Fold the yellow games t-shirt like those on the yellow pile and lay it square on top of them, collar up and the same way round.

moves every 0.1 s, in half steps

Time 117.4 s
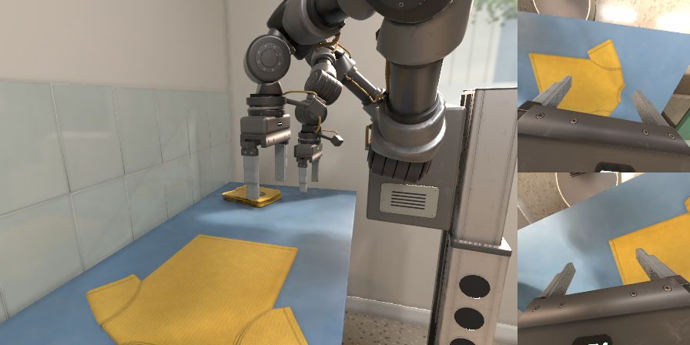C513 R538562469500600500456500410110e557461522 L505537383500600500456500410110e541464331

hold
R497498514
R493494535
R488492557
R487490571
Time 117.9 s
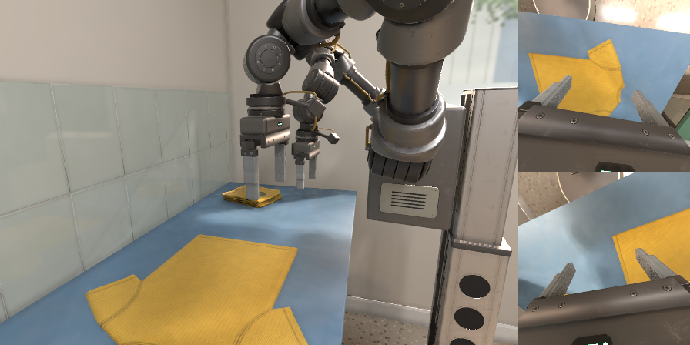C513 R537561476500600500456500410110e558460527 L505537383500600500456500410110e541464331

R484490581
R483488588
R481486594
R480486600
R478486606e539494567
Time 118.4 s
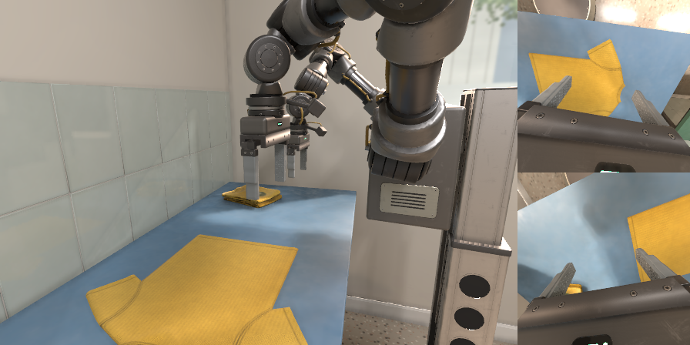C513 R532558498500600500456500410110e564460544 L505537383500600500456500410110e541464331

R477484610
R476482614
R476484616
R478486606
R483490586e540466495
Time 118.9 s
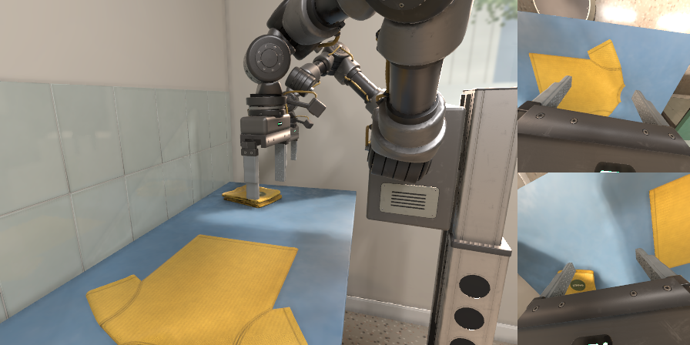C513 R527554525500600499456499410110e574460559 L505537383500600500456500410110e541464331

R485492570e543428432
R487488563e538420402
R492488541e523452431
R497494522e509482471
hold
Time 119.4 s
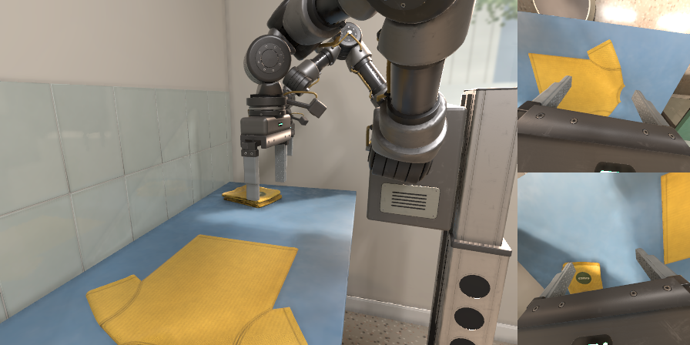C513 R525553535500600500456500410110e581448546 L505537383500600500456500410110e541464331

R499502504500502500500
R500500500
hold
hold
hold
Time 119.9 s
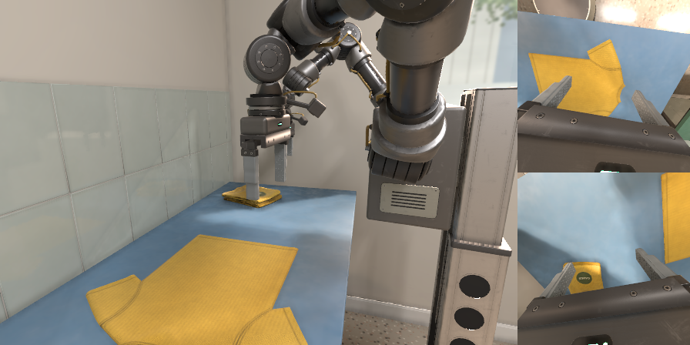C513 R525553535500600500456500410110e581448546 L505537383500600500456500410110e541464331

R501502502
Re498496501 Le496498499
Re491492504 L500502500e491494496
Re484486506 Le485488492
R500502500e479482509 Le482484491
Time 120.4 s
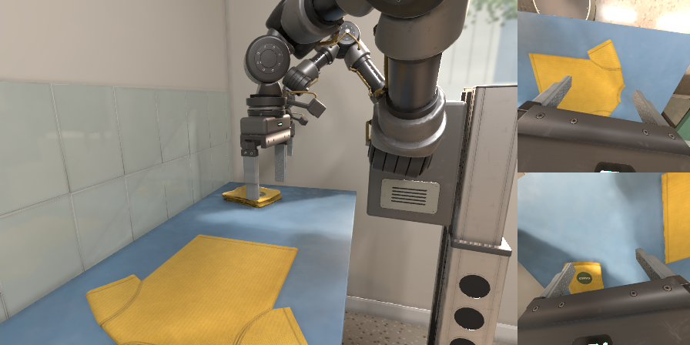C513 R525553535500600500456500410110e579447547 L505537383500600500456500410110e539463330

Re477480511 Le482480491
R500502500e477480511 L502500500e480480491
R500500500e479482509 Le481482493
Re482484508 L502498500e483484494
R500498500 L500498500e488488497
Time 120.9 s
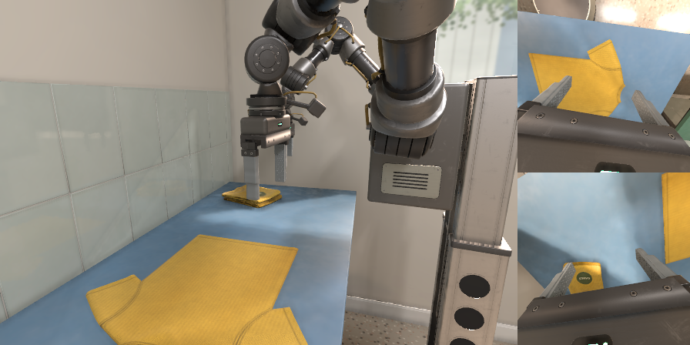C513 R525553535500600500456500410110e574442549 L505537383500600500456500410110e535459329

Le492492498
hold
hold
hold
hold
R500490500e502492500 L500490500e500492500
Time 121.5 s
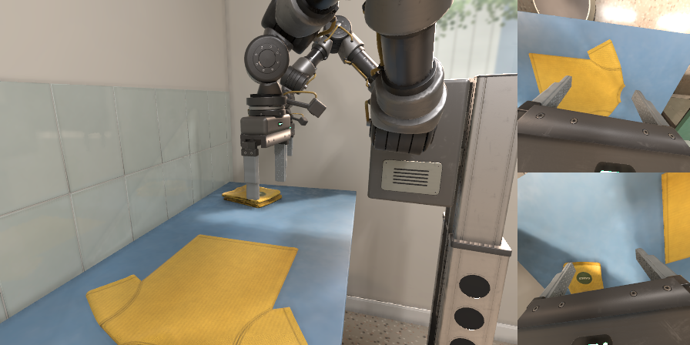C513 R525553535500600500456500410110e573441549 L505537383500600500456500410110e534458329

R500478500e502480500 L500478500e500480500
R500464500e502464500 L500464500e500464500
R502452500e502454500 L502452500e502454500
R502442500e506446499 L502440500e506446501
R500440500e506446499 L500440500e506446501
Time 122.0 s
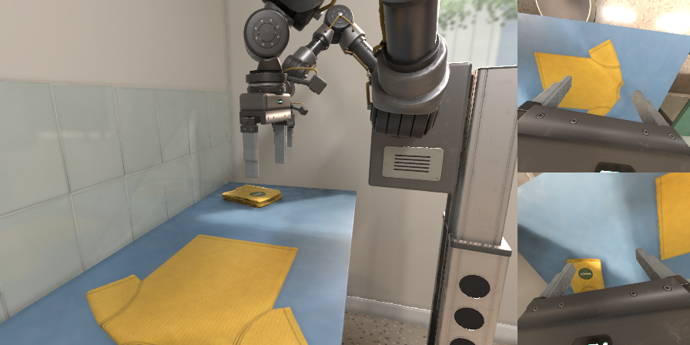C513 R525542535500600500456500410110e574433549 L505526383500600500456500410110e535449329

R500448500e502450499 L500448500e502450500
R500454500e500454500 L500454500e500452500
R500454500e500454500 L500454500e500452500
R500454500e500454502 L500454500e500452500
R502454500e500454500 L502454500e498454500
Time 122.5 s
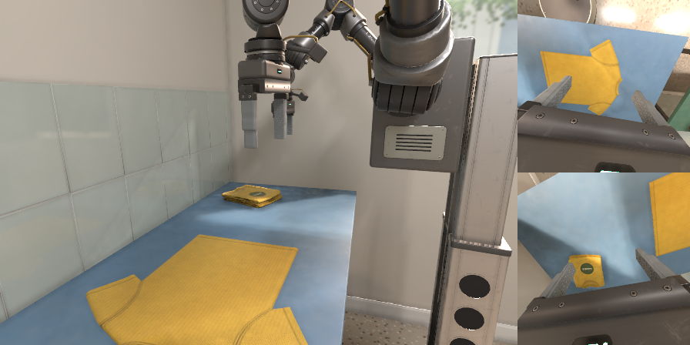C513 R525531535500600500456500410110e574421549 L505515383500600500456500410110e535437329

R502454500e500454500 L502452500e500454500
R500454502e500454500 L500452500e500454500
R500454500e500454500 L500454500e500454500
R500456500e500454500 L500456500e498454500
R500460500e498456501 L500460500e496456499
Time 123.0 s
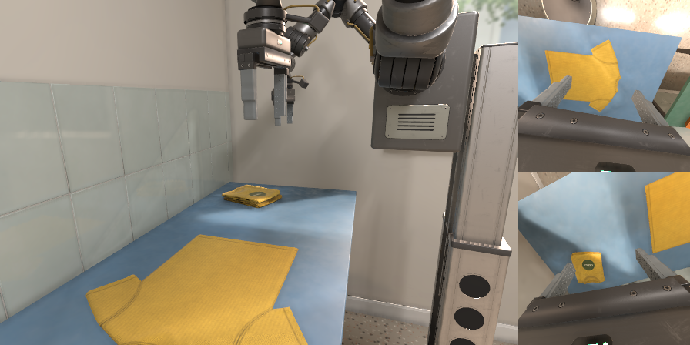C513 R525520535500600500456500410110e574410549 L505504383500600500456500410110e535426329

R500466500e491460502 L500466500e492460498
R500480500e494474501 L500480500
hold
hold
hold
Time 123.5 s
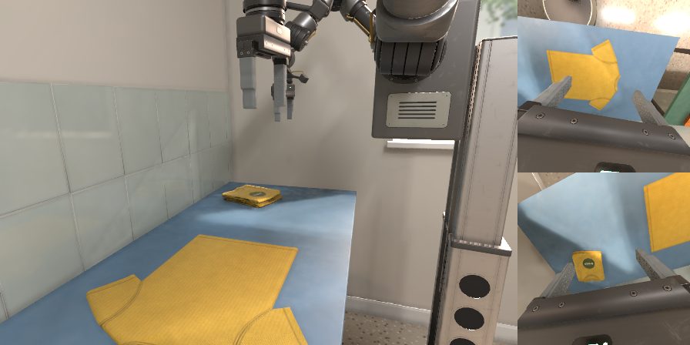C513 R524517535500600500456500410110e573405549 L505501383500600500456500410110e534421328

hold
hold
B501500501
B510500507
B524500518
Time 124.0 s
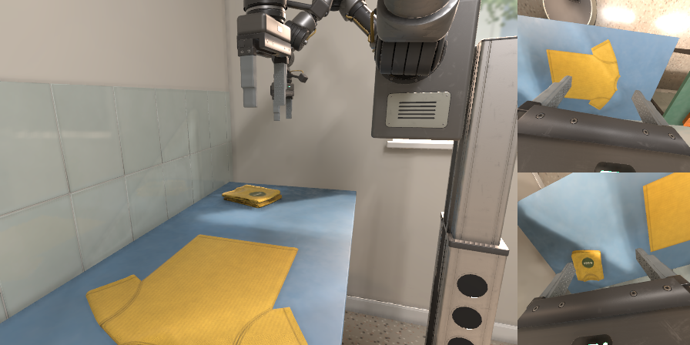C513 R522516535499600500457500410110e571405550 L505500383500600500457500410110e534421329

B539501531
L489504503 B551502540
R485506503 B558502544
B558502543
L500500498 B554502541
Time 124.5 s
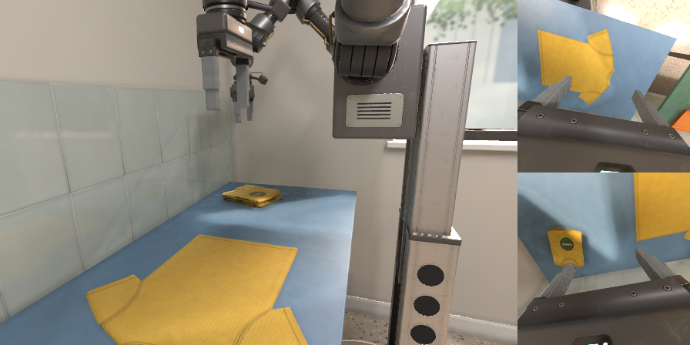C513 R484517531500600500470500405110e535405552 L488501378500600500471500404110e527421328

B544502534
B529501522
B513500509
L508496502
R512496503
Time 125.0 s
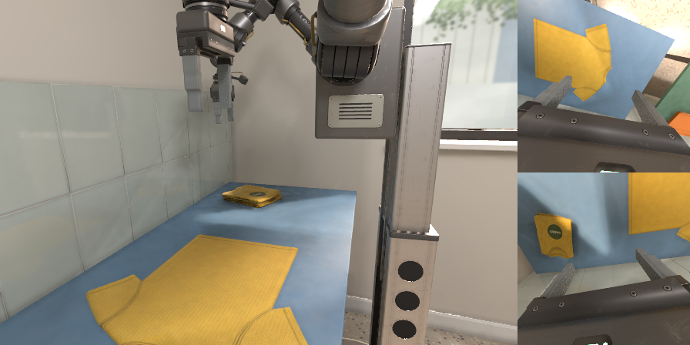C513 R471517528500600500475500403110e516405552 L483501375500600500476500403110e524421328

hold
hold
L494502499
R496500499
hold
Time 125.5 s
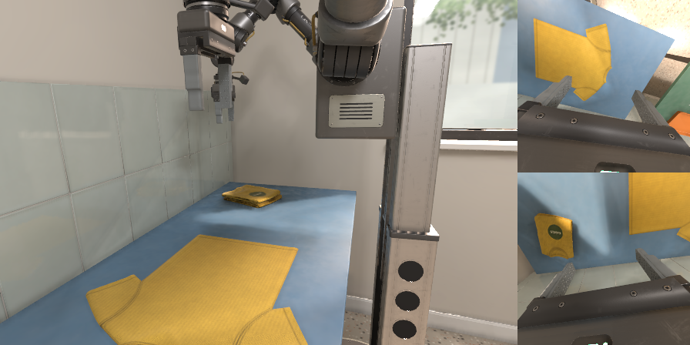C513 R471517528500600500475500403110e516405552 L483501375500600500476500403110e524421328

hold
hold
hold
R507514489500508500493e491512510
R515528479500516500488e481524520
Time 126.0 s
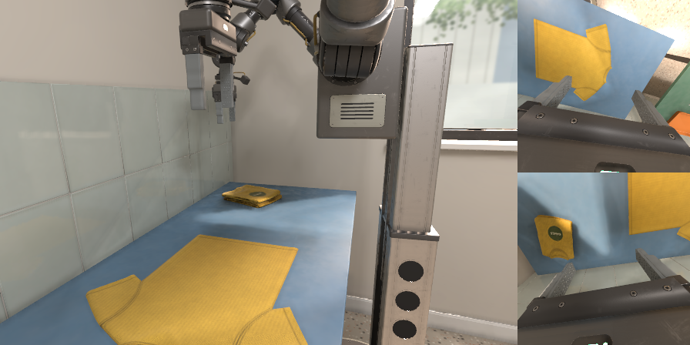C513 R472518527500600500473500404109e516405553 L484501375500600500476500403110e524421328

R526540471500524500500e469538527
R530544468500526500491e464546530
R533550465500528500500e458556529
R534554461500532500495e453564524
R535556457500534500500e449570514
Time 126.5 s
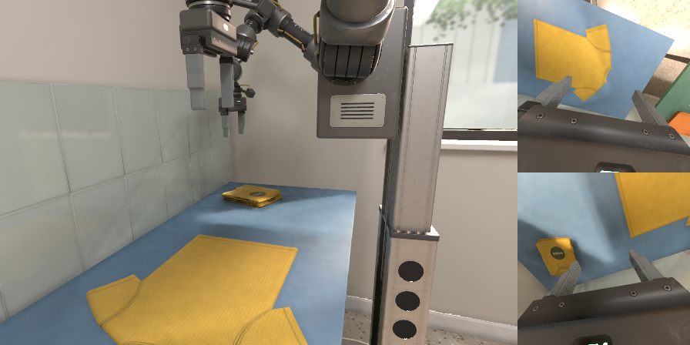C513 R480529519500600500450500413088e507417559 L484501376500600500476500403110e524421328

R540560454500536500495e449566498
R543564451500538500500
R543566449500540500495
R546568447500542500500
R546570445500542500495
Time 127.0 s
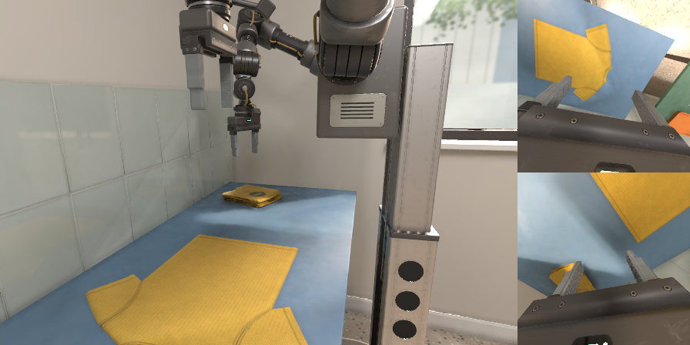C513 R490545507500600501425500434073e495431553 L484501375500600500476500403110e524421328

R546572445500542500500
R548572446498544500494
R548574446498544500500e465568426
R548572448500544500495e469572425
R548572446500544502500e471592433
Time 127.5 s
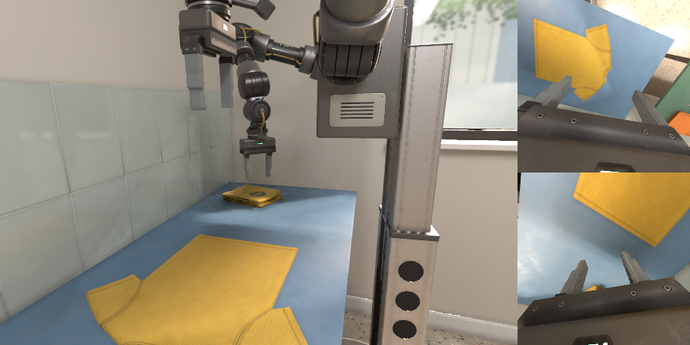C513 R501563494501600500406501465062e485447536 L484501375500600500476500403110e524421328

R548570446500544502495e475616449
R546570447500542500500e482626456
R543568449500540500495e487630460
R542566453500538500500e496626464
R542564453500538502495e504612458
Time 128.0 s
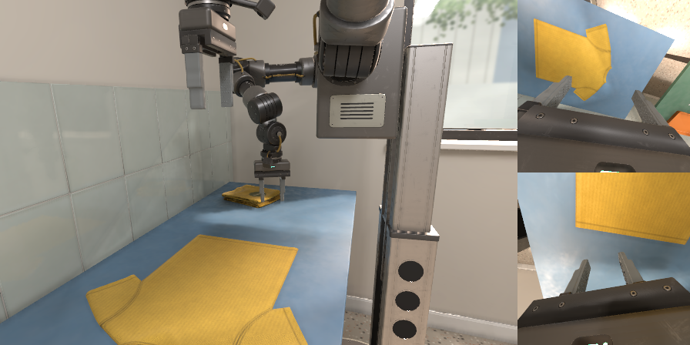C513 R512579481501600500400501498047e481476525 L484501375500600500476500403110e524421328

R540562454500536500500e510588451
R538554456500534502494e514574450
R534552461500532500500e517578465
R531548464500528500495e521580472
R528542470500526500500
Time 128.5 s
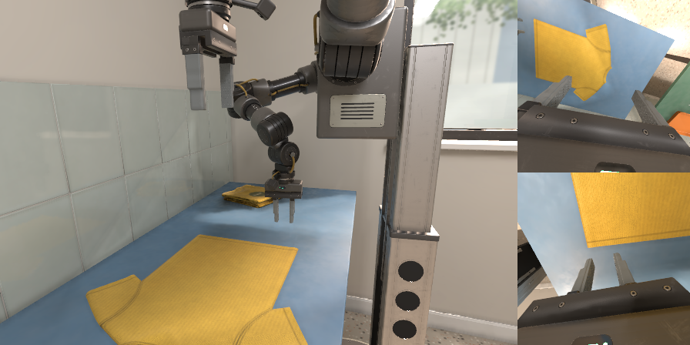C513 R520592471501600500403501525036e485497516 L484501375500600500476500403110e524421328

R525534475500520502500
R514522483500514502500
hold
hold
hold
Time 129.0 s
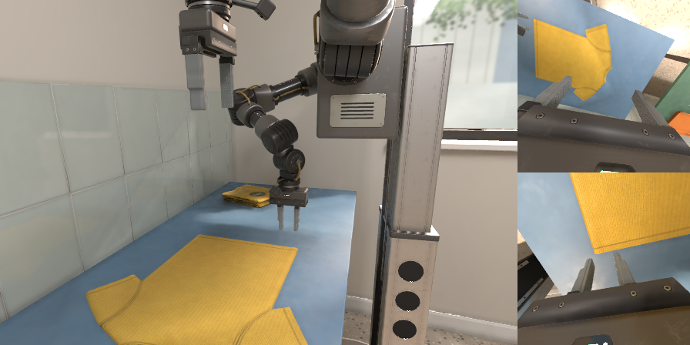C513 R523596468500600500406500533036e487503511 L484501375500600500476500403110e524421328

hold
hold
hold
L500502498
L499506498502502500500
L497512495502504500500e502510492
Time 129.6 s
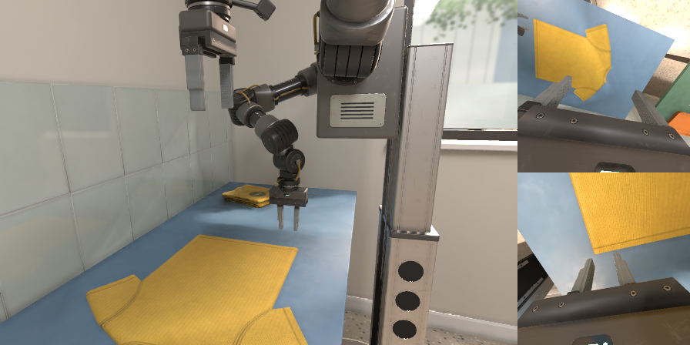C513 R522596468500600500405500533036e487503512 L484501375500600500476500403110e524422327

L496520493504508501500e504514491
L494528490505510503500e507518487
L491536487507512504500e505528481
L491544486507514504500e503534478
L492554484507518504500e502540476
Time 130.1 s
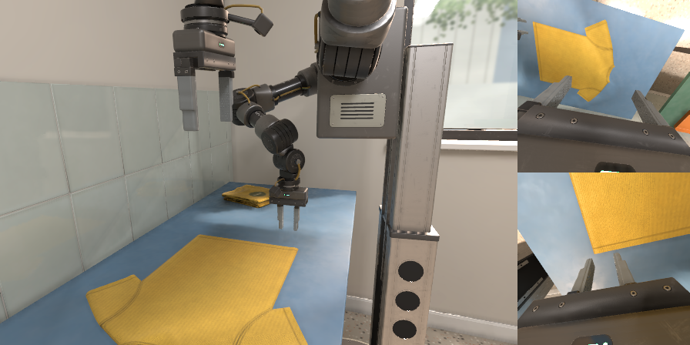C513 R523596468500600500405500533036e487503512 L482508373498600505468504406110e524427324

L494562484509520506500e506546475
L494568484509522506500e505552472
L497576487508524508500e503558472
L500582490508528508500e500562473
L504588493506530508500e498564475
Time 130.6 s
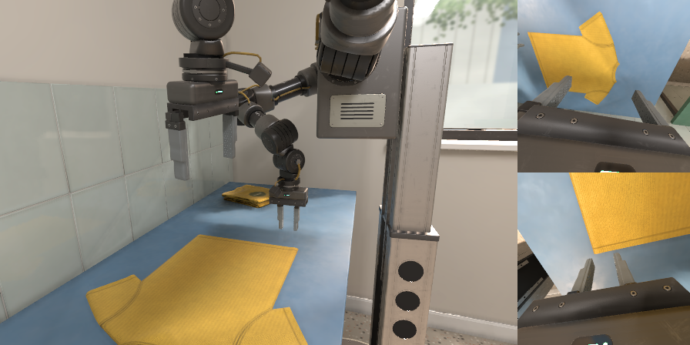C513 R522596468500600500405500533036e487503512 L481525369495599513450509414110e525440317

L507594498506532508500
L512598501504532509500
L519600507504534509500e494574482
L526602511502536509500e491578486
L529600515500538508500e486580490
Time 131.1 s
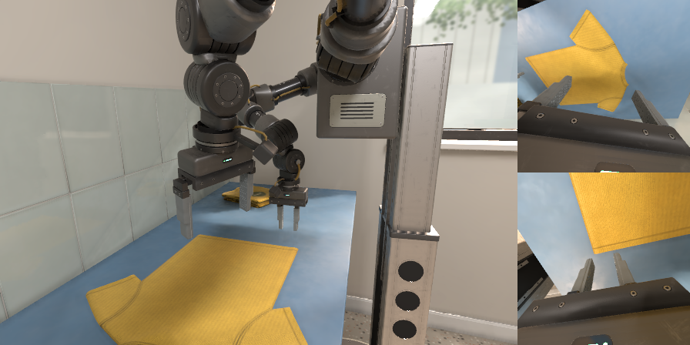C513 R522596468500600500405500533036e487503512 L484549370493598519427508432110e524457312

L535602517496540507500e479574495
L540598520495542505500e476576498
Re500500502 L546592522495544505500e477572501
L550586522493546504500
L551578521493546504500
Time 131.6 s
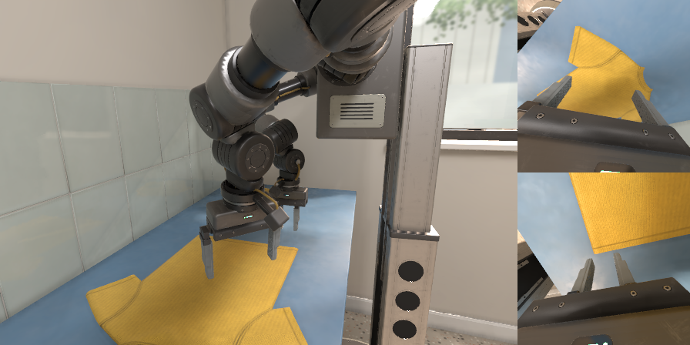C513 R522596468500600500405500533036e487503512 L493572374495598518408502461110e519475312

L553574517491544502500
L552566513489544503500
L551556510489544503500e471546516
L550548506487544501500
L547542503487544501500
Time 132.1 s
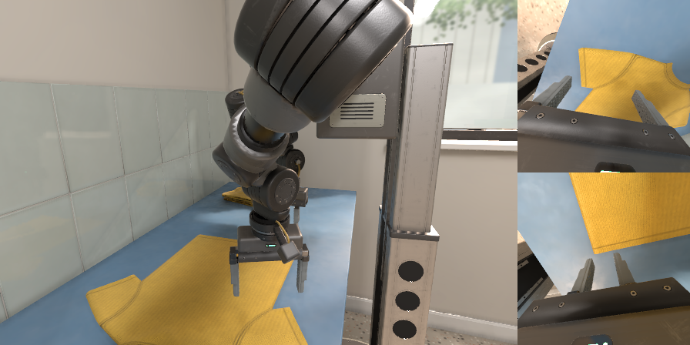C513 R522596468500600500405500533036e487503512 L505587377498599511400498496110e512487315

L546540499488540499500e473536516
L538530497490534500500e479526511
L532524495492530500500e478518513
L526518494492526500500
L520512495494520501500
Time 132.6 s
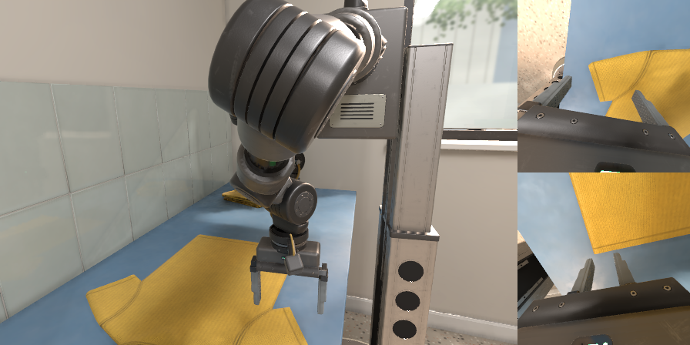C513 R522596468500600500405500533036e487503512 L514595377500600503403499525110e507494318

L515508496494516501500
L511506498496510499500
hold
hold
hold
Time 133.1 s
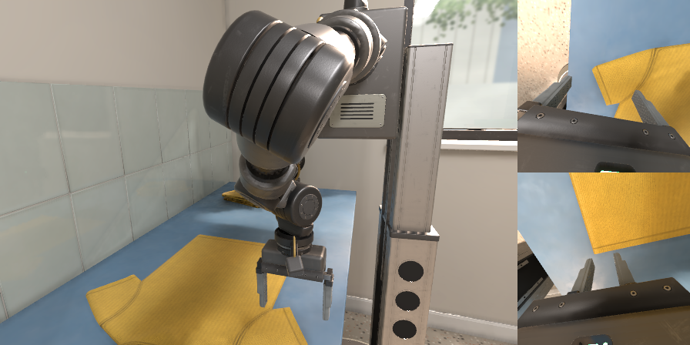C513 R522596468500600500405500533036e487503512 L516596376500600500405500532110e506496319

R502508500 L500506498500500500475
R502516500 L500514498500500500460
R502526500 L500524498500500500460
R500528500 L500528498500500500460
R500532500e512536511 L500532498500500500460
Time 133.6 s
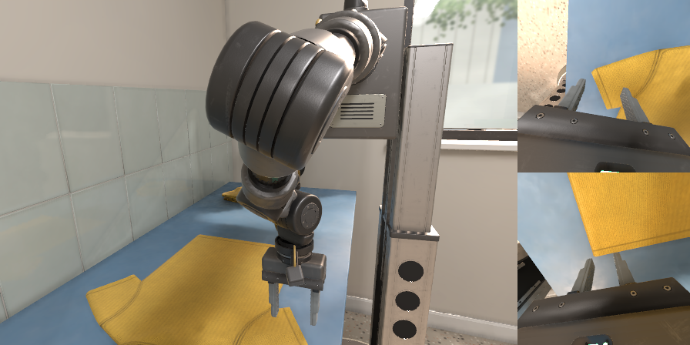C513 R523601468500600500405500533036e488506512 L516601376500600500405500532057e506497320

R502534499e516548518 L500534498500500502472
R502534499e517546516 L500534500
R502534500 L500532500
R502532500 L500532498
R502532500 L501530496e495512505
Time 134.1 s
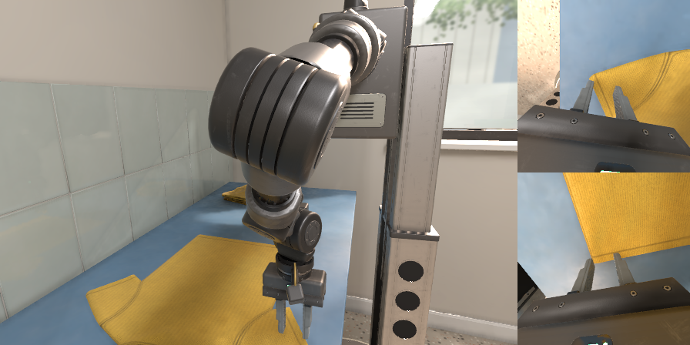C513 R523609468500600500405500533036e492515515 L516609375500600499405500532036e506502321

R500528500 L500528498
R500522498e512526511 L498522500502500500500
R500512500
hold
hold
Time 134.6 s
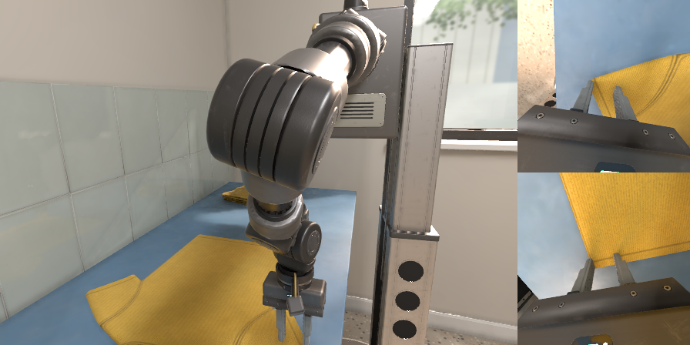C513 R523613468500600500405500533036e494520516 L516612375500600500405500532036e506503322

R500500500 L500500500
hold
R500502500
L500502502
R500504500 L500504502
R500504500 L500506500
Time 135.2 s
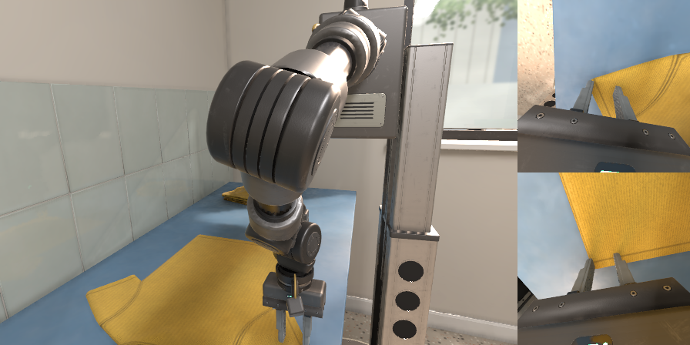C513 R523613468500600500405500533036e494520516 L516613375500600500405500533036e505504322

R500506500
R502506500 L500504500
R502506500 L502504500
R500504500 L502506500
R500506500
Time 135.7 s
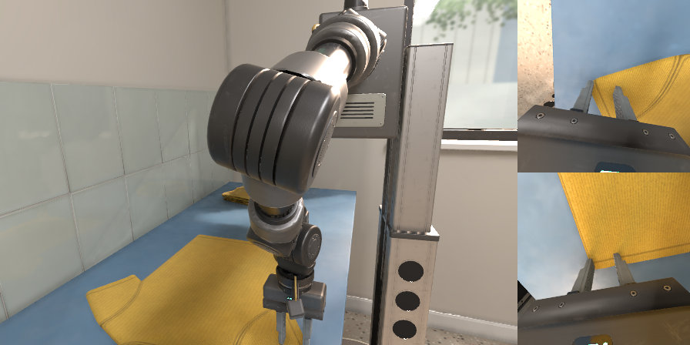C513 R523614468500600500405500533036e494521516 L516614375499600500405499532036e505504322

R500504500 L500504500
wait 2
R500504500499500498495 L500504500500500500494
R500504502 L498504501
R498504501500500500490 L496504501500500500490
R495504503 L493504502
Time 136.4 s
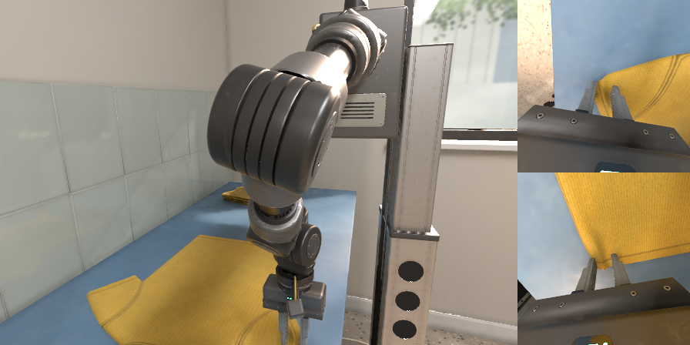C513 R523614468500600500405500533026e494521516 L516614375500600500405500533027e505504322

R496504501500500500496 L493504502500500500495
R493504502 L493504502
R495504503500500498495 L493504502500500500496
R493504502 L491504502
R495504503500500500496 L491504502500500500495
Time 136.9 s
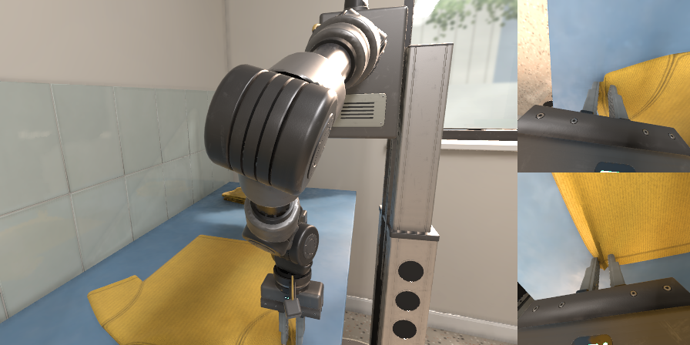C513 R522614468500600500405500533017e494520517 L515614375500600500405500533018e505505323

R493504502 L491504502
R493504502500500500496 L493504502500500500496
R493504504 L493504502
R493504504500500500497 L493504502500500500497
L493504502
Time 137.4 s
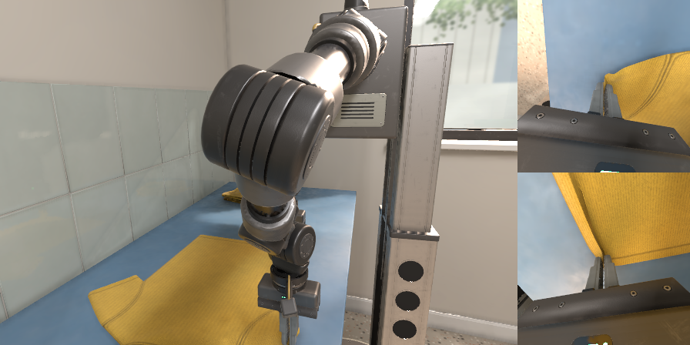C513 R521614469500600500405500532005e494520518 L514614376500600500405500533004e504505323

R493504502 L493504502
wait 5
R498506501
hold
hold
R498504501
hold
hold
hold
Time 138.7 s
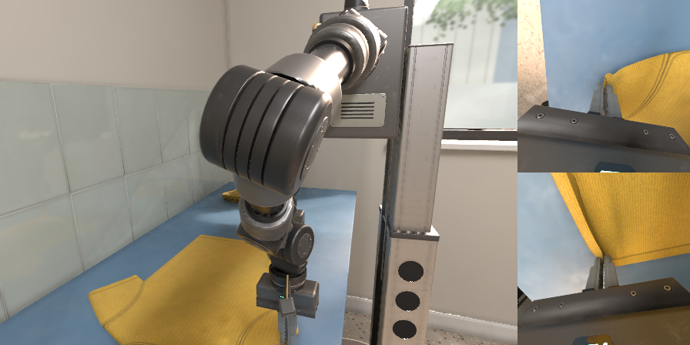C513 R520614469500600500405500532005e493520518 L513614376500600500405500533004e503505323

hold
hold
R500506502
hold
hold
R498504501
hold
hold
hold
R500506502
hold
hold
R498504501
hold
hold
hold
hold
R500506502
hold
hold
R498504501
hold
hold
hold
R500506502
hold
R500504502
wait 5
R500506502
hold
hold
R500504502
hold
hold
hold
hold
R500506502
hold
hold
hold
R498502501499500496500 L494494501498500500500
R498498501498500493500 L491480502499500498500
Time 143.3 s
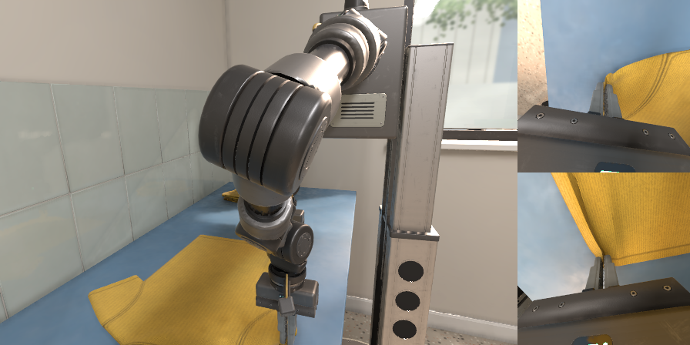C513 R520614469501600500405501532005e493520518 L513613376500600500405500533004e503505323

R495494503498500491500 L489470503497500495500
R495492503498500493500 L488464505498500493500
R495490503496500491500 L484462508498500493500
R495488503496500491500 L482460508
R493488504496500491500 L477460509498500493500
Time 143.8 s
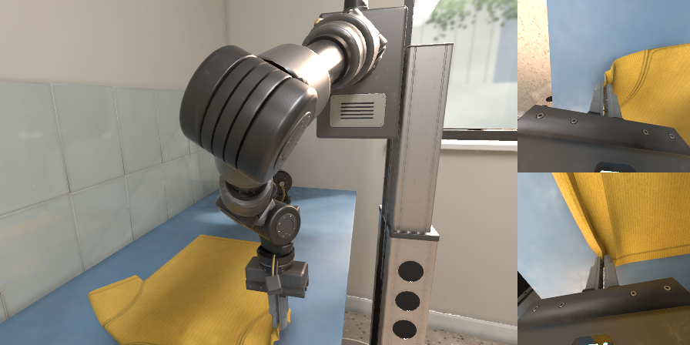C513 R519612470508600497406508532005e492518523 L509604377504600499406505532004e500501324

R491488502496500491500 L473460510498500493500
R489488503496500491500 L466460512496500493500
R488488505497500489500 L462462511496500493500
R488488505497500489500 L457464514496500493500
R486488505497500489500 L455466516498500491500
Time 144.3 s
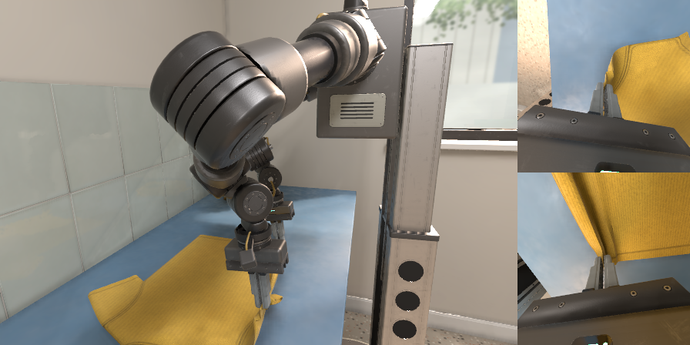C513 R516609471516599494407517532005e491516528 L501595380510599496406511532004e492498328

R484490506497500489500 L451468517498500491500
R482490506497500489500 L446470518496500491500
R482490506497500489500 L444474519496500493500
R482490508497500489500 L441478523496500493500e450480537
R482492508497500489500 L439484522498500493500e447470541
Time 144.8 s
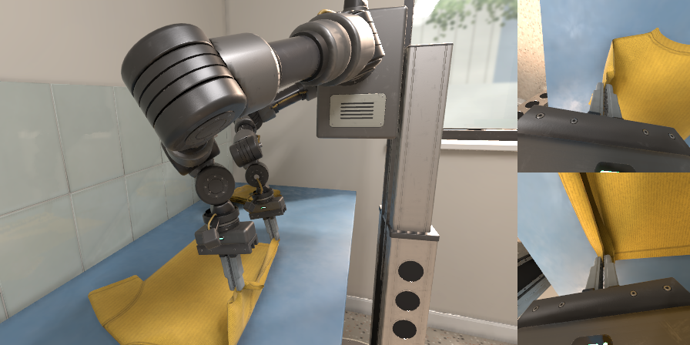C513 R512606472525596492409527531005e489513532 L487589385517598494407518532004e483495334

R480494507495500488500 L437488522496500491500e444466544
R480496507495500488500 L437494522496500491500e450474545
R480496507497500489500 L437498522496500491500e450478552
R482498506497500489500 L439504522498500493500e454482553
R482500506497500489500 L439510520498500493500
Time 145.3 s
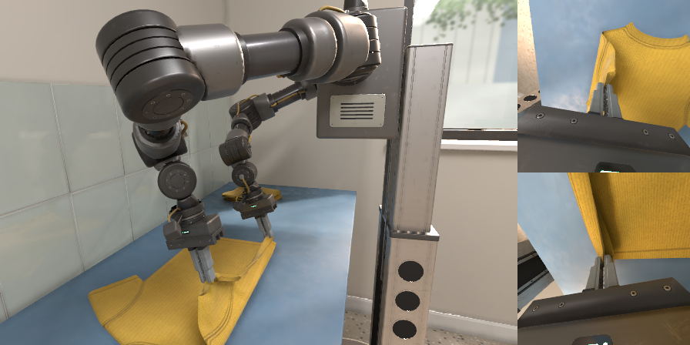C513 R507605474534593488412536530005e489512535 L472588390524597492408526531004e470489346

R482502506497500489500 L441514521498500493500
R484502506497500489500 L444518519498500493500
R484502506497500489500 L448524518498500493500
R486504507496500491500 L451528517498500493500
R486506505496500491500 L457530516498500493500
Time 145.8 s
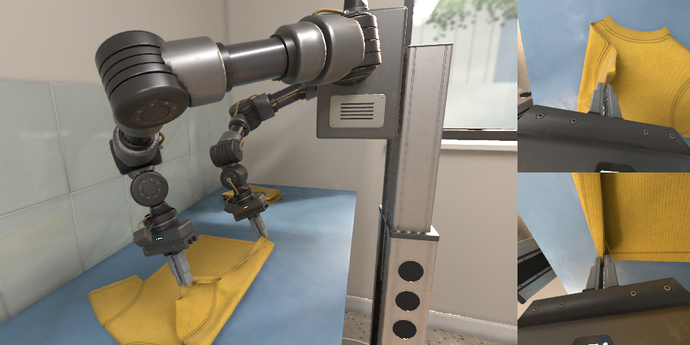C513 R503606475542590486415545529005e489512535 L459593394530595490410532530004e463491358

R488508505496500491500 L459532515498500493500
R489508503497500489500 L466534512497500495500
R491508504496500491500 L469536511497500495500
R493508502498500491500 L475538508497500495500
R493508502498500491500 L478538507497500495500
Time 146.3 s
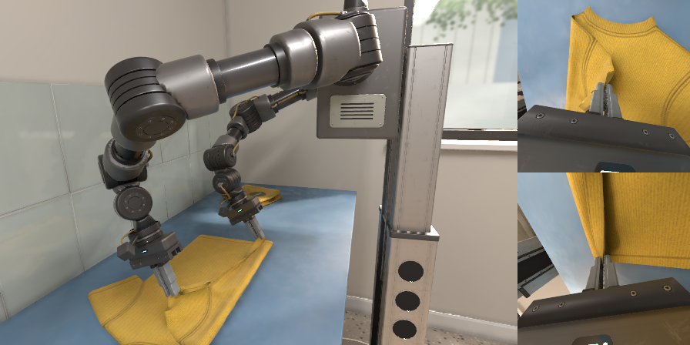C513 R501608476549585483419552527005e489513534 L452602397535593488412538530004e459497371

R493508502498500491500 L482536506497500495500
R495508503498500491500 L484534506497500495500
R498508501498500493500 L488532505499502496500
R498506501498500493500 L493530502499502496500
L496520501
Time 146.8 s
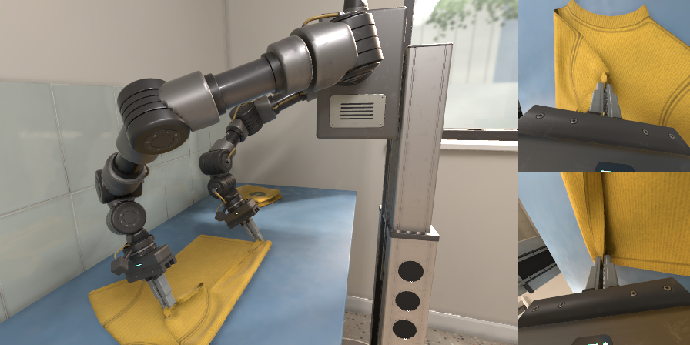C513 R500610476555582482423558526005e490514530 L449610398539591486414542530004e457504381

R500502500
hold
hold
hold
hold
hold
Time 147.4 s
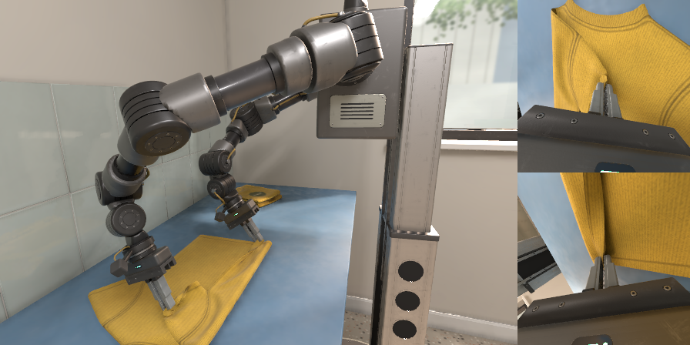C513 R500610476555582482423558526005e490515529 L449610398539591486414542530004e457505382

hold
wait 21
R500500500500500500516 L500500500500500500516
hold
hold
hold
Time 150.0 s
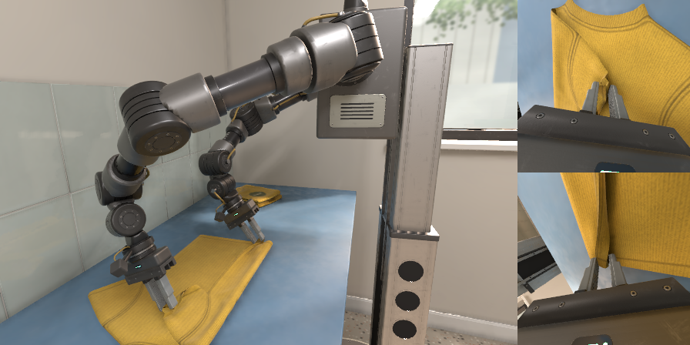C513 R500610476555582482423558526021e490515529 L449610398539591486414542530020e457505382

hold
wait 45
R498500501501500504500 L498500501501500502500
R491500504503500513500 L491500504502500509500
R482498506505500520500 L482500506505498514500
R478498507507500522500 L480498507506498516500
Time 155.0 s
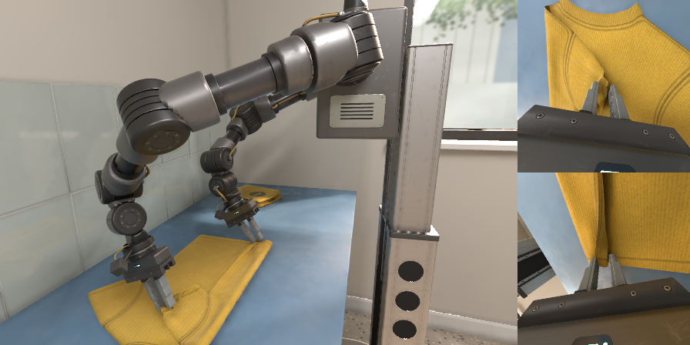C513 R498610477547586484418550528021e489513532 L446610399534593488412536530020e458504380

R476498505509500523500 L478498507506500516500
R476500506509500523500 L478498507506500518500
R476500506507500522503 L475500508506500518504
R475500510507500522500 L475500508506500516500e502488482
R475500508507502522500 L475498510506500516500
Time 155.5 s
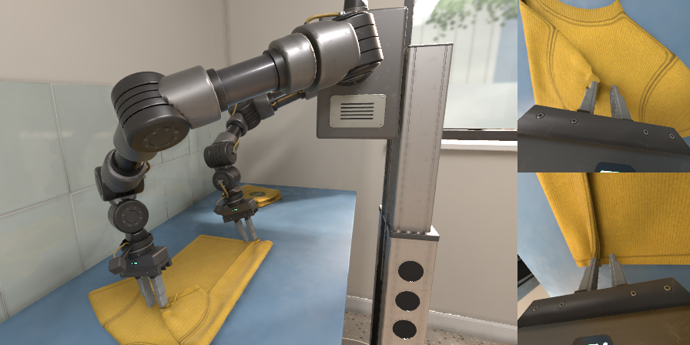C513 R492610479531595490410532530021e488510534 L441610401521597493408522532024e459502374

R473500510508502525500 L471498509506500516500
R473500510508500525500 L470498511506500518500
R471498509507500522500 L470498511506500518500
R471496509505500520500 L471496509505500514500
R469492511504500515500 L469492511504500509500
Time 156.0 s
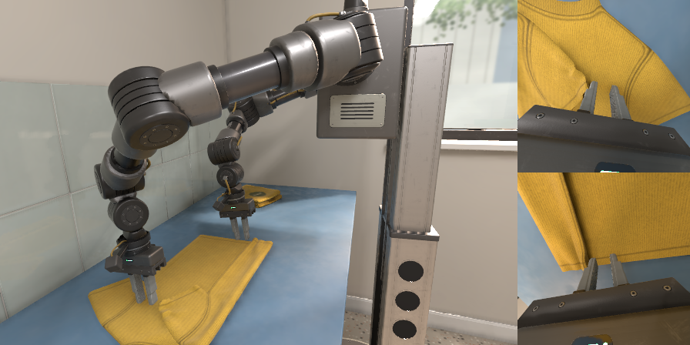C513 R485609481513599495406514532024e487507534 L434610403509600497406509532024e459500371

R469486511505500512512 L466484512502500509512
R466480512504500509500 L464478514502500507500
R464474512503500511500 L464472514502500507500
R464470512503500511500 L462470513502500507500
R464470512504500509500 L462470513502500507500
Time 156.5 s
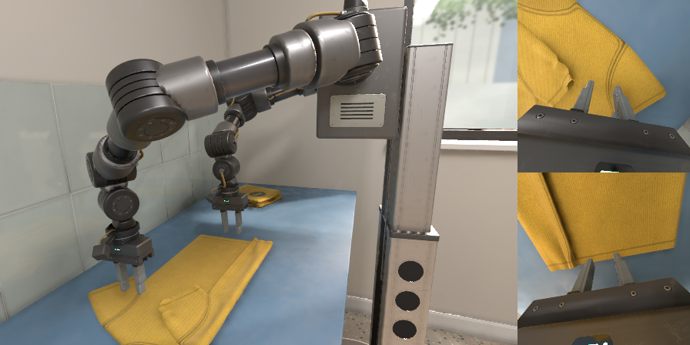C513 R477604484504600498406505533036e485502535 L425604406503600499405503532036e458498372

R464472514504500509500 L462474513502500507500
R464478514502500509500 L462478513
R464484512 L462484513
R464486512 L464486514
R464488512 L464488514
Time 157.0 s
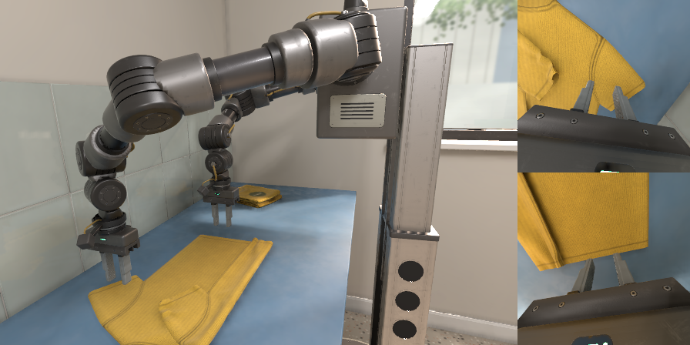C513 R468599487500600499405500533036e484497536 L416599409501600500405500532036e456495377

R464488514 L464488514
R464488514 L464488514
R464488514 L464488514
R464490512 L464490514
R464492512 L462490513
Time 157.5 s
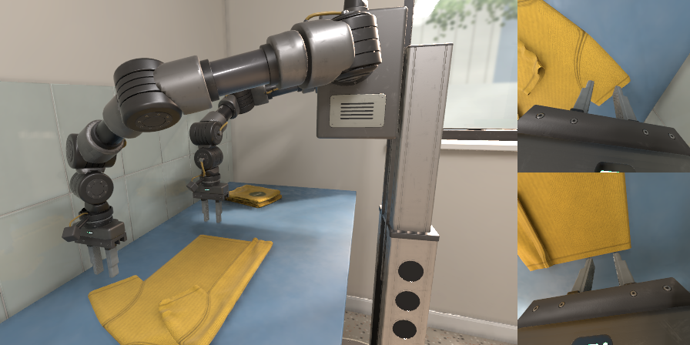C513 R459597490500600499405500533036e483495536 L407597412501600500405500532036e454495387

R464492514 L462492513
R464494514 L462494513
R464496514 L464498514
R470498511 L470498511
hold
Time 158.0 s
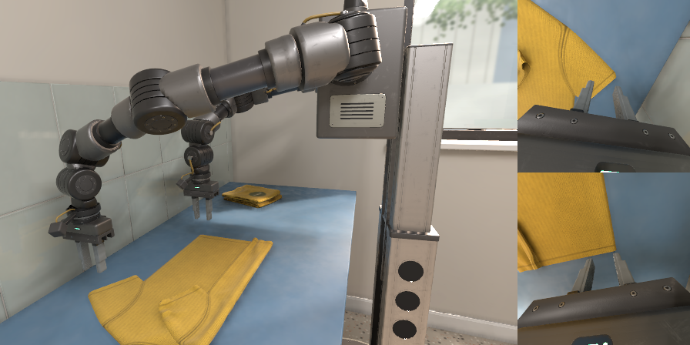C513 R451596493500600499406500533036e483494534 L399596415501600500405501532036e453498402

hold
L500500500
hold
R500500500 L500500500
R500502502500500500494 L500502500500500500493
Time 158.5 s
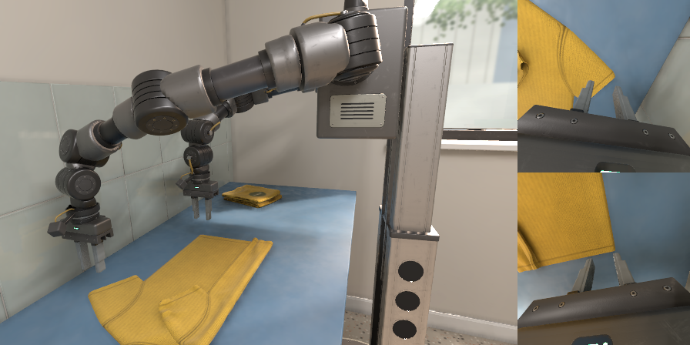C513 R451596493500600499405500533036e483493534 L399596415500600500405500532036e453498404

R500510500 L500510500
R500520500 L500520500
R500530500 L500530500
R500536500502500500500 L500536502e512530526
R502542500 L500542502e515538530
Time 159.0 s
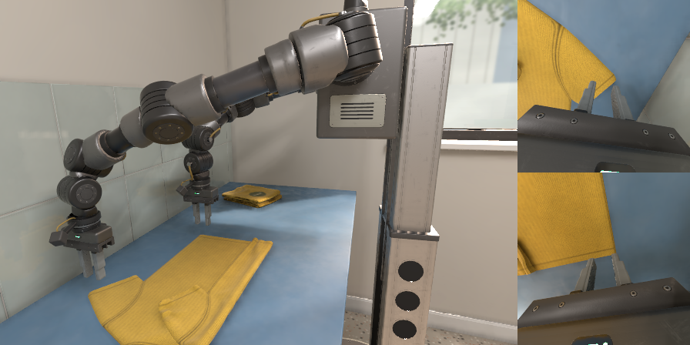C513 R451602493500600500405500533030e484497532 L399602416501600500405500532029e454503408

R502542500 L500542500500500502500e520548536
R501542502 L500542500e524554537
R500538500500500500500 L498540501
R500536500 L498536501
R500528502 L500530500
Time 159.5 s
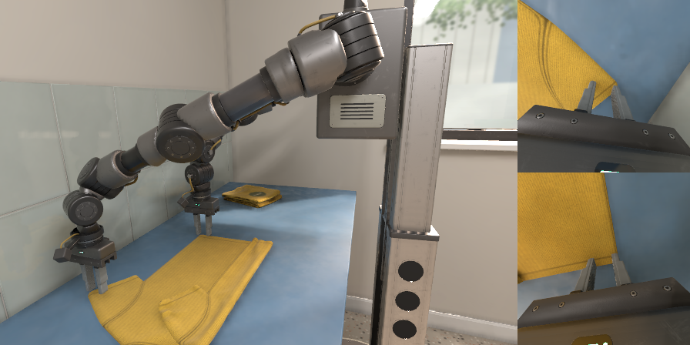C513 R451611493500600500405500533030e486504528 L398611416500600500405500532029e459514415

R502516500 L500516500
hold
R500500500
hold
hold
L500502500
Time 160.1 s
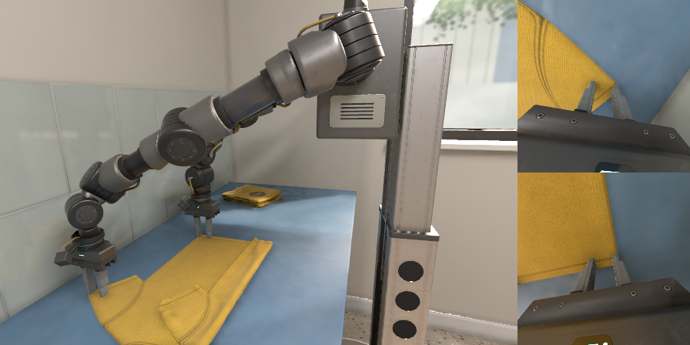C513 R451613493500600500405500533030e486506527 L398613416500600500405500532029e460516415

R500502500 L500504500
R500506500 L502506500
hold
R502506500
hold
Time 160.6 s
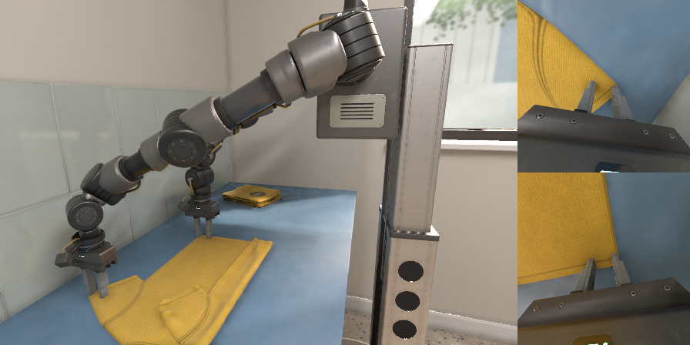C513 R451614493500600500405500533029e487507526 L399614416500600500405500532029e461517415

hold
R500500500
hold
Le503506503
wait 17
R500504500 L500502500
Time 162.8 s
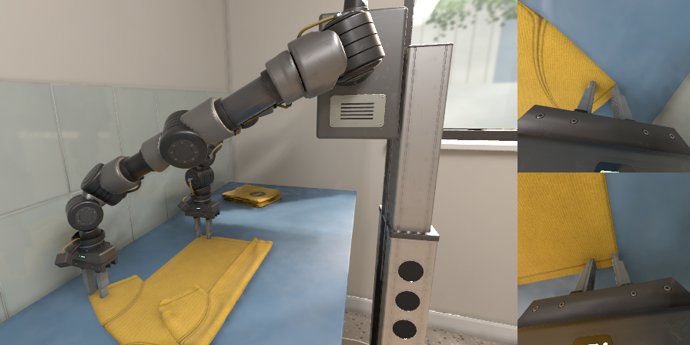C513 R451614493500600500405500533029e487507526 L399614416500600500405500532029e461518416

L502504500
L502506500
R500504500
hold
hold
R502504500500500500496 L502504499500500500497
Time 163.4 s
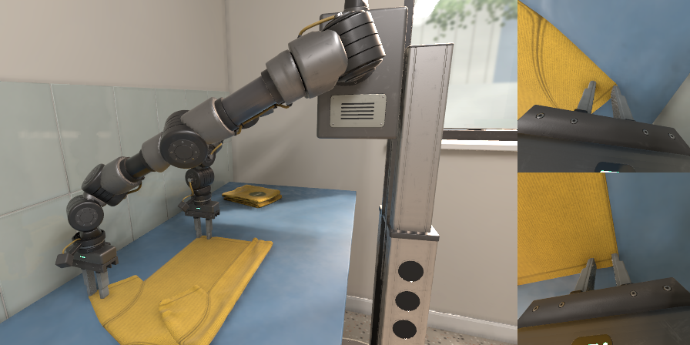C513 R451614493500600500405500533029e487507526 L399614416499600500405499532029e461518415

R504504499 L504504499
R507506498500500500490 L507506498500500500494
R509506498 L509506496
R507504498500500500497 L509506496500500500496
R507506498 L509506496
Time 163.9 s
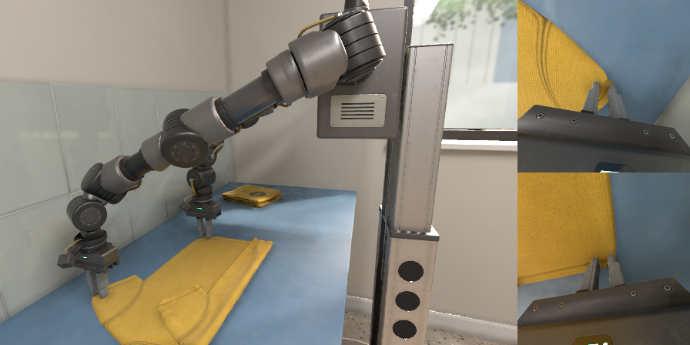C513 R452614493500600500405500533017e487507527 L400614416499600500405499532017e461517415

R507506498500500500495 L507506496500500498495
R507506498 L509506496
R507506498500500500496 L507506496500500500496
L507508498
R504504499500500498495 L505506497498500500495
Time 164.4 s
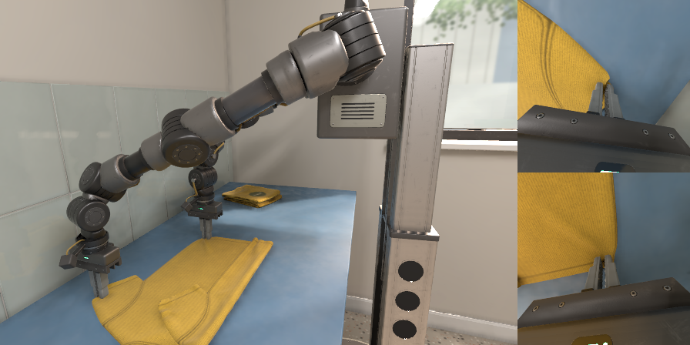C513 R454614492499600501405499533007e487507528 L401614415499600501405498532006e461517416

L505506497499500498500
R502506500
R500506500
hold
hold
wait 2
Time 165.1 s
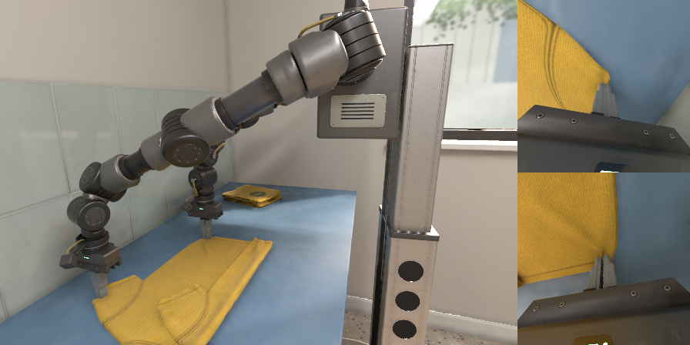C513 R454614492500600501405500532003e487507527 L401614415499600500405499532000e461517416

hold
hold
hold
hold
L502508499
hold
L502506499
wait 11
L502508499
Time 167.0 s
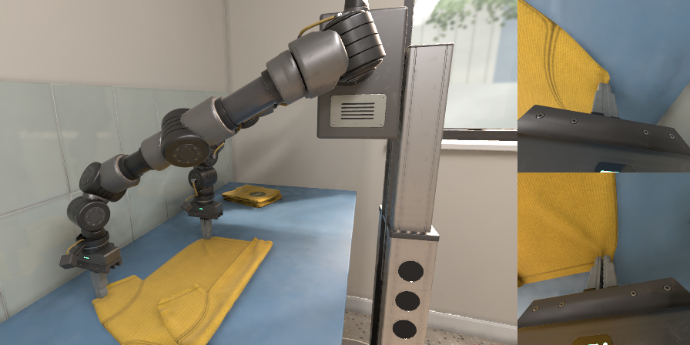C513 R454614492500600501405500532003e487507527 L401614415499600500405499532000e461517416

hold
L502506499
hold
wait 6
L502508499
hold
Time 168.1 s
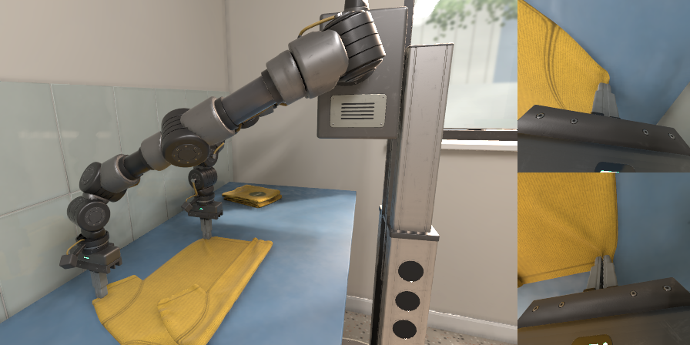C513 R454614492500600501405500532003e487507527 L401614415499600500405499532000e461517416

L502506499
hold
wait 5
L502508499
hold
L502506499
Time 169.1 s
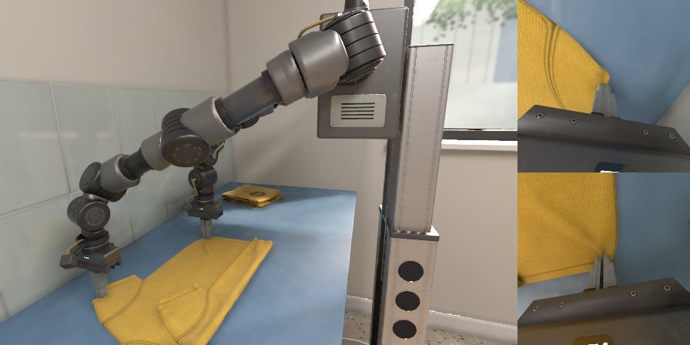C513 R454614492500600501405500532003e487507527 L401614415499600500405499532000e461517416

hold
hold
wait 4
L500496498e495492495
L504492499499500498520e491482487
L507486496e482470471
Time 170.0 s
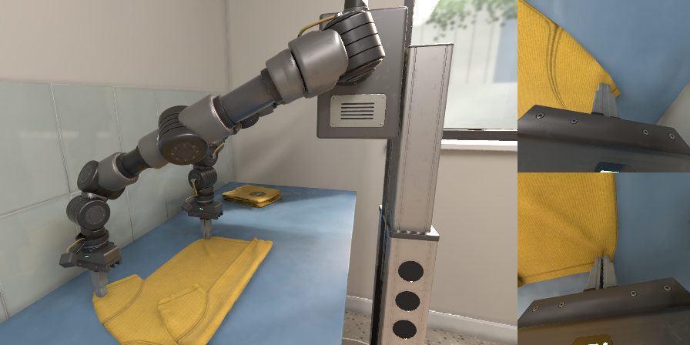C513 R454614492500600501405500532003e487507527 L402613415500600500405500532000e460516415

L509478496500500498538e480464456
L507470496e480464446
L507472498
L504482499
hold
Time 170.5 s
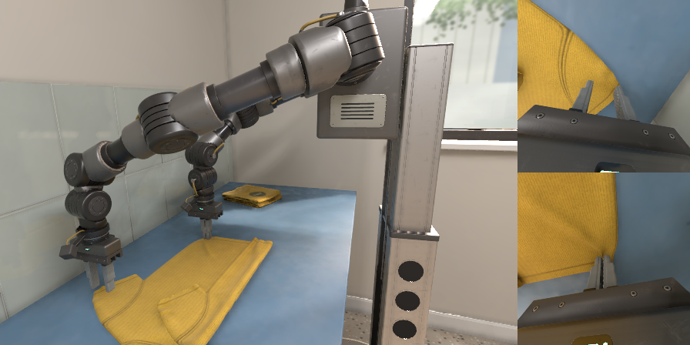C513 R454614492500600501405500533003e487507527 L403608414500600500405500532038e456508404

hold
hold
L499508504
L499516506
L500522510
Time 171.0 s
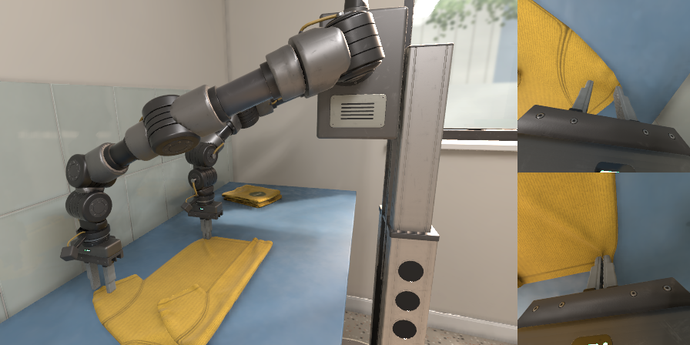C513 R454614492500600501405500533003e487507527 L403610415501600500405500532038e457510407

L499522514
L497520514
L497518512
hold
L499506504
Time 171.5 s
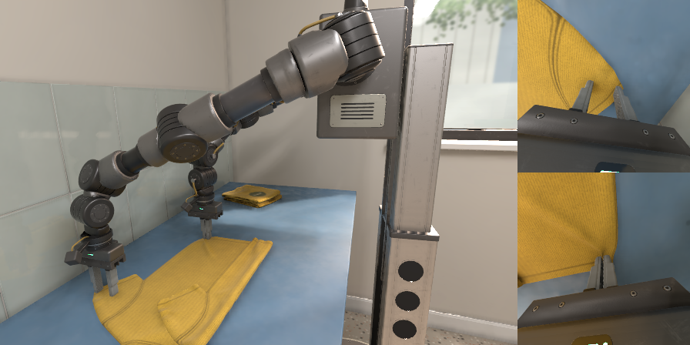C513 R454614492500600501405500532003e487507527 L403613417501600500405500532038e459515415

hold
hold
L498500500
hold
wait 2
L500502500
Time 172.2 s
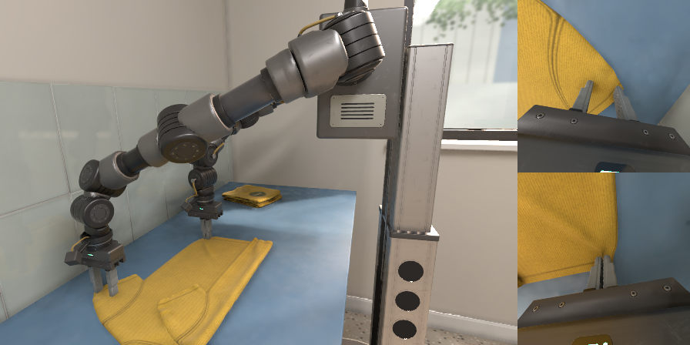C513 R454614492500600501405500532003e487507527 L403613417500600500405500532038e460515415

L500504500
L500508500
L500508502
L500510500
hold
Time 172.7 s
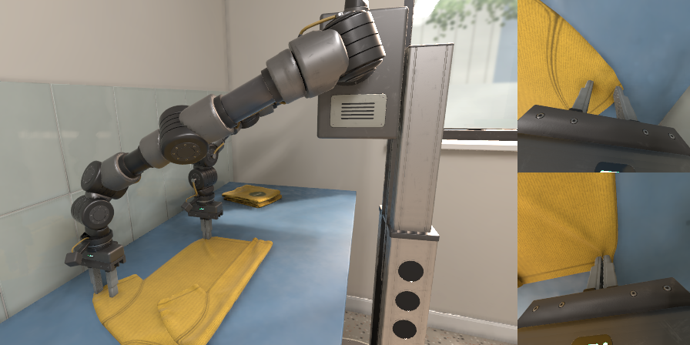C513 R454614492500600501405500532003e487507527 L403614417500600500405500532038e460516415

hold
L502508500
hold
hold
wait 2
L502508499498500500494
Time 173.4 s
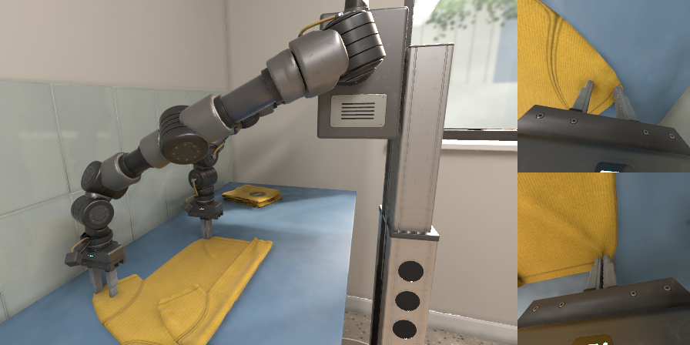C513 R454614492500600501405500532003e487507527 L403614417500600500405500532038e460516415

L504508499
L504506499500500500490
L507508498
L509508498500500500496
L509508498
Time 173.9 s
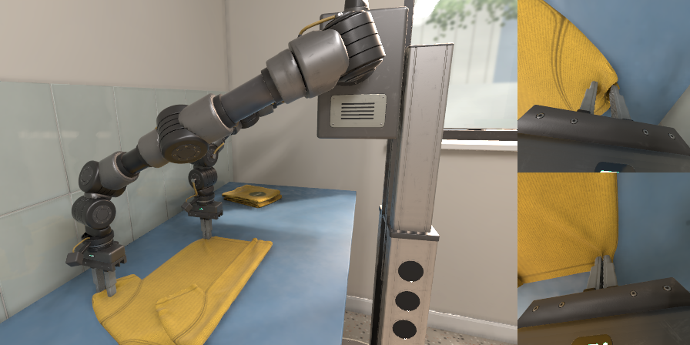C513 R454614492500600501405500533003e487507527 L403614417499600500405499532024e460515414

L509508498499500498495
L509508496
L507508498500500498495
L507508496
L509508496500500500495
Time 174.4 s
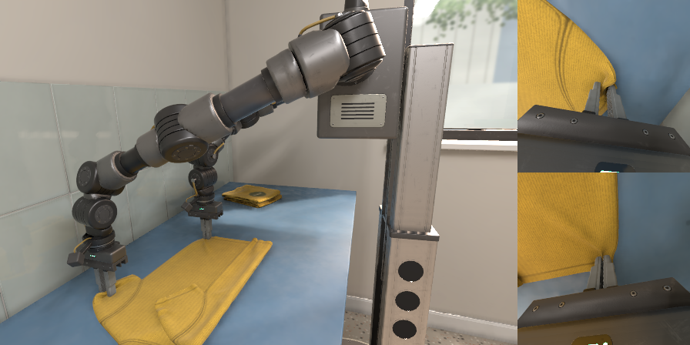C513 R454614492500600501405500532003e487507527 L404614417500600500405500532009e459515413

L509508496
L509508496499502498497
hold
L507508498
hold
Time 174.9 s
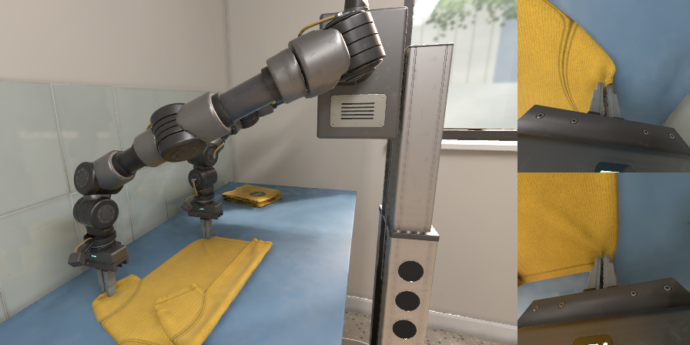C513 R454614492500600501405500532003e487507527 L405614416500600500406500533005e459514411

hold
hold
hold
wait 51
R502502499501500502500 L515506497500498500500
R502498499501500506500 L513492497501498504500e494492408
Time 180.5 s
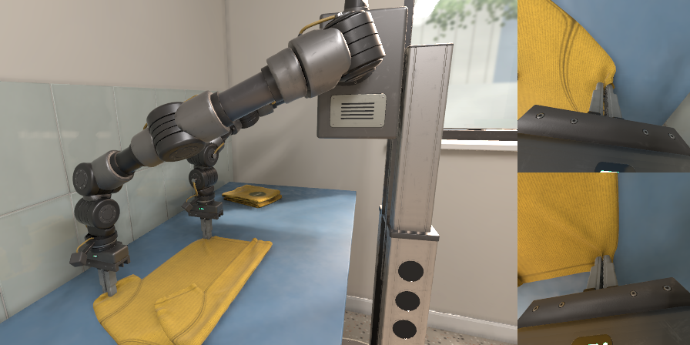C513 R454614492499600501405499533002e487507527 L406614417499600500405499532005e458513408

R503494497502500509500e501504521 L512478495502500507500e498488388
R503490497502500509500 L506466493504502509500
R506488499502500509500 L512462495504500509500
R508486500504500509500 L515462496504500509500
R509486498504500509500 L520464495504500509500
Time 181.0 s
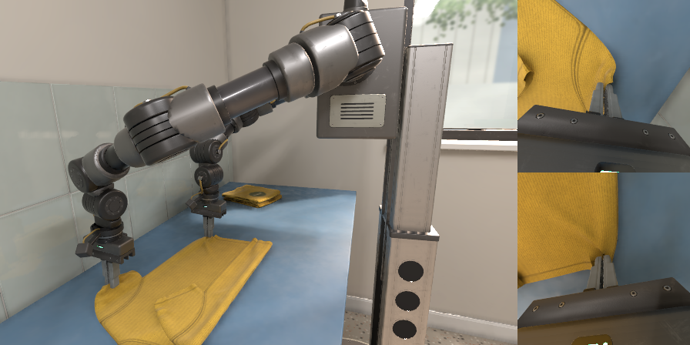C513 R455611492492600503406491532002e487506532 L409606415492600502406492533004e459510384

R509486496504500509500 L523466491504500509500
R509486496504500509500 L528466488504500509500
R514486495503500511500 L532466487504500509500
R516486494503500511500 L536466486504500509500
R518488494503500511500 L538468487504500509500
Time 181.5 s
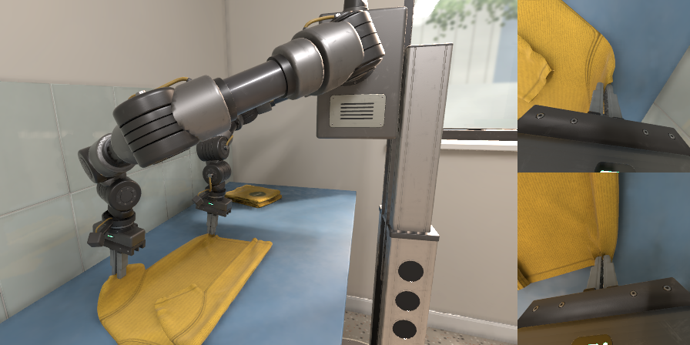C513 R458608491483598506407482532002e486504533 L416598412484599505407483532004e463507367

R518488494503500511500 L543472484504500509500
R518490492503500511500 L545474484503500511500
R520490493503500511500 L547478483503500511500
R520492493505500512500 L549480483503500511500
R522492493505500512500 L552486482506500510500
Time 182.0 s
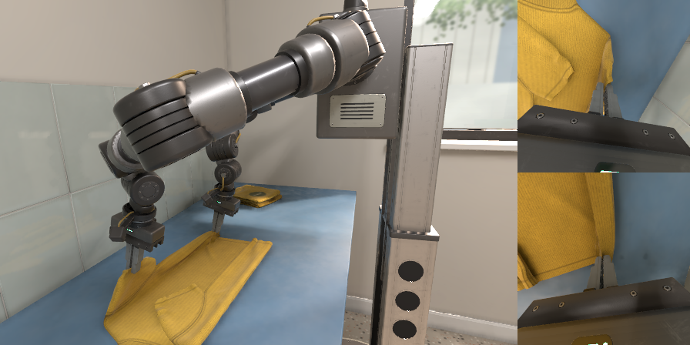C513 R463606489474596509409473531002e486503533 L427592408475596508409473531004e471505353

R523494491505500512500 L552488482505500512500
R522496493505500512500 L552494480505500512500
R522498493503500513500 L552496480503500511500
R522500493503500513500 L552502480504500509500
R523500491503500513500 L552506482503500511500
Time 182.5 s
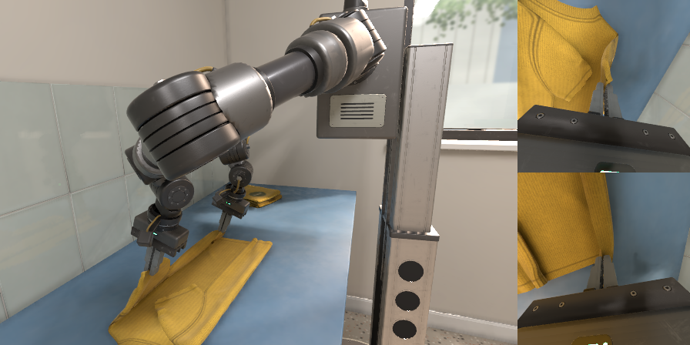C513 R468605487465593512412463530002e486505529 L439591404466593511412464530004e480505341

R520502493505500512500 L549512483505500512500
R518502492505500512500 L547516485505500512500
R518504492505500512500 L543518484503500511500
R518506494503500511500 L541520485503500511500
R515508496503500511500 L536524486503500511500
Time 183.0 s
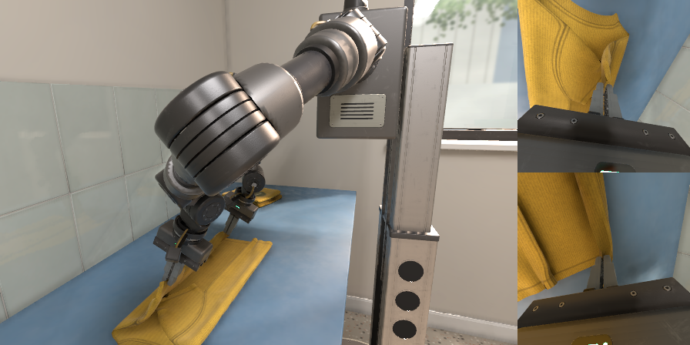C513 R472606485456589515416454529002e488508523 L450595400457589514415455529004e491506332

R514508495503500511500 L534526488504500509500
R514508495503500511500 L530528489504500509500
R511510497503500511500 L527528490506500510500
R509510498504500509500 L523530491503500511500
R509510498504500509500 L518530492503500511500
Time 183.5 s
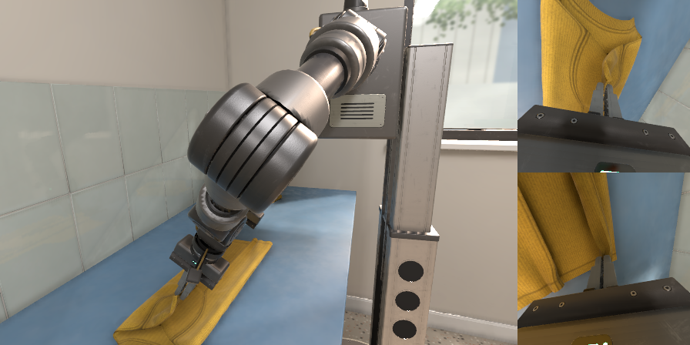C513 R475608484449584517420446527002e490513517 L456602397451585517419448527004e500510327

R507510498504500509500 L515528496503500511500
R507510498504500509500 L514528495504500509500e514520501
R504508499502500509500 L509528496502500509500
R502508499502500507500 L504526499502500507500
R500506500501500504500 L504516501
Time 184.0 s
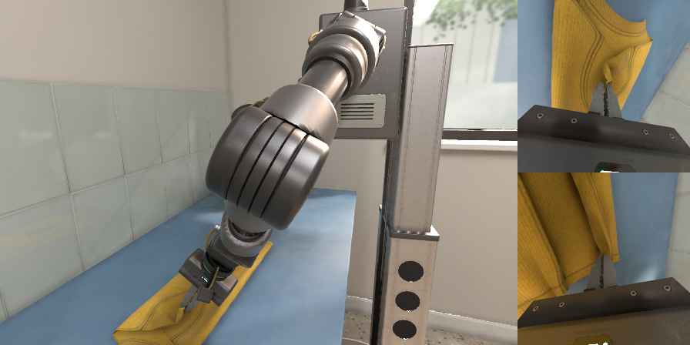C513 R476610483443580519424440526002e492517513 L459609396445582519423442526004e504515328

L502506500501500502500
hold
hold
hold
R500500502500500500518 L500500500500500500516
hold
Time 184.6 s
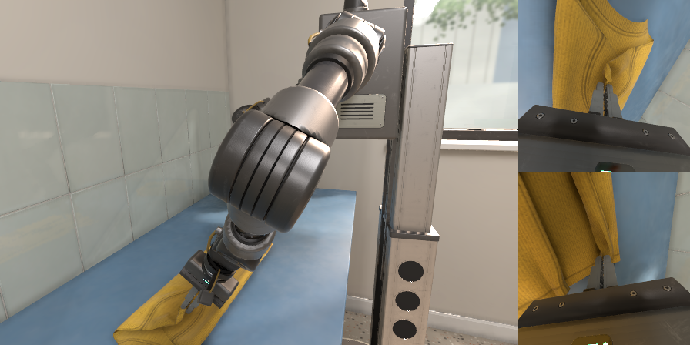C513 R476610483443580519424440526008e493517513 L459609396445581519423442526004e504515328

hold
hold
hold
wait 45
R504500499499500496500 L508500500499500496500
R514502495497500487500 L519500496497500489500
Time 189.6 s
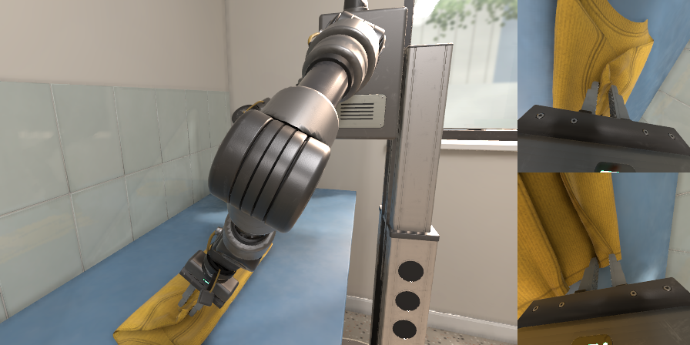C513 R476610483444580519424441526020e493517513 L459609396445582519423442526020e504515328

R520504493493500480500 L527500492494500482500
R522504493491500477500 L531500491491500477500
R520502493492500475500 L531500491491500477500
R518502494492500475500 L529500493491500477500
R516502492492500475500 L525500492493500478500
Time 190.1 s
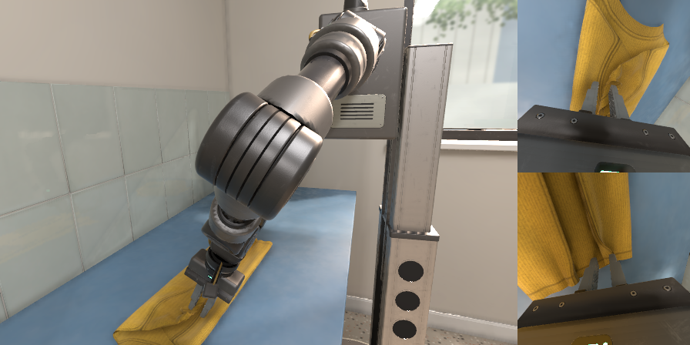C513 R481611482459590514415457529020e490514519 L466609394459590514414457529020e501511327

R518502494492500475500 L523500491493500478500
R516500494492500475500 L522500493493500478500
R514502495492500475500 L520500495491500477500
R512500493492500475500 L517500496491502477500
R511500497492500475500 L514500495492502475500
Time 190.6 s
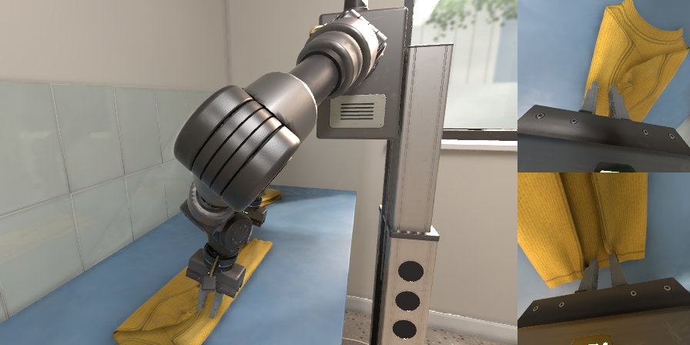C513 R485611480478597508408477531020e489513526 L471609392476597508408475531020e495510330

R511500497492500475500 L512500495492500475500
R509500496492500475500 L509500498491500477500
R507498496493500480500 L507498498492500482500
R505492497495500488500 L504494499496500485500
R503486497496500493500 L502486499497500489500
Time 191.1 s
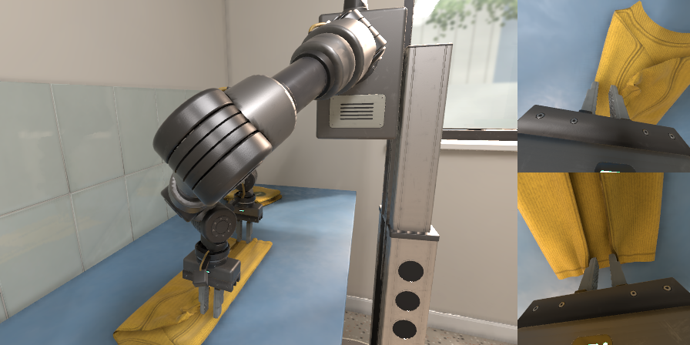C513 R487611479495600502405495532020e489512531 L473609391492600503406492532020e489510335

R502478492497500495500 L502480499496500491500
R502474492499500496500 L500476500498500491500
R500470490499500496500 L500476498498500491500
R498470489499500496520 L499474498498500493520
R497470487 L494474499
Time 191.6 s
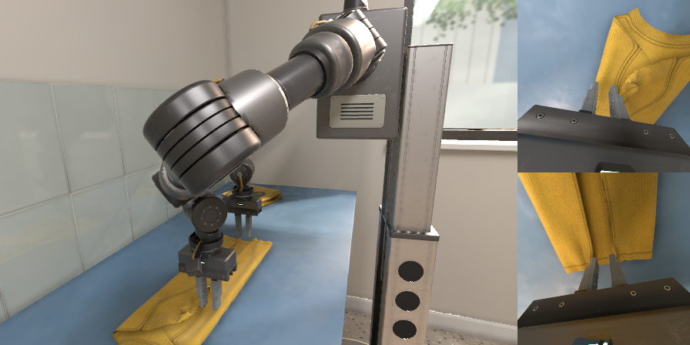C513 R487605477499600500405499532020e487508531 L473604391499600501405499532020e486508337

R496472483500500498540 L487474501499500498540
R493472478 L479474503
R490470473500500500537 L472474506500500500533
R487470468 L463472507
R486468464500500500528 L459470508500500500526e478480513
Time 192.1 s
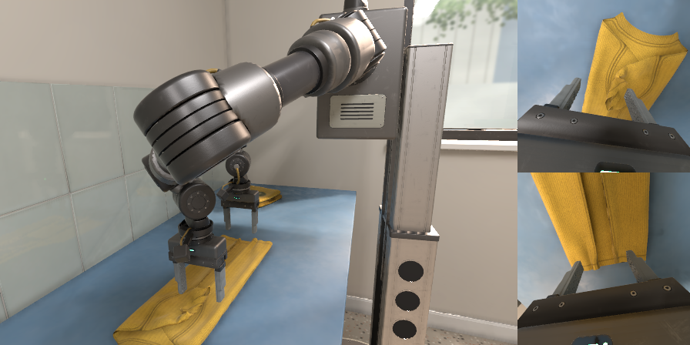C513 R485598472500600500405500532080e486503526 L468597392500600500405500532080e483505338

R485468461 L452470511e473476516
R483466459500500500516 L446470511500500500516e469470519
R480466454 L441470512e466468523
R485472461 L451474509e471470520
R491484477 L472484506
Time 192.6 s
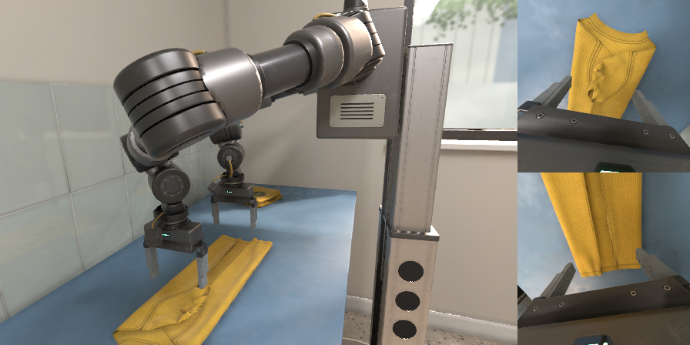C513 R481590462500600500405500532110e485498517 L455590394500600500405500532110e476498342

L493494502
hold
hold
R506504499500516500490 L496504509500516500490
R514508495500532500500e503508497 L489510518500532500482
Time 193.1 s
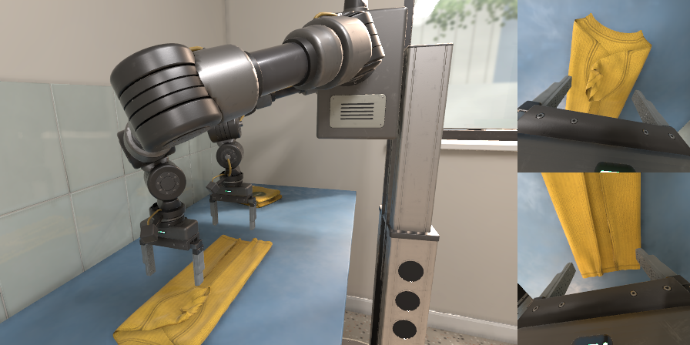C513 R481590461500600500406500535105e485498516 L454590395500600500406500535110e475497343

R520510495500542500500e504512493 L486514523500544500500
R520510495500544500500e503508495 L487514521500544500476
R520510495500544500500e503510495 L489512520500544500500
R520510493500544500500e505514495 L491512518500544500492
R520510493500544500500e505514495 L493514519500544502500
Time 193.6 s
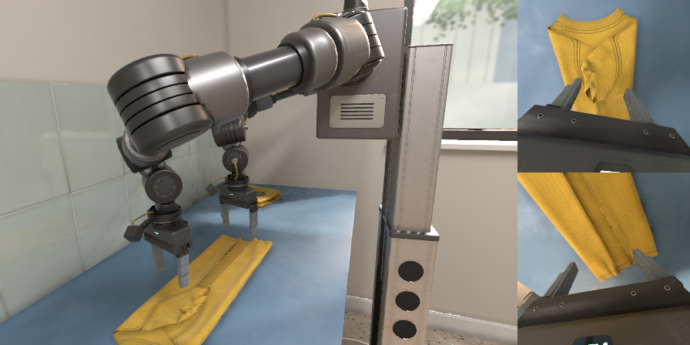C513 R485592459500600500424500566100e486501515 L451593400500600500425500566076e471499348

R518510494500544500500e502502490 L494514517500544502492
R515512496500544500500e502500492 L496516516500544500500
R515512496500544500500 L495514513500544500492
R515512496500544500500 L497516512500542500500
R515512496500544500500 L499516512500542500491
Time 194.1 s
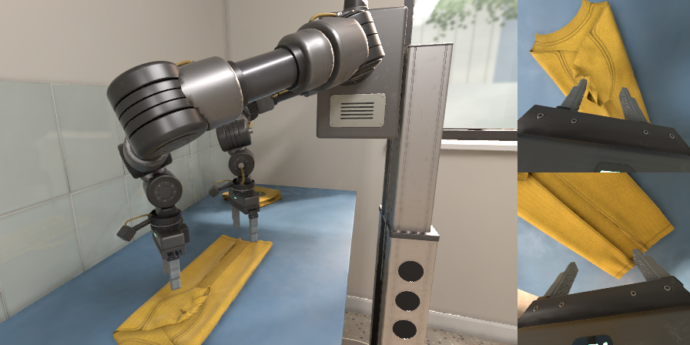C513 R489595458500600500454500589100e487503513 L450597403500600500454500589060e469501352

R515512496500544500500 L500516510500544500500
R515512496500542500500e505514495 L500516510500544500492
R513512497500542500500e503510495 L500516510500544500500
R513512497500544500500 L500516508500544500500
R514512495500544500500 L501518506500544502500
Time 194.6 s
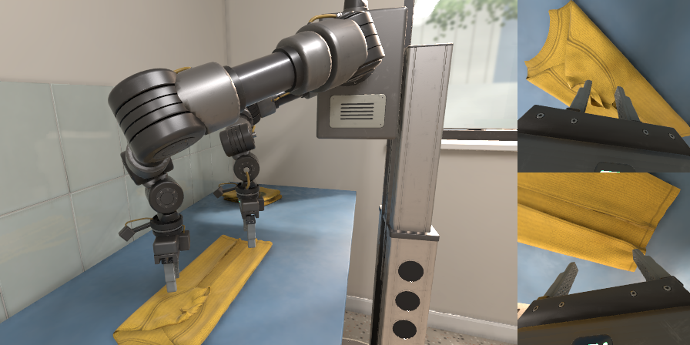C513 R493598457500600500488500599100e488507512 L450601406500600500489500599043e468503355

R512512495500544500500e506510493 L502518507501544502500
R511512497500544502500e502500490 L502518507502544500500
R511514498500544500500e504504493 L503518505500544500500
R511514497500544500500 L503518505500544500500
R509514498500540500500 L503518503500540500500
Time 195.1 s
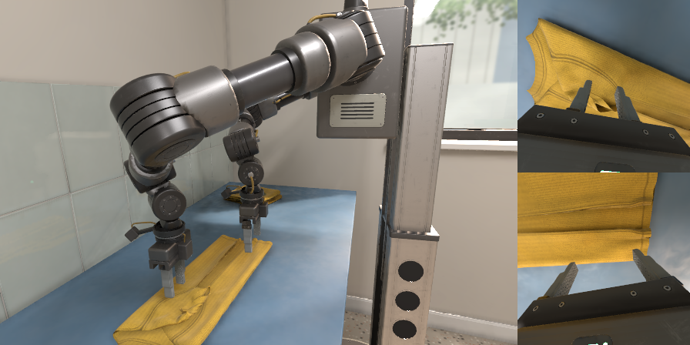C513 R495601456500600500525500597100e490509511 L450605407500600500525500597043e467504358

R509514498500526500500 L504520501500526500500
R507514498500512500500 L509524498
R509516496 L514522495
R509516496 L518518494
R509518498 L525510492
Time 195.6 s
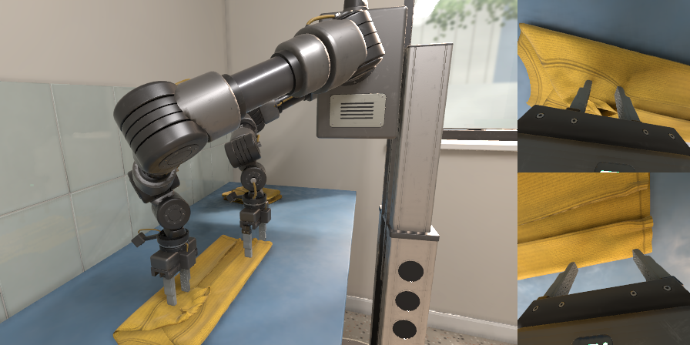C513 R497605455500600500536500593100e491513511 L453610406500600500536500593043e468507358

R507516498 L527504492
R506518499 L533500490
R507516498 L538500487
R504514499 L545500484
R502510499 L547500485e514498477
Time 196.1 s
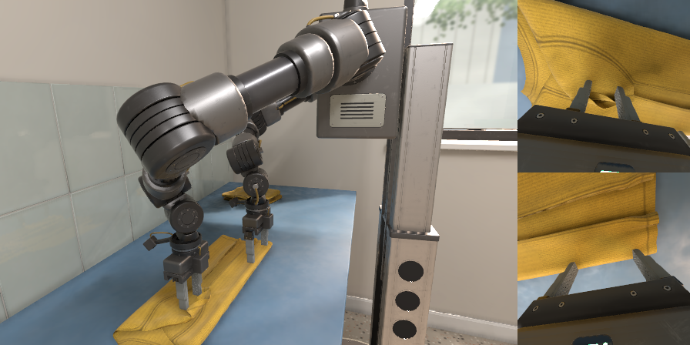C513 R499609455500600500536500593100e493516510 L461611404500600500536500593043e471508353

R500510500 L547500485e513498479
R502508500e505514503 L545500484e513498479
R502508500 L543500486
R502506500 L540500487
R498506500 L533500490
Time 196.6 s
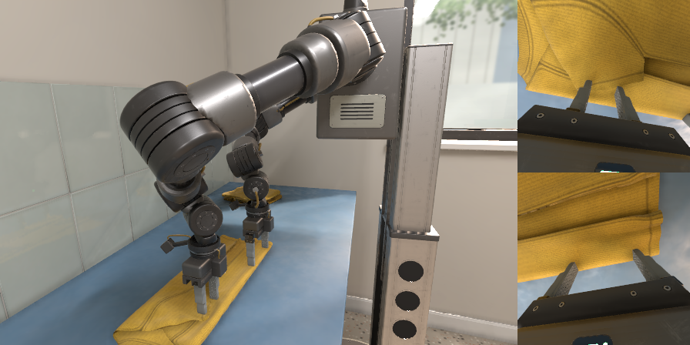C513 R499611455500600500536500593100e494518510 L471611400500600500536500593043e475507348

R500506500 L525502492
L516502494
R500504502 L511502497
L509504498
hold
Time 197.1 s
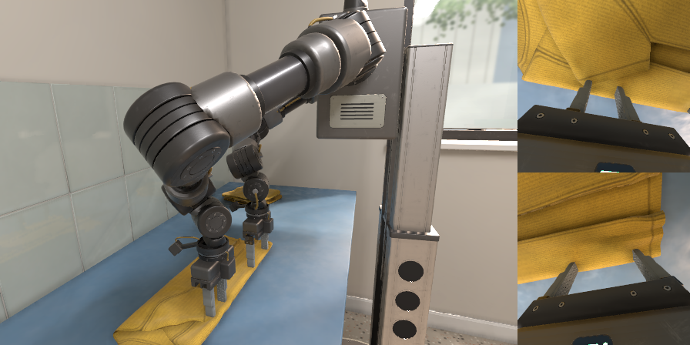C513 R499612455500600500536500593100e494519510 L475611399500600500536500593043e476508346

R500502500 L502504499
hold
hold
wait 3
L500502502
R502502500
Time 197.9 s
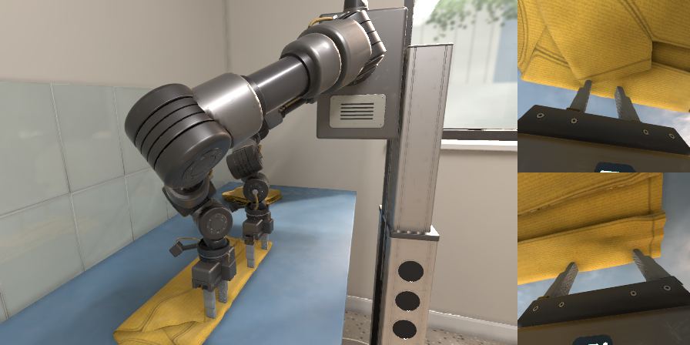C513 R499612455500600500536500593100e494519510 L476612398500600500536500593043e477508346

L500504500
R500504500
L502502500
R500504500 L502502500
hold
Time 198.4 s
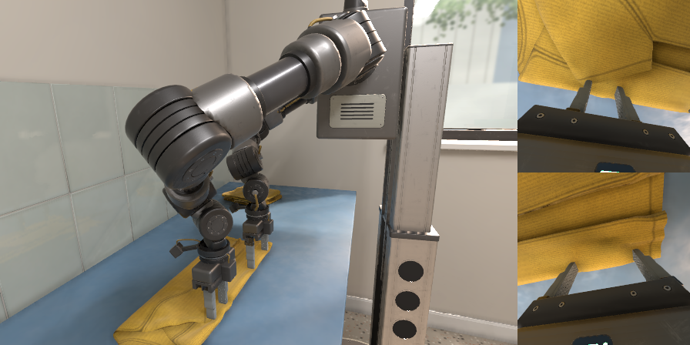C513 R499613455500600500536500593100e495519510 L476613399500600500536500593043e477509346

L500504500
hold
R501502504500498500500 L505502503500498500500
R502502511500496500500 L513500507500496500500
R504502517500492500500 L520502511500492500500
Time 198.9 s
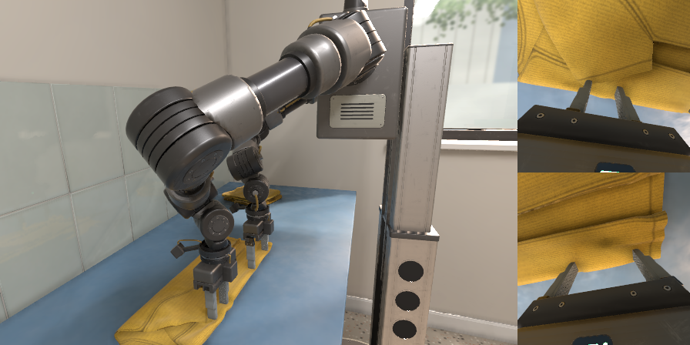C513 R499613455500600500535500594100e494519510 L477613399499600500535500594043e477509347

R503500521500490500500 L526502512500490498500
R504502526500488500500 L529502515500488500500
R504502526500488500500 L529502517500488500500
R502502517 L521502513
L511502507500496498500
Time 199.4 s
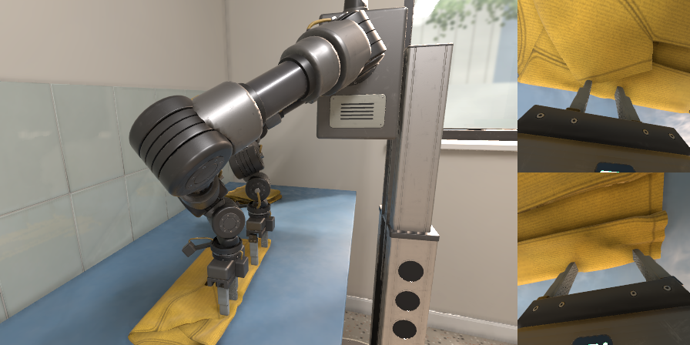C513 R500613460500600500527500596100e493519515 L482613402499600500527500596043e477512349

hold
hold
R501502502502498500500 L502500500
R502502511500494500500 L513502507500494500500
R501502521500490500500 L523502514500490500500
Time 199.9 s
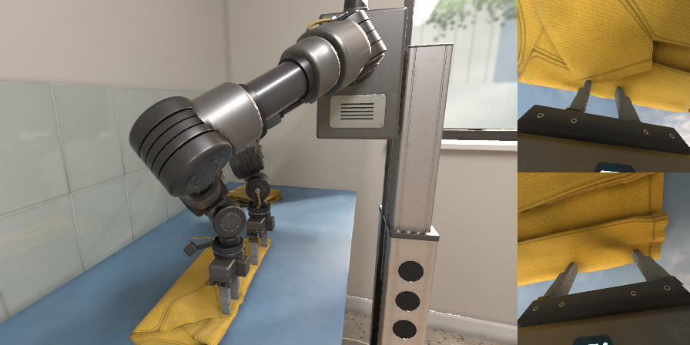C513 R500613461500600500525500597100e493519516 L483613403500600500526500597043e477512349

R501502529500486500500 L532502522500486500500
R502502533500484500500 L535502527500484500500
R502502535500484500500 L536502529500482498500
R499502537500482500500 L538502530500482498500
R497502536500482500500 L538502532500482500500
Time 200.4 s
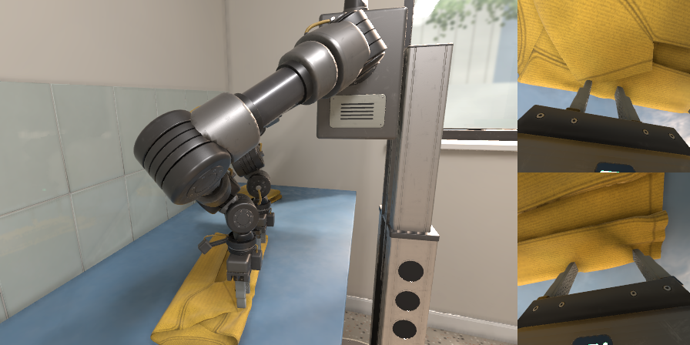C513 R500613468500600500513500599100e492518522 L491613408500600500513500599043e475517354

R496502540500480500500 L541502535500480500500
R496502542500480500500 L540502539500480500500
R495502544500478500500 L541502543500480498500
R493502544500478500500 L541502545500478500500
R491502545500478498500 L540502547500476500500
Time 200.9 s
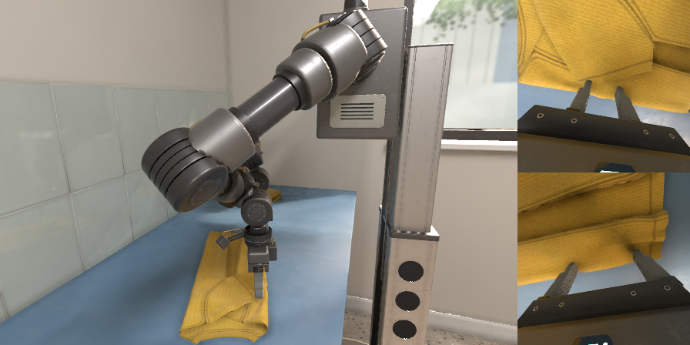C513 R499613478499600500496500600100e490516531 L500613417500600500496500600043e473524365

R489504547500478498500 L540502549500476500500
R487502546500476500500 L539502551500476498500
R484502548500476500500 L536502554500476498500
R482502547500476500500 L534502556500476500500
R480504547500476500500 L533502559500476500500
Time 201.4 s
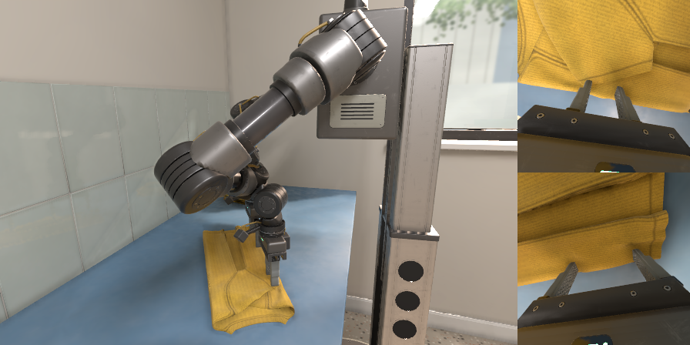C513 R496613488500600500477500597100e489512540 L508613429500600500477500597043e471531383

R478502546500474500500 L532502561500476500500
R477502546500474500500 L528502562500474500500
R475502543500474500500 L526502562500474500500
R473502543502476500500 L524502563500474500500
R471502542500476500500 L521502565500474500500
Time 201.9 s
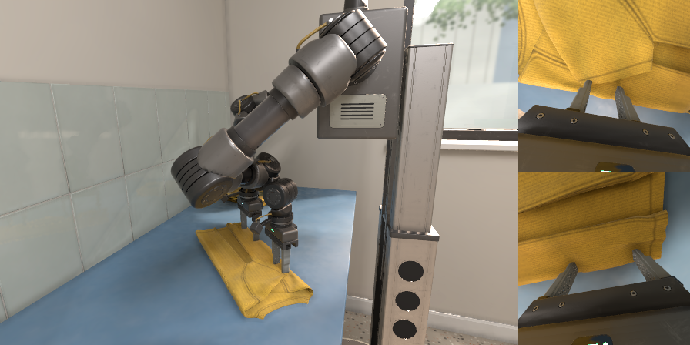C513 R490613498500600500457500590100e489508548 L515613443500600500458500591043e472536403

R469502542500476500500 L517502566502474500500
R467502541500474500500 L514502567500476500500
R466502537500474500500 L511502566500476500500
R465502535500476500500 L509502566500476500500
R463502534500476500500 L507502564502474500500
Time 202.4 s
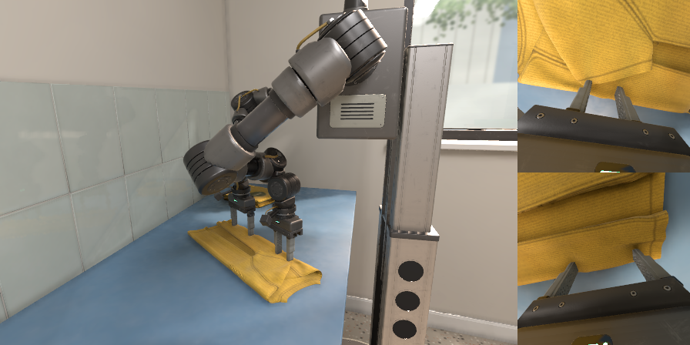C513 R483613507500600500440500580100e489504554 L518613458500600499440500580043e473535421

R461502532500476500500 L505502565502476500500
R462504530500476500500 L501502562502476500500
R462502528500478500500 L499502562500476500500
R463502526500478500500 L496502561500478500500
R463502526500478500500 L494502560500478500500
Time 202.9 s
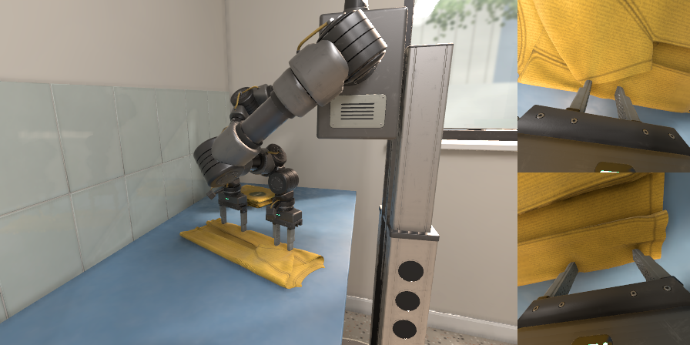C513 R474613514500600500426500567100e489501556 L519613473500600499426500567043e477534433

R463502524500480500500 L493502556502478500500
R462502520500480502500 L493502554502480500500
R465504516500482502500 L490502551502480500500
R465502516500482500500 L488502549502482500500
R468502515500482500500 L489502547502482500500
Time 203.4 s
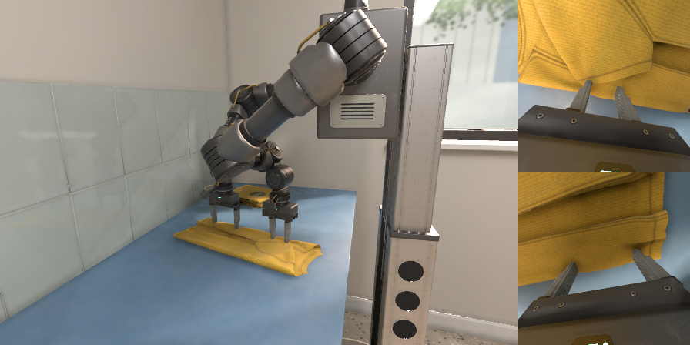C513 R466613519500600500416500554100e488499555 L517613485500600500416500554043e479533441

R468502513500484500500 L488502542500484500500
R471504509500484500500 L488502540500484500500
R473502508500486500500 L487502536500486500500
R482502506 L492502523502490500500
L495502511
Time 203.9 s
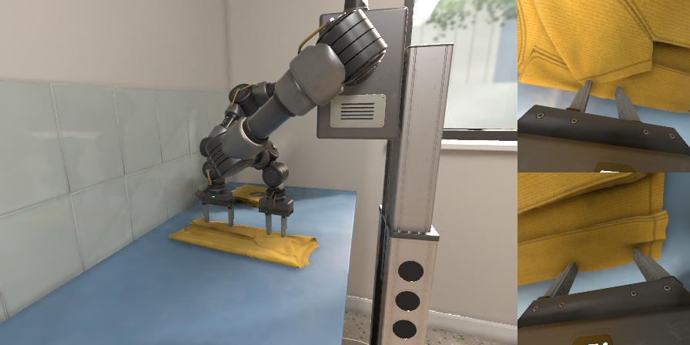C513 R460613521500600500410500544100e487498553 L514613494500600499410500544043e482532446

hold
hold
R498488500502506500500e504498509 L498492500
R498474500502514500500e505496520 L498482500e488480507
R498466500500518502500e506492526 L494476499e481470510
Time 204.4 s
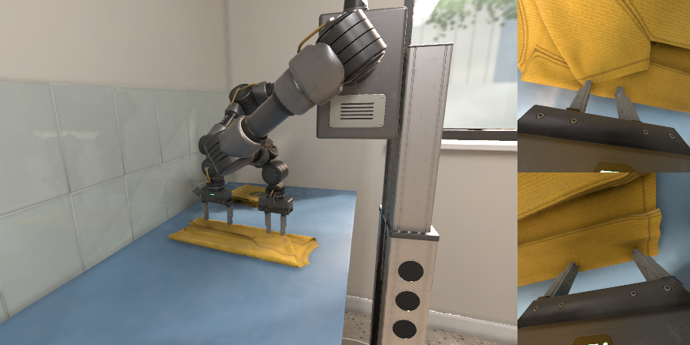C513 R459610521500600500412500548100e487498555 L514611494500600500410500543043e481530446

R500468502500520502500e506494524 L494474499e481468510
R500472502500528500500e507500522 L492474498e482470506
R500476502500536500494e506506516 L491476496e482470506
R498482501500540500500 L485478492e479470501
R497482503500540500488 L482478489e476468496
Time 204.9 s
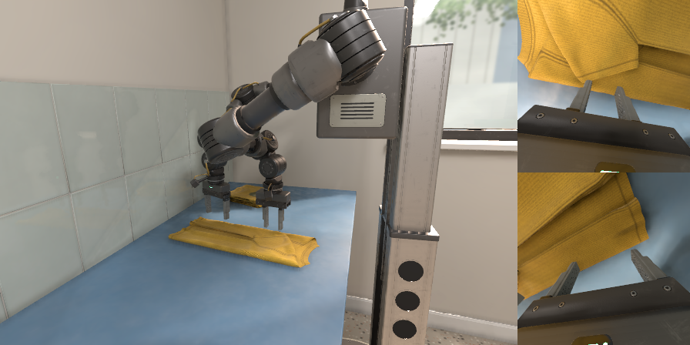C513 R459604522499600500428499569088e489497560 L511605493500600500410499543043e476523447

R495484503500540500500 L473478483e469462490
R495482505500540498495 L466478477e462452487
R494484507500542500500 L460478472e458446479
R494484507500542500494 L452478470e457442475
R494486507500540500500 L448480467e457438473
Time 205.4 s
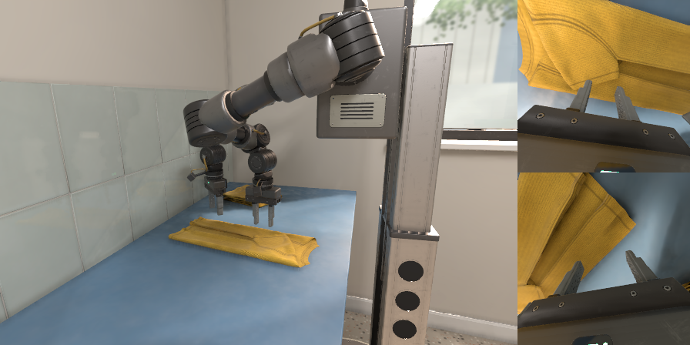C513 R458600523500600500456500590077e490497562 L502600487500600500410499543043e467512444

R492486506500540500495 L444480466e461442468
R492488508500540500500 L443480465e464454460
R492488508500540500494 L442482467
R492490508500542500500 L443486474
R490488506500542500495 L446488478
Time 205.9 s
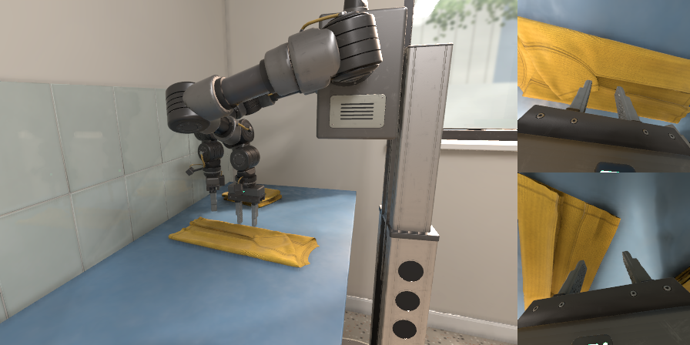C513 R456597525500600500488500599061e491497564 L488596480500600500410500543043e459502435

R492490506500542500500 L448490485
R492492506500540500494 L451494490
R494494509500540500500 L456498495
R492494506500540500495 L457498500
R492494506500540500500 L460498505
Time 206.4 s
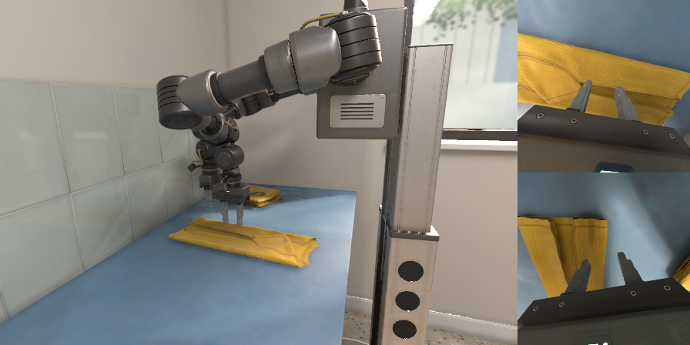C513 R454596527500600500522500598050e491498565 L477595478500600500410500543043e456499428

R492494506500540498494 L459498507
R492496506500540498500 L459500507
R491498502500540500500 L457500506
R493500502502540500500 L457500506
R493500502500540500500 L457498508
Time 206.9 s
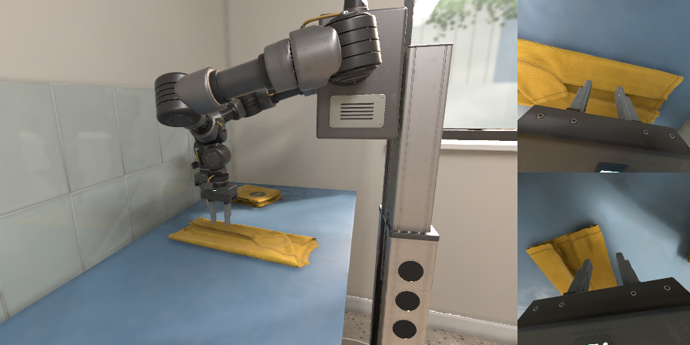C513 R452595528500600501553499585044e492500565 L467595480500600500410500543043e456497427

R493498502500542500500 L456498510
R493498502500542500500 L456498510e500486510
R493498502500542500500 L454500511
R494500501500540500500 L454498511
R494500501500542500500 L454500511
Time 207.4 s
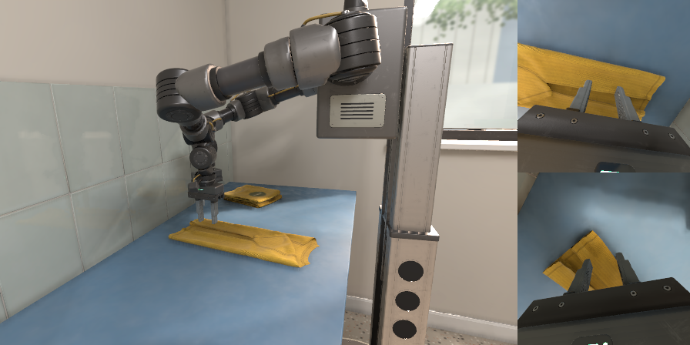C513 R450595528501600500579499562044e492502564 L456594482500600500410500543043e456495429

R494500501500542500500 L454500513
R494498501500542500500 L453500515
R492498500500540500500 L453500515
R492498500500540500500 L453498517
R494500501502540500500e496496493 L451498517
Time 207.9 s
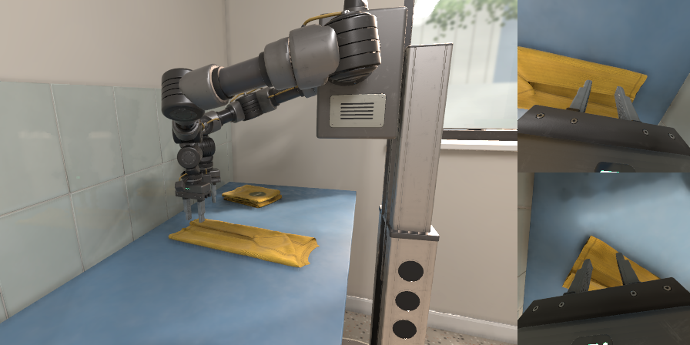C513 R448595529501600500595499531044e492504563 L445594486500600500410500543043e457494434

R494500501502542500500e495488495 L451498517
R492500498500540500500 L452500519
R492498500500542500500 L450500519
R494500499500542500500 L449502523
R492498498500542500500 L449502523
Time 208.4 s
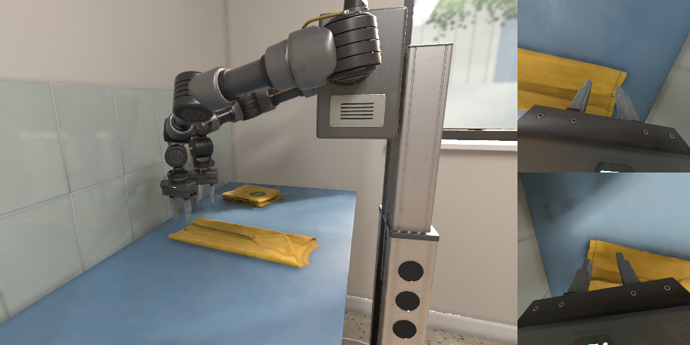C513 R447595528501600500600499497044e491503562 L433594491500600500410500543043e461495444

R492500498500540500500 L453500524
R492500498500540500500e496500491 L470498515
R495500497500540500500e496492493 L486496509
R493498496500540500500
R493498496500538500500
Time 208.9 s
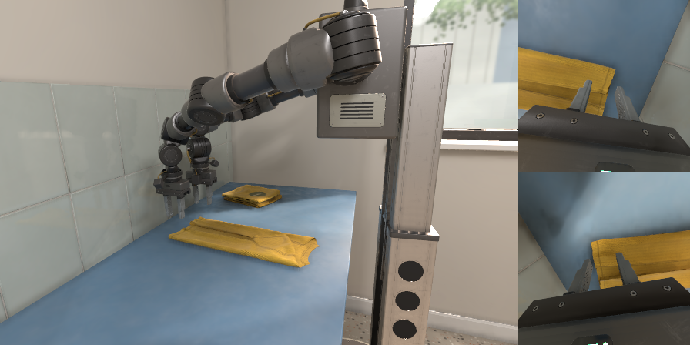C513 R445594528501600500593499464044e491503559 L428594493500600500410500543043e468498454

R494500499500526500500
hold
L500500500
hold
hold
R500504498e500502502 L500504498e498504500
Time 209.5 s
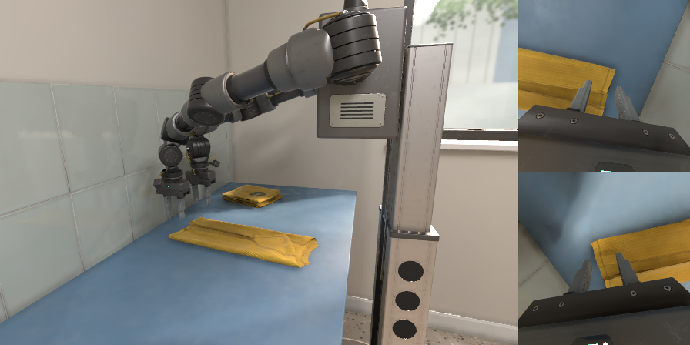C513 R444594528501600500590499456044e491504559 L428594493500600500410500543043e468498454

R500518500e500516502 L500518500e498516500
R500536500e500534502 L500536500e500534500
R500550500e500548500 L500550500e503548503
R500554500e500550498 L500554500e505554505
R500550500e500548498 L500552500e505552505
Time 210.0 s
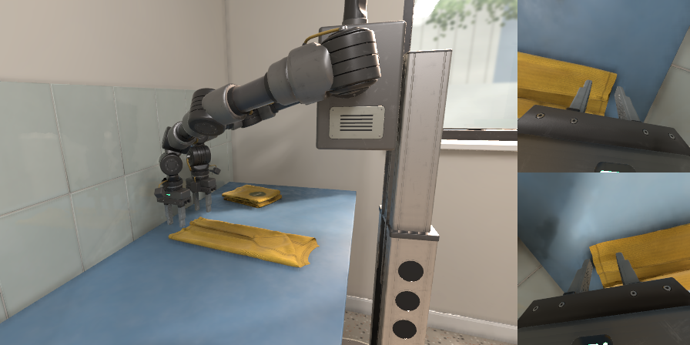C513 R444603528501600500590499456044e491512558 L428603493500600500410500543043e468507454

R500538500e500542502 L500538500e497540497
R500520498e499526504 L500520500e493522494
R500506500 Le493506494
hold
hold
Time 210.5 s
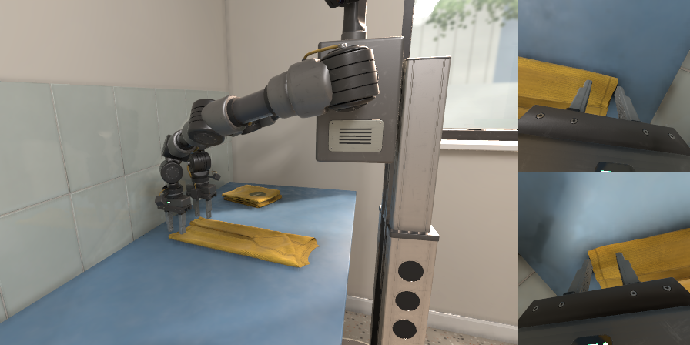C513 R444608528501600500590499456044e490517559 L427608493500600500410500543043e468512454

hold
hold
R500508500 L504508501
R500516500 L505516503
R500522502 L507522504
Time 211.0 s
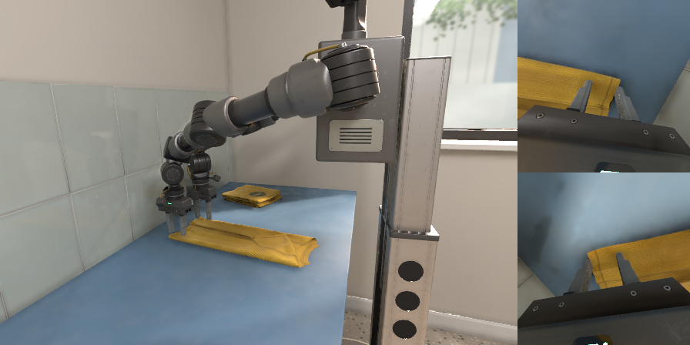C513 R444610528501600500590499456044e491518558 L428610494500600500410500543043e468513454

R500520502501502502500 L505522503500502500500
R500514502 L503514503
hold
hold
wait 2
R500502500 L500502500
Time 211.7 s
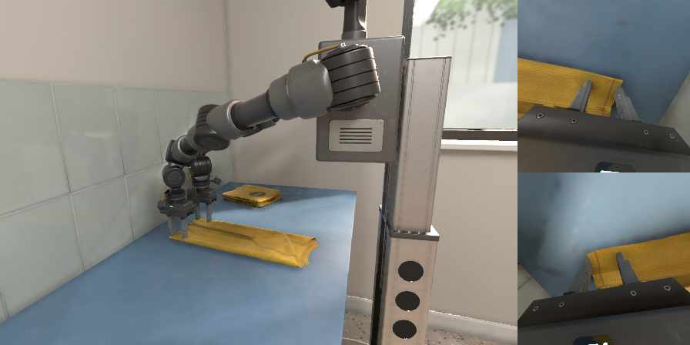C513 R444612528500600500590500456044e491520558 L429612494500600500410500544043e471515456

R500504500 L500506500
R500508498 L500508500
R500508498 L500508500
R500508500 L500508500
R500508500
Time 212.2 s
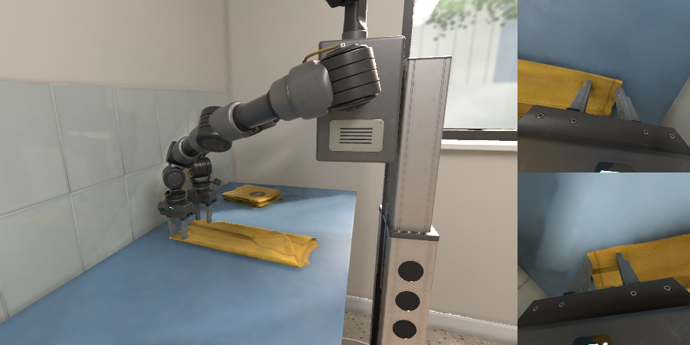C513 R444613528500600500590501456044e491520557 L429613494500600500410500544043e472517457

hold
hold
L500508500
hold
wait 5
R500508500499500498493 L502508499500500498495
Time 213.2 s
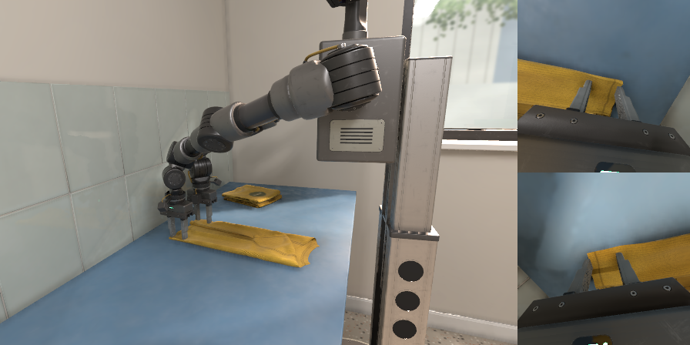C513 R444613528499600500590501456044e491520557 L429613494499600500410499544043e473517458

R502508499
R502508499500500500490 L505508497500500498490
R504508499 L505506497
R504506499500500500493 L505508497498500500495
R506508499 L505508497
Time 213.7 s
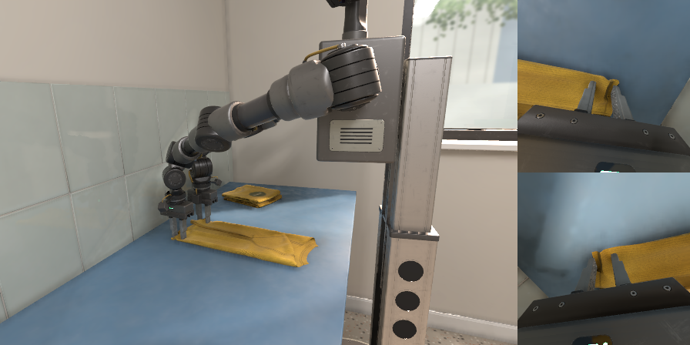C513 R445613528499600500590501456028e491520558 L429613494500600500410500544029e471517456

R504508499500500498496 L507508498498500500494
R506508499 L507506496
R504508499500500498494 L505508495500500498496
R507508498 L505508495
R506508499500500498494 L505506497500500498494
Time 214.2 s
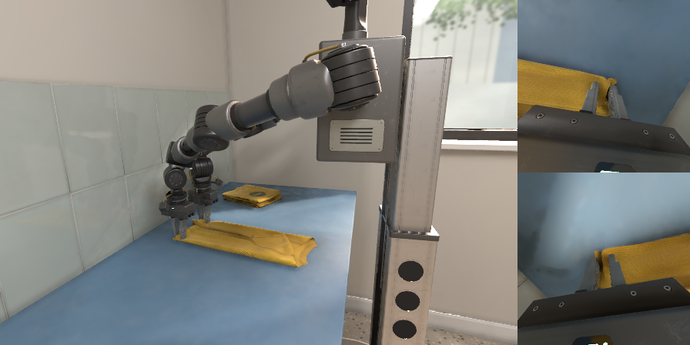C513 R446613527499600500590501456014e491521558 L430613493500600500410500544014e470516455

R506508499 L505508497
R504508499500500500496 L505508497500500500496
R507508498 L507506496
R506508499500500498495 L507508496499500498496
R506508499 L505508497499500498500
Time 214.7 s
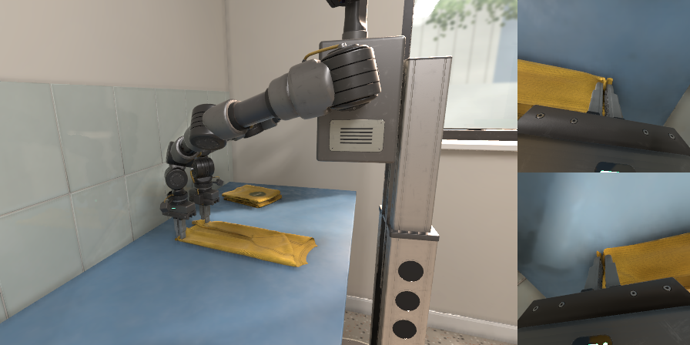C513 R446613527499600500590501456007e492521559 L431613493500600500410500544006e468515452

L504508499
hold
hold
hold
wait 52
R504500501 L502498499
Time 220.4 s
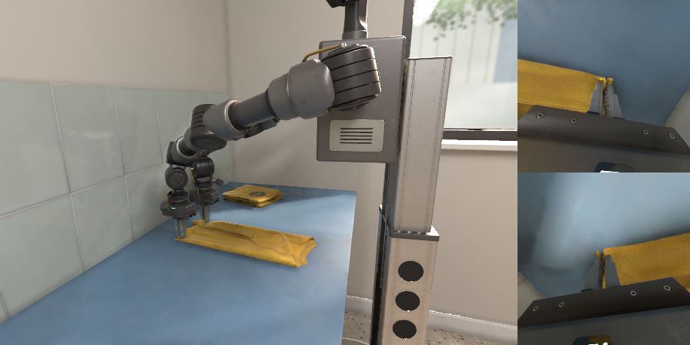C513 R446613527500600500590501456007e492521559 L431613493500600500410500544006e468515453

R504490501 L502488499
R502480500498498500500 L500478498
R500474500 L500472498
R500470502 L500468500
R500468500e492474506 L500468502
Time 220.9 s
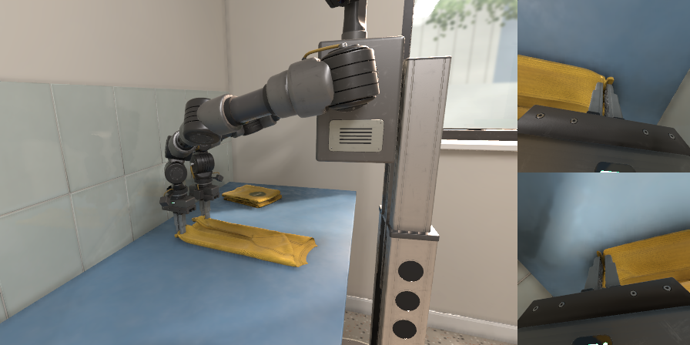C513 R447608527500600499590500456007e492519561 L431608493500600500410500544006e465511450

R500468502e488464505 L498468500
R498468500e488458505 L496468499
R498466501502500500500e490458506 L498466500
R498462501501500502500e492456508 L497462503501500502500
R497458503501500502500e494454509 L495458503503498505500
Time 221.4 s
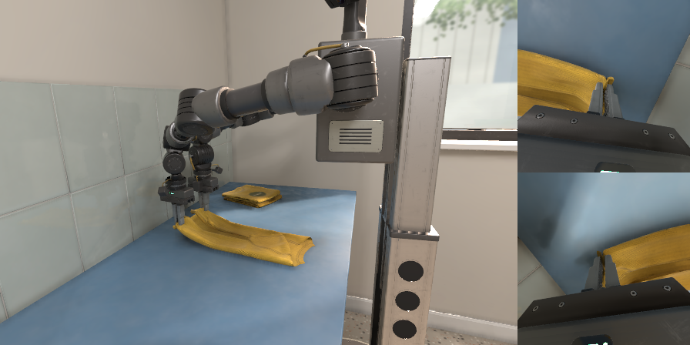C513 R446600527499600500590501456007e490509563 L431600493499600500410499544006e462505447

R495458503501500504500e494458509 L493458502503498505500
R493456502503500505500 L493456502503500505500
R491454504503500505500e496460507 L493456502
R491452504503500505500e497454505 L491454504503500505500
R491452504e497452503 L492454506
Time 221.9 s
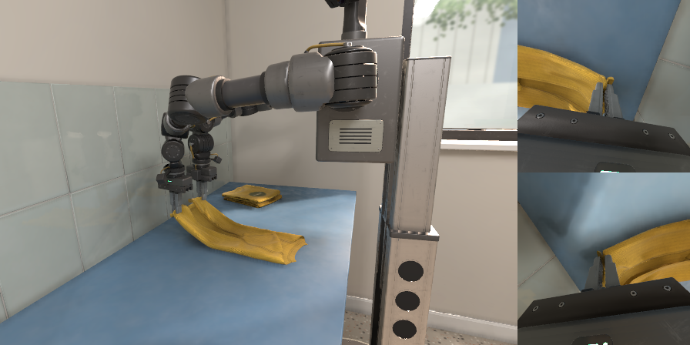C513 R444589528495600502590506456007e489499565 L429589494495600503410494544006e459497443

R493454504503500505500e497454503 L491454504503500505500
R491456504e500454502 L491456504501500504500
R491458504503498505500 L491456504503500505500
R491458504 L493458504503500505500
R493460504503500505500 L491460502503500505500
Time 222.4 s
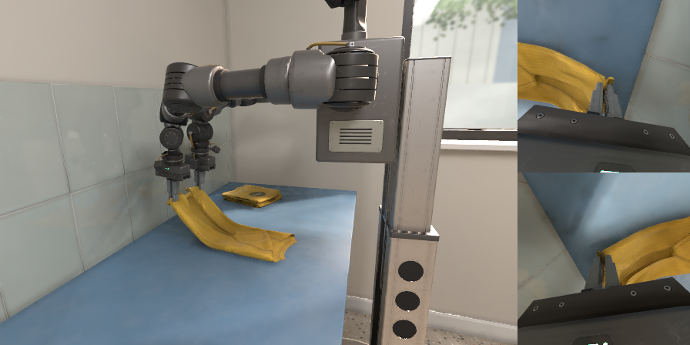C513 R442579529492600504590509457007e488489566 L426578495491600505410490543006e457490440

R491460504502500507500e503468505 L493460504501500504500
R491464504502500507500e502458500 L491462504501500504500
R493462504503500505500e502452499 L493464504503500505500
R493464504503500505500e502460499 L493464502502500507500
R493464502503500505500 L493466502502500507500
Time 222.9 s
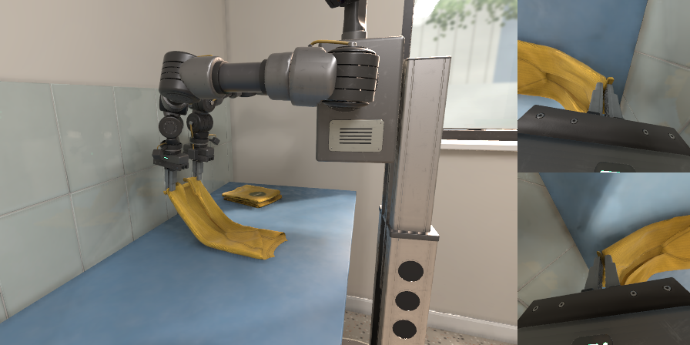C513 R440570530487599506589515457007e489480566 L425570496487599506411485543006e457484438

R491464504503500505500 L493464504503500505500
R493466504503500505500e504468499 L491466504503500505500
R493468504503500505500e505458495 L493466504503500505500
R493468502502500507500e505460495 L493468502503500505500
R491466502502500507500 L493466502503500505500
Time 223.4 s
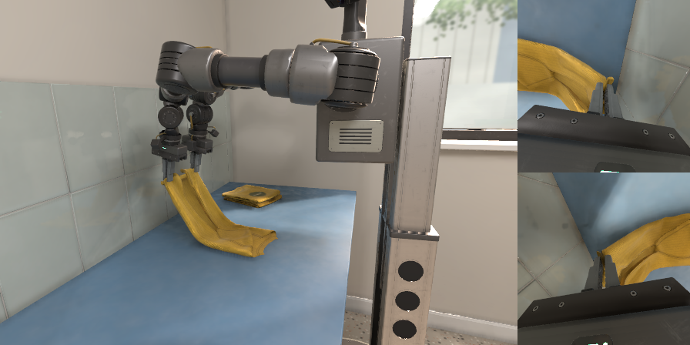C513 R438562531482598508588520458007e490472565 L423561497483598509412481543006e456479436

R493468504503500505500 L491468504502500507500
R493470504503500505500 L493472504502500507500
R492472506503500505500 L493474504
R495482503 L495482503501500502500
R498492500 L498490501
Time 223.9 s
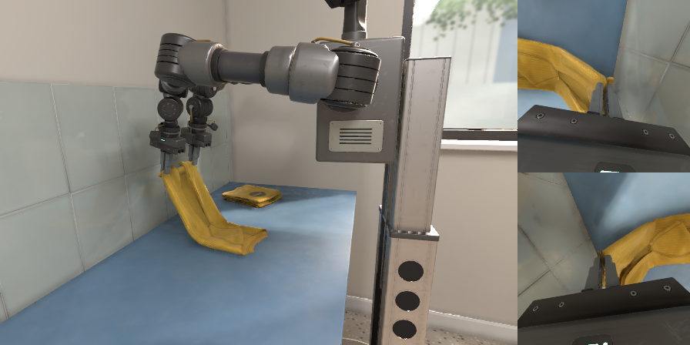C513 R437556532479597510588524458007e491467565 L421556498479597510412477542006e456475435

hold
hold
hold
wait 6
R514504493500500502500 L514504493500500502500
R528508486 L528510486501500502500
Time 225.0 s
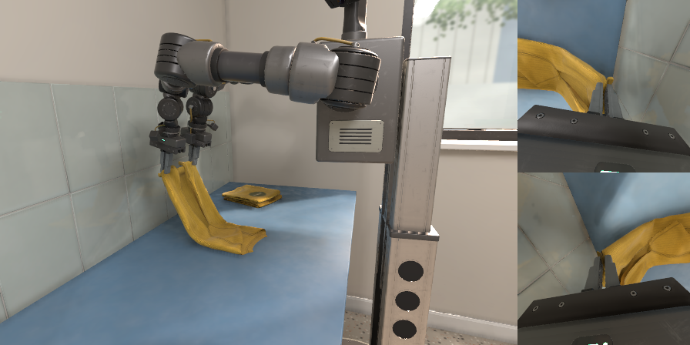C513 R437556531479597510588524458007e491467566 L421556497479597510413476542006e456475435

R540512481501500502500 L537514482501500502500
R540512481 L538514480501500502500
R540514481501500502500 L538514480e492502473
R539516483 L538516480501500502500e493500478
R539518483501500502500 L537516482
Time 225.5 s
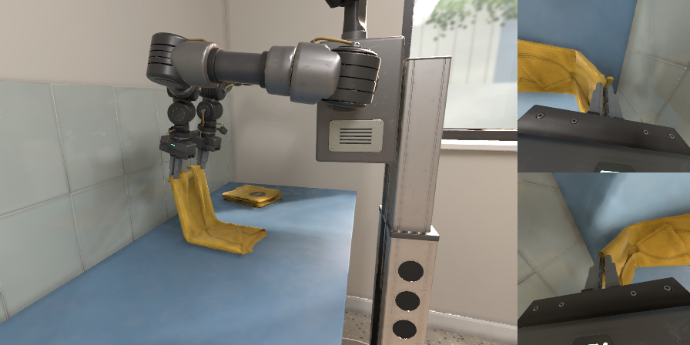C513 R446559527477597511587526458007e491469567 L430559493477597511413474542006e454476428

R540518481501500502500 L539518483501500502500
R540516479e496492485 L538518480
R540518479501500502500e496482481 L540520479501500502500e496500485
R542518479502500507500e493486478 L540520479503500505500e500490484
R544520478503500511500e491502477 L544520480506500510500e497494485
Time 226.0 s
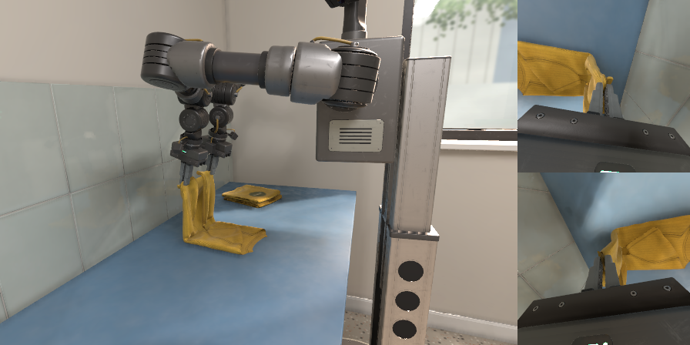C513 R456564522474596512586529458007e490468564 L440564488474596513414471542006e453477423

R544522480503500513500e488510474 L544522480507500512500e496506483
R544524478505498514500e484510463 L546524478507502512500
R545526476505498514500e482504448 L544526478507502512500
R545526476505498514500e482498432 L544526478507502512500
R544526480505500514500e481504425 L544526478507500512500
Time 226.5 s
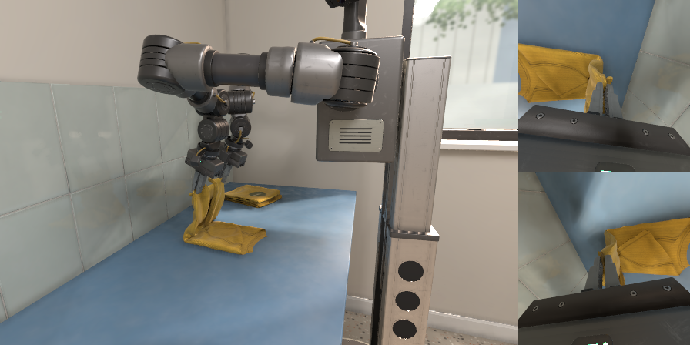C513 R466569517463592515583540460007e487469554 L450569484465592519418460540006e452480421

R544528480505500514500e481514419 L544528478507500512500
R542528481505500514500e482516405 L542528481509502513500
R540530481505498514500e486512396 L539532483508502510500e502514525
R535530482e492516407 L535530482506500508500e505506532
R535530482 L533530481503500503500e505506530
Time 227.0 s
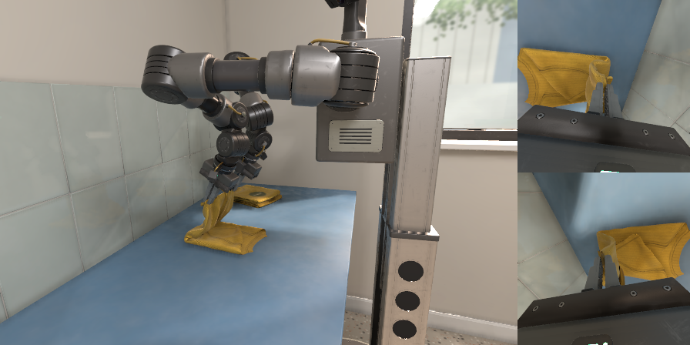C513 R476577512453587518578550463007e483472532 L460577479457587525422450538006e453484425

R534530486500500502500 L535532484
R534534486498500501500 L534534486
R532538485 L532536485500502498500
R531536483498498500500 L530536485
R530536485 L529538484
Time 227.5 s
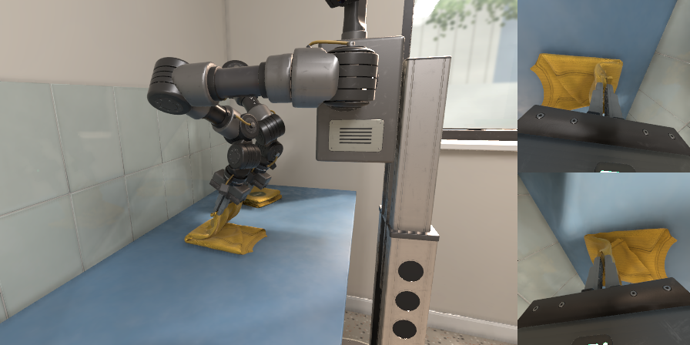C513 R484585509453586517578550462007e482481521 L467585475457587526422450538006e453490429

R528536486498498501500 L528536486502502500500
R525536490 L525534490
R523534489 L523534489502500499500
R519532490 L521534491
R519530490 L519532490
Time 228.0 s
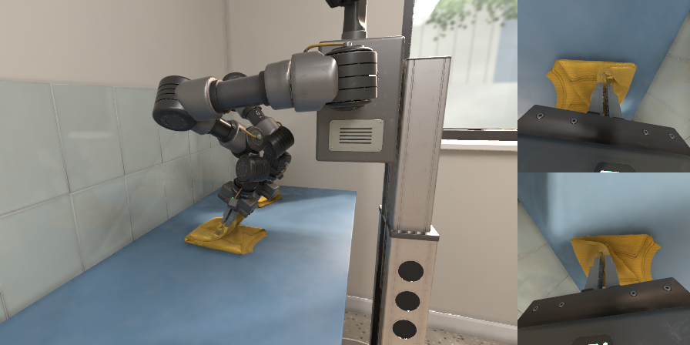C513 R490593506452586516578550462007e483492513 L473593472458586528422450538006e455500430

R518532492500500502500 L516530492502502500500
R518530492 L516532492
R516530494 L514530491
R514530491498498500500e506542499 L516530494
R512530493e504544507 L514528493e503540486
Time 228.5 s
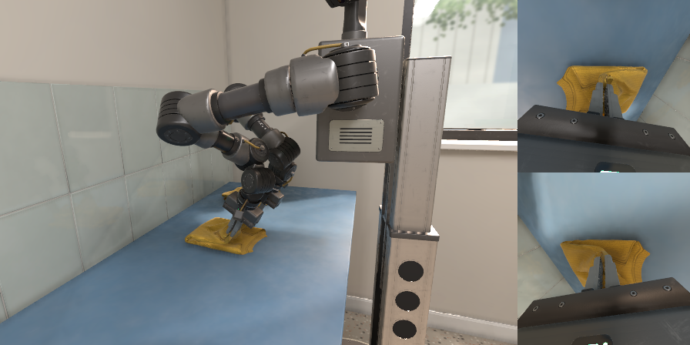C513 R493600504451586515578551462007e484501508 L477600470458586529422450538006e456508430

R514528495e505542505 L514528495e504540484
R509526496 L510528494e503534480
R509526496 L507526496e502526484
R505518497500500502500 L505518497e499518487
Le498508493
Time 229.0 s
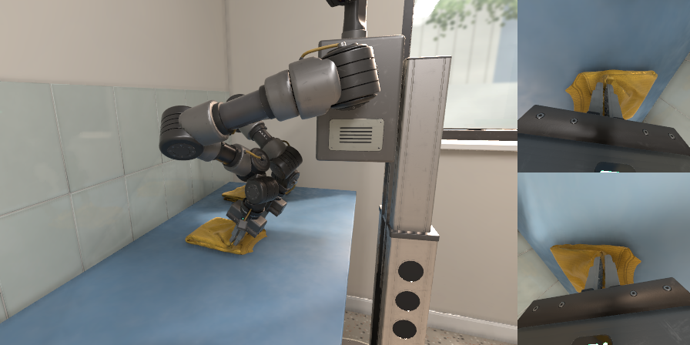C513 R496607503451586514578550462007e486509509 L479607469458586529422450538006e457516426

hold
hold
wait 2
R500500500500500500517 L500500500500500500519
hold
hold
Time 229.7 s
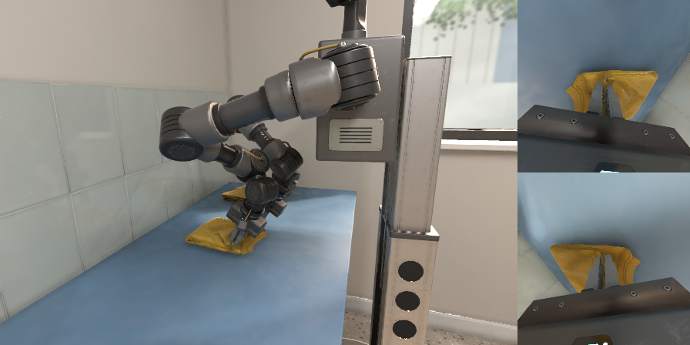C513 R496607503451586514578551462012e486509508 L479607469458586529422450538014e457516426

hold
hold
hold
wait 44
R502500499499500494500 L504500499499500496500
R508502494497502485500 L513502497493500488500
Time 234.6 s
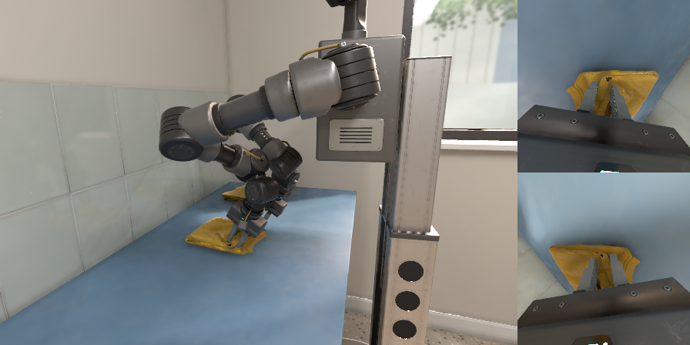C513 R496607503453587514579549462024e486509509 L480607469460587529422451538025e457516425

R513504491495502478500 L517504496488498483500
R515506489495502476500 L519506496484498482500
R517506490495502476500 L519504496484498482500
R517506488494502476500 L520504495484498482500e495484511
R517504488494502476500e497510573 L518504492484498480500e496484507
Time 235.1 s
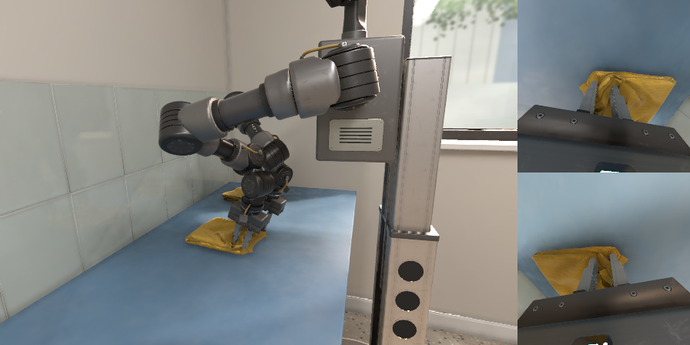C513 R500608500471595511586531459024e483506523 L484608468473595517415469542025e456513427

R517504490494502474500e502518575 L518504492484498480500
R518502492495502476500 L520502493486498482500
R521502491495502480500 L523502491490500483500
R526504488494500484500 L523502489493500486500
R526504486491500486500 L524502485493500486500
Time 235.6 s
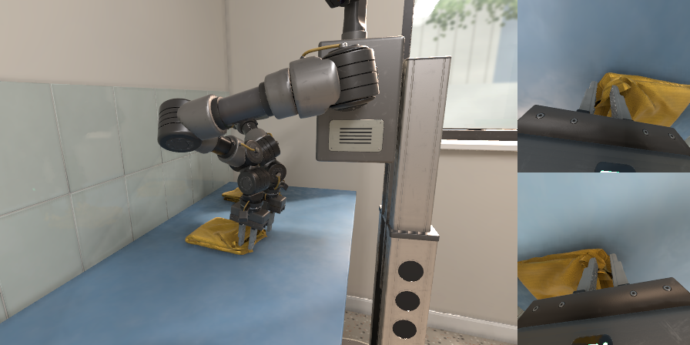C513 R505609497487599507589515457024e483508535 L489609466487599508411485543025e456511427

R526502488491500486500 L526502488493500486500
R523502489493500486500 L523504489493500486500
R521502491493500486500 L520502493493500486500
R514502493493500486500 L514502491494500484500
R509498496495500488500 L510498494495500486500
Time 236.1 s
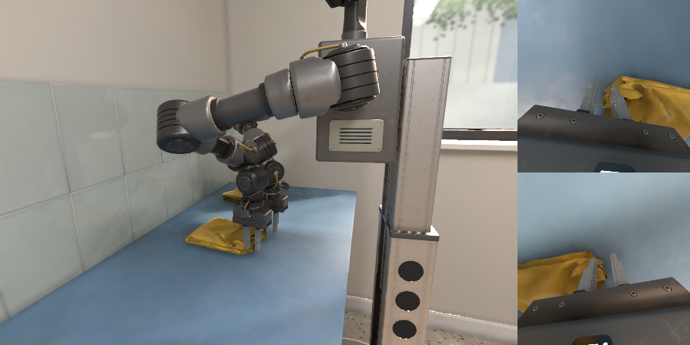C513 R509609495499600501590502456024e484510541 L494609463499600502410498544025e456512425

R505492497 L505494497
R500486500 L500486500
R500478502 L498478500
R498472501 L498472500
R498470501 L498470501
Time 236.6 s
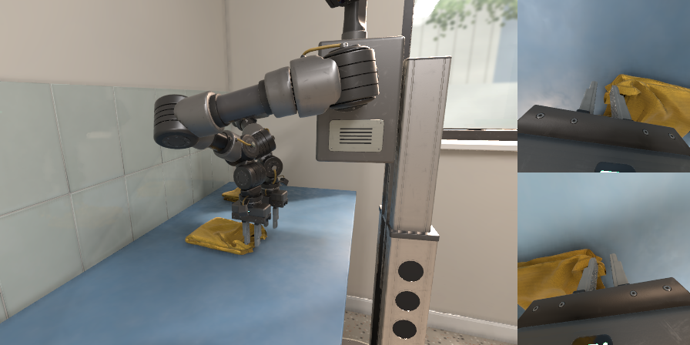C513 R509605495500600500590500457024e484507542 L494605463500600501410500544025e455509424

R495470503 L495470503
R488472505 L488470507
R479472511500500500512 L479472511498500500512
R468472515 L467472517
R456470522 L456470522
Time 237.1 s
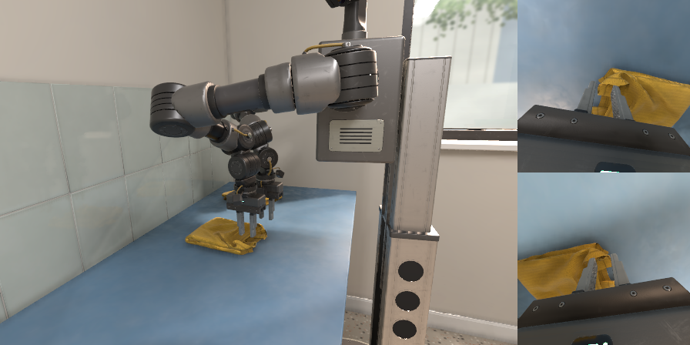C513 R505598497500600500590500456033e483500546 L489598466501600501410500544035e453503424

R446470526e503456538 L446470526e495458497
R441472529 L442472527
R440474528 L441476529
R441478529 L441478529
R442482527 L441482529
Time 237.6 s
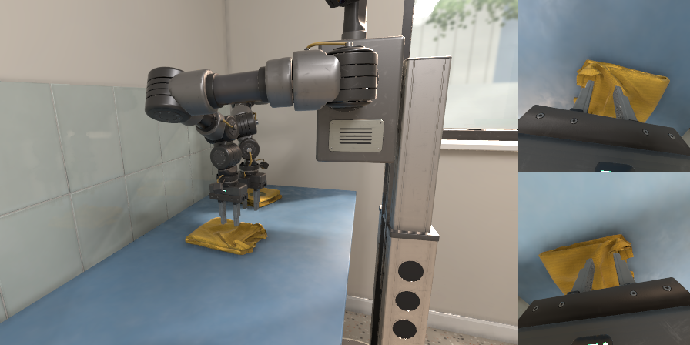C513 R491592504501600500590500457036e485491555 L475592472501600500410501544037e452495424

R446488526 L444486528
R448490527 L448490527
R451492525 L451492525
R451494523 L453492524
R452494521e503484513 L451494523
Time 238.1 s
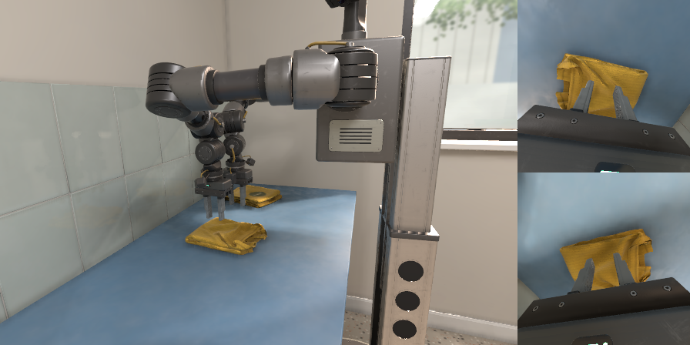C513 R479590510501600500590499457036e486488561 L463590478501600500410501544037e452492425

R451494523 L451494523
R451494525 L451496523
R451496525 L451496523
R451496525 L451496523
R453496524 L451496523
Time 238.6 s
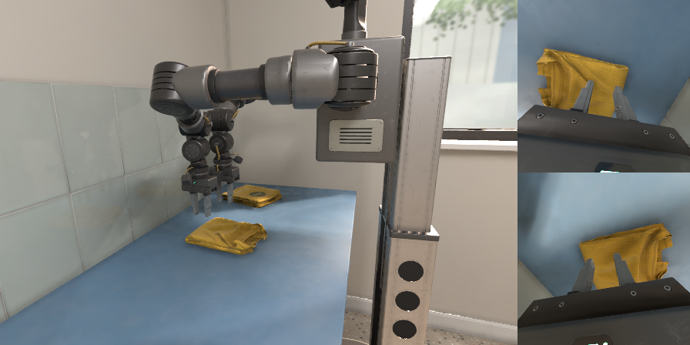C513 R467589516501600500590499457036e487486563 L451589484501600500410501544037e454491429

R451496523 L451496523e507492529
R451498523 L453498524
R460500519 L460498519501500502500
R479500509
L493500502
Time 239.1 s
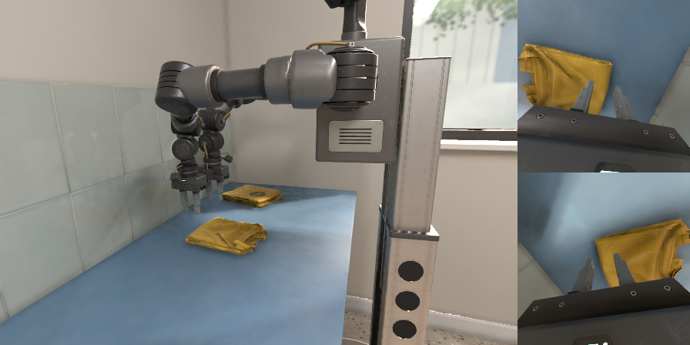C513 R458588520501600500590499457036e487486563 L443588488501600501410500544037e455490435

R500498498
L500498500
R502500499500500500484 L504500499500500500484
R518508484495500503500 L523506497505500497500
R536514470490500506474 L545514492509500496471
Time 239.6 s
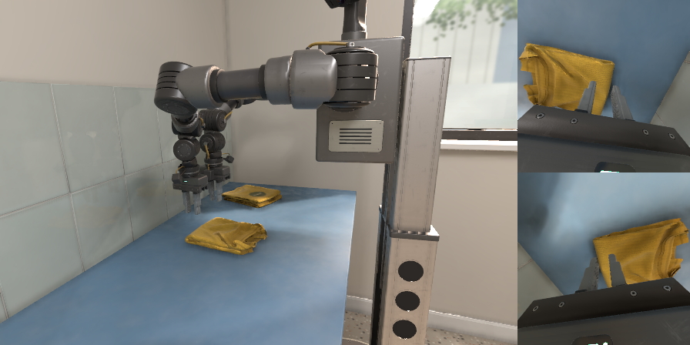C513 R460589518499600498590500457013e487486563 L445589488501600503410500544021e455491434

R547518458486502507500 L559518488512498495500
R547518458486502507500e504518515 L561518488512500493500
R542518461486500507500 L556518489512500493500
R539520466486500505500 L552520490512500493500
R539522468486500505500 L550524490514500493500
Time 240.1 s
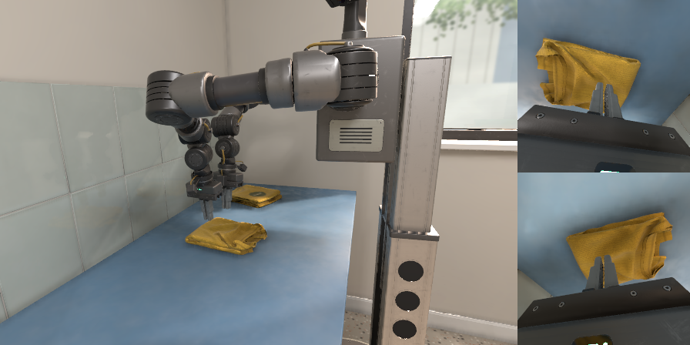C513 R470594509494599487590500456005e489491567 L459594485506599513410500544005e452496423

R536522470486500507500 L545522492514500493500
R534522471486500507500 L541522492514500493500
R528522476488500507500 L537522493512500495500
R524524479493500504500 L532524493e500522482
R523528481 L530528495e502520492
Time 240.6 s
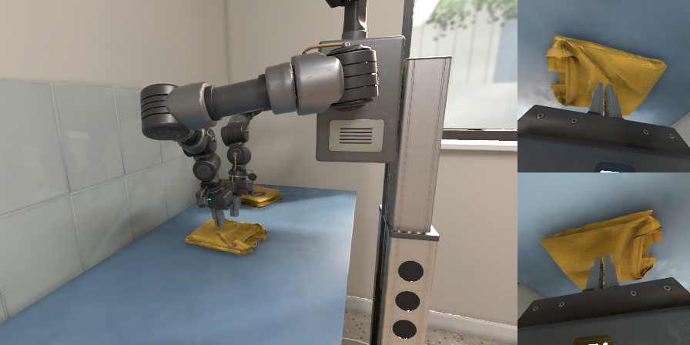C513 R478599503489597479590500456005e491500571 L468599483510597521410500544005e452503415

R519530482 L526530496e504522501
R518530484 L523530497e504524499
R516530485 L521530497e505524503
R517528488 L522528495e504522499
R517524488 L520524495e504520499
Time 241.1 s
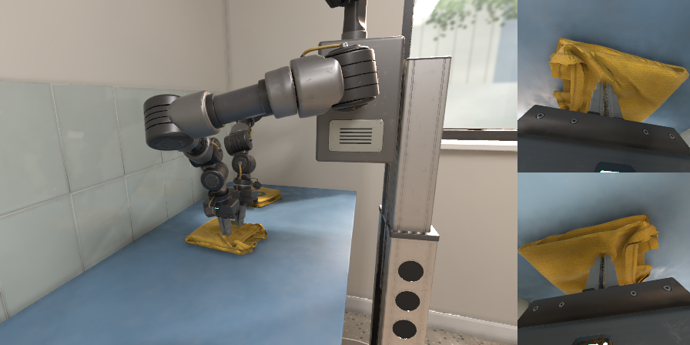C513 R482606499489597479590500456005e491506568 L473606482510597521410500544005e453509415

R517518488500500500497 L522518493500500500497e503516497
R521512489 L523510491e501510494
R523506489 L524506487e501508494
R526504488500500500506 L526504486500500500507e500504492
R528504486 L528504486
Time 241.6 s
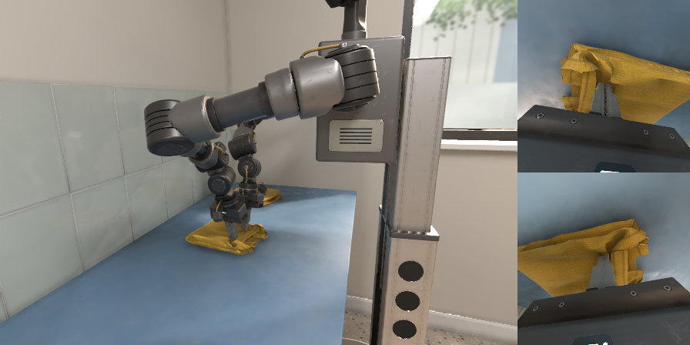C513 R487609497489597479590500456003e491510566 L479609480510597521410500544004e453512414

R528504486 L528504486
R530502487 L526504486
R528502488 L526502486
R528502488 L526502486
R527502490e497504489 L526500486
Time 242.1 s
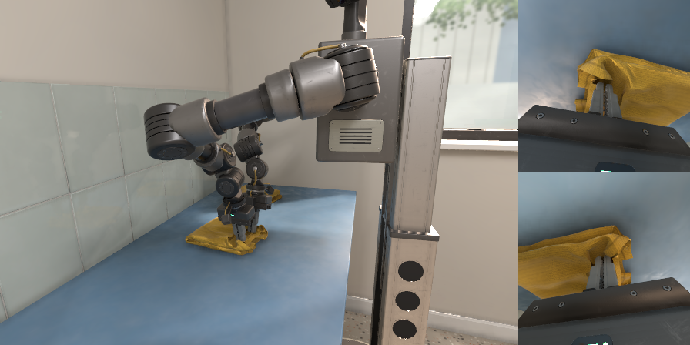C513 R494609494489597479590500456003e491512563 L485609477510597521410500544004e454514413

R527502490e497506489 L524502485
R527500490e497506489 L524500485
R527500492e498508491 L523502483
R526500494e498506491 L521500482
R525502498e499506494 L519502482
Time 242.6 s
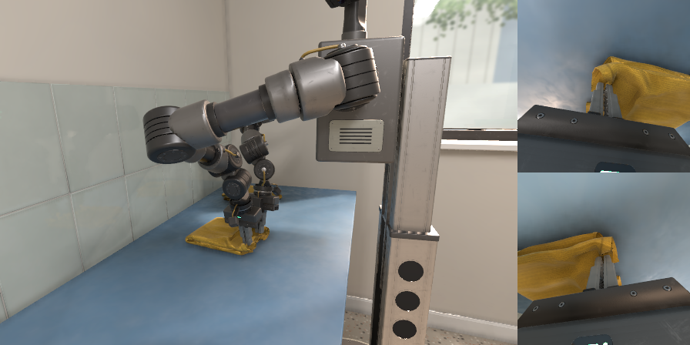C513 R500610492489597479590500456003e490514561 L491610473510597521410500544004e454515411

R522502501 L513500482
R519500507 L507500481
R514500512502500499500 L500500482498500501500
R510500517507500498500 L495502480493500502500
R511500521509500496500 L489500479491500504500
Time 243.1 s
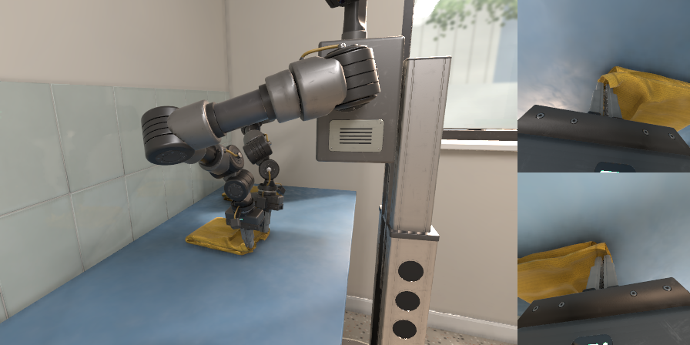C513 R504610494490598481590500456003e490514560 L491610468509598519410500544004e454515409

R513500524510500494500 L487500476491500504500
R514500526510500494500 L488500474491500504500
R514500528510500494500 L487500470490500506500
R514500528509500496500 L486500472488500505500
R512500528509500496500 L488500474490500506500
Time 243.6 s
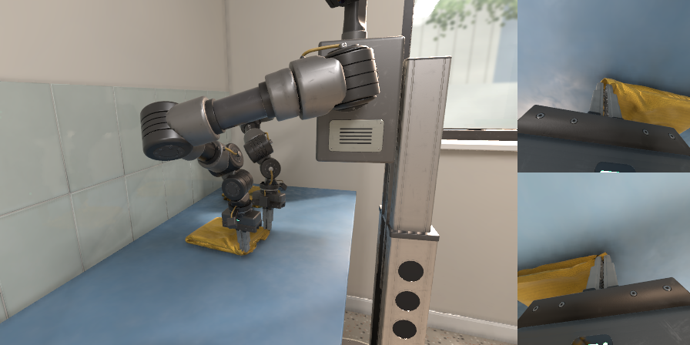C513 R507610500494599488590500456003e489512560 L488610462505599511410500544004e453513409

R511500523509500496500 L489500479491500504500
R508500518512500495500 L492498482491500504500
R505496512509500496500 L493494488491500504500
R502490509507500496500 L494490492493500504500
R500482508507500498500 L493484496493500502500
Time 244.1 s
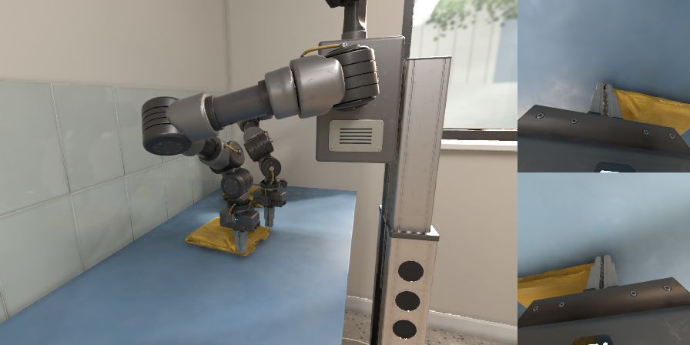C513 R508609504498600495590500456003e488510557 L486609458502600505410500544004e453510412

R496476507507500498500 L492476498493500502500e497472522
R494470507507500498500 L490472500493500502500e496466524
R490470508507500498500 L487470503493500502500
R484468508505500497500e491456496 L483468510
R473468508 L477466517498500501500
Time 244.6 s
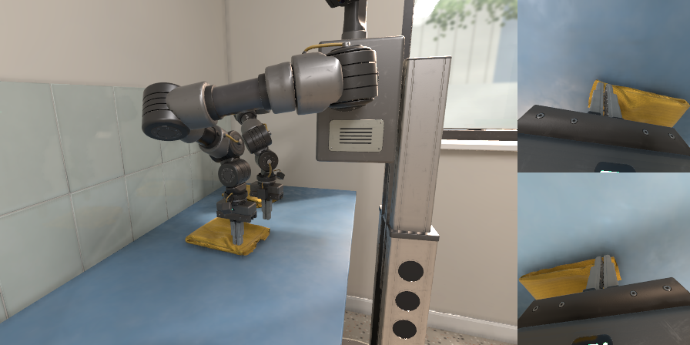C513 R506602506500600500590500456003e486503554 L483602459500600500410500544004e452503416

R458464510 L469464527
R448462510500500500517 L458462535500500500516
R437460513 L451462542
R433464514500500500533 L448462545500500500530
R433470514 L448470543
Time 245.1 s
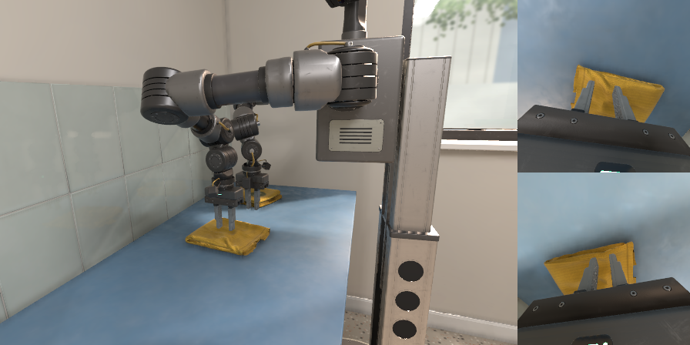C513 R492593509500600500590500456029e486492559 L472593468500600500410500544037e451495419

R437476515 L449476541
R443484515 L453484534
R447490516e503482511 L455488532
R449492514e502482509 L456492530
R451492517 L458494529
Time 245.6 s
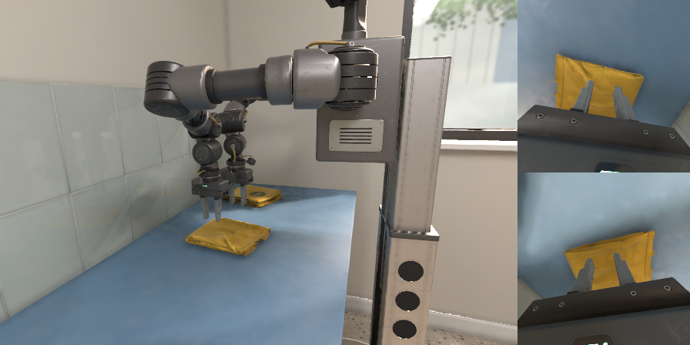C513 R479590513500600500590500456036e487487563 L461590476500600499410501544036e452492424

R451494515 L458494529
R453496515 L458494529e504490526
R451494515 L456494528
R453494517 L457496526
R455496518 L459496525
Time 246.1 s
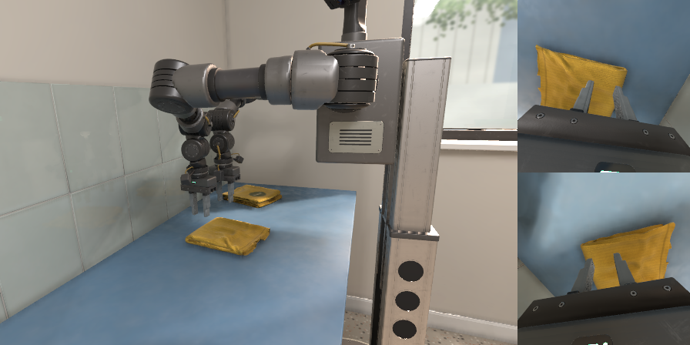C513 R467588517500600500590500456036e488486563 L451588483500600500410500544036e454490429

R455498518 L459498525
R455498518 L459498523
R459498517e497490495 L460498521
R472498512e498492493 L474498514
hold
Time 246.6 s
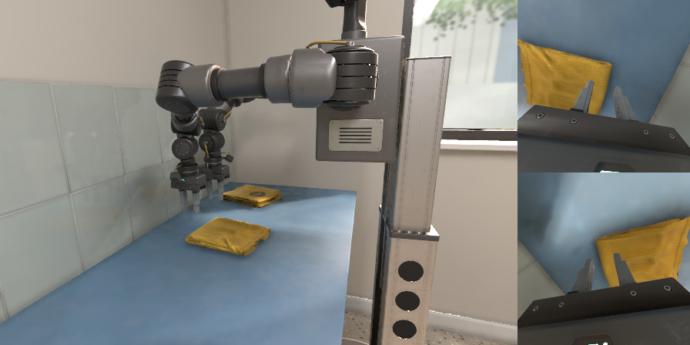C513 R458588520500600500590500456036e487484562 L442588488500600499410501544036e455490435

hold
hold
L500500500
R500506500500500500495 L500506502500500500495
R498514500 L498514501
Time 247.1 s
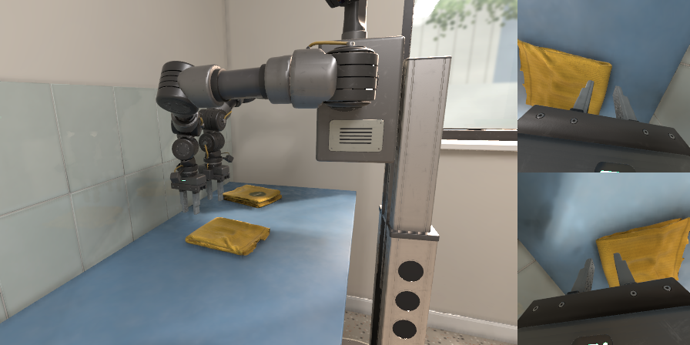C513 R458589520500600500590500456036e487485562 L443589488500600500410500544036e456490436

R498524500 L498522500
R498530501 L498530500
R498534501 L498536500
R497538503 L496538499
R497540503 L496540499
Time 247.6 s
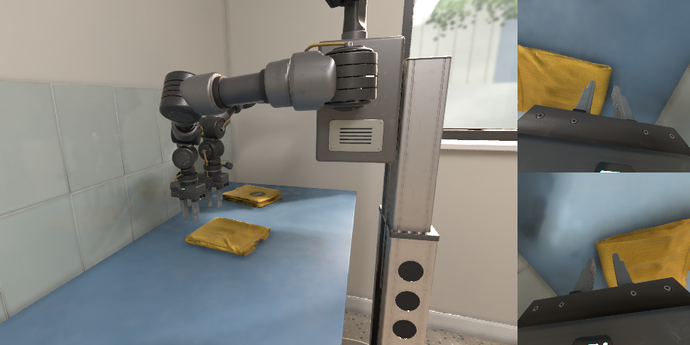C513 R458596521500600500590500456031e487490561 L442596488500600499410501544031e456496437

R498542501 L498540500
R496540501 L498542501
R496542501500498500500 L496542499
R496540501 L498540501
R498538501 L498536501501500502500
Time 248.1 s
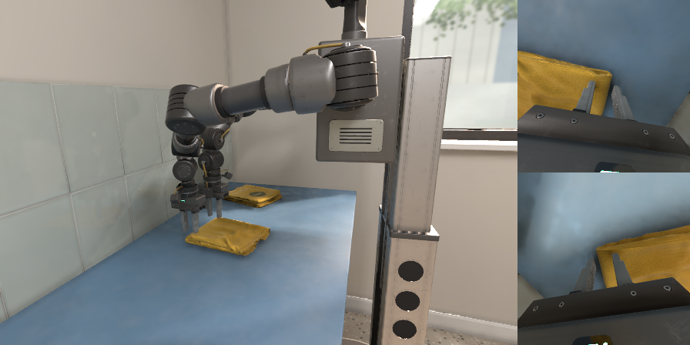C513 R457606521500600500590500457031e486498559 L441606488500600500410500544031e458503439

R498532501 L498532500
R498528501 L498528500
R498520500 L498520500
hold
hold
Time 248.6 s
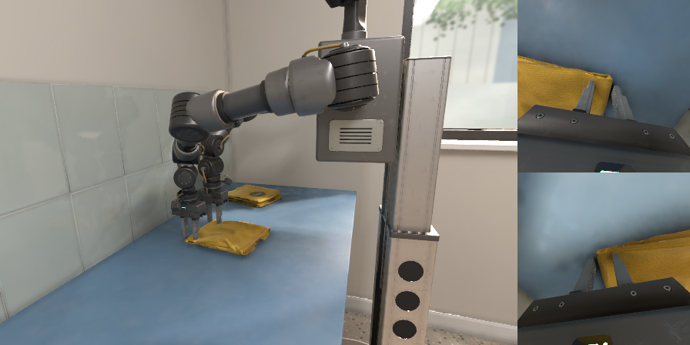C513 R456611521500600500590500457031e487503558 L441611488499600500410499544031e459508440

hold
R500500500
hold
R500502502 L500502500
R500504500
R500504500 L500504500
R500504500
hold
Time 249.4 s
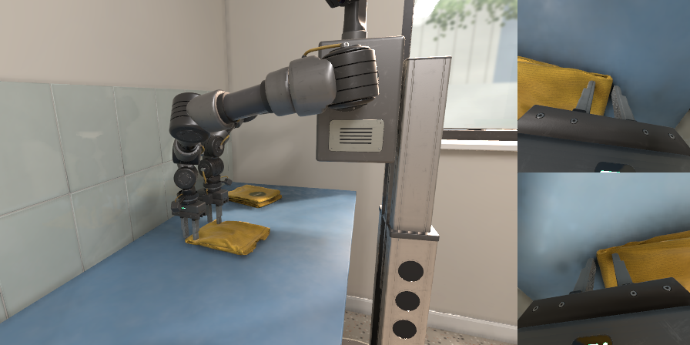C513 R456612521500600500590500457031e487503558 L441612488499600500410499544032e460508440

hold
R500502500 L500502500
hold
R500504500 L500504500
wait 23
R500502500500500500495 L500502500500500500495
hold
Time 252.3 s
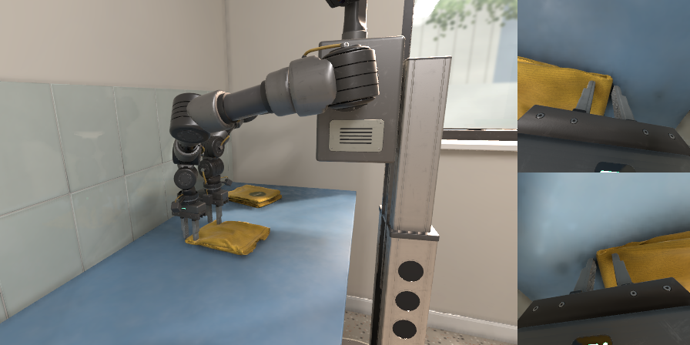C513 R456612521500600500590500456026e487504557 L441612488500600500410500544031e460508440

R502502499500500502492 L502502499500500500491
R502504499
R504504499500500500494 L502502499500500500494
L502504499
R504502499500500500495 L502504499500500500496
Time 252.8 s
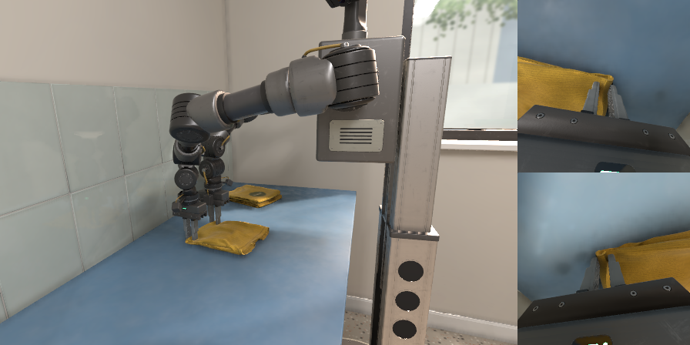C513 R457612521500600500590500456013e487504558 L441612488500600500410500544014e460508440

L502502499
R504504499500500500496 L503502497500500500495
R504504499 L503504497
R505504497500500498497 L503504497500500500497
R505504497 L505504497
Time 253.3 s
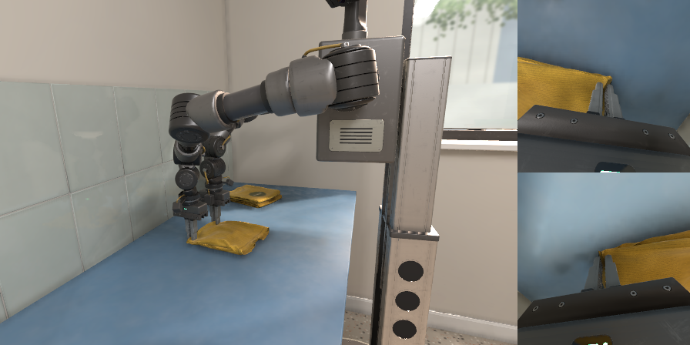C513 R458612520500600500590500456007e487504558 L442612487499600500410499544006e459508439

R502504499500500500500
hold
hold
hold
hold
hold
hold
hold
hold
hold
hold
hold
hold
hold
L500506498
L500504498
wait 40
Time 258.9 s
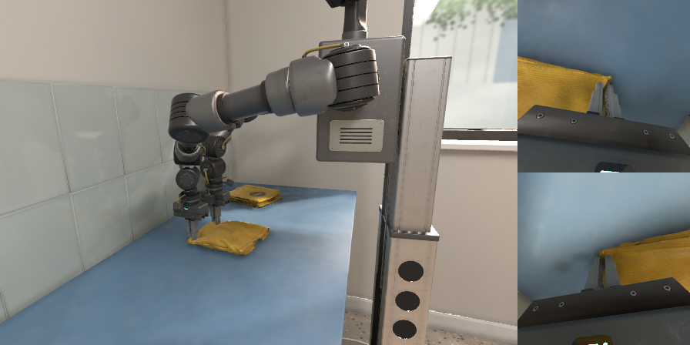C513 R458612520499600500590500456007e487504558 L442612487499600500410499544006e459508439

R502492500 L500494498
R502482500 L500484498
R502472499 L500474498500500498490
R504470499 L502470499
R504466499 L505468497
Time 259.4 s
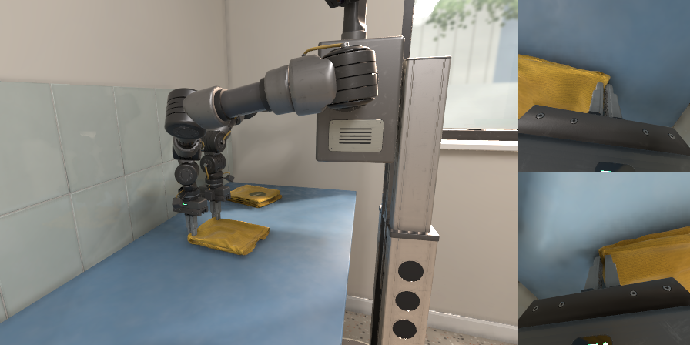C513 R458607520500600500590500456007e487501560 L443607487500600500410500544005e458505437

R504466499500500498500 L505466497
R502464499 L502464499
R504464499 L502464499
R505462497500500502500 L504462499500500502500
R507458498501500504500 L505458497501500504500
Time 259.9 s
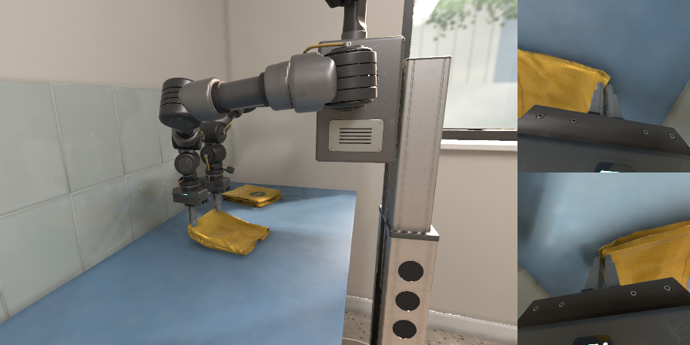C513 R459598520499600500590501456007e487495562 L444599487499600500410499544005e456499435

R509454498503500505500 L507454498503500505500
R507450496505500505500 L507450496503500505500
R508450494503500505500 L508450494502498507500
R510448494502500507500e502452500 L507448496502498507500
R511448497502500507500e503452505 L507448496502500507500e493458480
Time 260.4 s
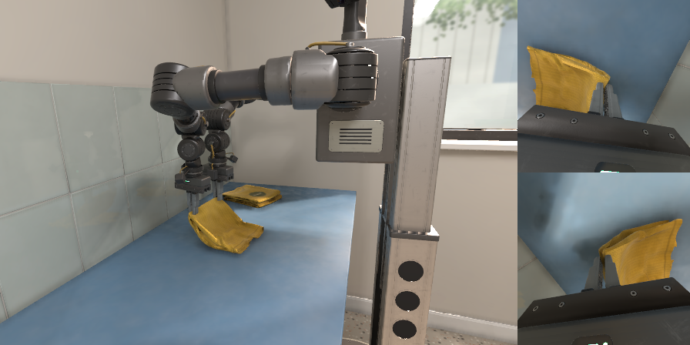C513 R461587519494600502590506456007e488486564 L445587486494600503410493543005e454491430

R511448498504500507500 L509448498503502505500e496456485
R509448498503500505500 L507448498503500505500
R507452498503500505500 L507452498503500505500
R505454497503500505500 L503454497502500507500
R502458499505500505500 L503458497502500507500
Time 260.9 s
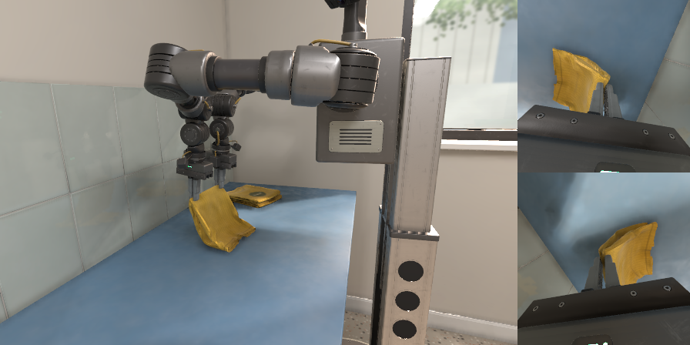C513 R463575518489599505589512457007e489476564 L447575485489599505411488543005e453482426

R502462499504500507500 L500462498504500507500
R502464499504500507500 L500464500506500508500
R500468500502500509500 L500468500506500508500
R500468500504500509500 L500468500506500508500
R500470500504498507500 L500470500504500507500
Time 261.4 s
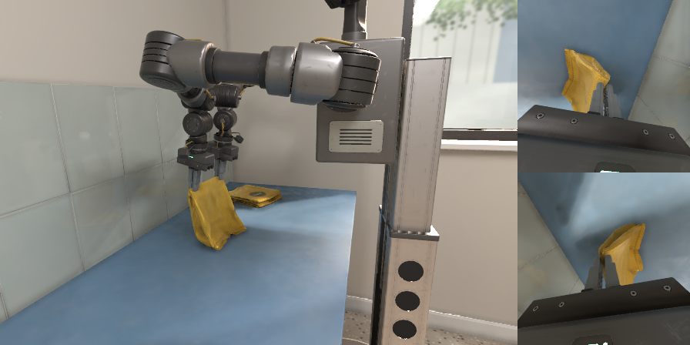C513 R463567518482598508588519457007e490470564 L447567485483598510412481543005e453477423

R500470500504498507500e503470495 L500470500506502508500
R500472500502500509500e505468495 L500472500506502508500
R502474500504500509500e504472493 L500472500506500508500
R500474498504500509500 L502474500506500508500
R500474500504500507500 L500474500506500508500
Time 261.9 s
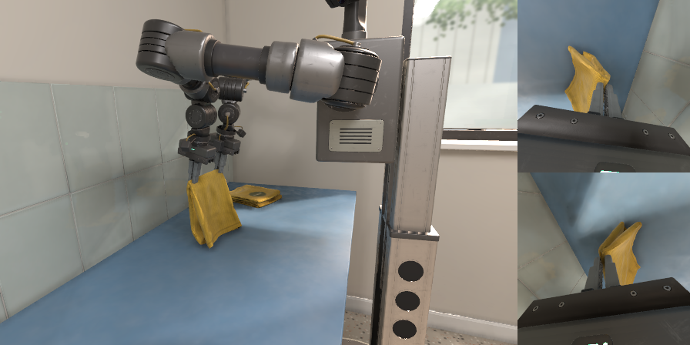C513 R463560518475596511587527458007e491464562 L447560485477596515413473542005e453472419

R500474500504500509500 L500474500506500508500
R500474500504500509500 L500474500504500507500
R500474498502500509500e506472491 L500474500504502507500
R500474500502500509500e508466485 L502474500506502508500
R502476500504500507500e508462483 L500476500506500508500
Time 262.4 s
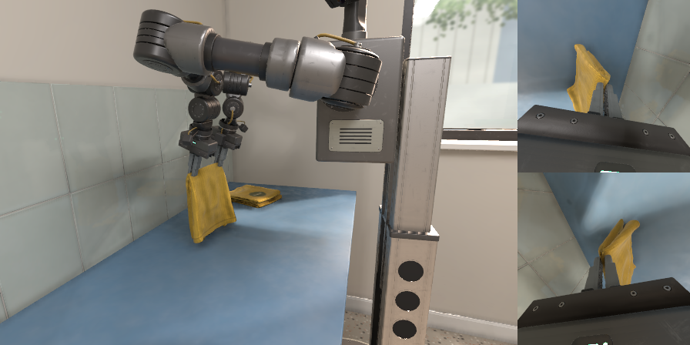C513 R463554518469594513585534459007e492458560 L447554485472594520416466541005e453469417

R502474500504500509500e509462482 L500474498506500508500
R500474500504500509500e508466483 L498474500506500508500
R498474501504500509500 L498474501506502508500
R495474503504500509500 L497476503506502508500
R495474505504500509500 L495474503506502510500
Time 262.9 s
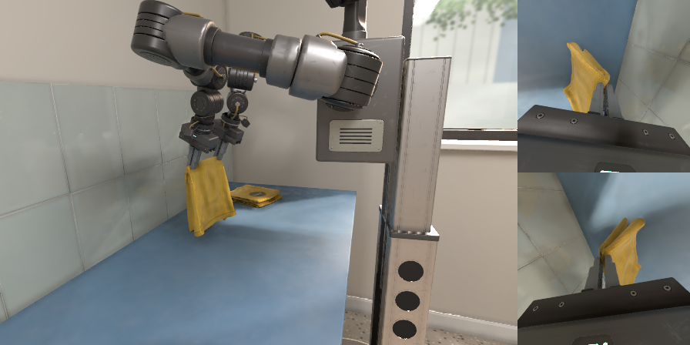C513 R462548518462591516582541460007e494450556 L446548485466591525418459540005e454465414

R493474504504500509500 L493474502506500510500e504478491
R491474504506500510500 L491474504506500510500
R491476504506498510500e507476487 L488474505506500510500
R488476505504498509500e512470484 L486474505506500510500
R486476507504500509500e512470484 L486476507506502508500
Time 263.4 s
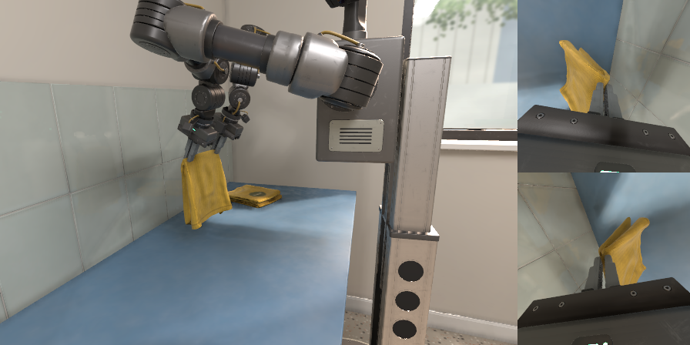C513 R460542520455587519579549462007e496445554 L444542486459587529422451538005e454461413

R486476509504500509500e512470484 L486476507506502508500
R486476507503500511500e511476488 L486476509506502510500
R484474508503500511500 L484476508508500510500
R484476508504500509500 L484476508508500510500
R484476508504500509500 L484476506506500510500
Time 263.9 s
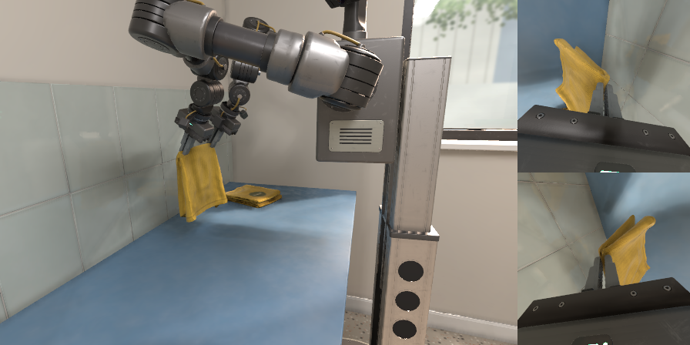C513 R456536521448583521574556464007e498439552 L440537488454582534426443536004e455459410

L489484503
R495494503
R500500500502500500500
hold
hold
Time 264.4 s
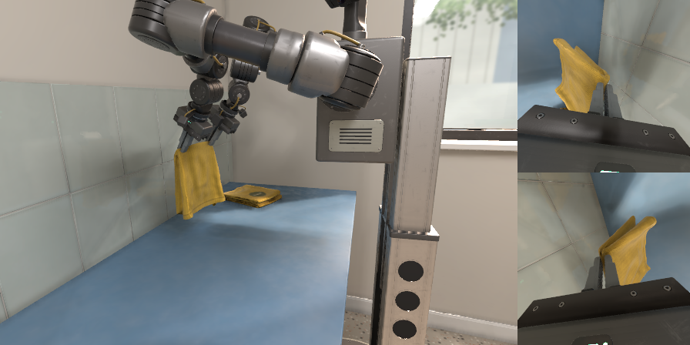C513 R455535522446581522573558465007e498439551 L439535489452581535427441535004e455459410

L500500500
hold
hold
hold
hold
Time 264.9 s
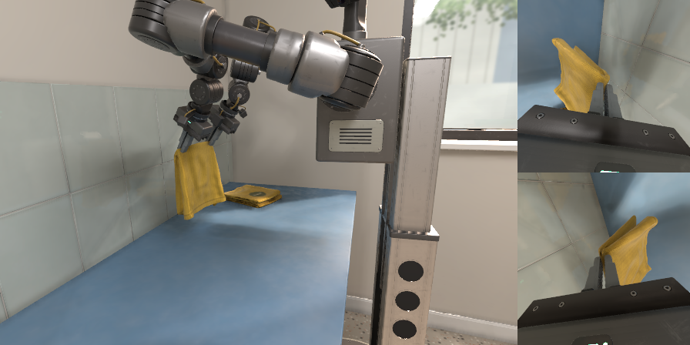C513 R455535522446581522573558465007e498439551 L439535489452581535427442535004e455459410

R500498500
hold
hold
hold
hold
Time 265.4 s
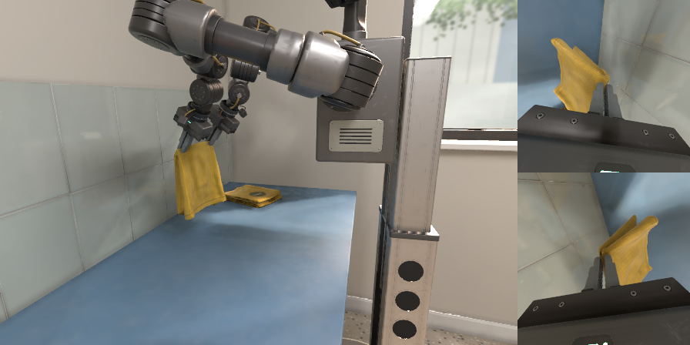C513 R455535522446581522573558465007e498439551 L439535489452581535427442535004e455459410

hold
hold
hold
hold
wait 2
B499500497
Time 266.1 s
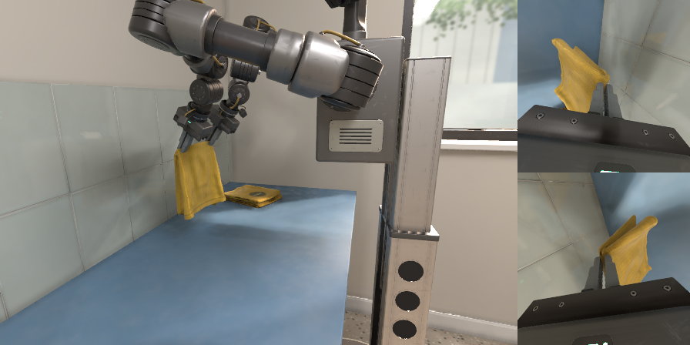C513 R455535522446581522573558465007e498439551 L439535489452581535427442535004e455459410

B498500488
B496500474
R503500503 L503498503 B494500460
R504500507 B491500447
L505498505 B489501436
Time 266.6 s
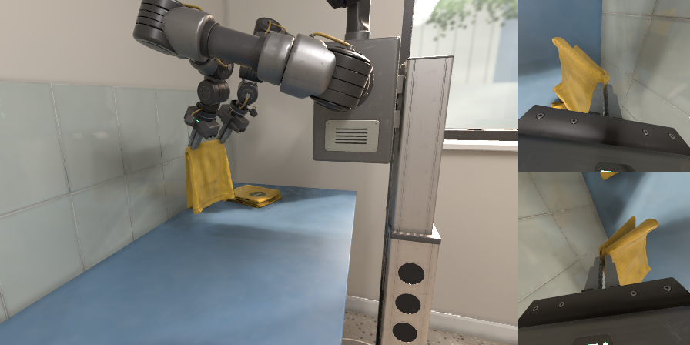C513 R466535536450581529568558456007e510439558 L446535505457581540432442544004e453459422

B488501428
R504498501 L503498503 B487501423
L502500500500502500500 B487501421
L500500500 B486501419
B487501423
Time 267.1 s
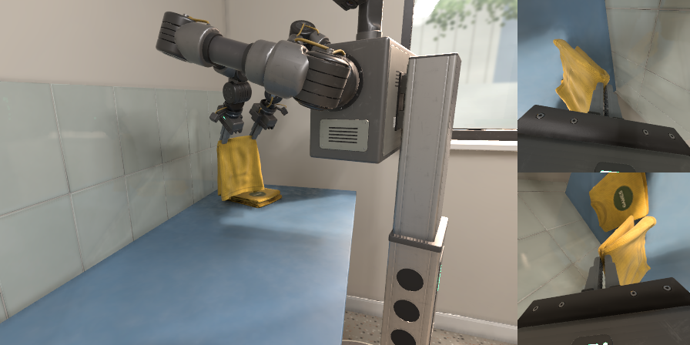C513 R497535561459581542554558439006e545439571 L469535537470581551447442562004e453459455

B488501428
B489501435
B491501446
R497500497 L497500497 B492500456
B495500471
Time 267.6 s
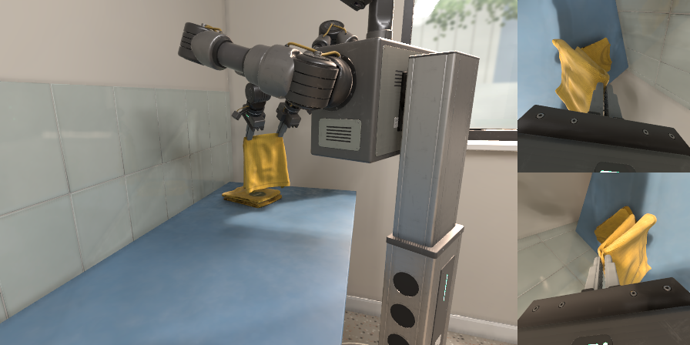C513 R524535574468581549540558429006e574439573 L491535556481581556460442571004e459459481

R495500497 L495500497 B497500484
L495500495
hold
hold
hold
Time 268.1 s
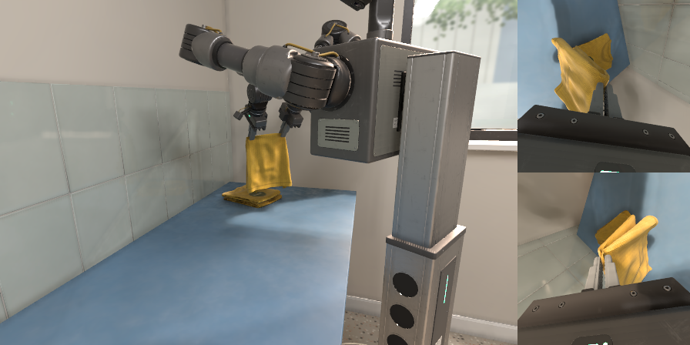C513 R525535574469581550539558429006e578439573 L493535557482581556461442572004e460459483

hold
hold
hold
hold
hold
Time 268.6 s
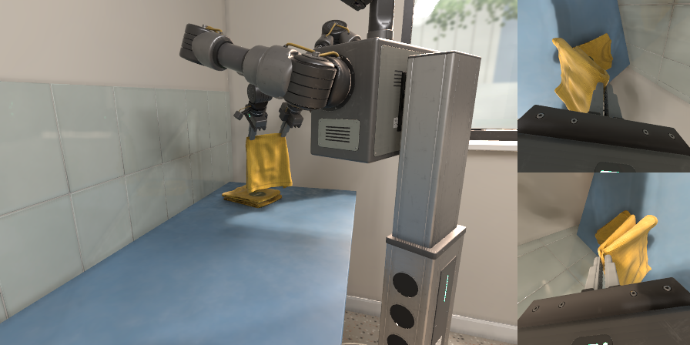C513 R525535574469581550539558429006e577439573 L493535557482581556461442571004e460459483

hold
hold
hold
hold
L500500500
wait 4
R492500517501496502500 L496498509502496500500
R484500531503492503500 L489496520503490503500
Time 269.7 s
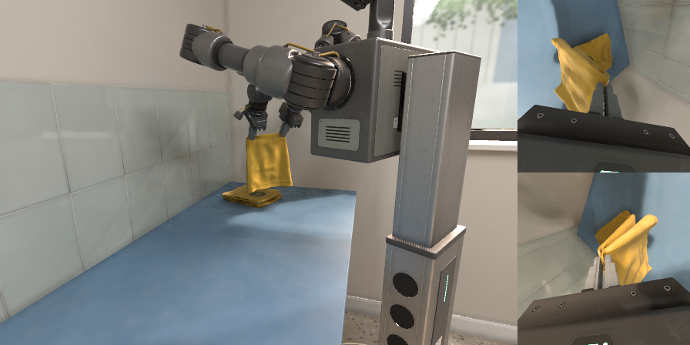C513 R525535575468581550540559429006e578439573 L493535557481581556461441571004e460459483

R479500544503488503500 L485496527505488503500
R477498546503488503500 L485498529505488503500
R475498543503488503500 L485498529505488503500
R474498539503488503500 L483498527503488503500
R474496539503488503500 L484498525503488503500
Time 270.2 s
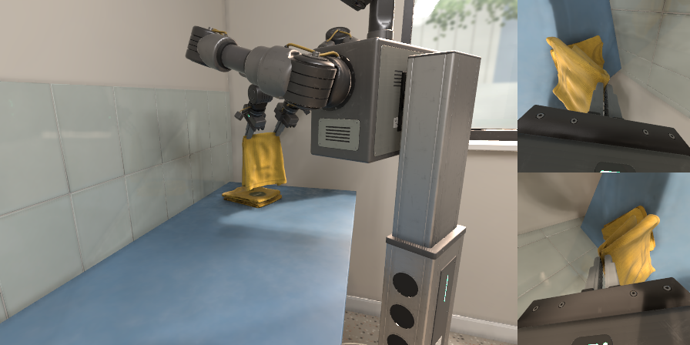C513 R519535585462579548545561435006e584443581 L489535564474578557455438565004e463460488

R476498539503488503500 L483498527503488503500
R476498539503488503500e520514519 L483498527503488503500
R474498539505488503500e519512517 L483498529503490503500
R474498539505490503500e517514516 L481498526505490503500
R473498537503490505500e516518518 L481500526505490503500
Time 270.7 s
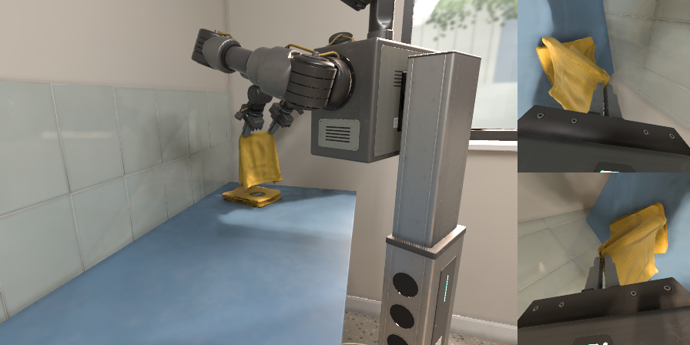C513 R513535594456577547550564442006e589447586 L485534571467576556451436559004e467461491

R471498536503490505500 L479500526503490503500
R471500536503490503500 L479500526503490503500
R473500535503490503500 L479498526503490503500
R471500534503490503500 L479498526505492503500
R472498532503492505500 L477498525503492503500
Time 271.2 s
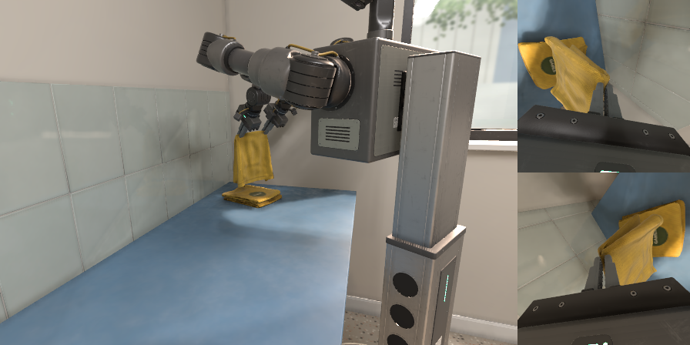C513 R506535603450574545553567447006e591452589 L480535577461574555448433553004e470463495

R470498532503492505500 L475498525503492503500
R468498531503494505500 L475498525503494503500
R468500531503494503500e493512502 L475500525505494503500e510502509
R468498529503494503500e492510500 L475500525505494503500
R471500528503494503500e492512500 L474498522503494503500
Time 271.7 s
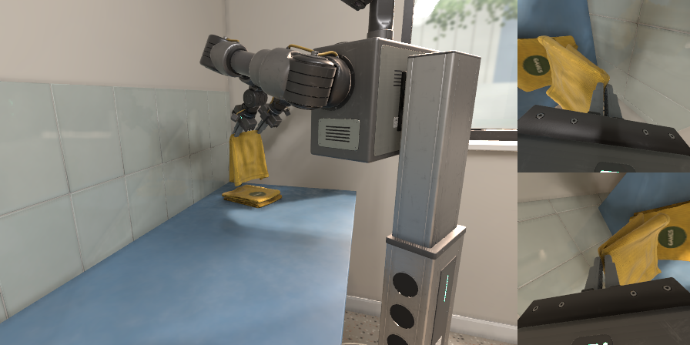C513 R498535611446572544554569452006e590456591 L474535583456571555446430548004e472464497

R469500527503494505500e491516502 L474500522503494503500
R468500529503494505500 L474500522503494503500
R466500531503494503500 L473500524503494503500
R466502529503494503500 L473500526503496505500
R467502527503494503500 L472502524505496505500
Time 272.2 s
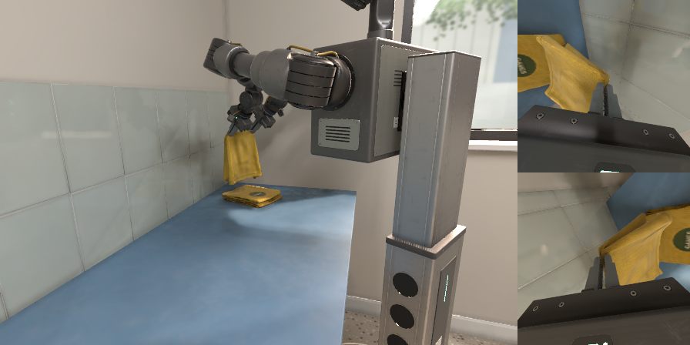C513 R490535618442570542554572456006e587460591 L467535589452569555446428544004e474466500

R468500529503494505500 L472502524505496505500
R466500529503494505500 L472502524503494503500
R467502527503496505500 L472502524503494503500
R465502526503496505500 L470502523503496503500
R467504527503496503500e480534499 L470502523503496503500
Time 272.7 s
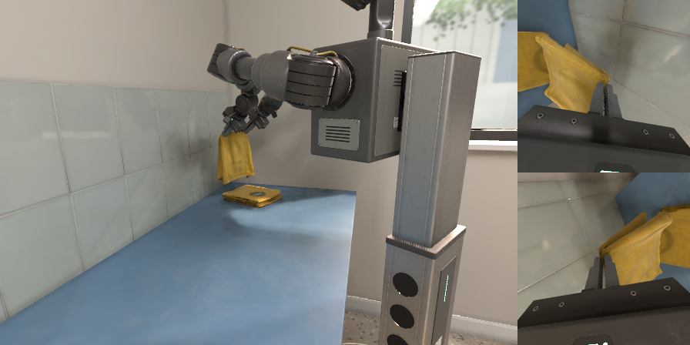C513 R482536625438567541554574460006e583465590 L460536595448566554446426540004e476470502

R465502526503496503500 L468504523503496503500
R465504526503496503500 L470504523503496503500
R465502526503496505500 L468504523503498505500
R465504526503496505500 L468502523503498505500
R465504524503498505500 L468504523505498505500
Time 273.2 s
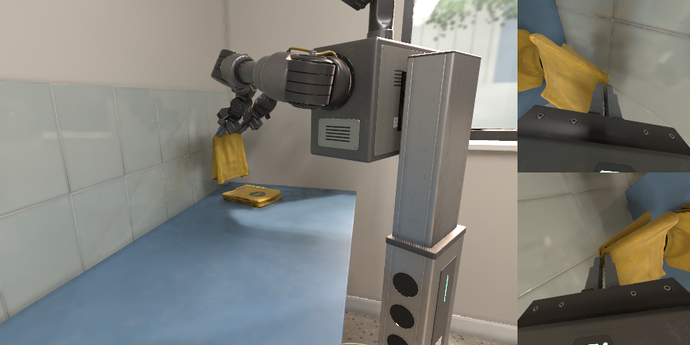C513 R474537631435564540553576463006e577473588 L453537601445564554448423537004e479474505

R463504524503498505500 L466504521
R462504522 L464504520503498503500
R464504522503498503500 L467504519503498503500
R476502515 L478502513
R490500506501500502500
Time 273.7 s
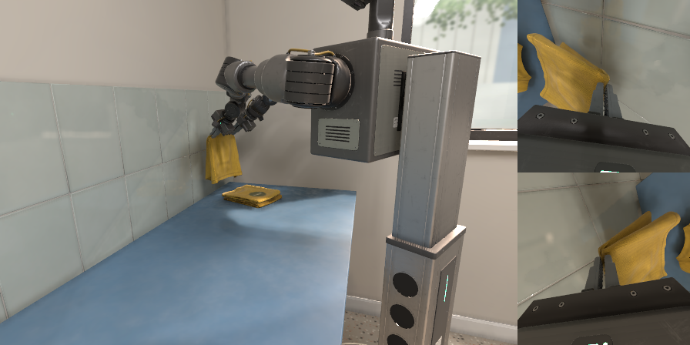C513 R465538636433562540552578466006e568480583 L445538606443561555449421534004e482479507

hold
L502498499
hold
hold
L498500500
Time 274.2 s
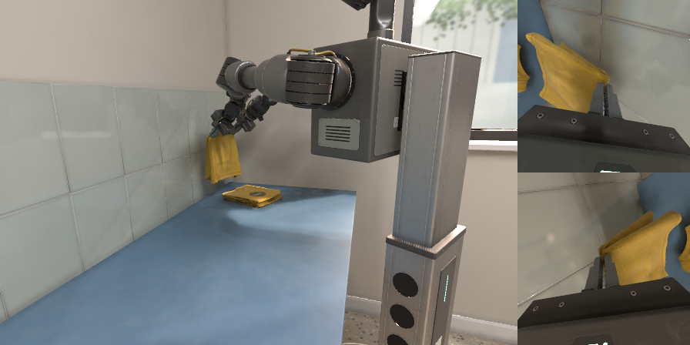C513 R465538636432562540551579466006e568480583 L445538606443561555449421534004e482479507

hold
hold
hold
hold
hold
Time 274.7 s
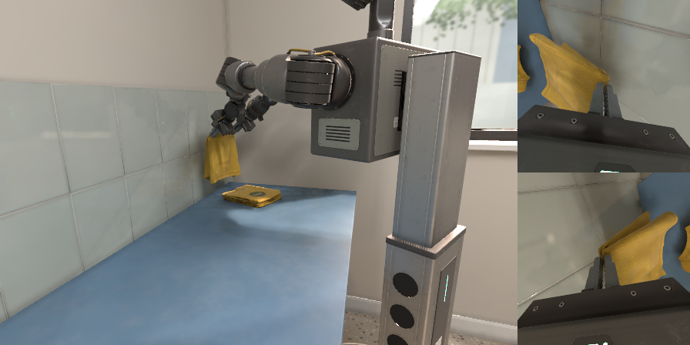C513 R465538636432562541551579466006e568480583 L445538606443561555449421534004e482479507

hold
hold
hold
hold
hold
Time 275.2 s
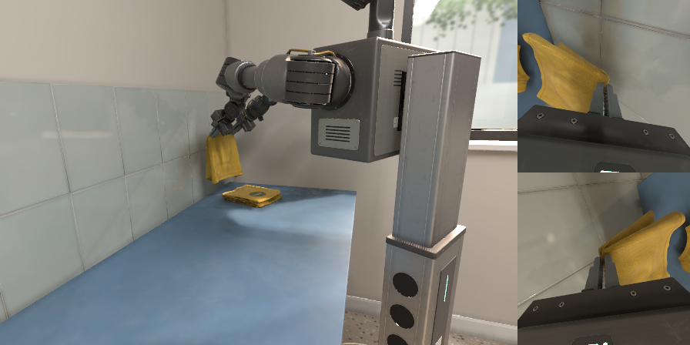C513 R465538636432562541551579466006e568480583 L445538606443561555449421534004e482479507

hold
hold
hold
hold
hold
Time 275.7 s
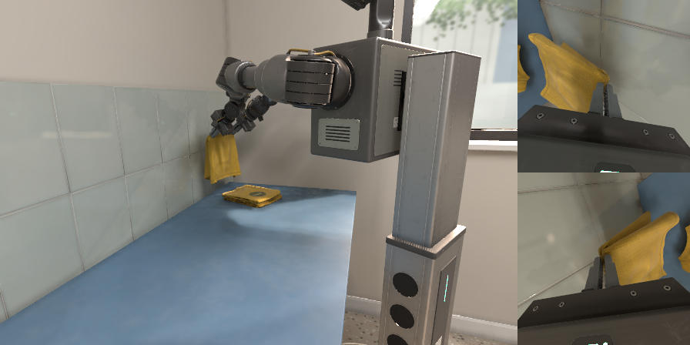C513 R465538636432562541551579466006e568480583 L445538606443561555449421534004e482479507

hold
hold
hold
hold
R500512500 L500512498
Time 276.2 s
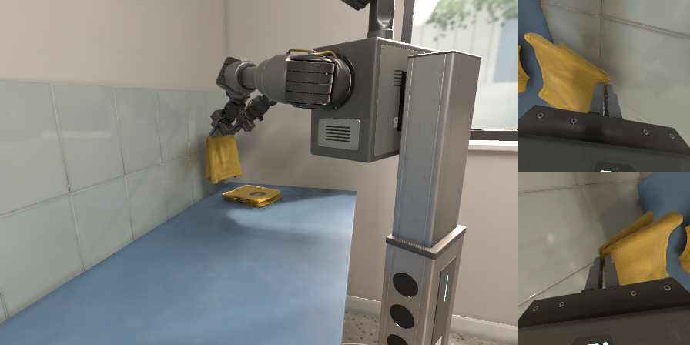C513 R465538636432562541551579466006e568480583 L445538606443561555449421534004e482479507

R500524498 L500526498
R500532498 L499534498
R499530498 L499532498
R500530498 L500528498
R501528494 L501528496e505510505
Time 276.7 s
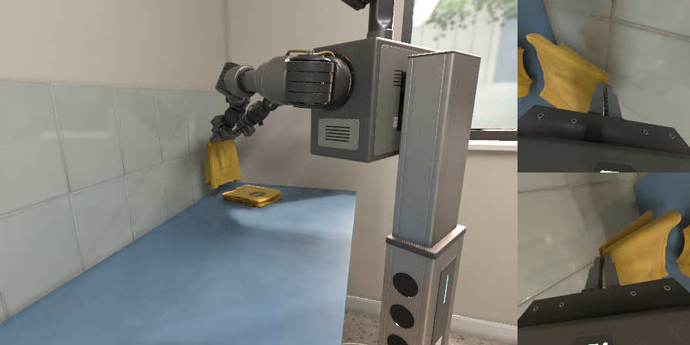C513 R465545636432562540551579466006e568485583 L445545605443561555449421534004e482483507

R501526494 L501526494e503508503
R501524496 L501524494e500510500
R501524496e496506499 L503522495e496514499
R503520497e499502498 L501520496e496512499
R506518493e501504502 L504518493
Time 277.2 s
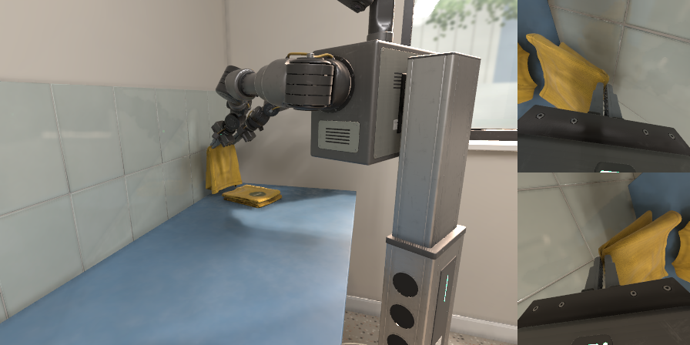C513 R465550635432562540551579466006e567487583 L445551604443561555449421534004e482486508

R511518490502502500500 L509518490
R517518488 L517518488
R522514487 L522516487
R528512486 L528514486
R529512482 L531512483
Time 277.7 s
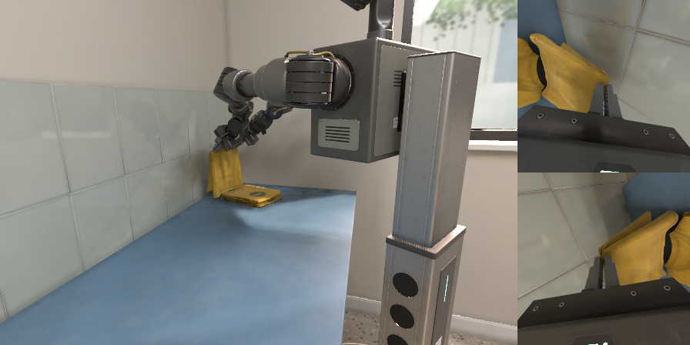C513 R469555632433561542551579466006e572487587 L449555602443561555449421534004e480487507

R529512480 L529512480
R528514480 L526512479
R527512482 L523512481
R525512481 L525510483
R525510483 L527510484
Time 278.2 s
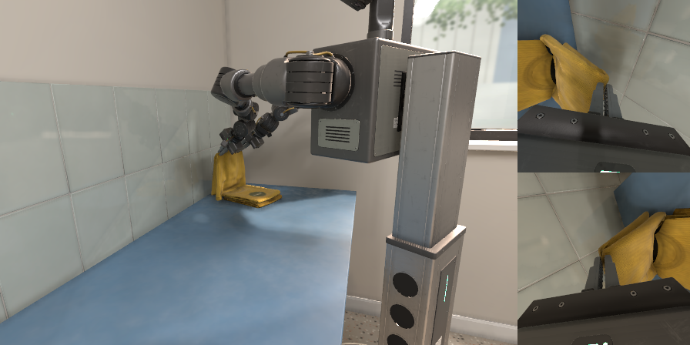C513 R476558628433561542551579466006e579486591 L455558597443561555449421534004e478487505

R525510483 L527510482
R527508484 L527510482
R527508482 L527508482
R527508482 L527508484
R527508482e528506513 L527508482e503496503
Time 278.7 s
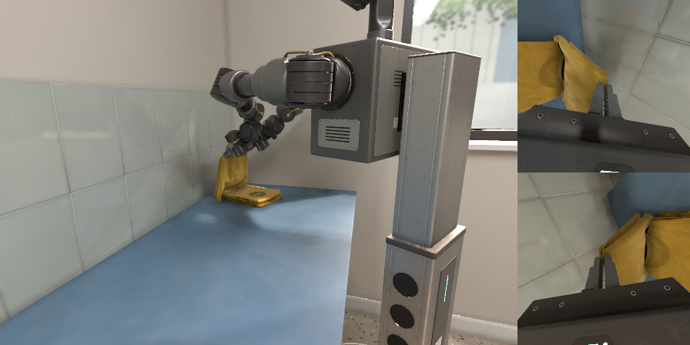C513 R482560624433561542551579466006e584485594 L462560593443561555449421534004e477487505

R527508482e527508515 L527510482
R527510484 L525508481
R525512483 L527512482
R527514482 L527512482
R527514482 L527514484
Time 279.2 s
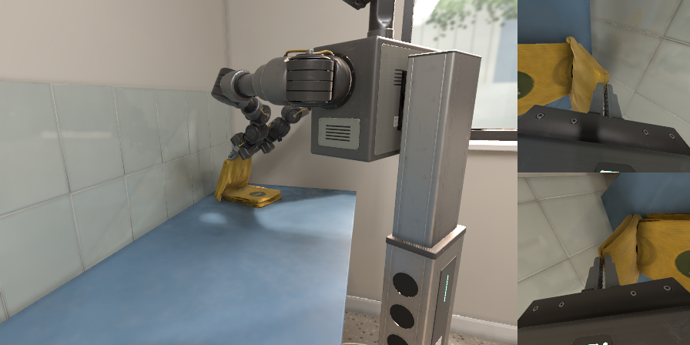C513 R488562620433561542551579466006e590487597 L468563589443561555449421534004e478488505

R527516482 L525516481
R525518483 L525518481
R525520483 L525520481
R527522484 L527522484
R525524481 L525524483501498502500
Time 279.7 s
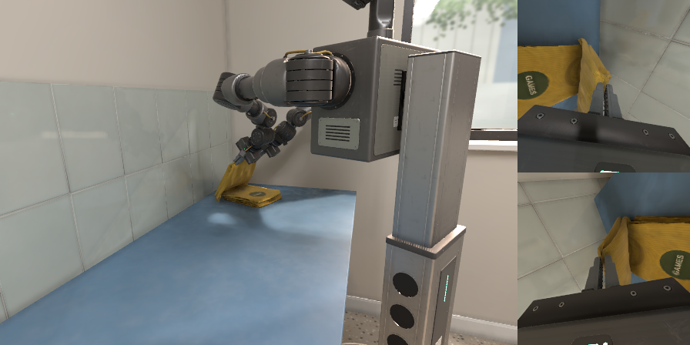C513 R495567616433561542551579466006e595489599 L474567585443561555449421534004e479491506

R525526483501500502500 L525526483
R525526483 L525526483
R525528483 L525526483501500502500
R523526483e521532505 L525526483
R525528483501500502500 L523526483e515518508
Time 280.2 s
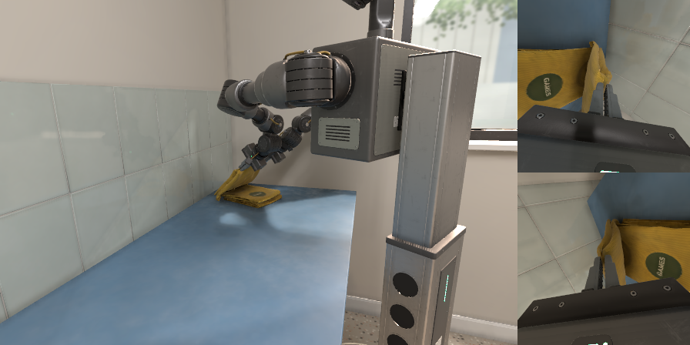C513 R500573612432560542550580466006e599494600 L480573581442559556450420533004e482497507

R524526485 L523526483
R524524485 L522526485501500502500
R522524485 L523526483
R522524485501500502500 L522524485
R520524484e518532500 L520524484
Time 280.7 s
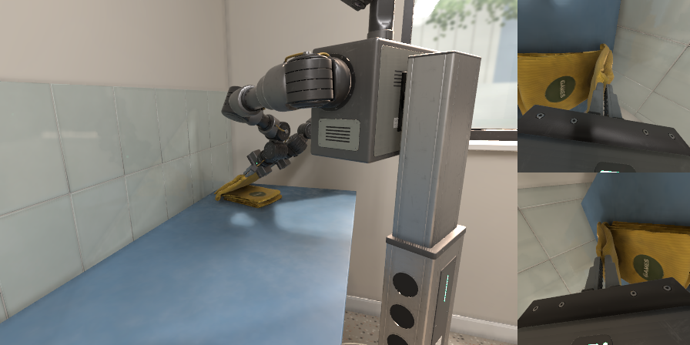C513 R506579608431559542549581467006e603499601 L485580577441558556451419533004e485502509

R520524486e526534502 L520524486
R520522486e522530501 L520524486
R520524486e516526500 L520524486501500502500
R520522486 L519520488
R519522488 L520522486
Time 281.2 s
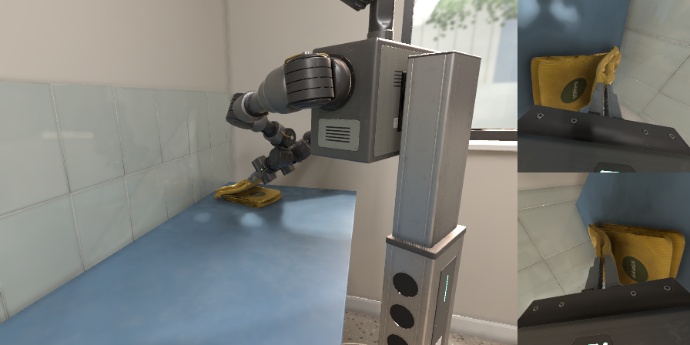C513 R511585605431558543548581467006e608506601 L490585574441557556452419532004e488507509

R519522488502500500500 L517522488
R517522488 L517522488
R517522488e515526497 L517522488
R515524487e519532496 L517522488
R517524488500500502500e524534495 L517524488
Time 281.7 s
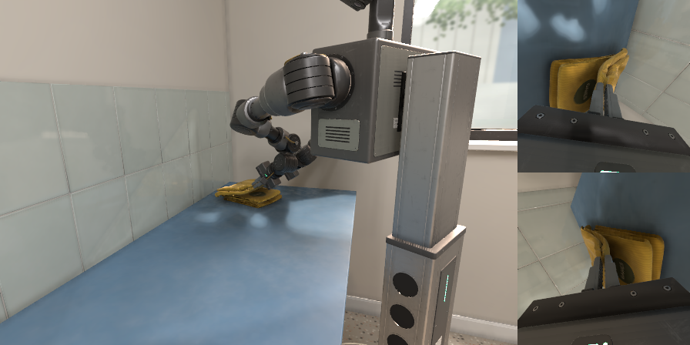C513 R515591602431558543548581468006e611511601 L494591571441557556452418532004e492513509

R515522489 L515522489
R514520491 L515520489
R510514494 L510514492
hold
hold
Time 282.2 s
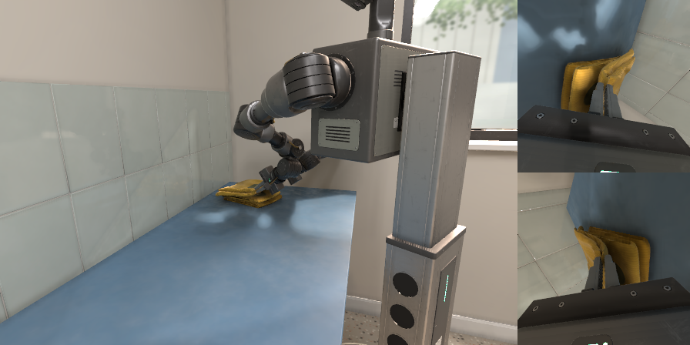C513 R518595600430557543548582468006e613516600 L497595569441557556452418532004e494516509

hold
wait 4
R505504495502500500500 L505506495501500502500
R510510492502498500500e513518497 L510512492
R515516489e520528495 L515516489501500502500
R514514491501500502500e522530493 L513514491501500502500
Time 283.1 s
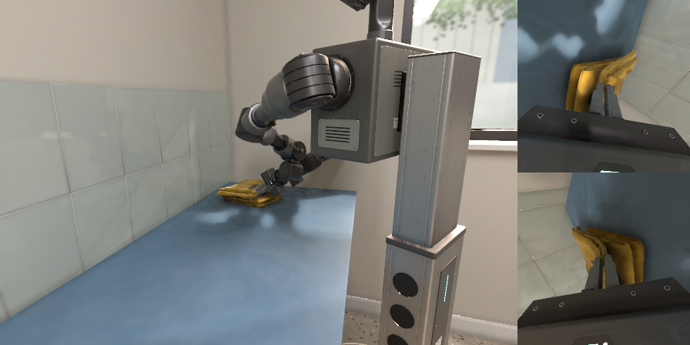C513 R519597599430557543548582469006e615518599 L499597568440556557453418532004e495519509

R513512491 L513512491501500502500e506524493
R510510492501500502500 L510510492501500502500e500528490
R508510494 L508510492e498528489
R505510495 L506510493e500522492
R507508496501500502500 L505508495501500502500e500520492
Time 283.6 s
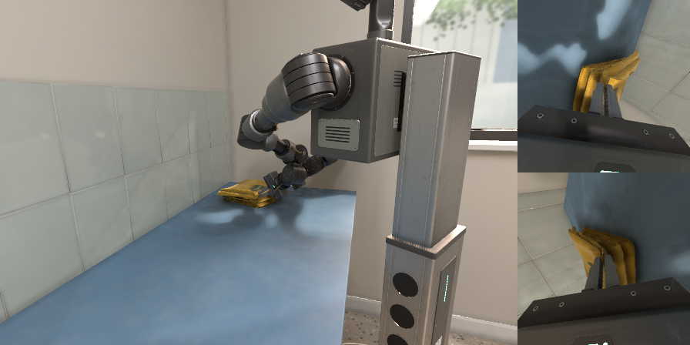C513 R521599597429556543546583469006e617522598 L501599566439555557454417531004e496524507

R507508496 L507508498e500520492
R507508496 L507508498e500520490
R505506497 L505506497502500500500e498518491
R504506499 L505506497e496516491
R502506499e509514496 L503506497e496514491
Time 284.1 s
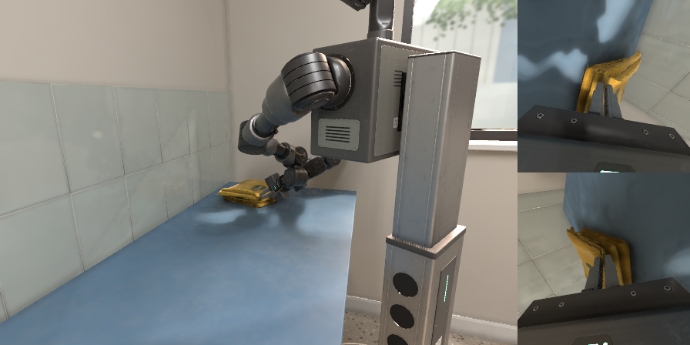C513 R523601597429555543546584470006e617524598 L502601566439554558455416530004e496529505

R502502499502500500500 L502502499
hold
hold
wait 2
R500500500500500500514 L500500498500500500516
hold
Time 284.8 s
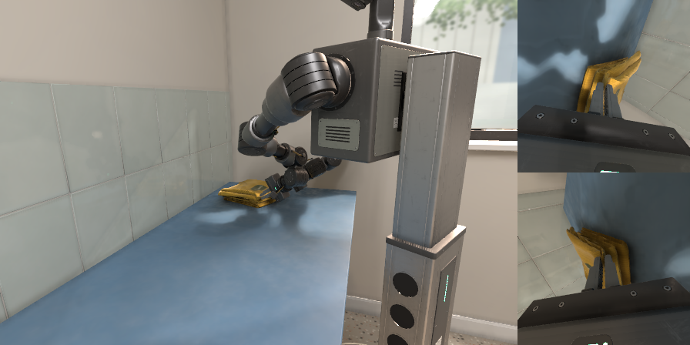C513 R523601597428554544545584470006e619525597 L502601566439554558455416530004e496530505

hold
hold
hold
R505498495 L507500496
R511498488 L516498492e503528486
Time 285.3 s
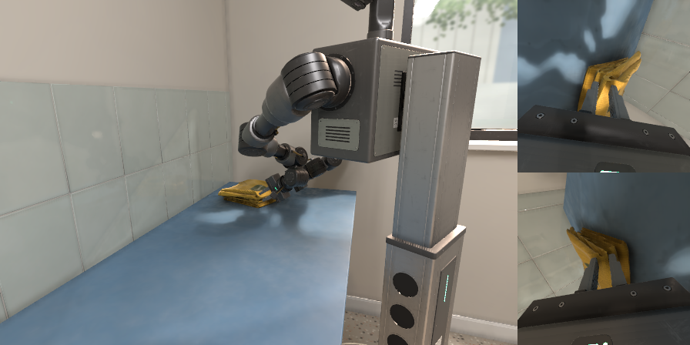C513 R524601596428554544546584470020e619525597 L503601565439554558455416530020e496530504

R516496485 L525498490500502500500e495552468
R516494485 L519494488e485564453
R515492489 L514492487e491560454
R513490491500500500506e521504499 L509490488501498502506e499548463
R512488495 L508488492e503538472
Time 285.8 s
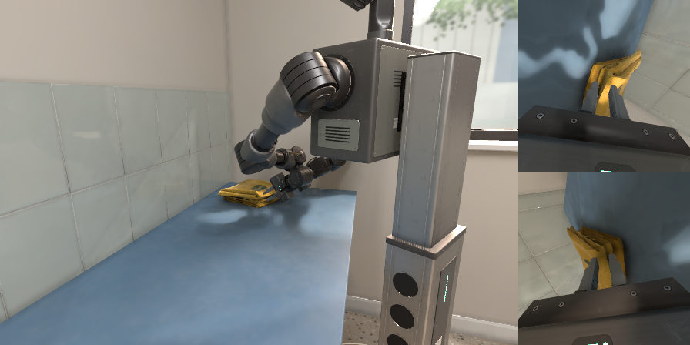C513 R527599593429554544546584470023e622526597 L507600563438554558455416530023e495543496

R512488495 L506488493500500500500
R511488497497500497500 L502486492499504494500
R510482500494500492500 L497482489500508490500
R511476507494500490500 L495476486501510488500
R512470511494500490500 L494472484501512486500
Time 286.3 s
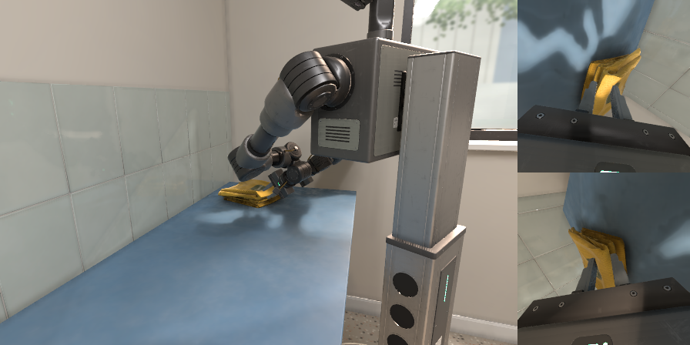C513 R530595594431559542549581468026e626522599 L507596560445558560451419533026e491547490

R513468514492500490500 L494468482499510485500e449514455
R514464518492502490514 L492466482499510485514e453516449
R513466515492500490500 L492466482499510485500e461520449
R511468515492500490528 L494466482501510486528e471524450
R509470514491500487500 L494466484498506489500e510556441
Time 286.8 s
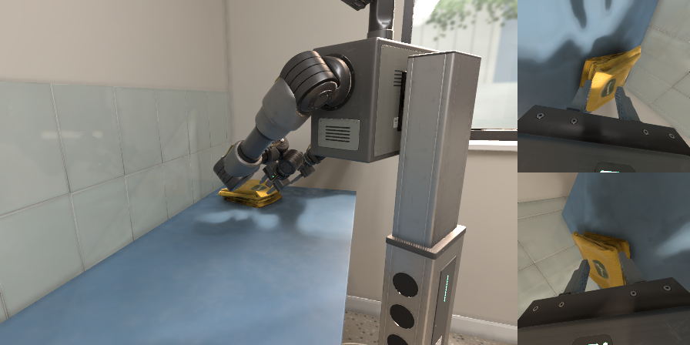C513 R533588597436567538555575463054e629511602 L506588556458564564445425537050e481551479

R504470515491500486515 L491466486494502492525e555586433
R503470515490500483500 L485468484491498494500e583590438
R500470516490500483514 L479470485491496494514e590576450
R498470518490502483500 L477470486493496494500e587556466
R495472519490500483514 L474468488491496496514e583542481
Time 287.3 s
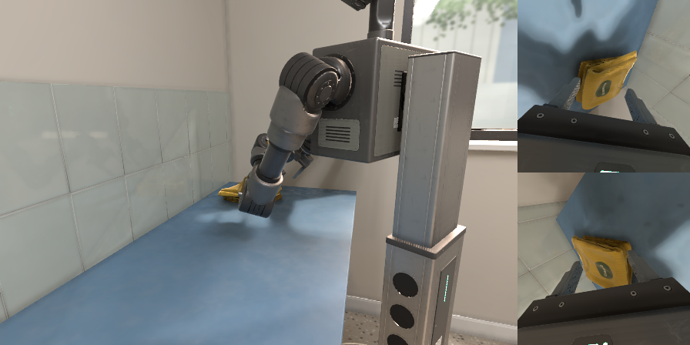C513 R533580601445577533564564457089e624499604 L501580553461571559440432542089e499569465

R493472519490500483500 L473468491491496496500e574528491
R493474519490500483500 L473470491491496496500e558516500
R495482511493502488500 L481480495495496497500e516508494
R497490505 Le473500485
R500498500 Le447496479
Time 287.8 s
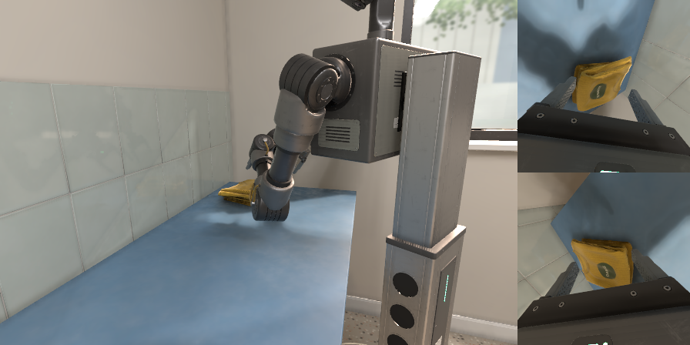C513 R532576604453584528569555453096e619491605 L497575552462575554437436544096e508573463

Le446492478
Le447490481
Le450490484
Le452488486
Le453486489
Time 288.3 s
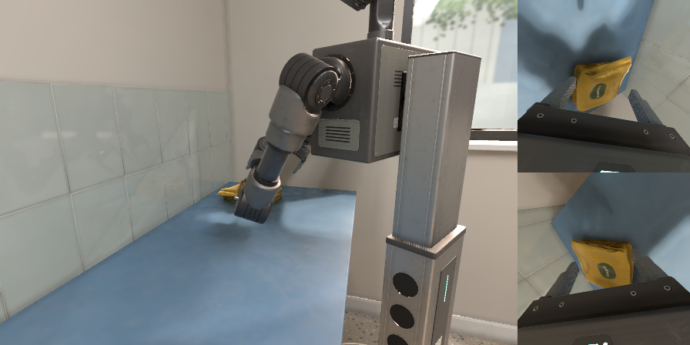C513 R532576604453584528569555453096e619491604 L497575552461575554437436544096e496571459

R500500500500500500514 L500498500502500500514e457484492
R497492505497500495500 L490490498499500498500e482492498
R490482514494500490500 L478480497495498497500e517504504
R483472520491500486500 L465472493491498494500e535510510
R482470522490500483500 L460468496491496494500e534506521
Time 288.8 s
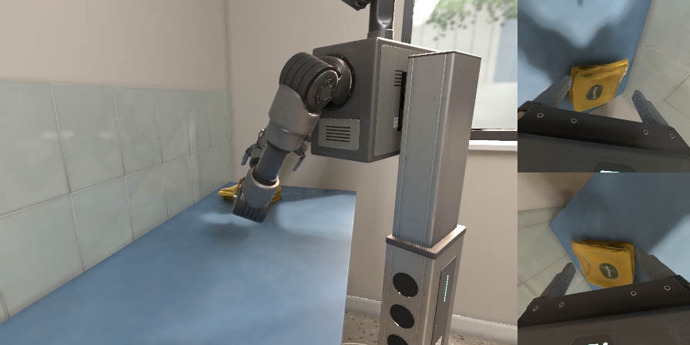C513 R530573607458588525573548451110e615488604 L492571551463578551435439545110e495570459

R482470522490500483500 L456468495491496494500
R479470526490500483500 L455466499491496494500
R477470525490500483500 L451466496491496496500
R475472525490500483500 L449466498491496496500
R473470524490500483500 L447468497491496496500
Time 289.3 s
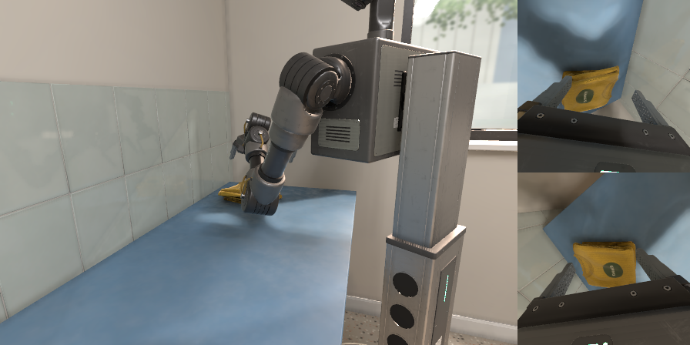C513 R525566613471594517578533447110e604481602 L481564550466583544431446548110e500569466

R471472526492500484500 L447468497491496494500
R479478520493500488500 L461476499493496494500
L480486499497498497500
hold
L504498501
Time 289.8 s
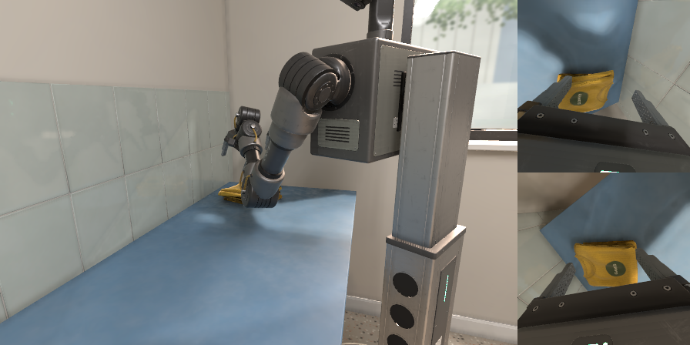C513 R522562616478597512580525446110e595478598 L474560550468586540428450549110e501566472

hold
R500500502502500500500 L498500501500502502500
R494504507506494501500 L491504502497506505500
R491506510508490500500 L489508503496508509500
R490508514510486500500 L486510505493512511500
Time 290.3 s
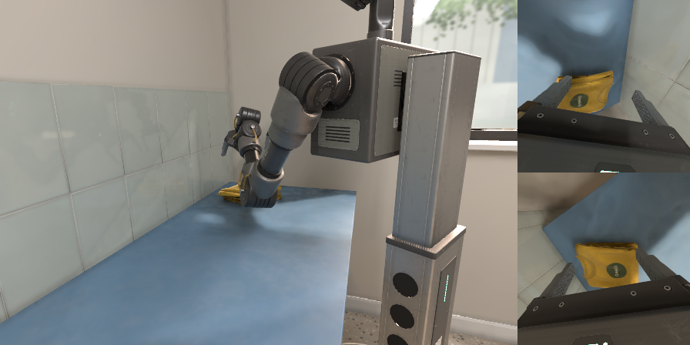C513 R521563618477596515582527451110e595478598 L473561551466585540432448552110e500566472

R492508517512484501500 L484510506493514513500
R489510518515480499500 L482510508491516512500
R489510520516480500500 L484512508490518514500
R487510521516478500500e493496496 L482512508490520516500
R486510523516478500500 L479514509491520518500
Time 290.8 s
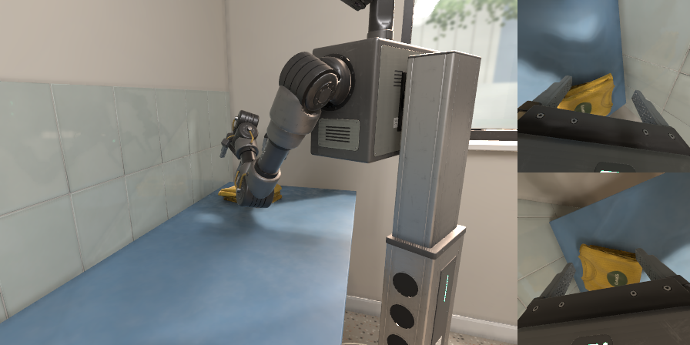C513 R518565622474594522589532469110e593479598 L469564553462584539447446565110e497565471

R486510525518476500500 L479512509492520517500
R486512525518476500500 L477514509489520518500
R488514526518474500500 L477514511487522518500
R485512527520474501500 L476516513487524519500
R483512527520472501500 L476516513489524520500
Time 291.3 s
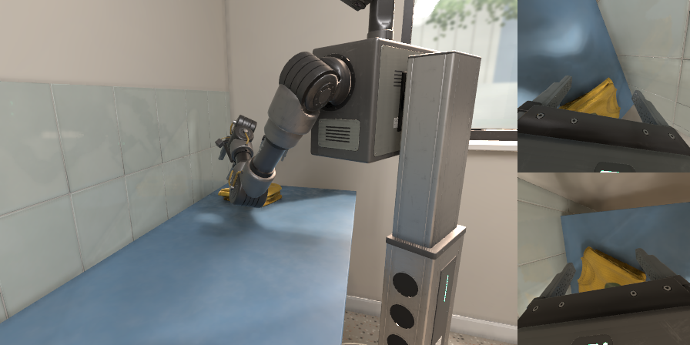C513 R515568629468590531593535493110e592480597 L463567556456581538468446578110e492564470

R483512529520472501500 L474516512489524520500
R483514529520472501500 L474516512488526522500
R483514529522472501500 L474516512487526521500
R483514527523470499500 L474516512487526521500
R483514527523470499500e503524503 L474516512487524519500
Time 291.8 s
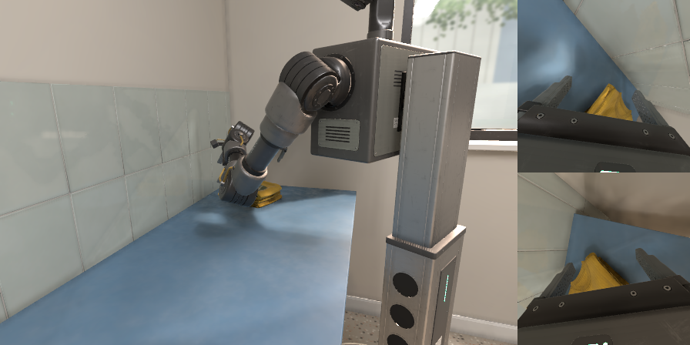C513 R510572636460584537592534522110e591483597 L457571559450577540495452587110e485561468

R481514528522472501500e505528503 L474516512487526521500
R483514529522472501500e505530505 L474518512488526522500
R483512529522472501500e509528504 L474516514488526522500
R483514527522470501500e510532502 L476518515487526519500
R481512526520472501500e506532501 L476514515487524519500
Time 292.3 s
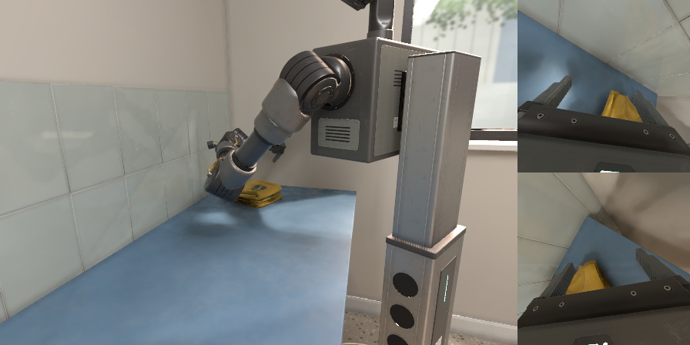C513 R506575642450576541583528549110e593490598 L451575562446572543522463590110e475556465

R483512527520472501500e506534501 L476516513487524519500
R484512525520472501500e504534501 L476514513489524520500
R484512525520474501500e502532499 L476514513489524520500
R484512523520474501500 L478514513489524520500
R485512521518474500500 L479514511489522518500
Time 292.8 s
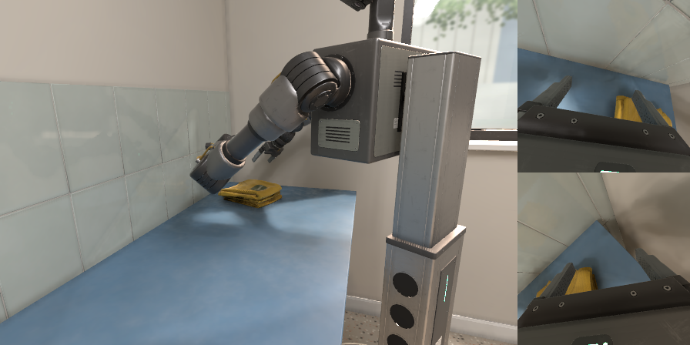C513 R502578648441570541569518570110e593498598 L445579565442567547544478587110e466548464

R485510521518476500500e497532495 L479512511490520516500
R485510519516478500500 L481514510490520516500
R487512518516478502500 L481512510490520516500
R487508518516480502500 L483510510490518514500
R488510516514480501500 L486510509491516512500
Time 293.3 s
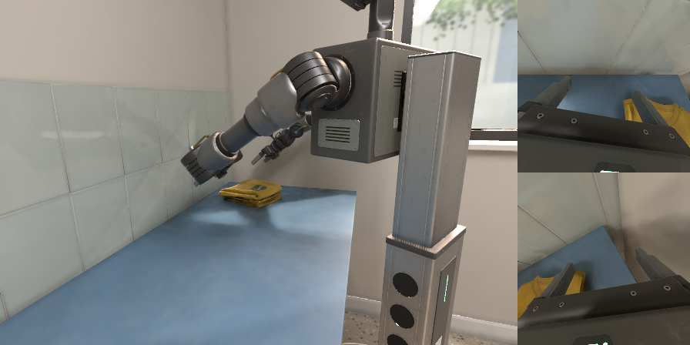C513 R498581653434564539555507583110e591504596 L441582568441563550559492580110e460541465

R488508516513482499500 L488510507493516513500
R492508515511484498500 L486508507493514511500
R491504510510488500500 L488506505494512509500
L495504505497506505500
hold
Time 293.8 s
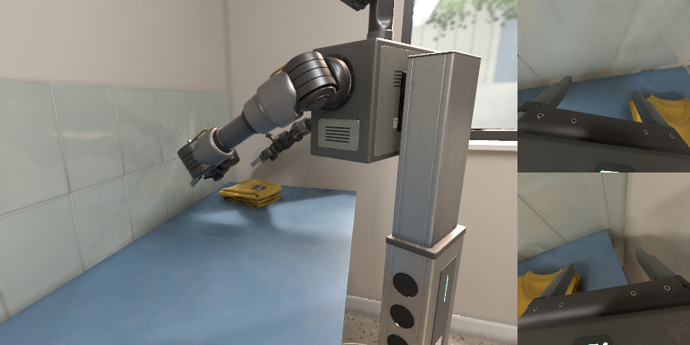C513 R497582655430562536546501589110e588509594 L438584569441562553567500574110e458537465

L502500500
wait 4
R502500500
hold
hold
hold
L500502500
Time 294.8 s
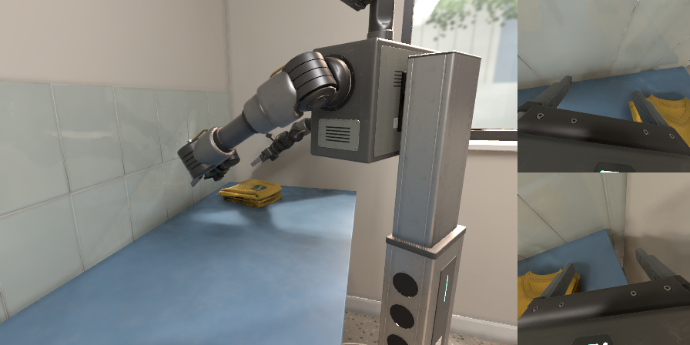C513 R497582656430561536547501588110e588509594 L438584569441561553567500574110e458537466

R500510500e502514500 L500510500e500510500
R500526500e502530500 L500526500e500526500
R502546500e500548498 L500544500e500542498
R500558502e497558495 L500558500e500546500
R500558500e497556495 L500558500e500548500
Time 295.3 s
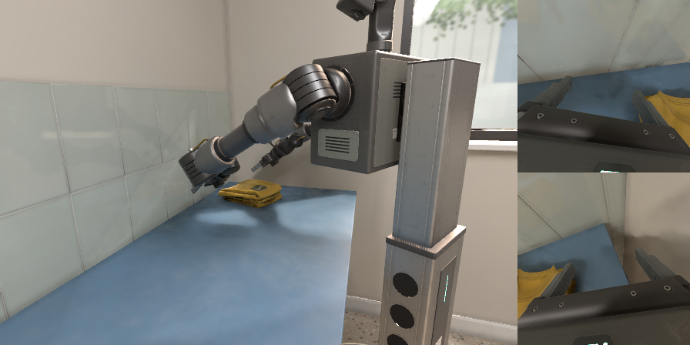C513 R497591656430562536547501589110e588517593 L438593569441562553567500574110e458543466

R498552500e499552498 L500550500e500548500
R500546500e500548500 L500546500e500550498
R500546498e500548500 L502546500e500548500
R500544498e501544502 L500544500e500546500
R500536500e503536505 L500536500e499544498
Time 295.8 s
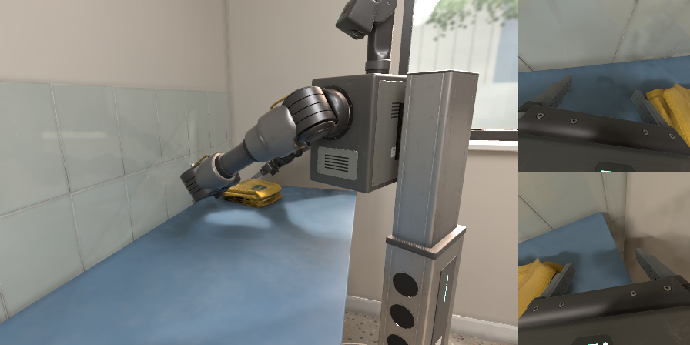C513 R497603655430561536547501589110e588529593 L438604569441561553567500574110e458555466

R500522500e505524505 L500522500e497536497
R500506500
hold
R502498500
hold
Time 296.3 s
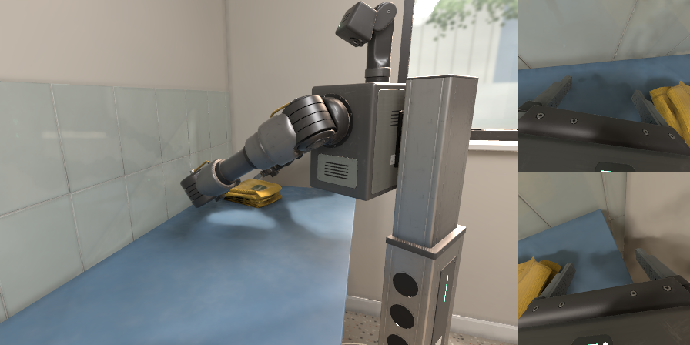C513 R497604656430561536547501588110e589532594 L438606569441561553567500574110e458560466

hold
R494506492 L503504505
R489508487 L508504510
R486510482 L511504513
R487508485 L509502513
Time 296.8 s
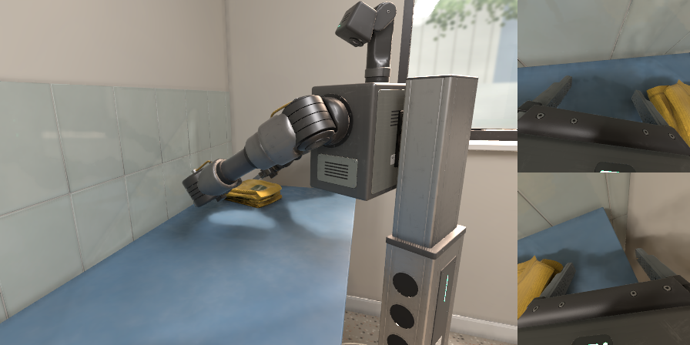C513 R495606653430561536547501588110e588533593 L440607571441561553567500574110e459560467

R488506483 L509502513
R487504485502500499500 L509500513
R489502487 L509500513
R491500487 L507498512
R493498488 L505498512
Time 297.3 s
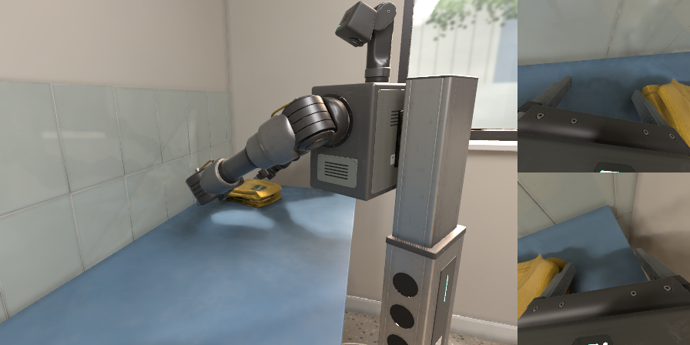C513 R492607650430562537547500588110e586533592 L442607574441561553567500574110e461559470

R493496488 L508496510
R493498488 L508496510
R494498490 L508494510
R494498490 L506494510
R494496490 L508494510
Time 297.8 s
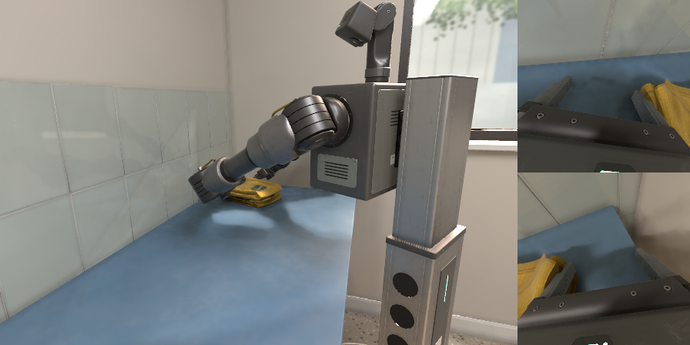C513 R491606648430562537547500588110e586532593 L443606577441561553567500574110e462559473

R494496490 L506496510
R493496488 L508496510
R491496487 L510496511
R489496485 L511496513
R488494483 L513496515
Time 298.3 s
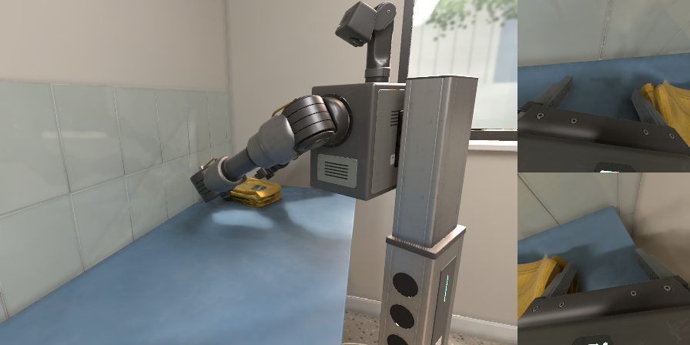C513 R491605647431562539548498588108e586531593 L443605578440562551566501575108e463559475

R485494478 L515494516
R483496475 L517494516
R482498473 L518494519
R480498472 L520494519
R478496470 L521492522
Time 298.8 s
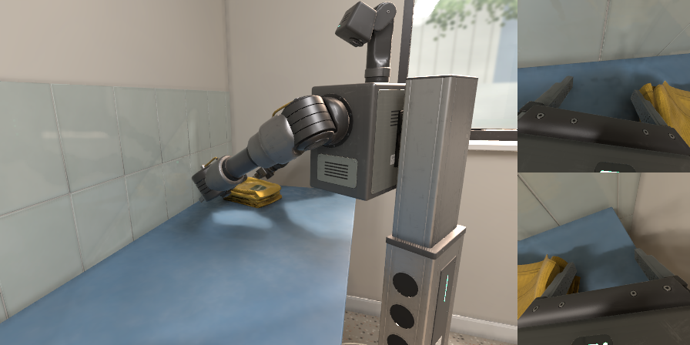C513 R491604647432562540549497587106e586530593 L443605578439562550565503576106e464558476

L524492520
hold
hold
L522496520
hold
hold
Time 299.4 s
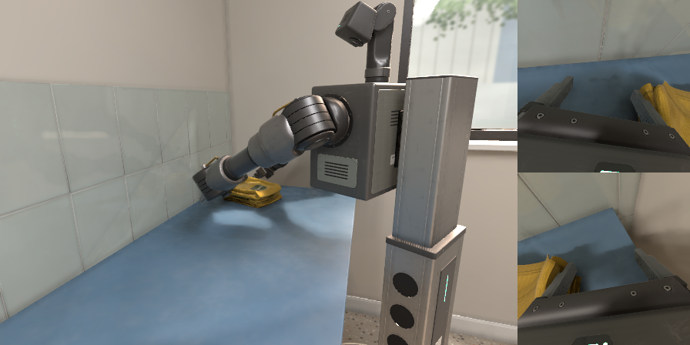C513 R491604647432562540549497587106e586529593 L444605579439562549565503576106e465558477

hold
L520494517
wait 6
R482502479 L518494513
R487500485 L513494507
R490500489 L510496502
R495500495 L505496497
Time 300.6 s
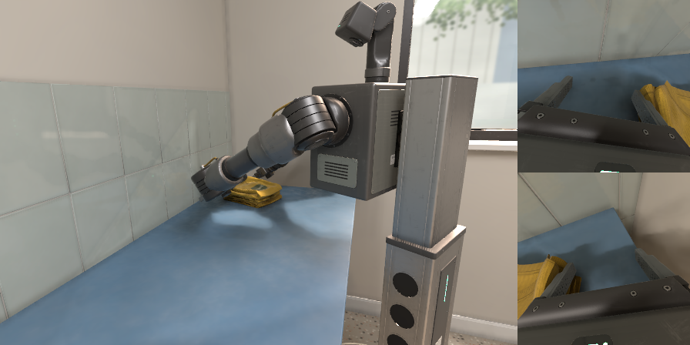C513 R490604647431562538548498588108e586529593 L444604578440562551566502576108e464558476

R500500500 L501496494
R506500508 L498498491502504499500
R512500511 L495500488
R513500515 L492500484
R511496515 L492496482
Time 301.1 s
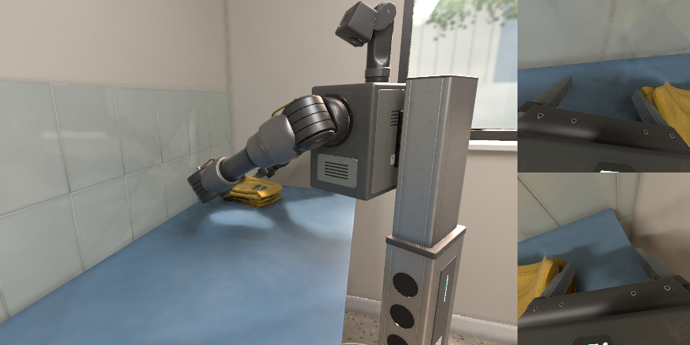C513 R492604649430562537547500588110e587530594 L443604576441561553567500574110e461559472

R511492513 L490492481
R511486513 L492488482
R513484514 L492484482
R514480512 L491480479
R512480509 L490478481
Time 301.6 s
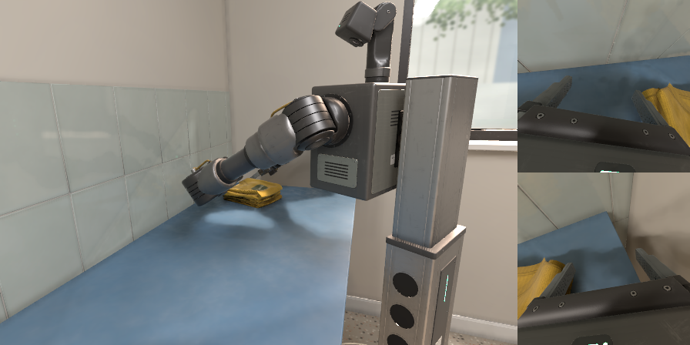C513 R495601652430562537547500588110e589528595 L441600571441561553567500574110e459559468

R507484506 L493484488
hold
hold
hold
hold
L502500499
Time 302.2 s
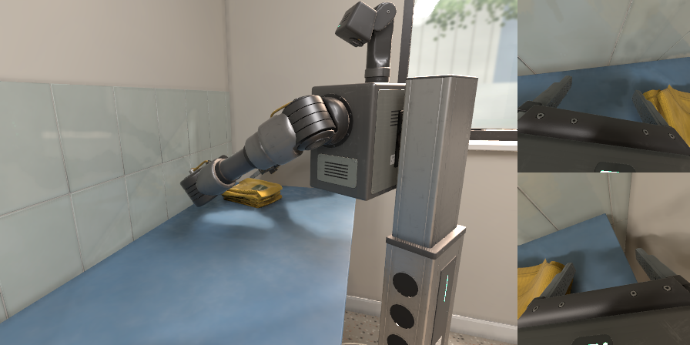C513 R495599653430562537547500588110e591527596 L440599570441561553567500574110e458559466

L504500501
hold
hold
hold
hold
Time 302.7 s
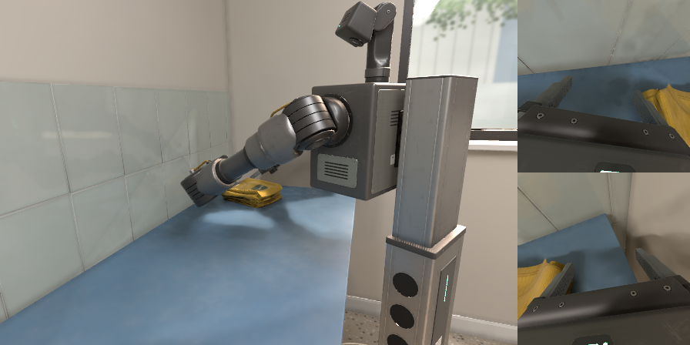C513 R495599653430562537547500588110e590527596 L440599570441561553567500574110e458559467

Le493484504
Le485464513
Le479448518
Le480442522
Le484440525
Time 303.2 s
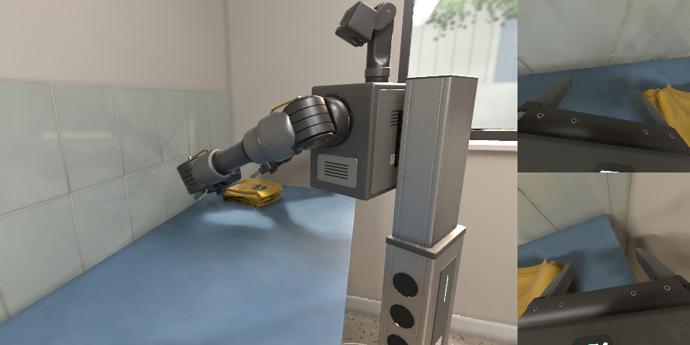C513 R495599653430562537547500588110e590527596 L440599570441561553567500574110e455551469

Le487438528
Le491438529
Le496436532
R500498500 Le499438531
R500486500 L500484498e499448522
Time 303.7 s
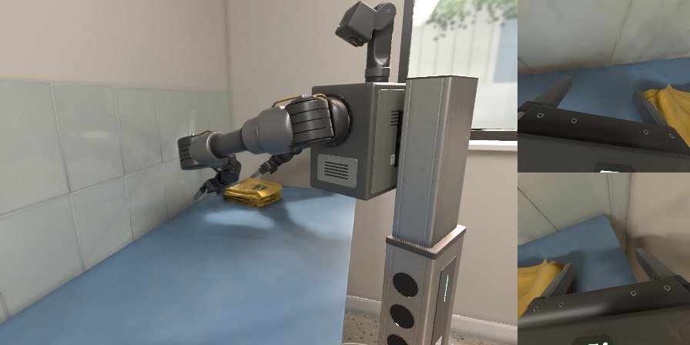C513 R495599653430562537547500588110e590527596 L440599570441561553567500574110e453536476

R502468499 L502468499
R505454497 L505456497
R505452495 L505454495
R507456496 L509456496
R509458498 L509460496
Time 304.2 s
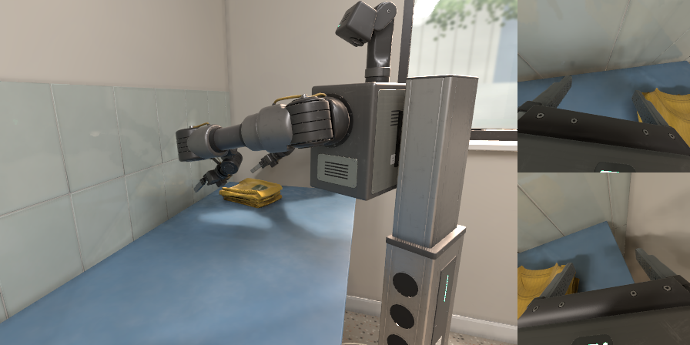C513 R497589652430562537547500588110e594519598 L442589569441561553567500574110e452530477

R512462495498500500500 L511462498498504500500
R513466491497500497500e515462508 L513464497497508497500
R514466485497500495500e515458508 L518466494497512497500
R513466481e515458506 L523468491495512497500e494488492
R516468475497500495500 L527468490495512497500e493478496
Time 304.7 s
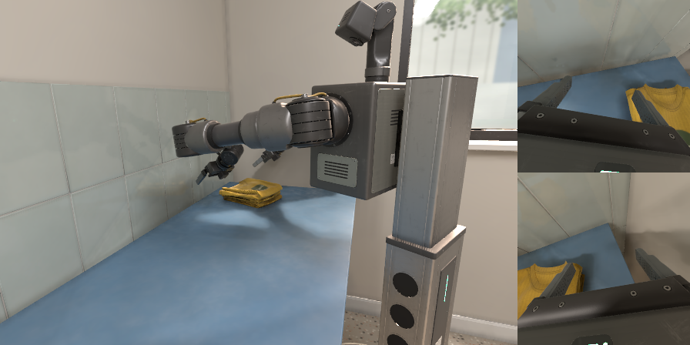C513 R500581649432564536547500588110e599510600 L446581568447564555572501569110e450526476

R517470471497500495500 L533470492495512497500e494476501
R519470464497498495500 L537468491497514497500e496464499
R523470458497500495500 L544472490497514497500e498470501
R523470454497500495500 L546472489495512495500e501470506
R523474448497500495500 L550474488495512495500
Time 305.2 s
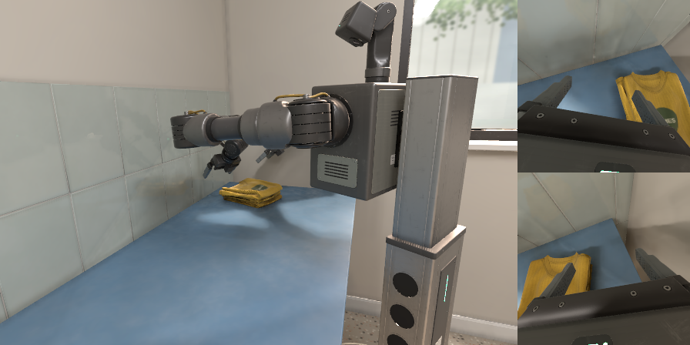C513 R505574640434567535547500588110e605501602 L455574566455567559579500561110e449519476

R526476445497500495500 L554474489495512497500e507468514
R527476441497500495500 L559478488495514497500e507456514
R529478439497500495500 L563478487497512497500e512442519
R533480434497500495500 L565480485497512497500e516432520
R534482430497498495500 L570482484495512497500e521424522
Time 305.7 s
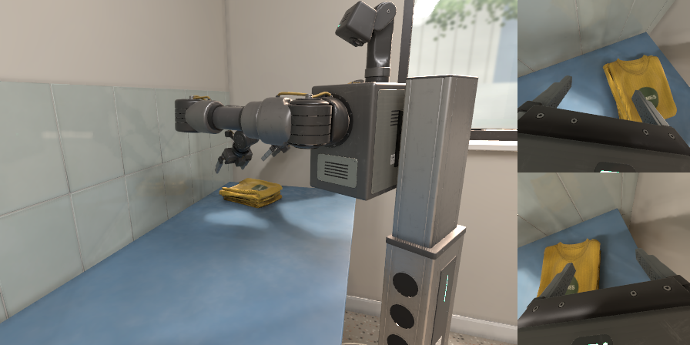C513 R512569625437570534547500588110e612493602 L470569562463570561585500552110e451508480

R535484430497498495500 L570484484495514497500e526426527
R525490448 L552490488e520446517
R512494476499500498500 L526494494e512470509
L504500499499500498500
hold
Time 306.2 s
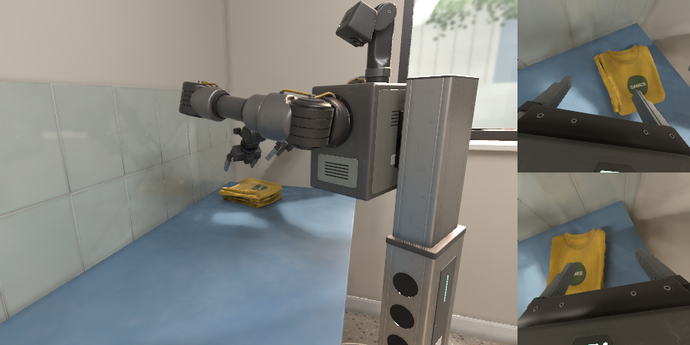C513 R516567617438572532546500589110e615489601 L478567561467572561588500548110e455497483

R498500500
hold
R502498499
hold
L500500500
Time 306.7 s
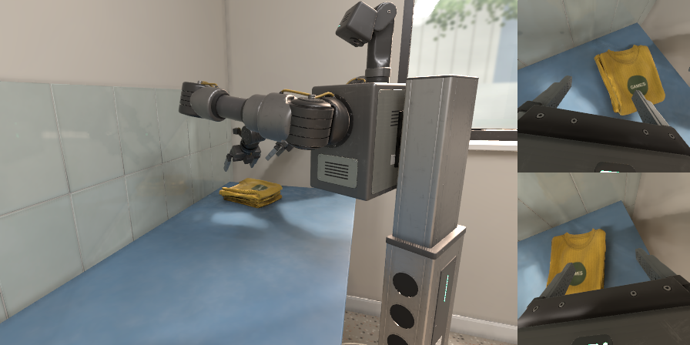C513 R516567617438572532546500589110e615489601 L478567561467572561588500548110e455497483

hold
hold
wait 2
R498500500
hold
hold
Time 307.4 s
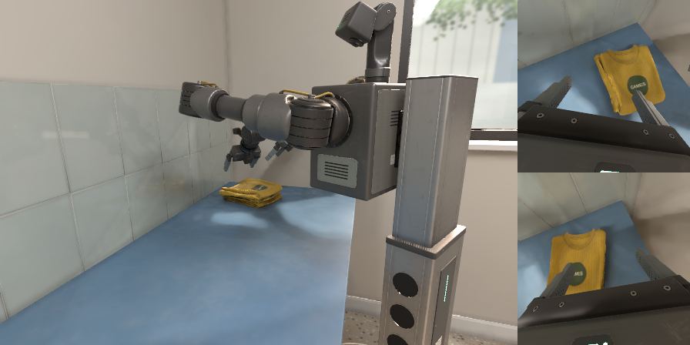C513 R516567617438572532546500589110e615489601 L478567561467572561588500548110e455497483

done
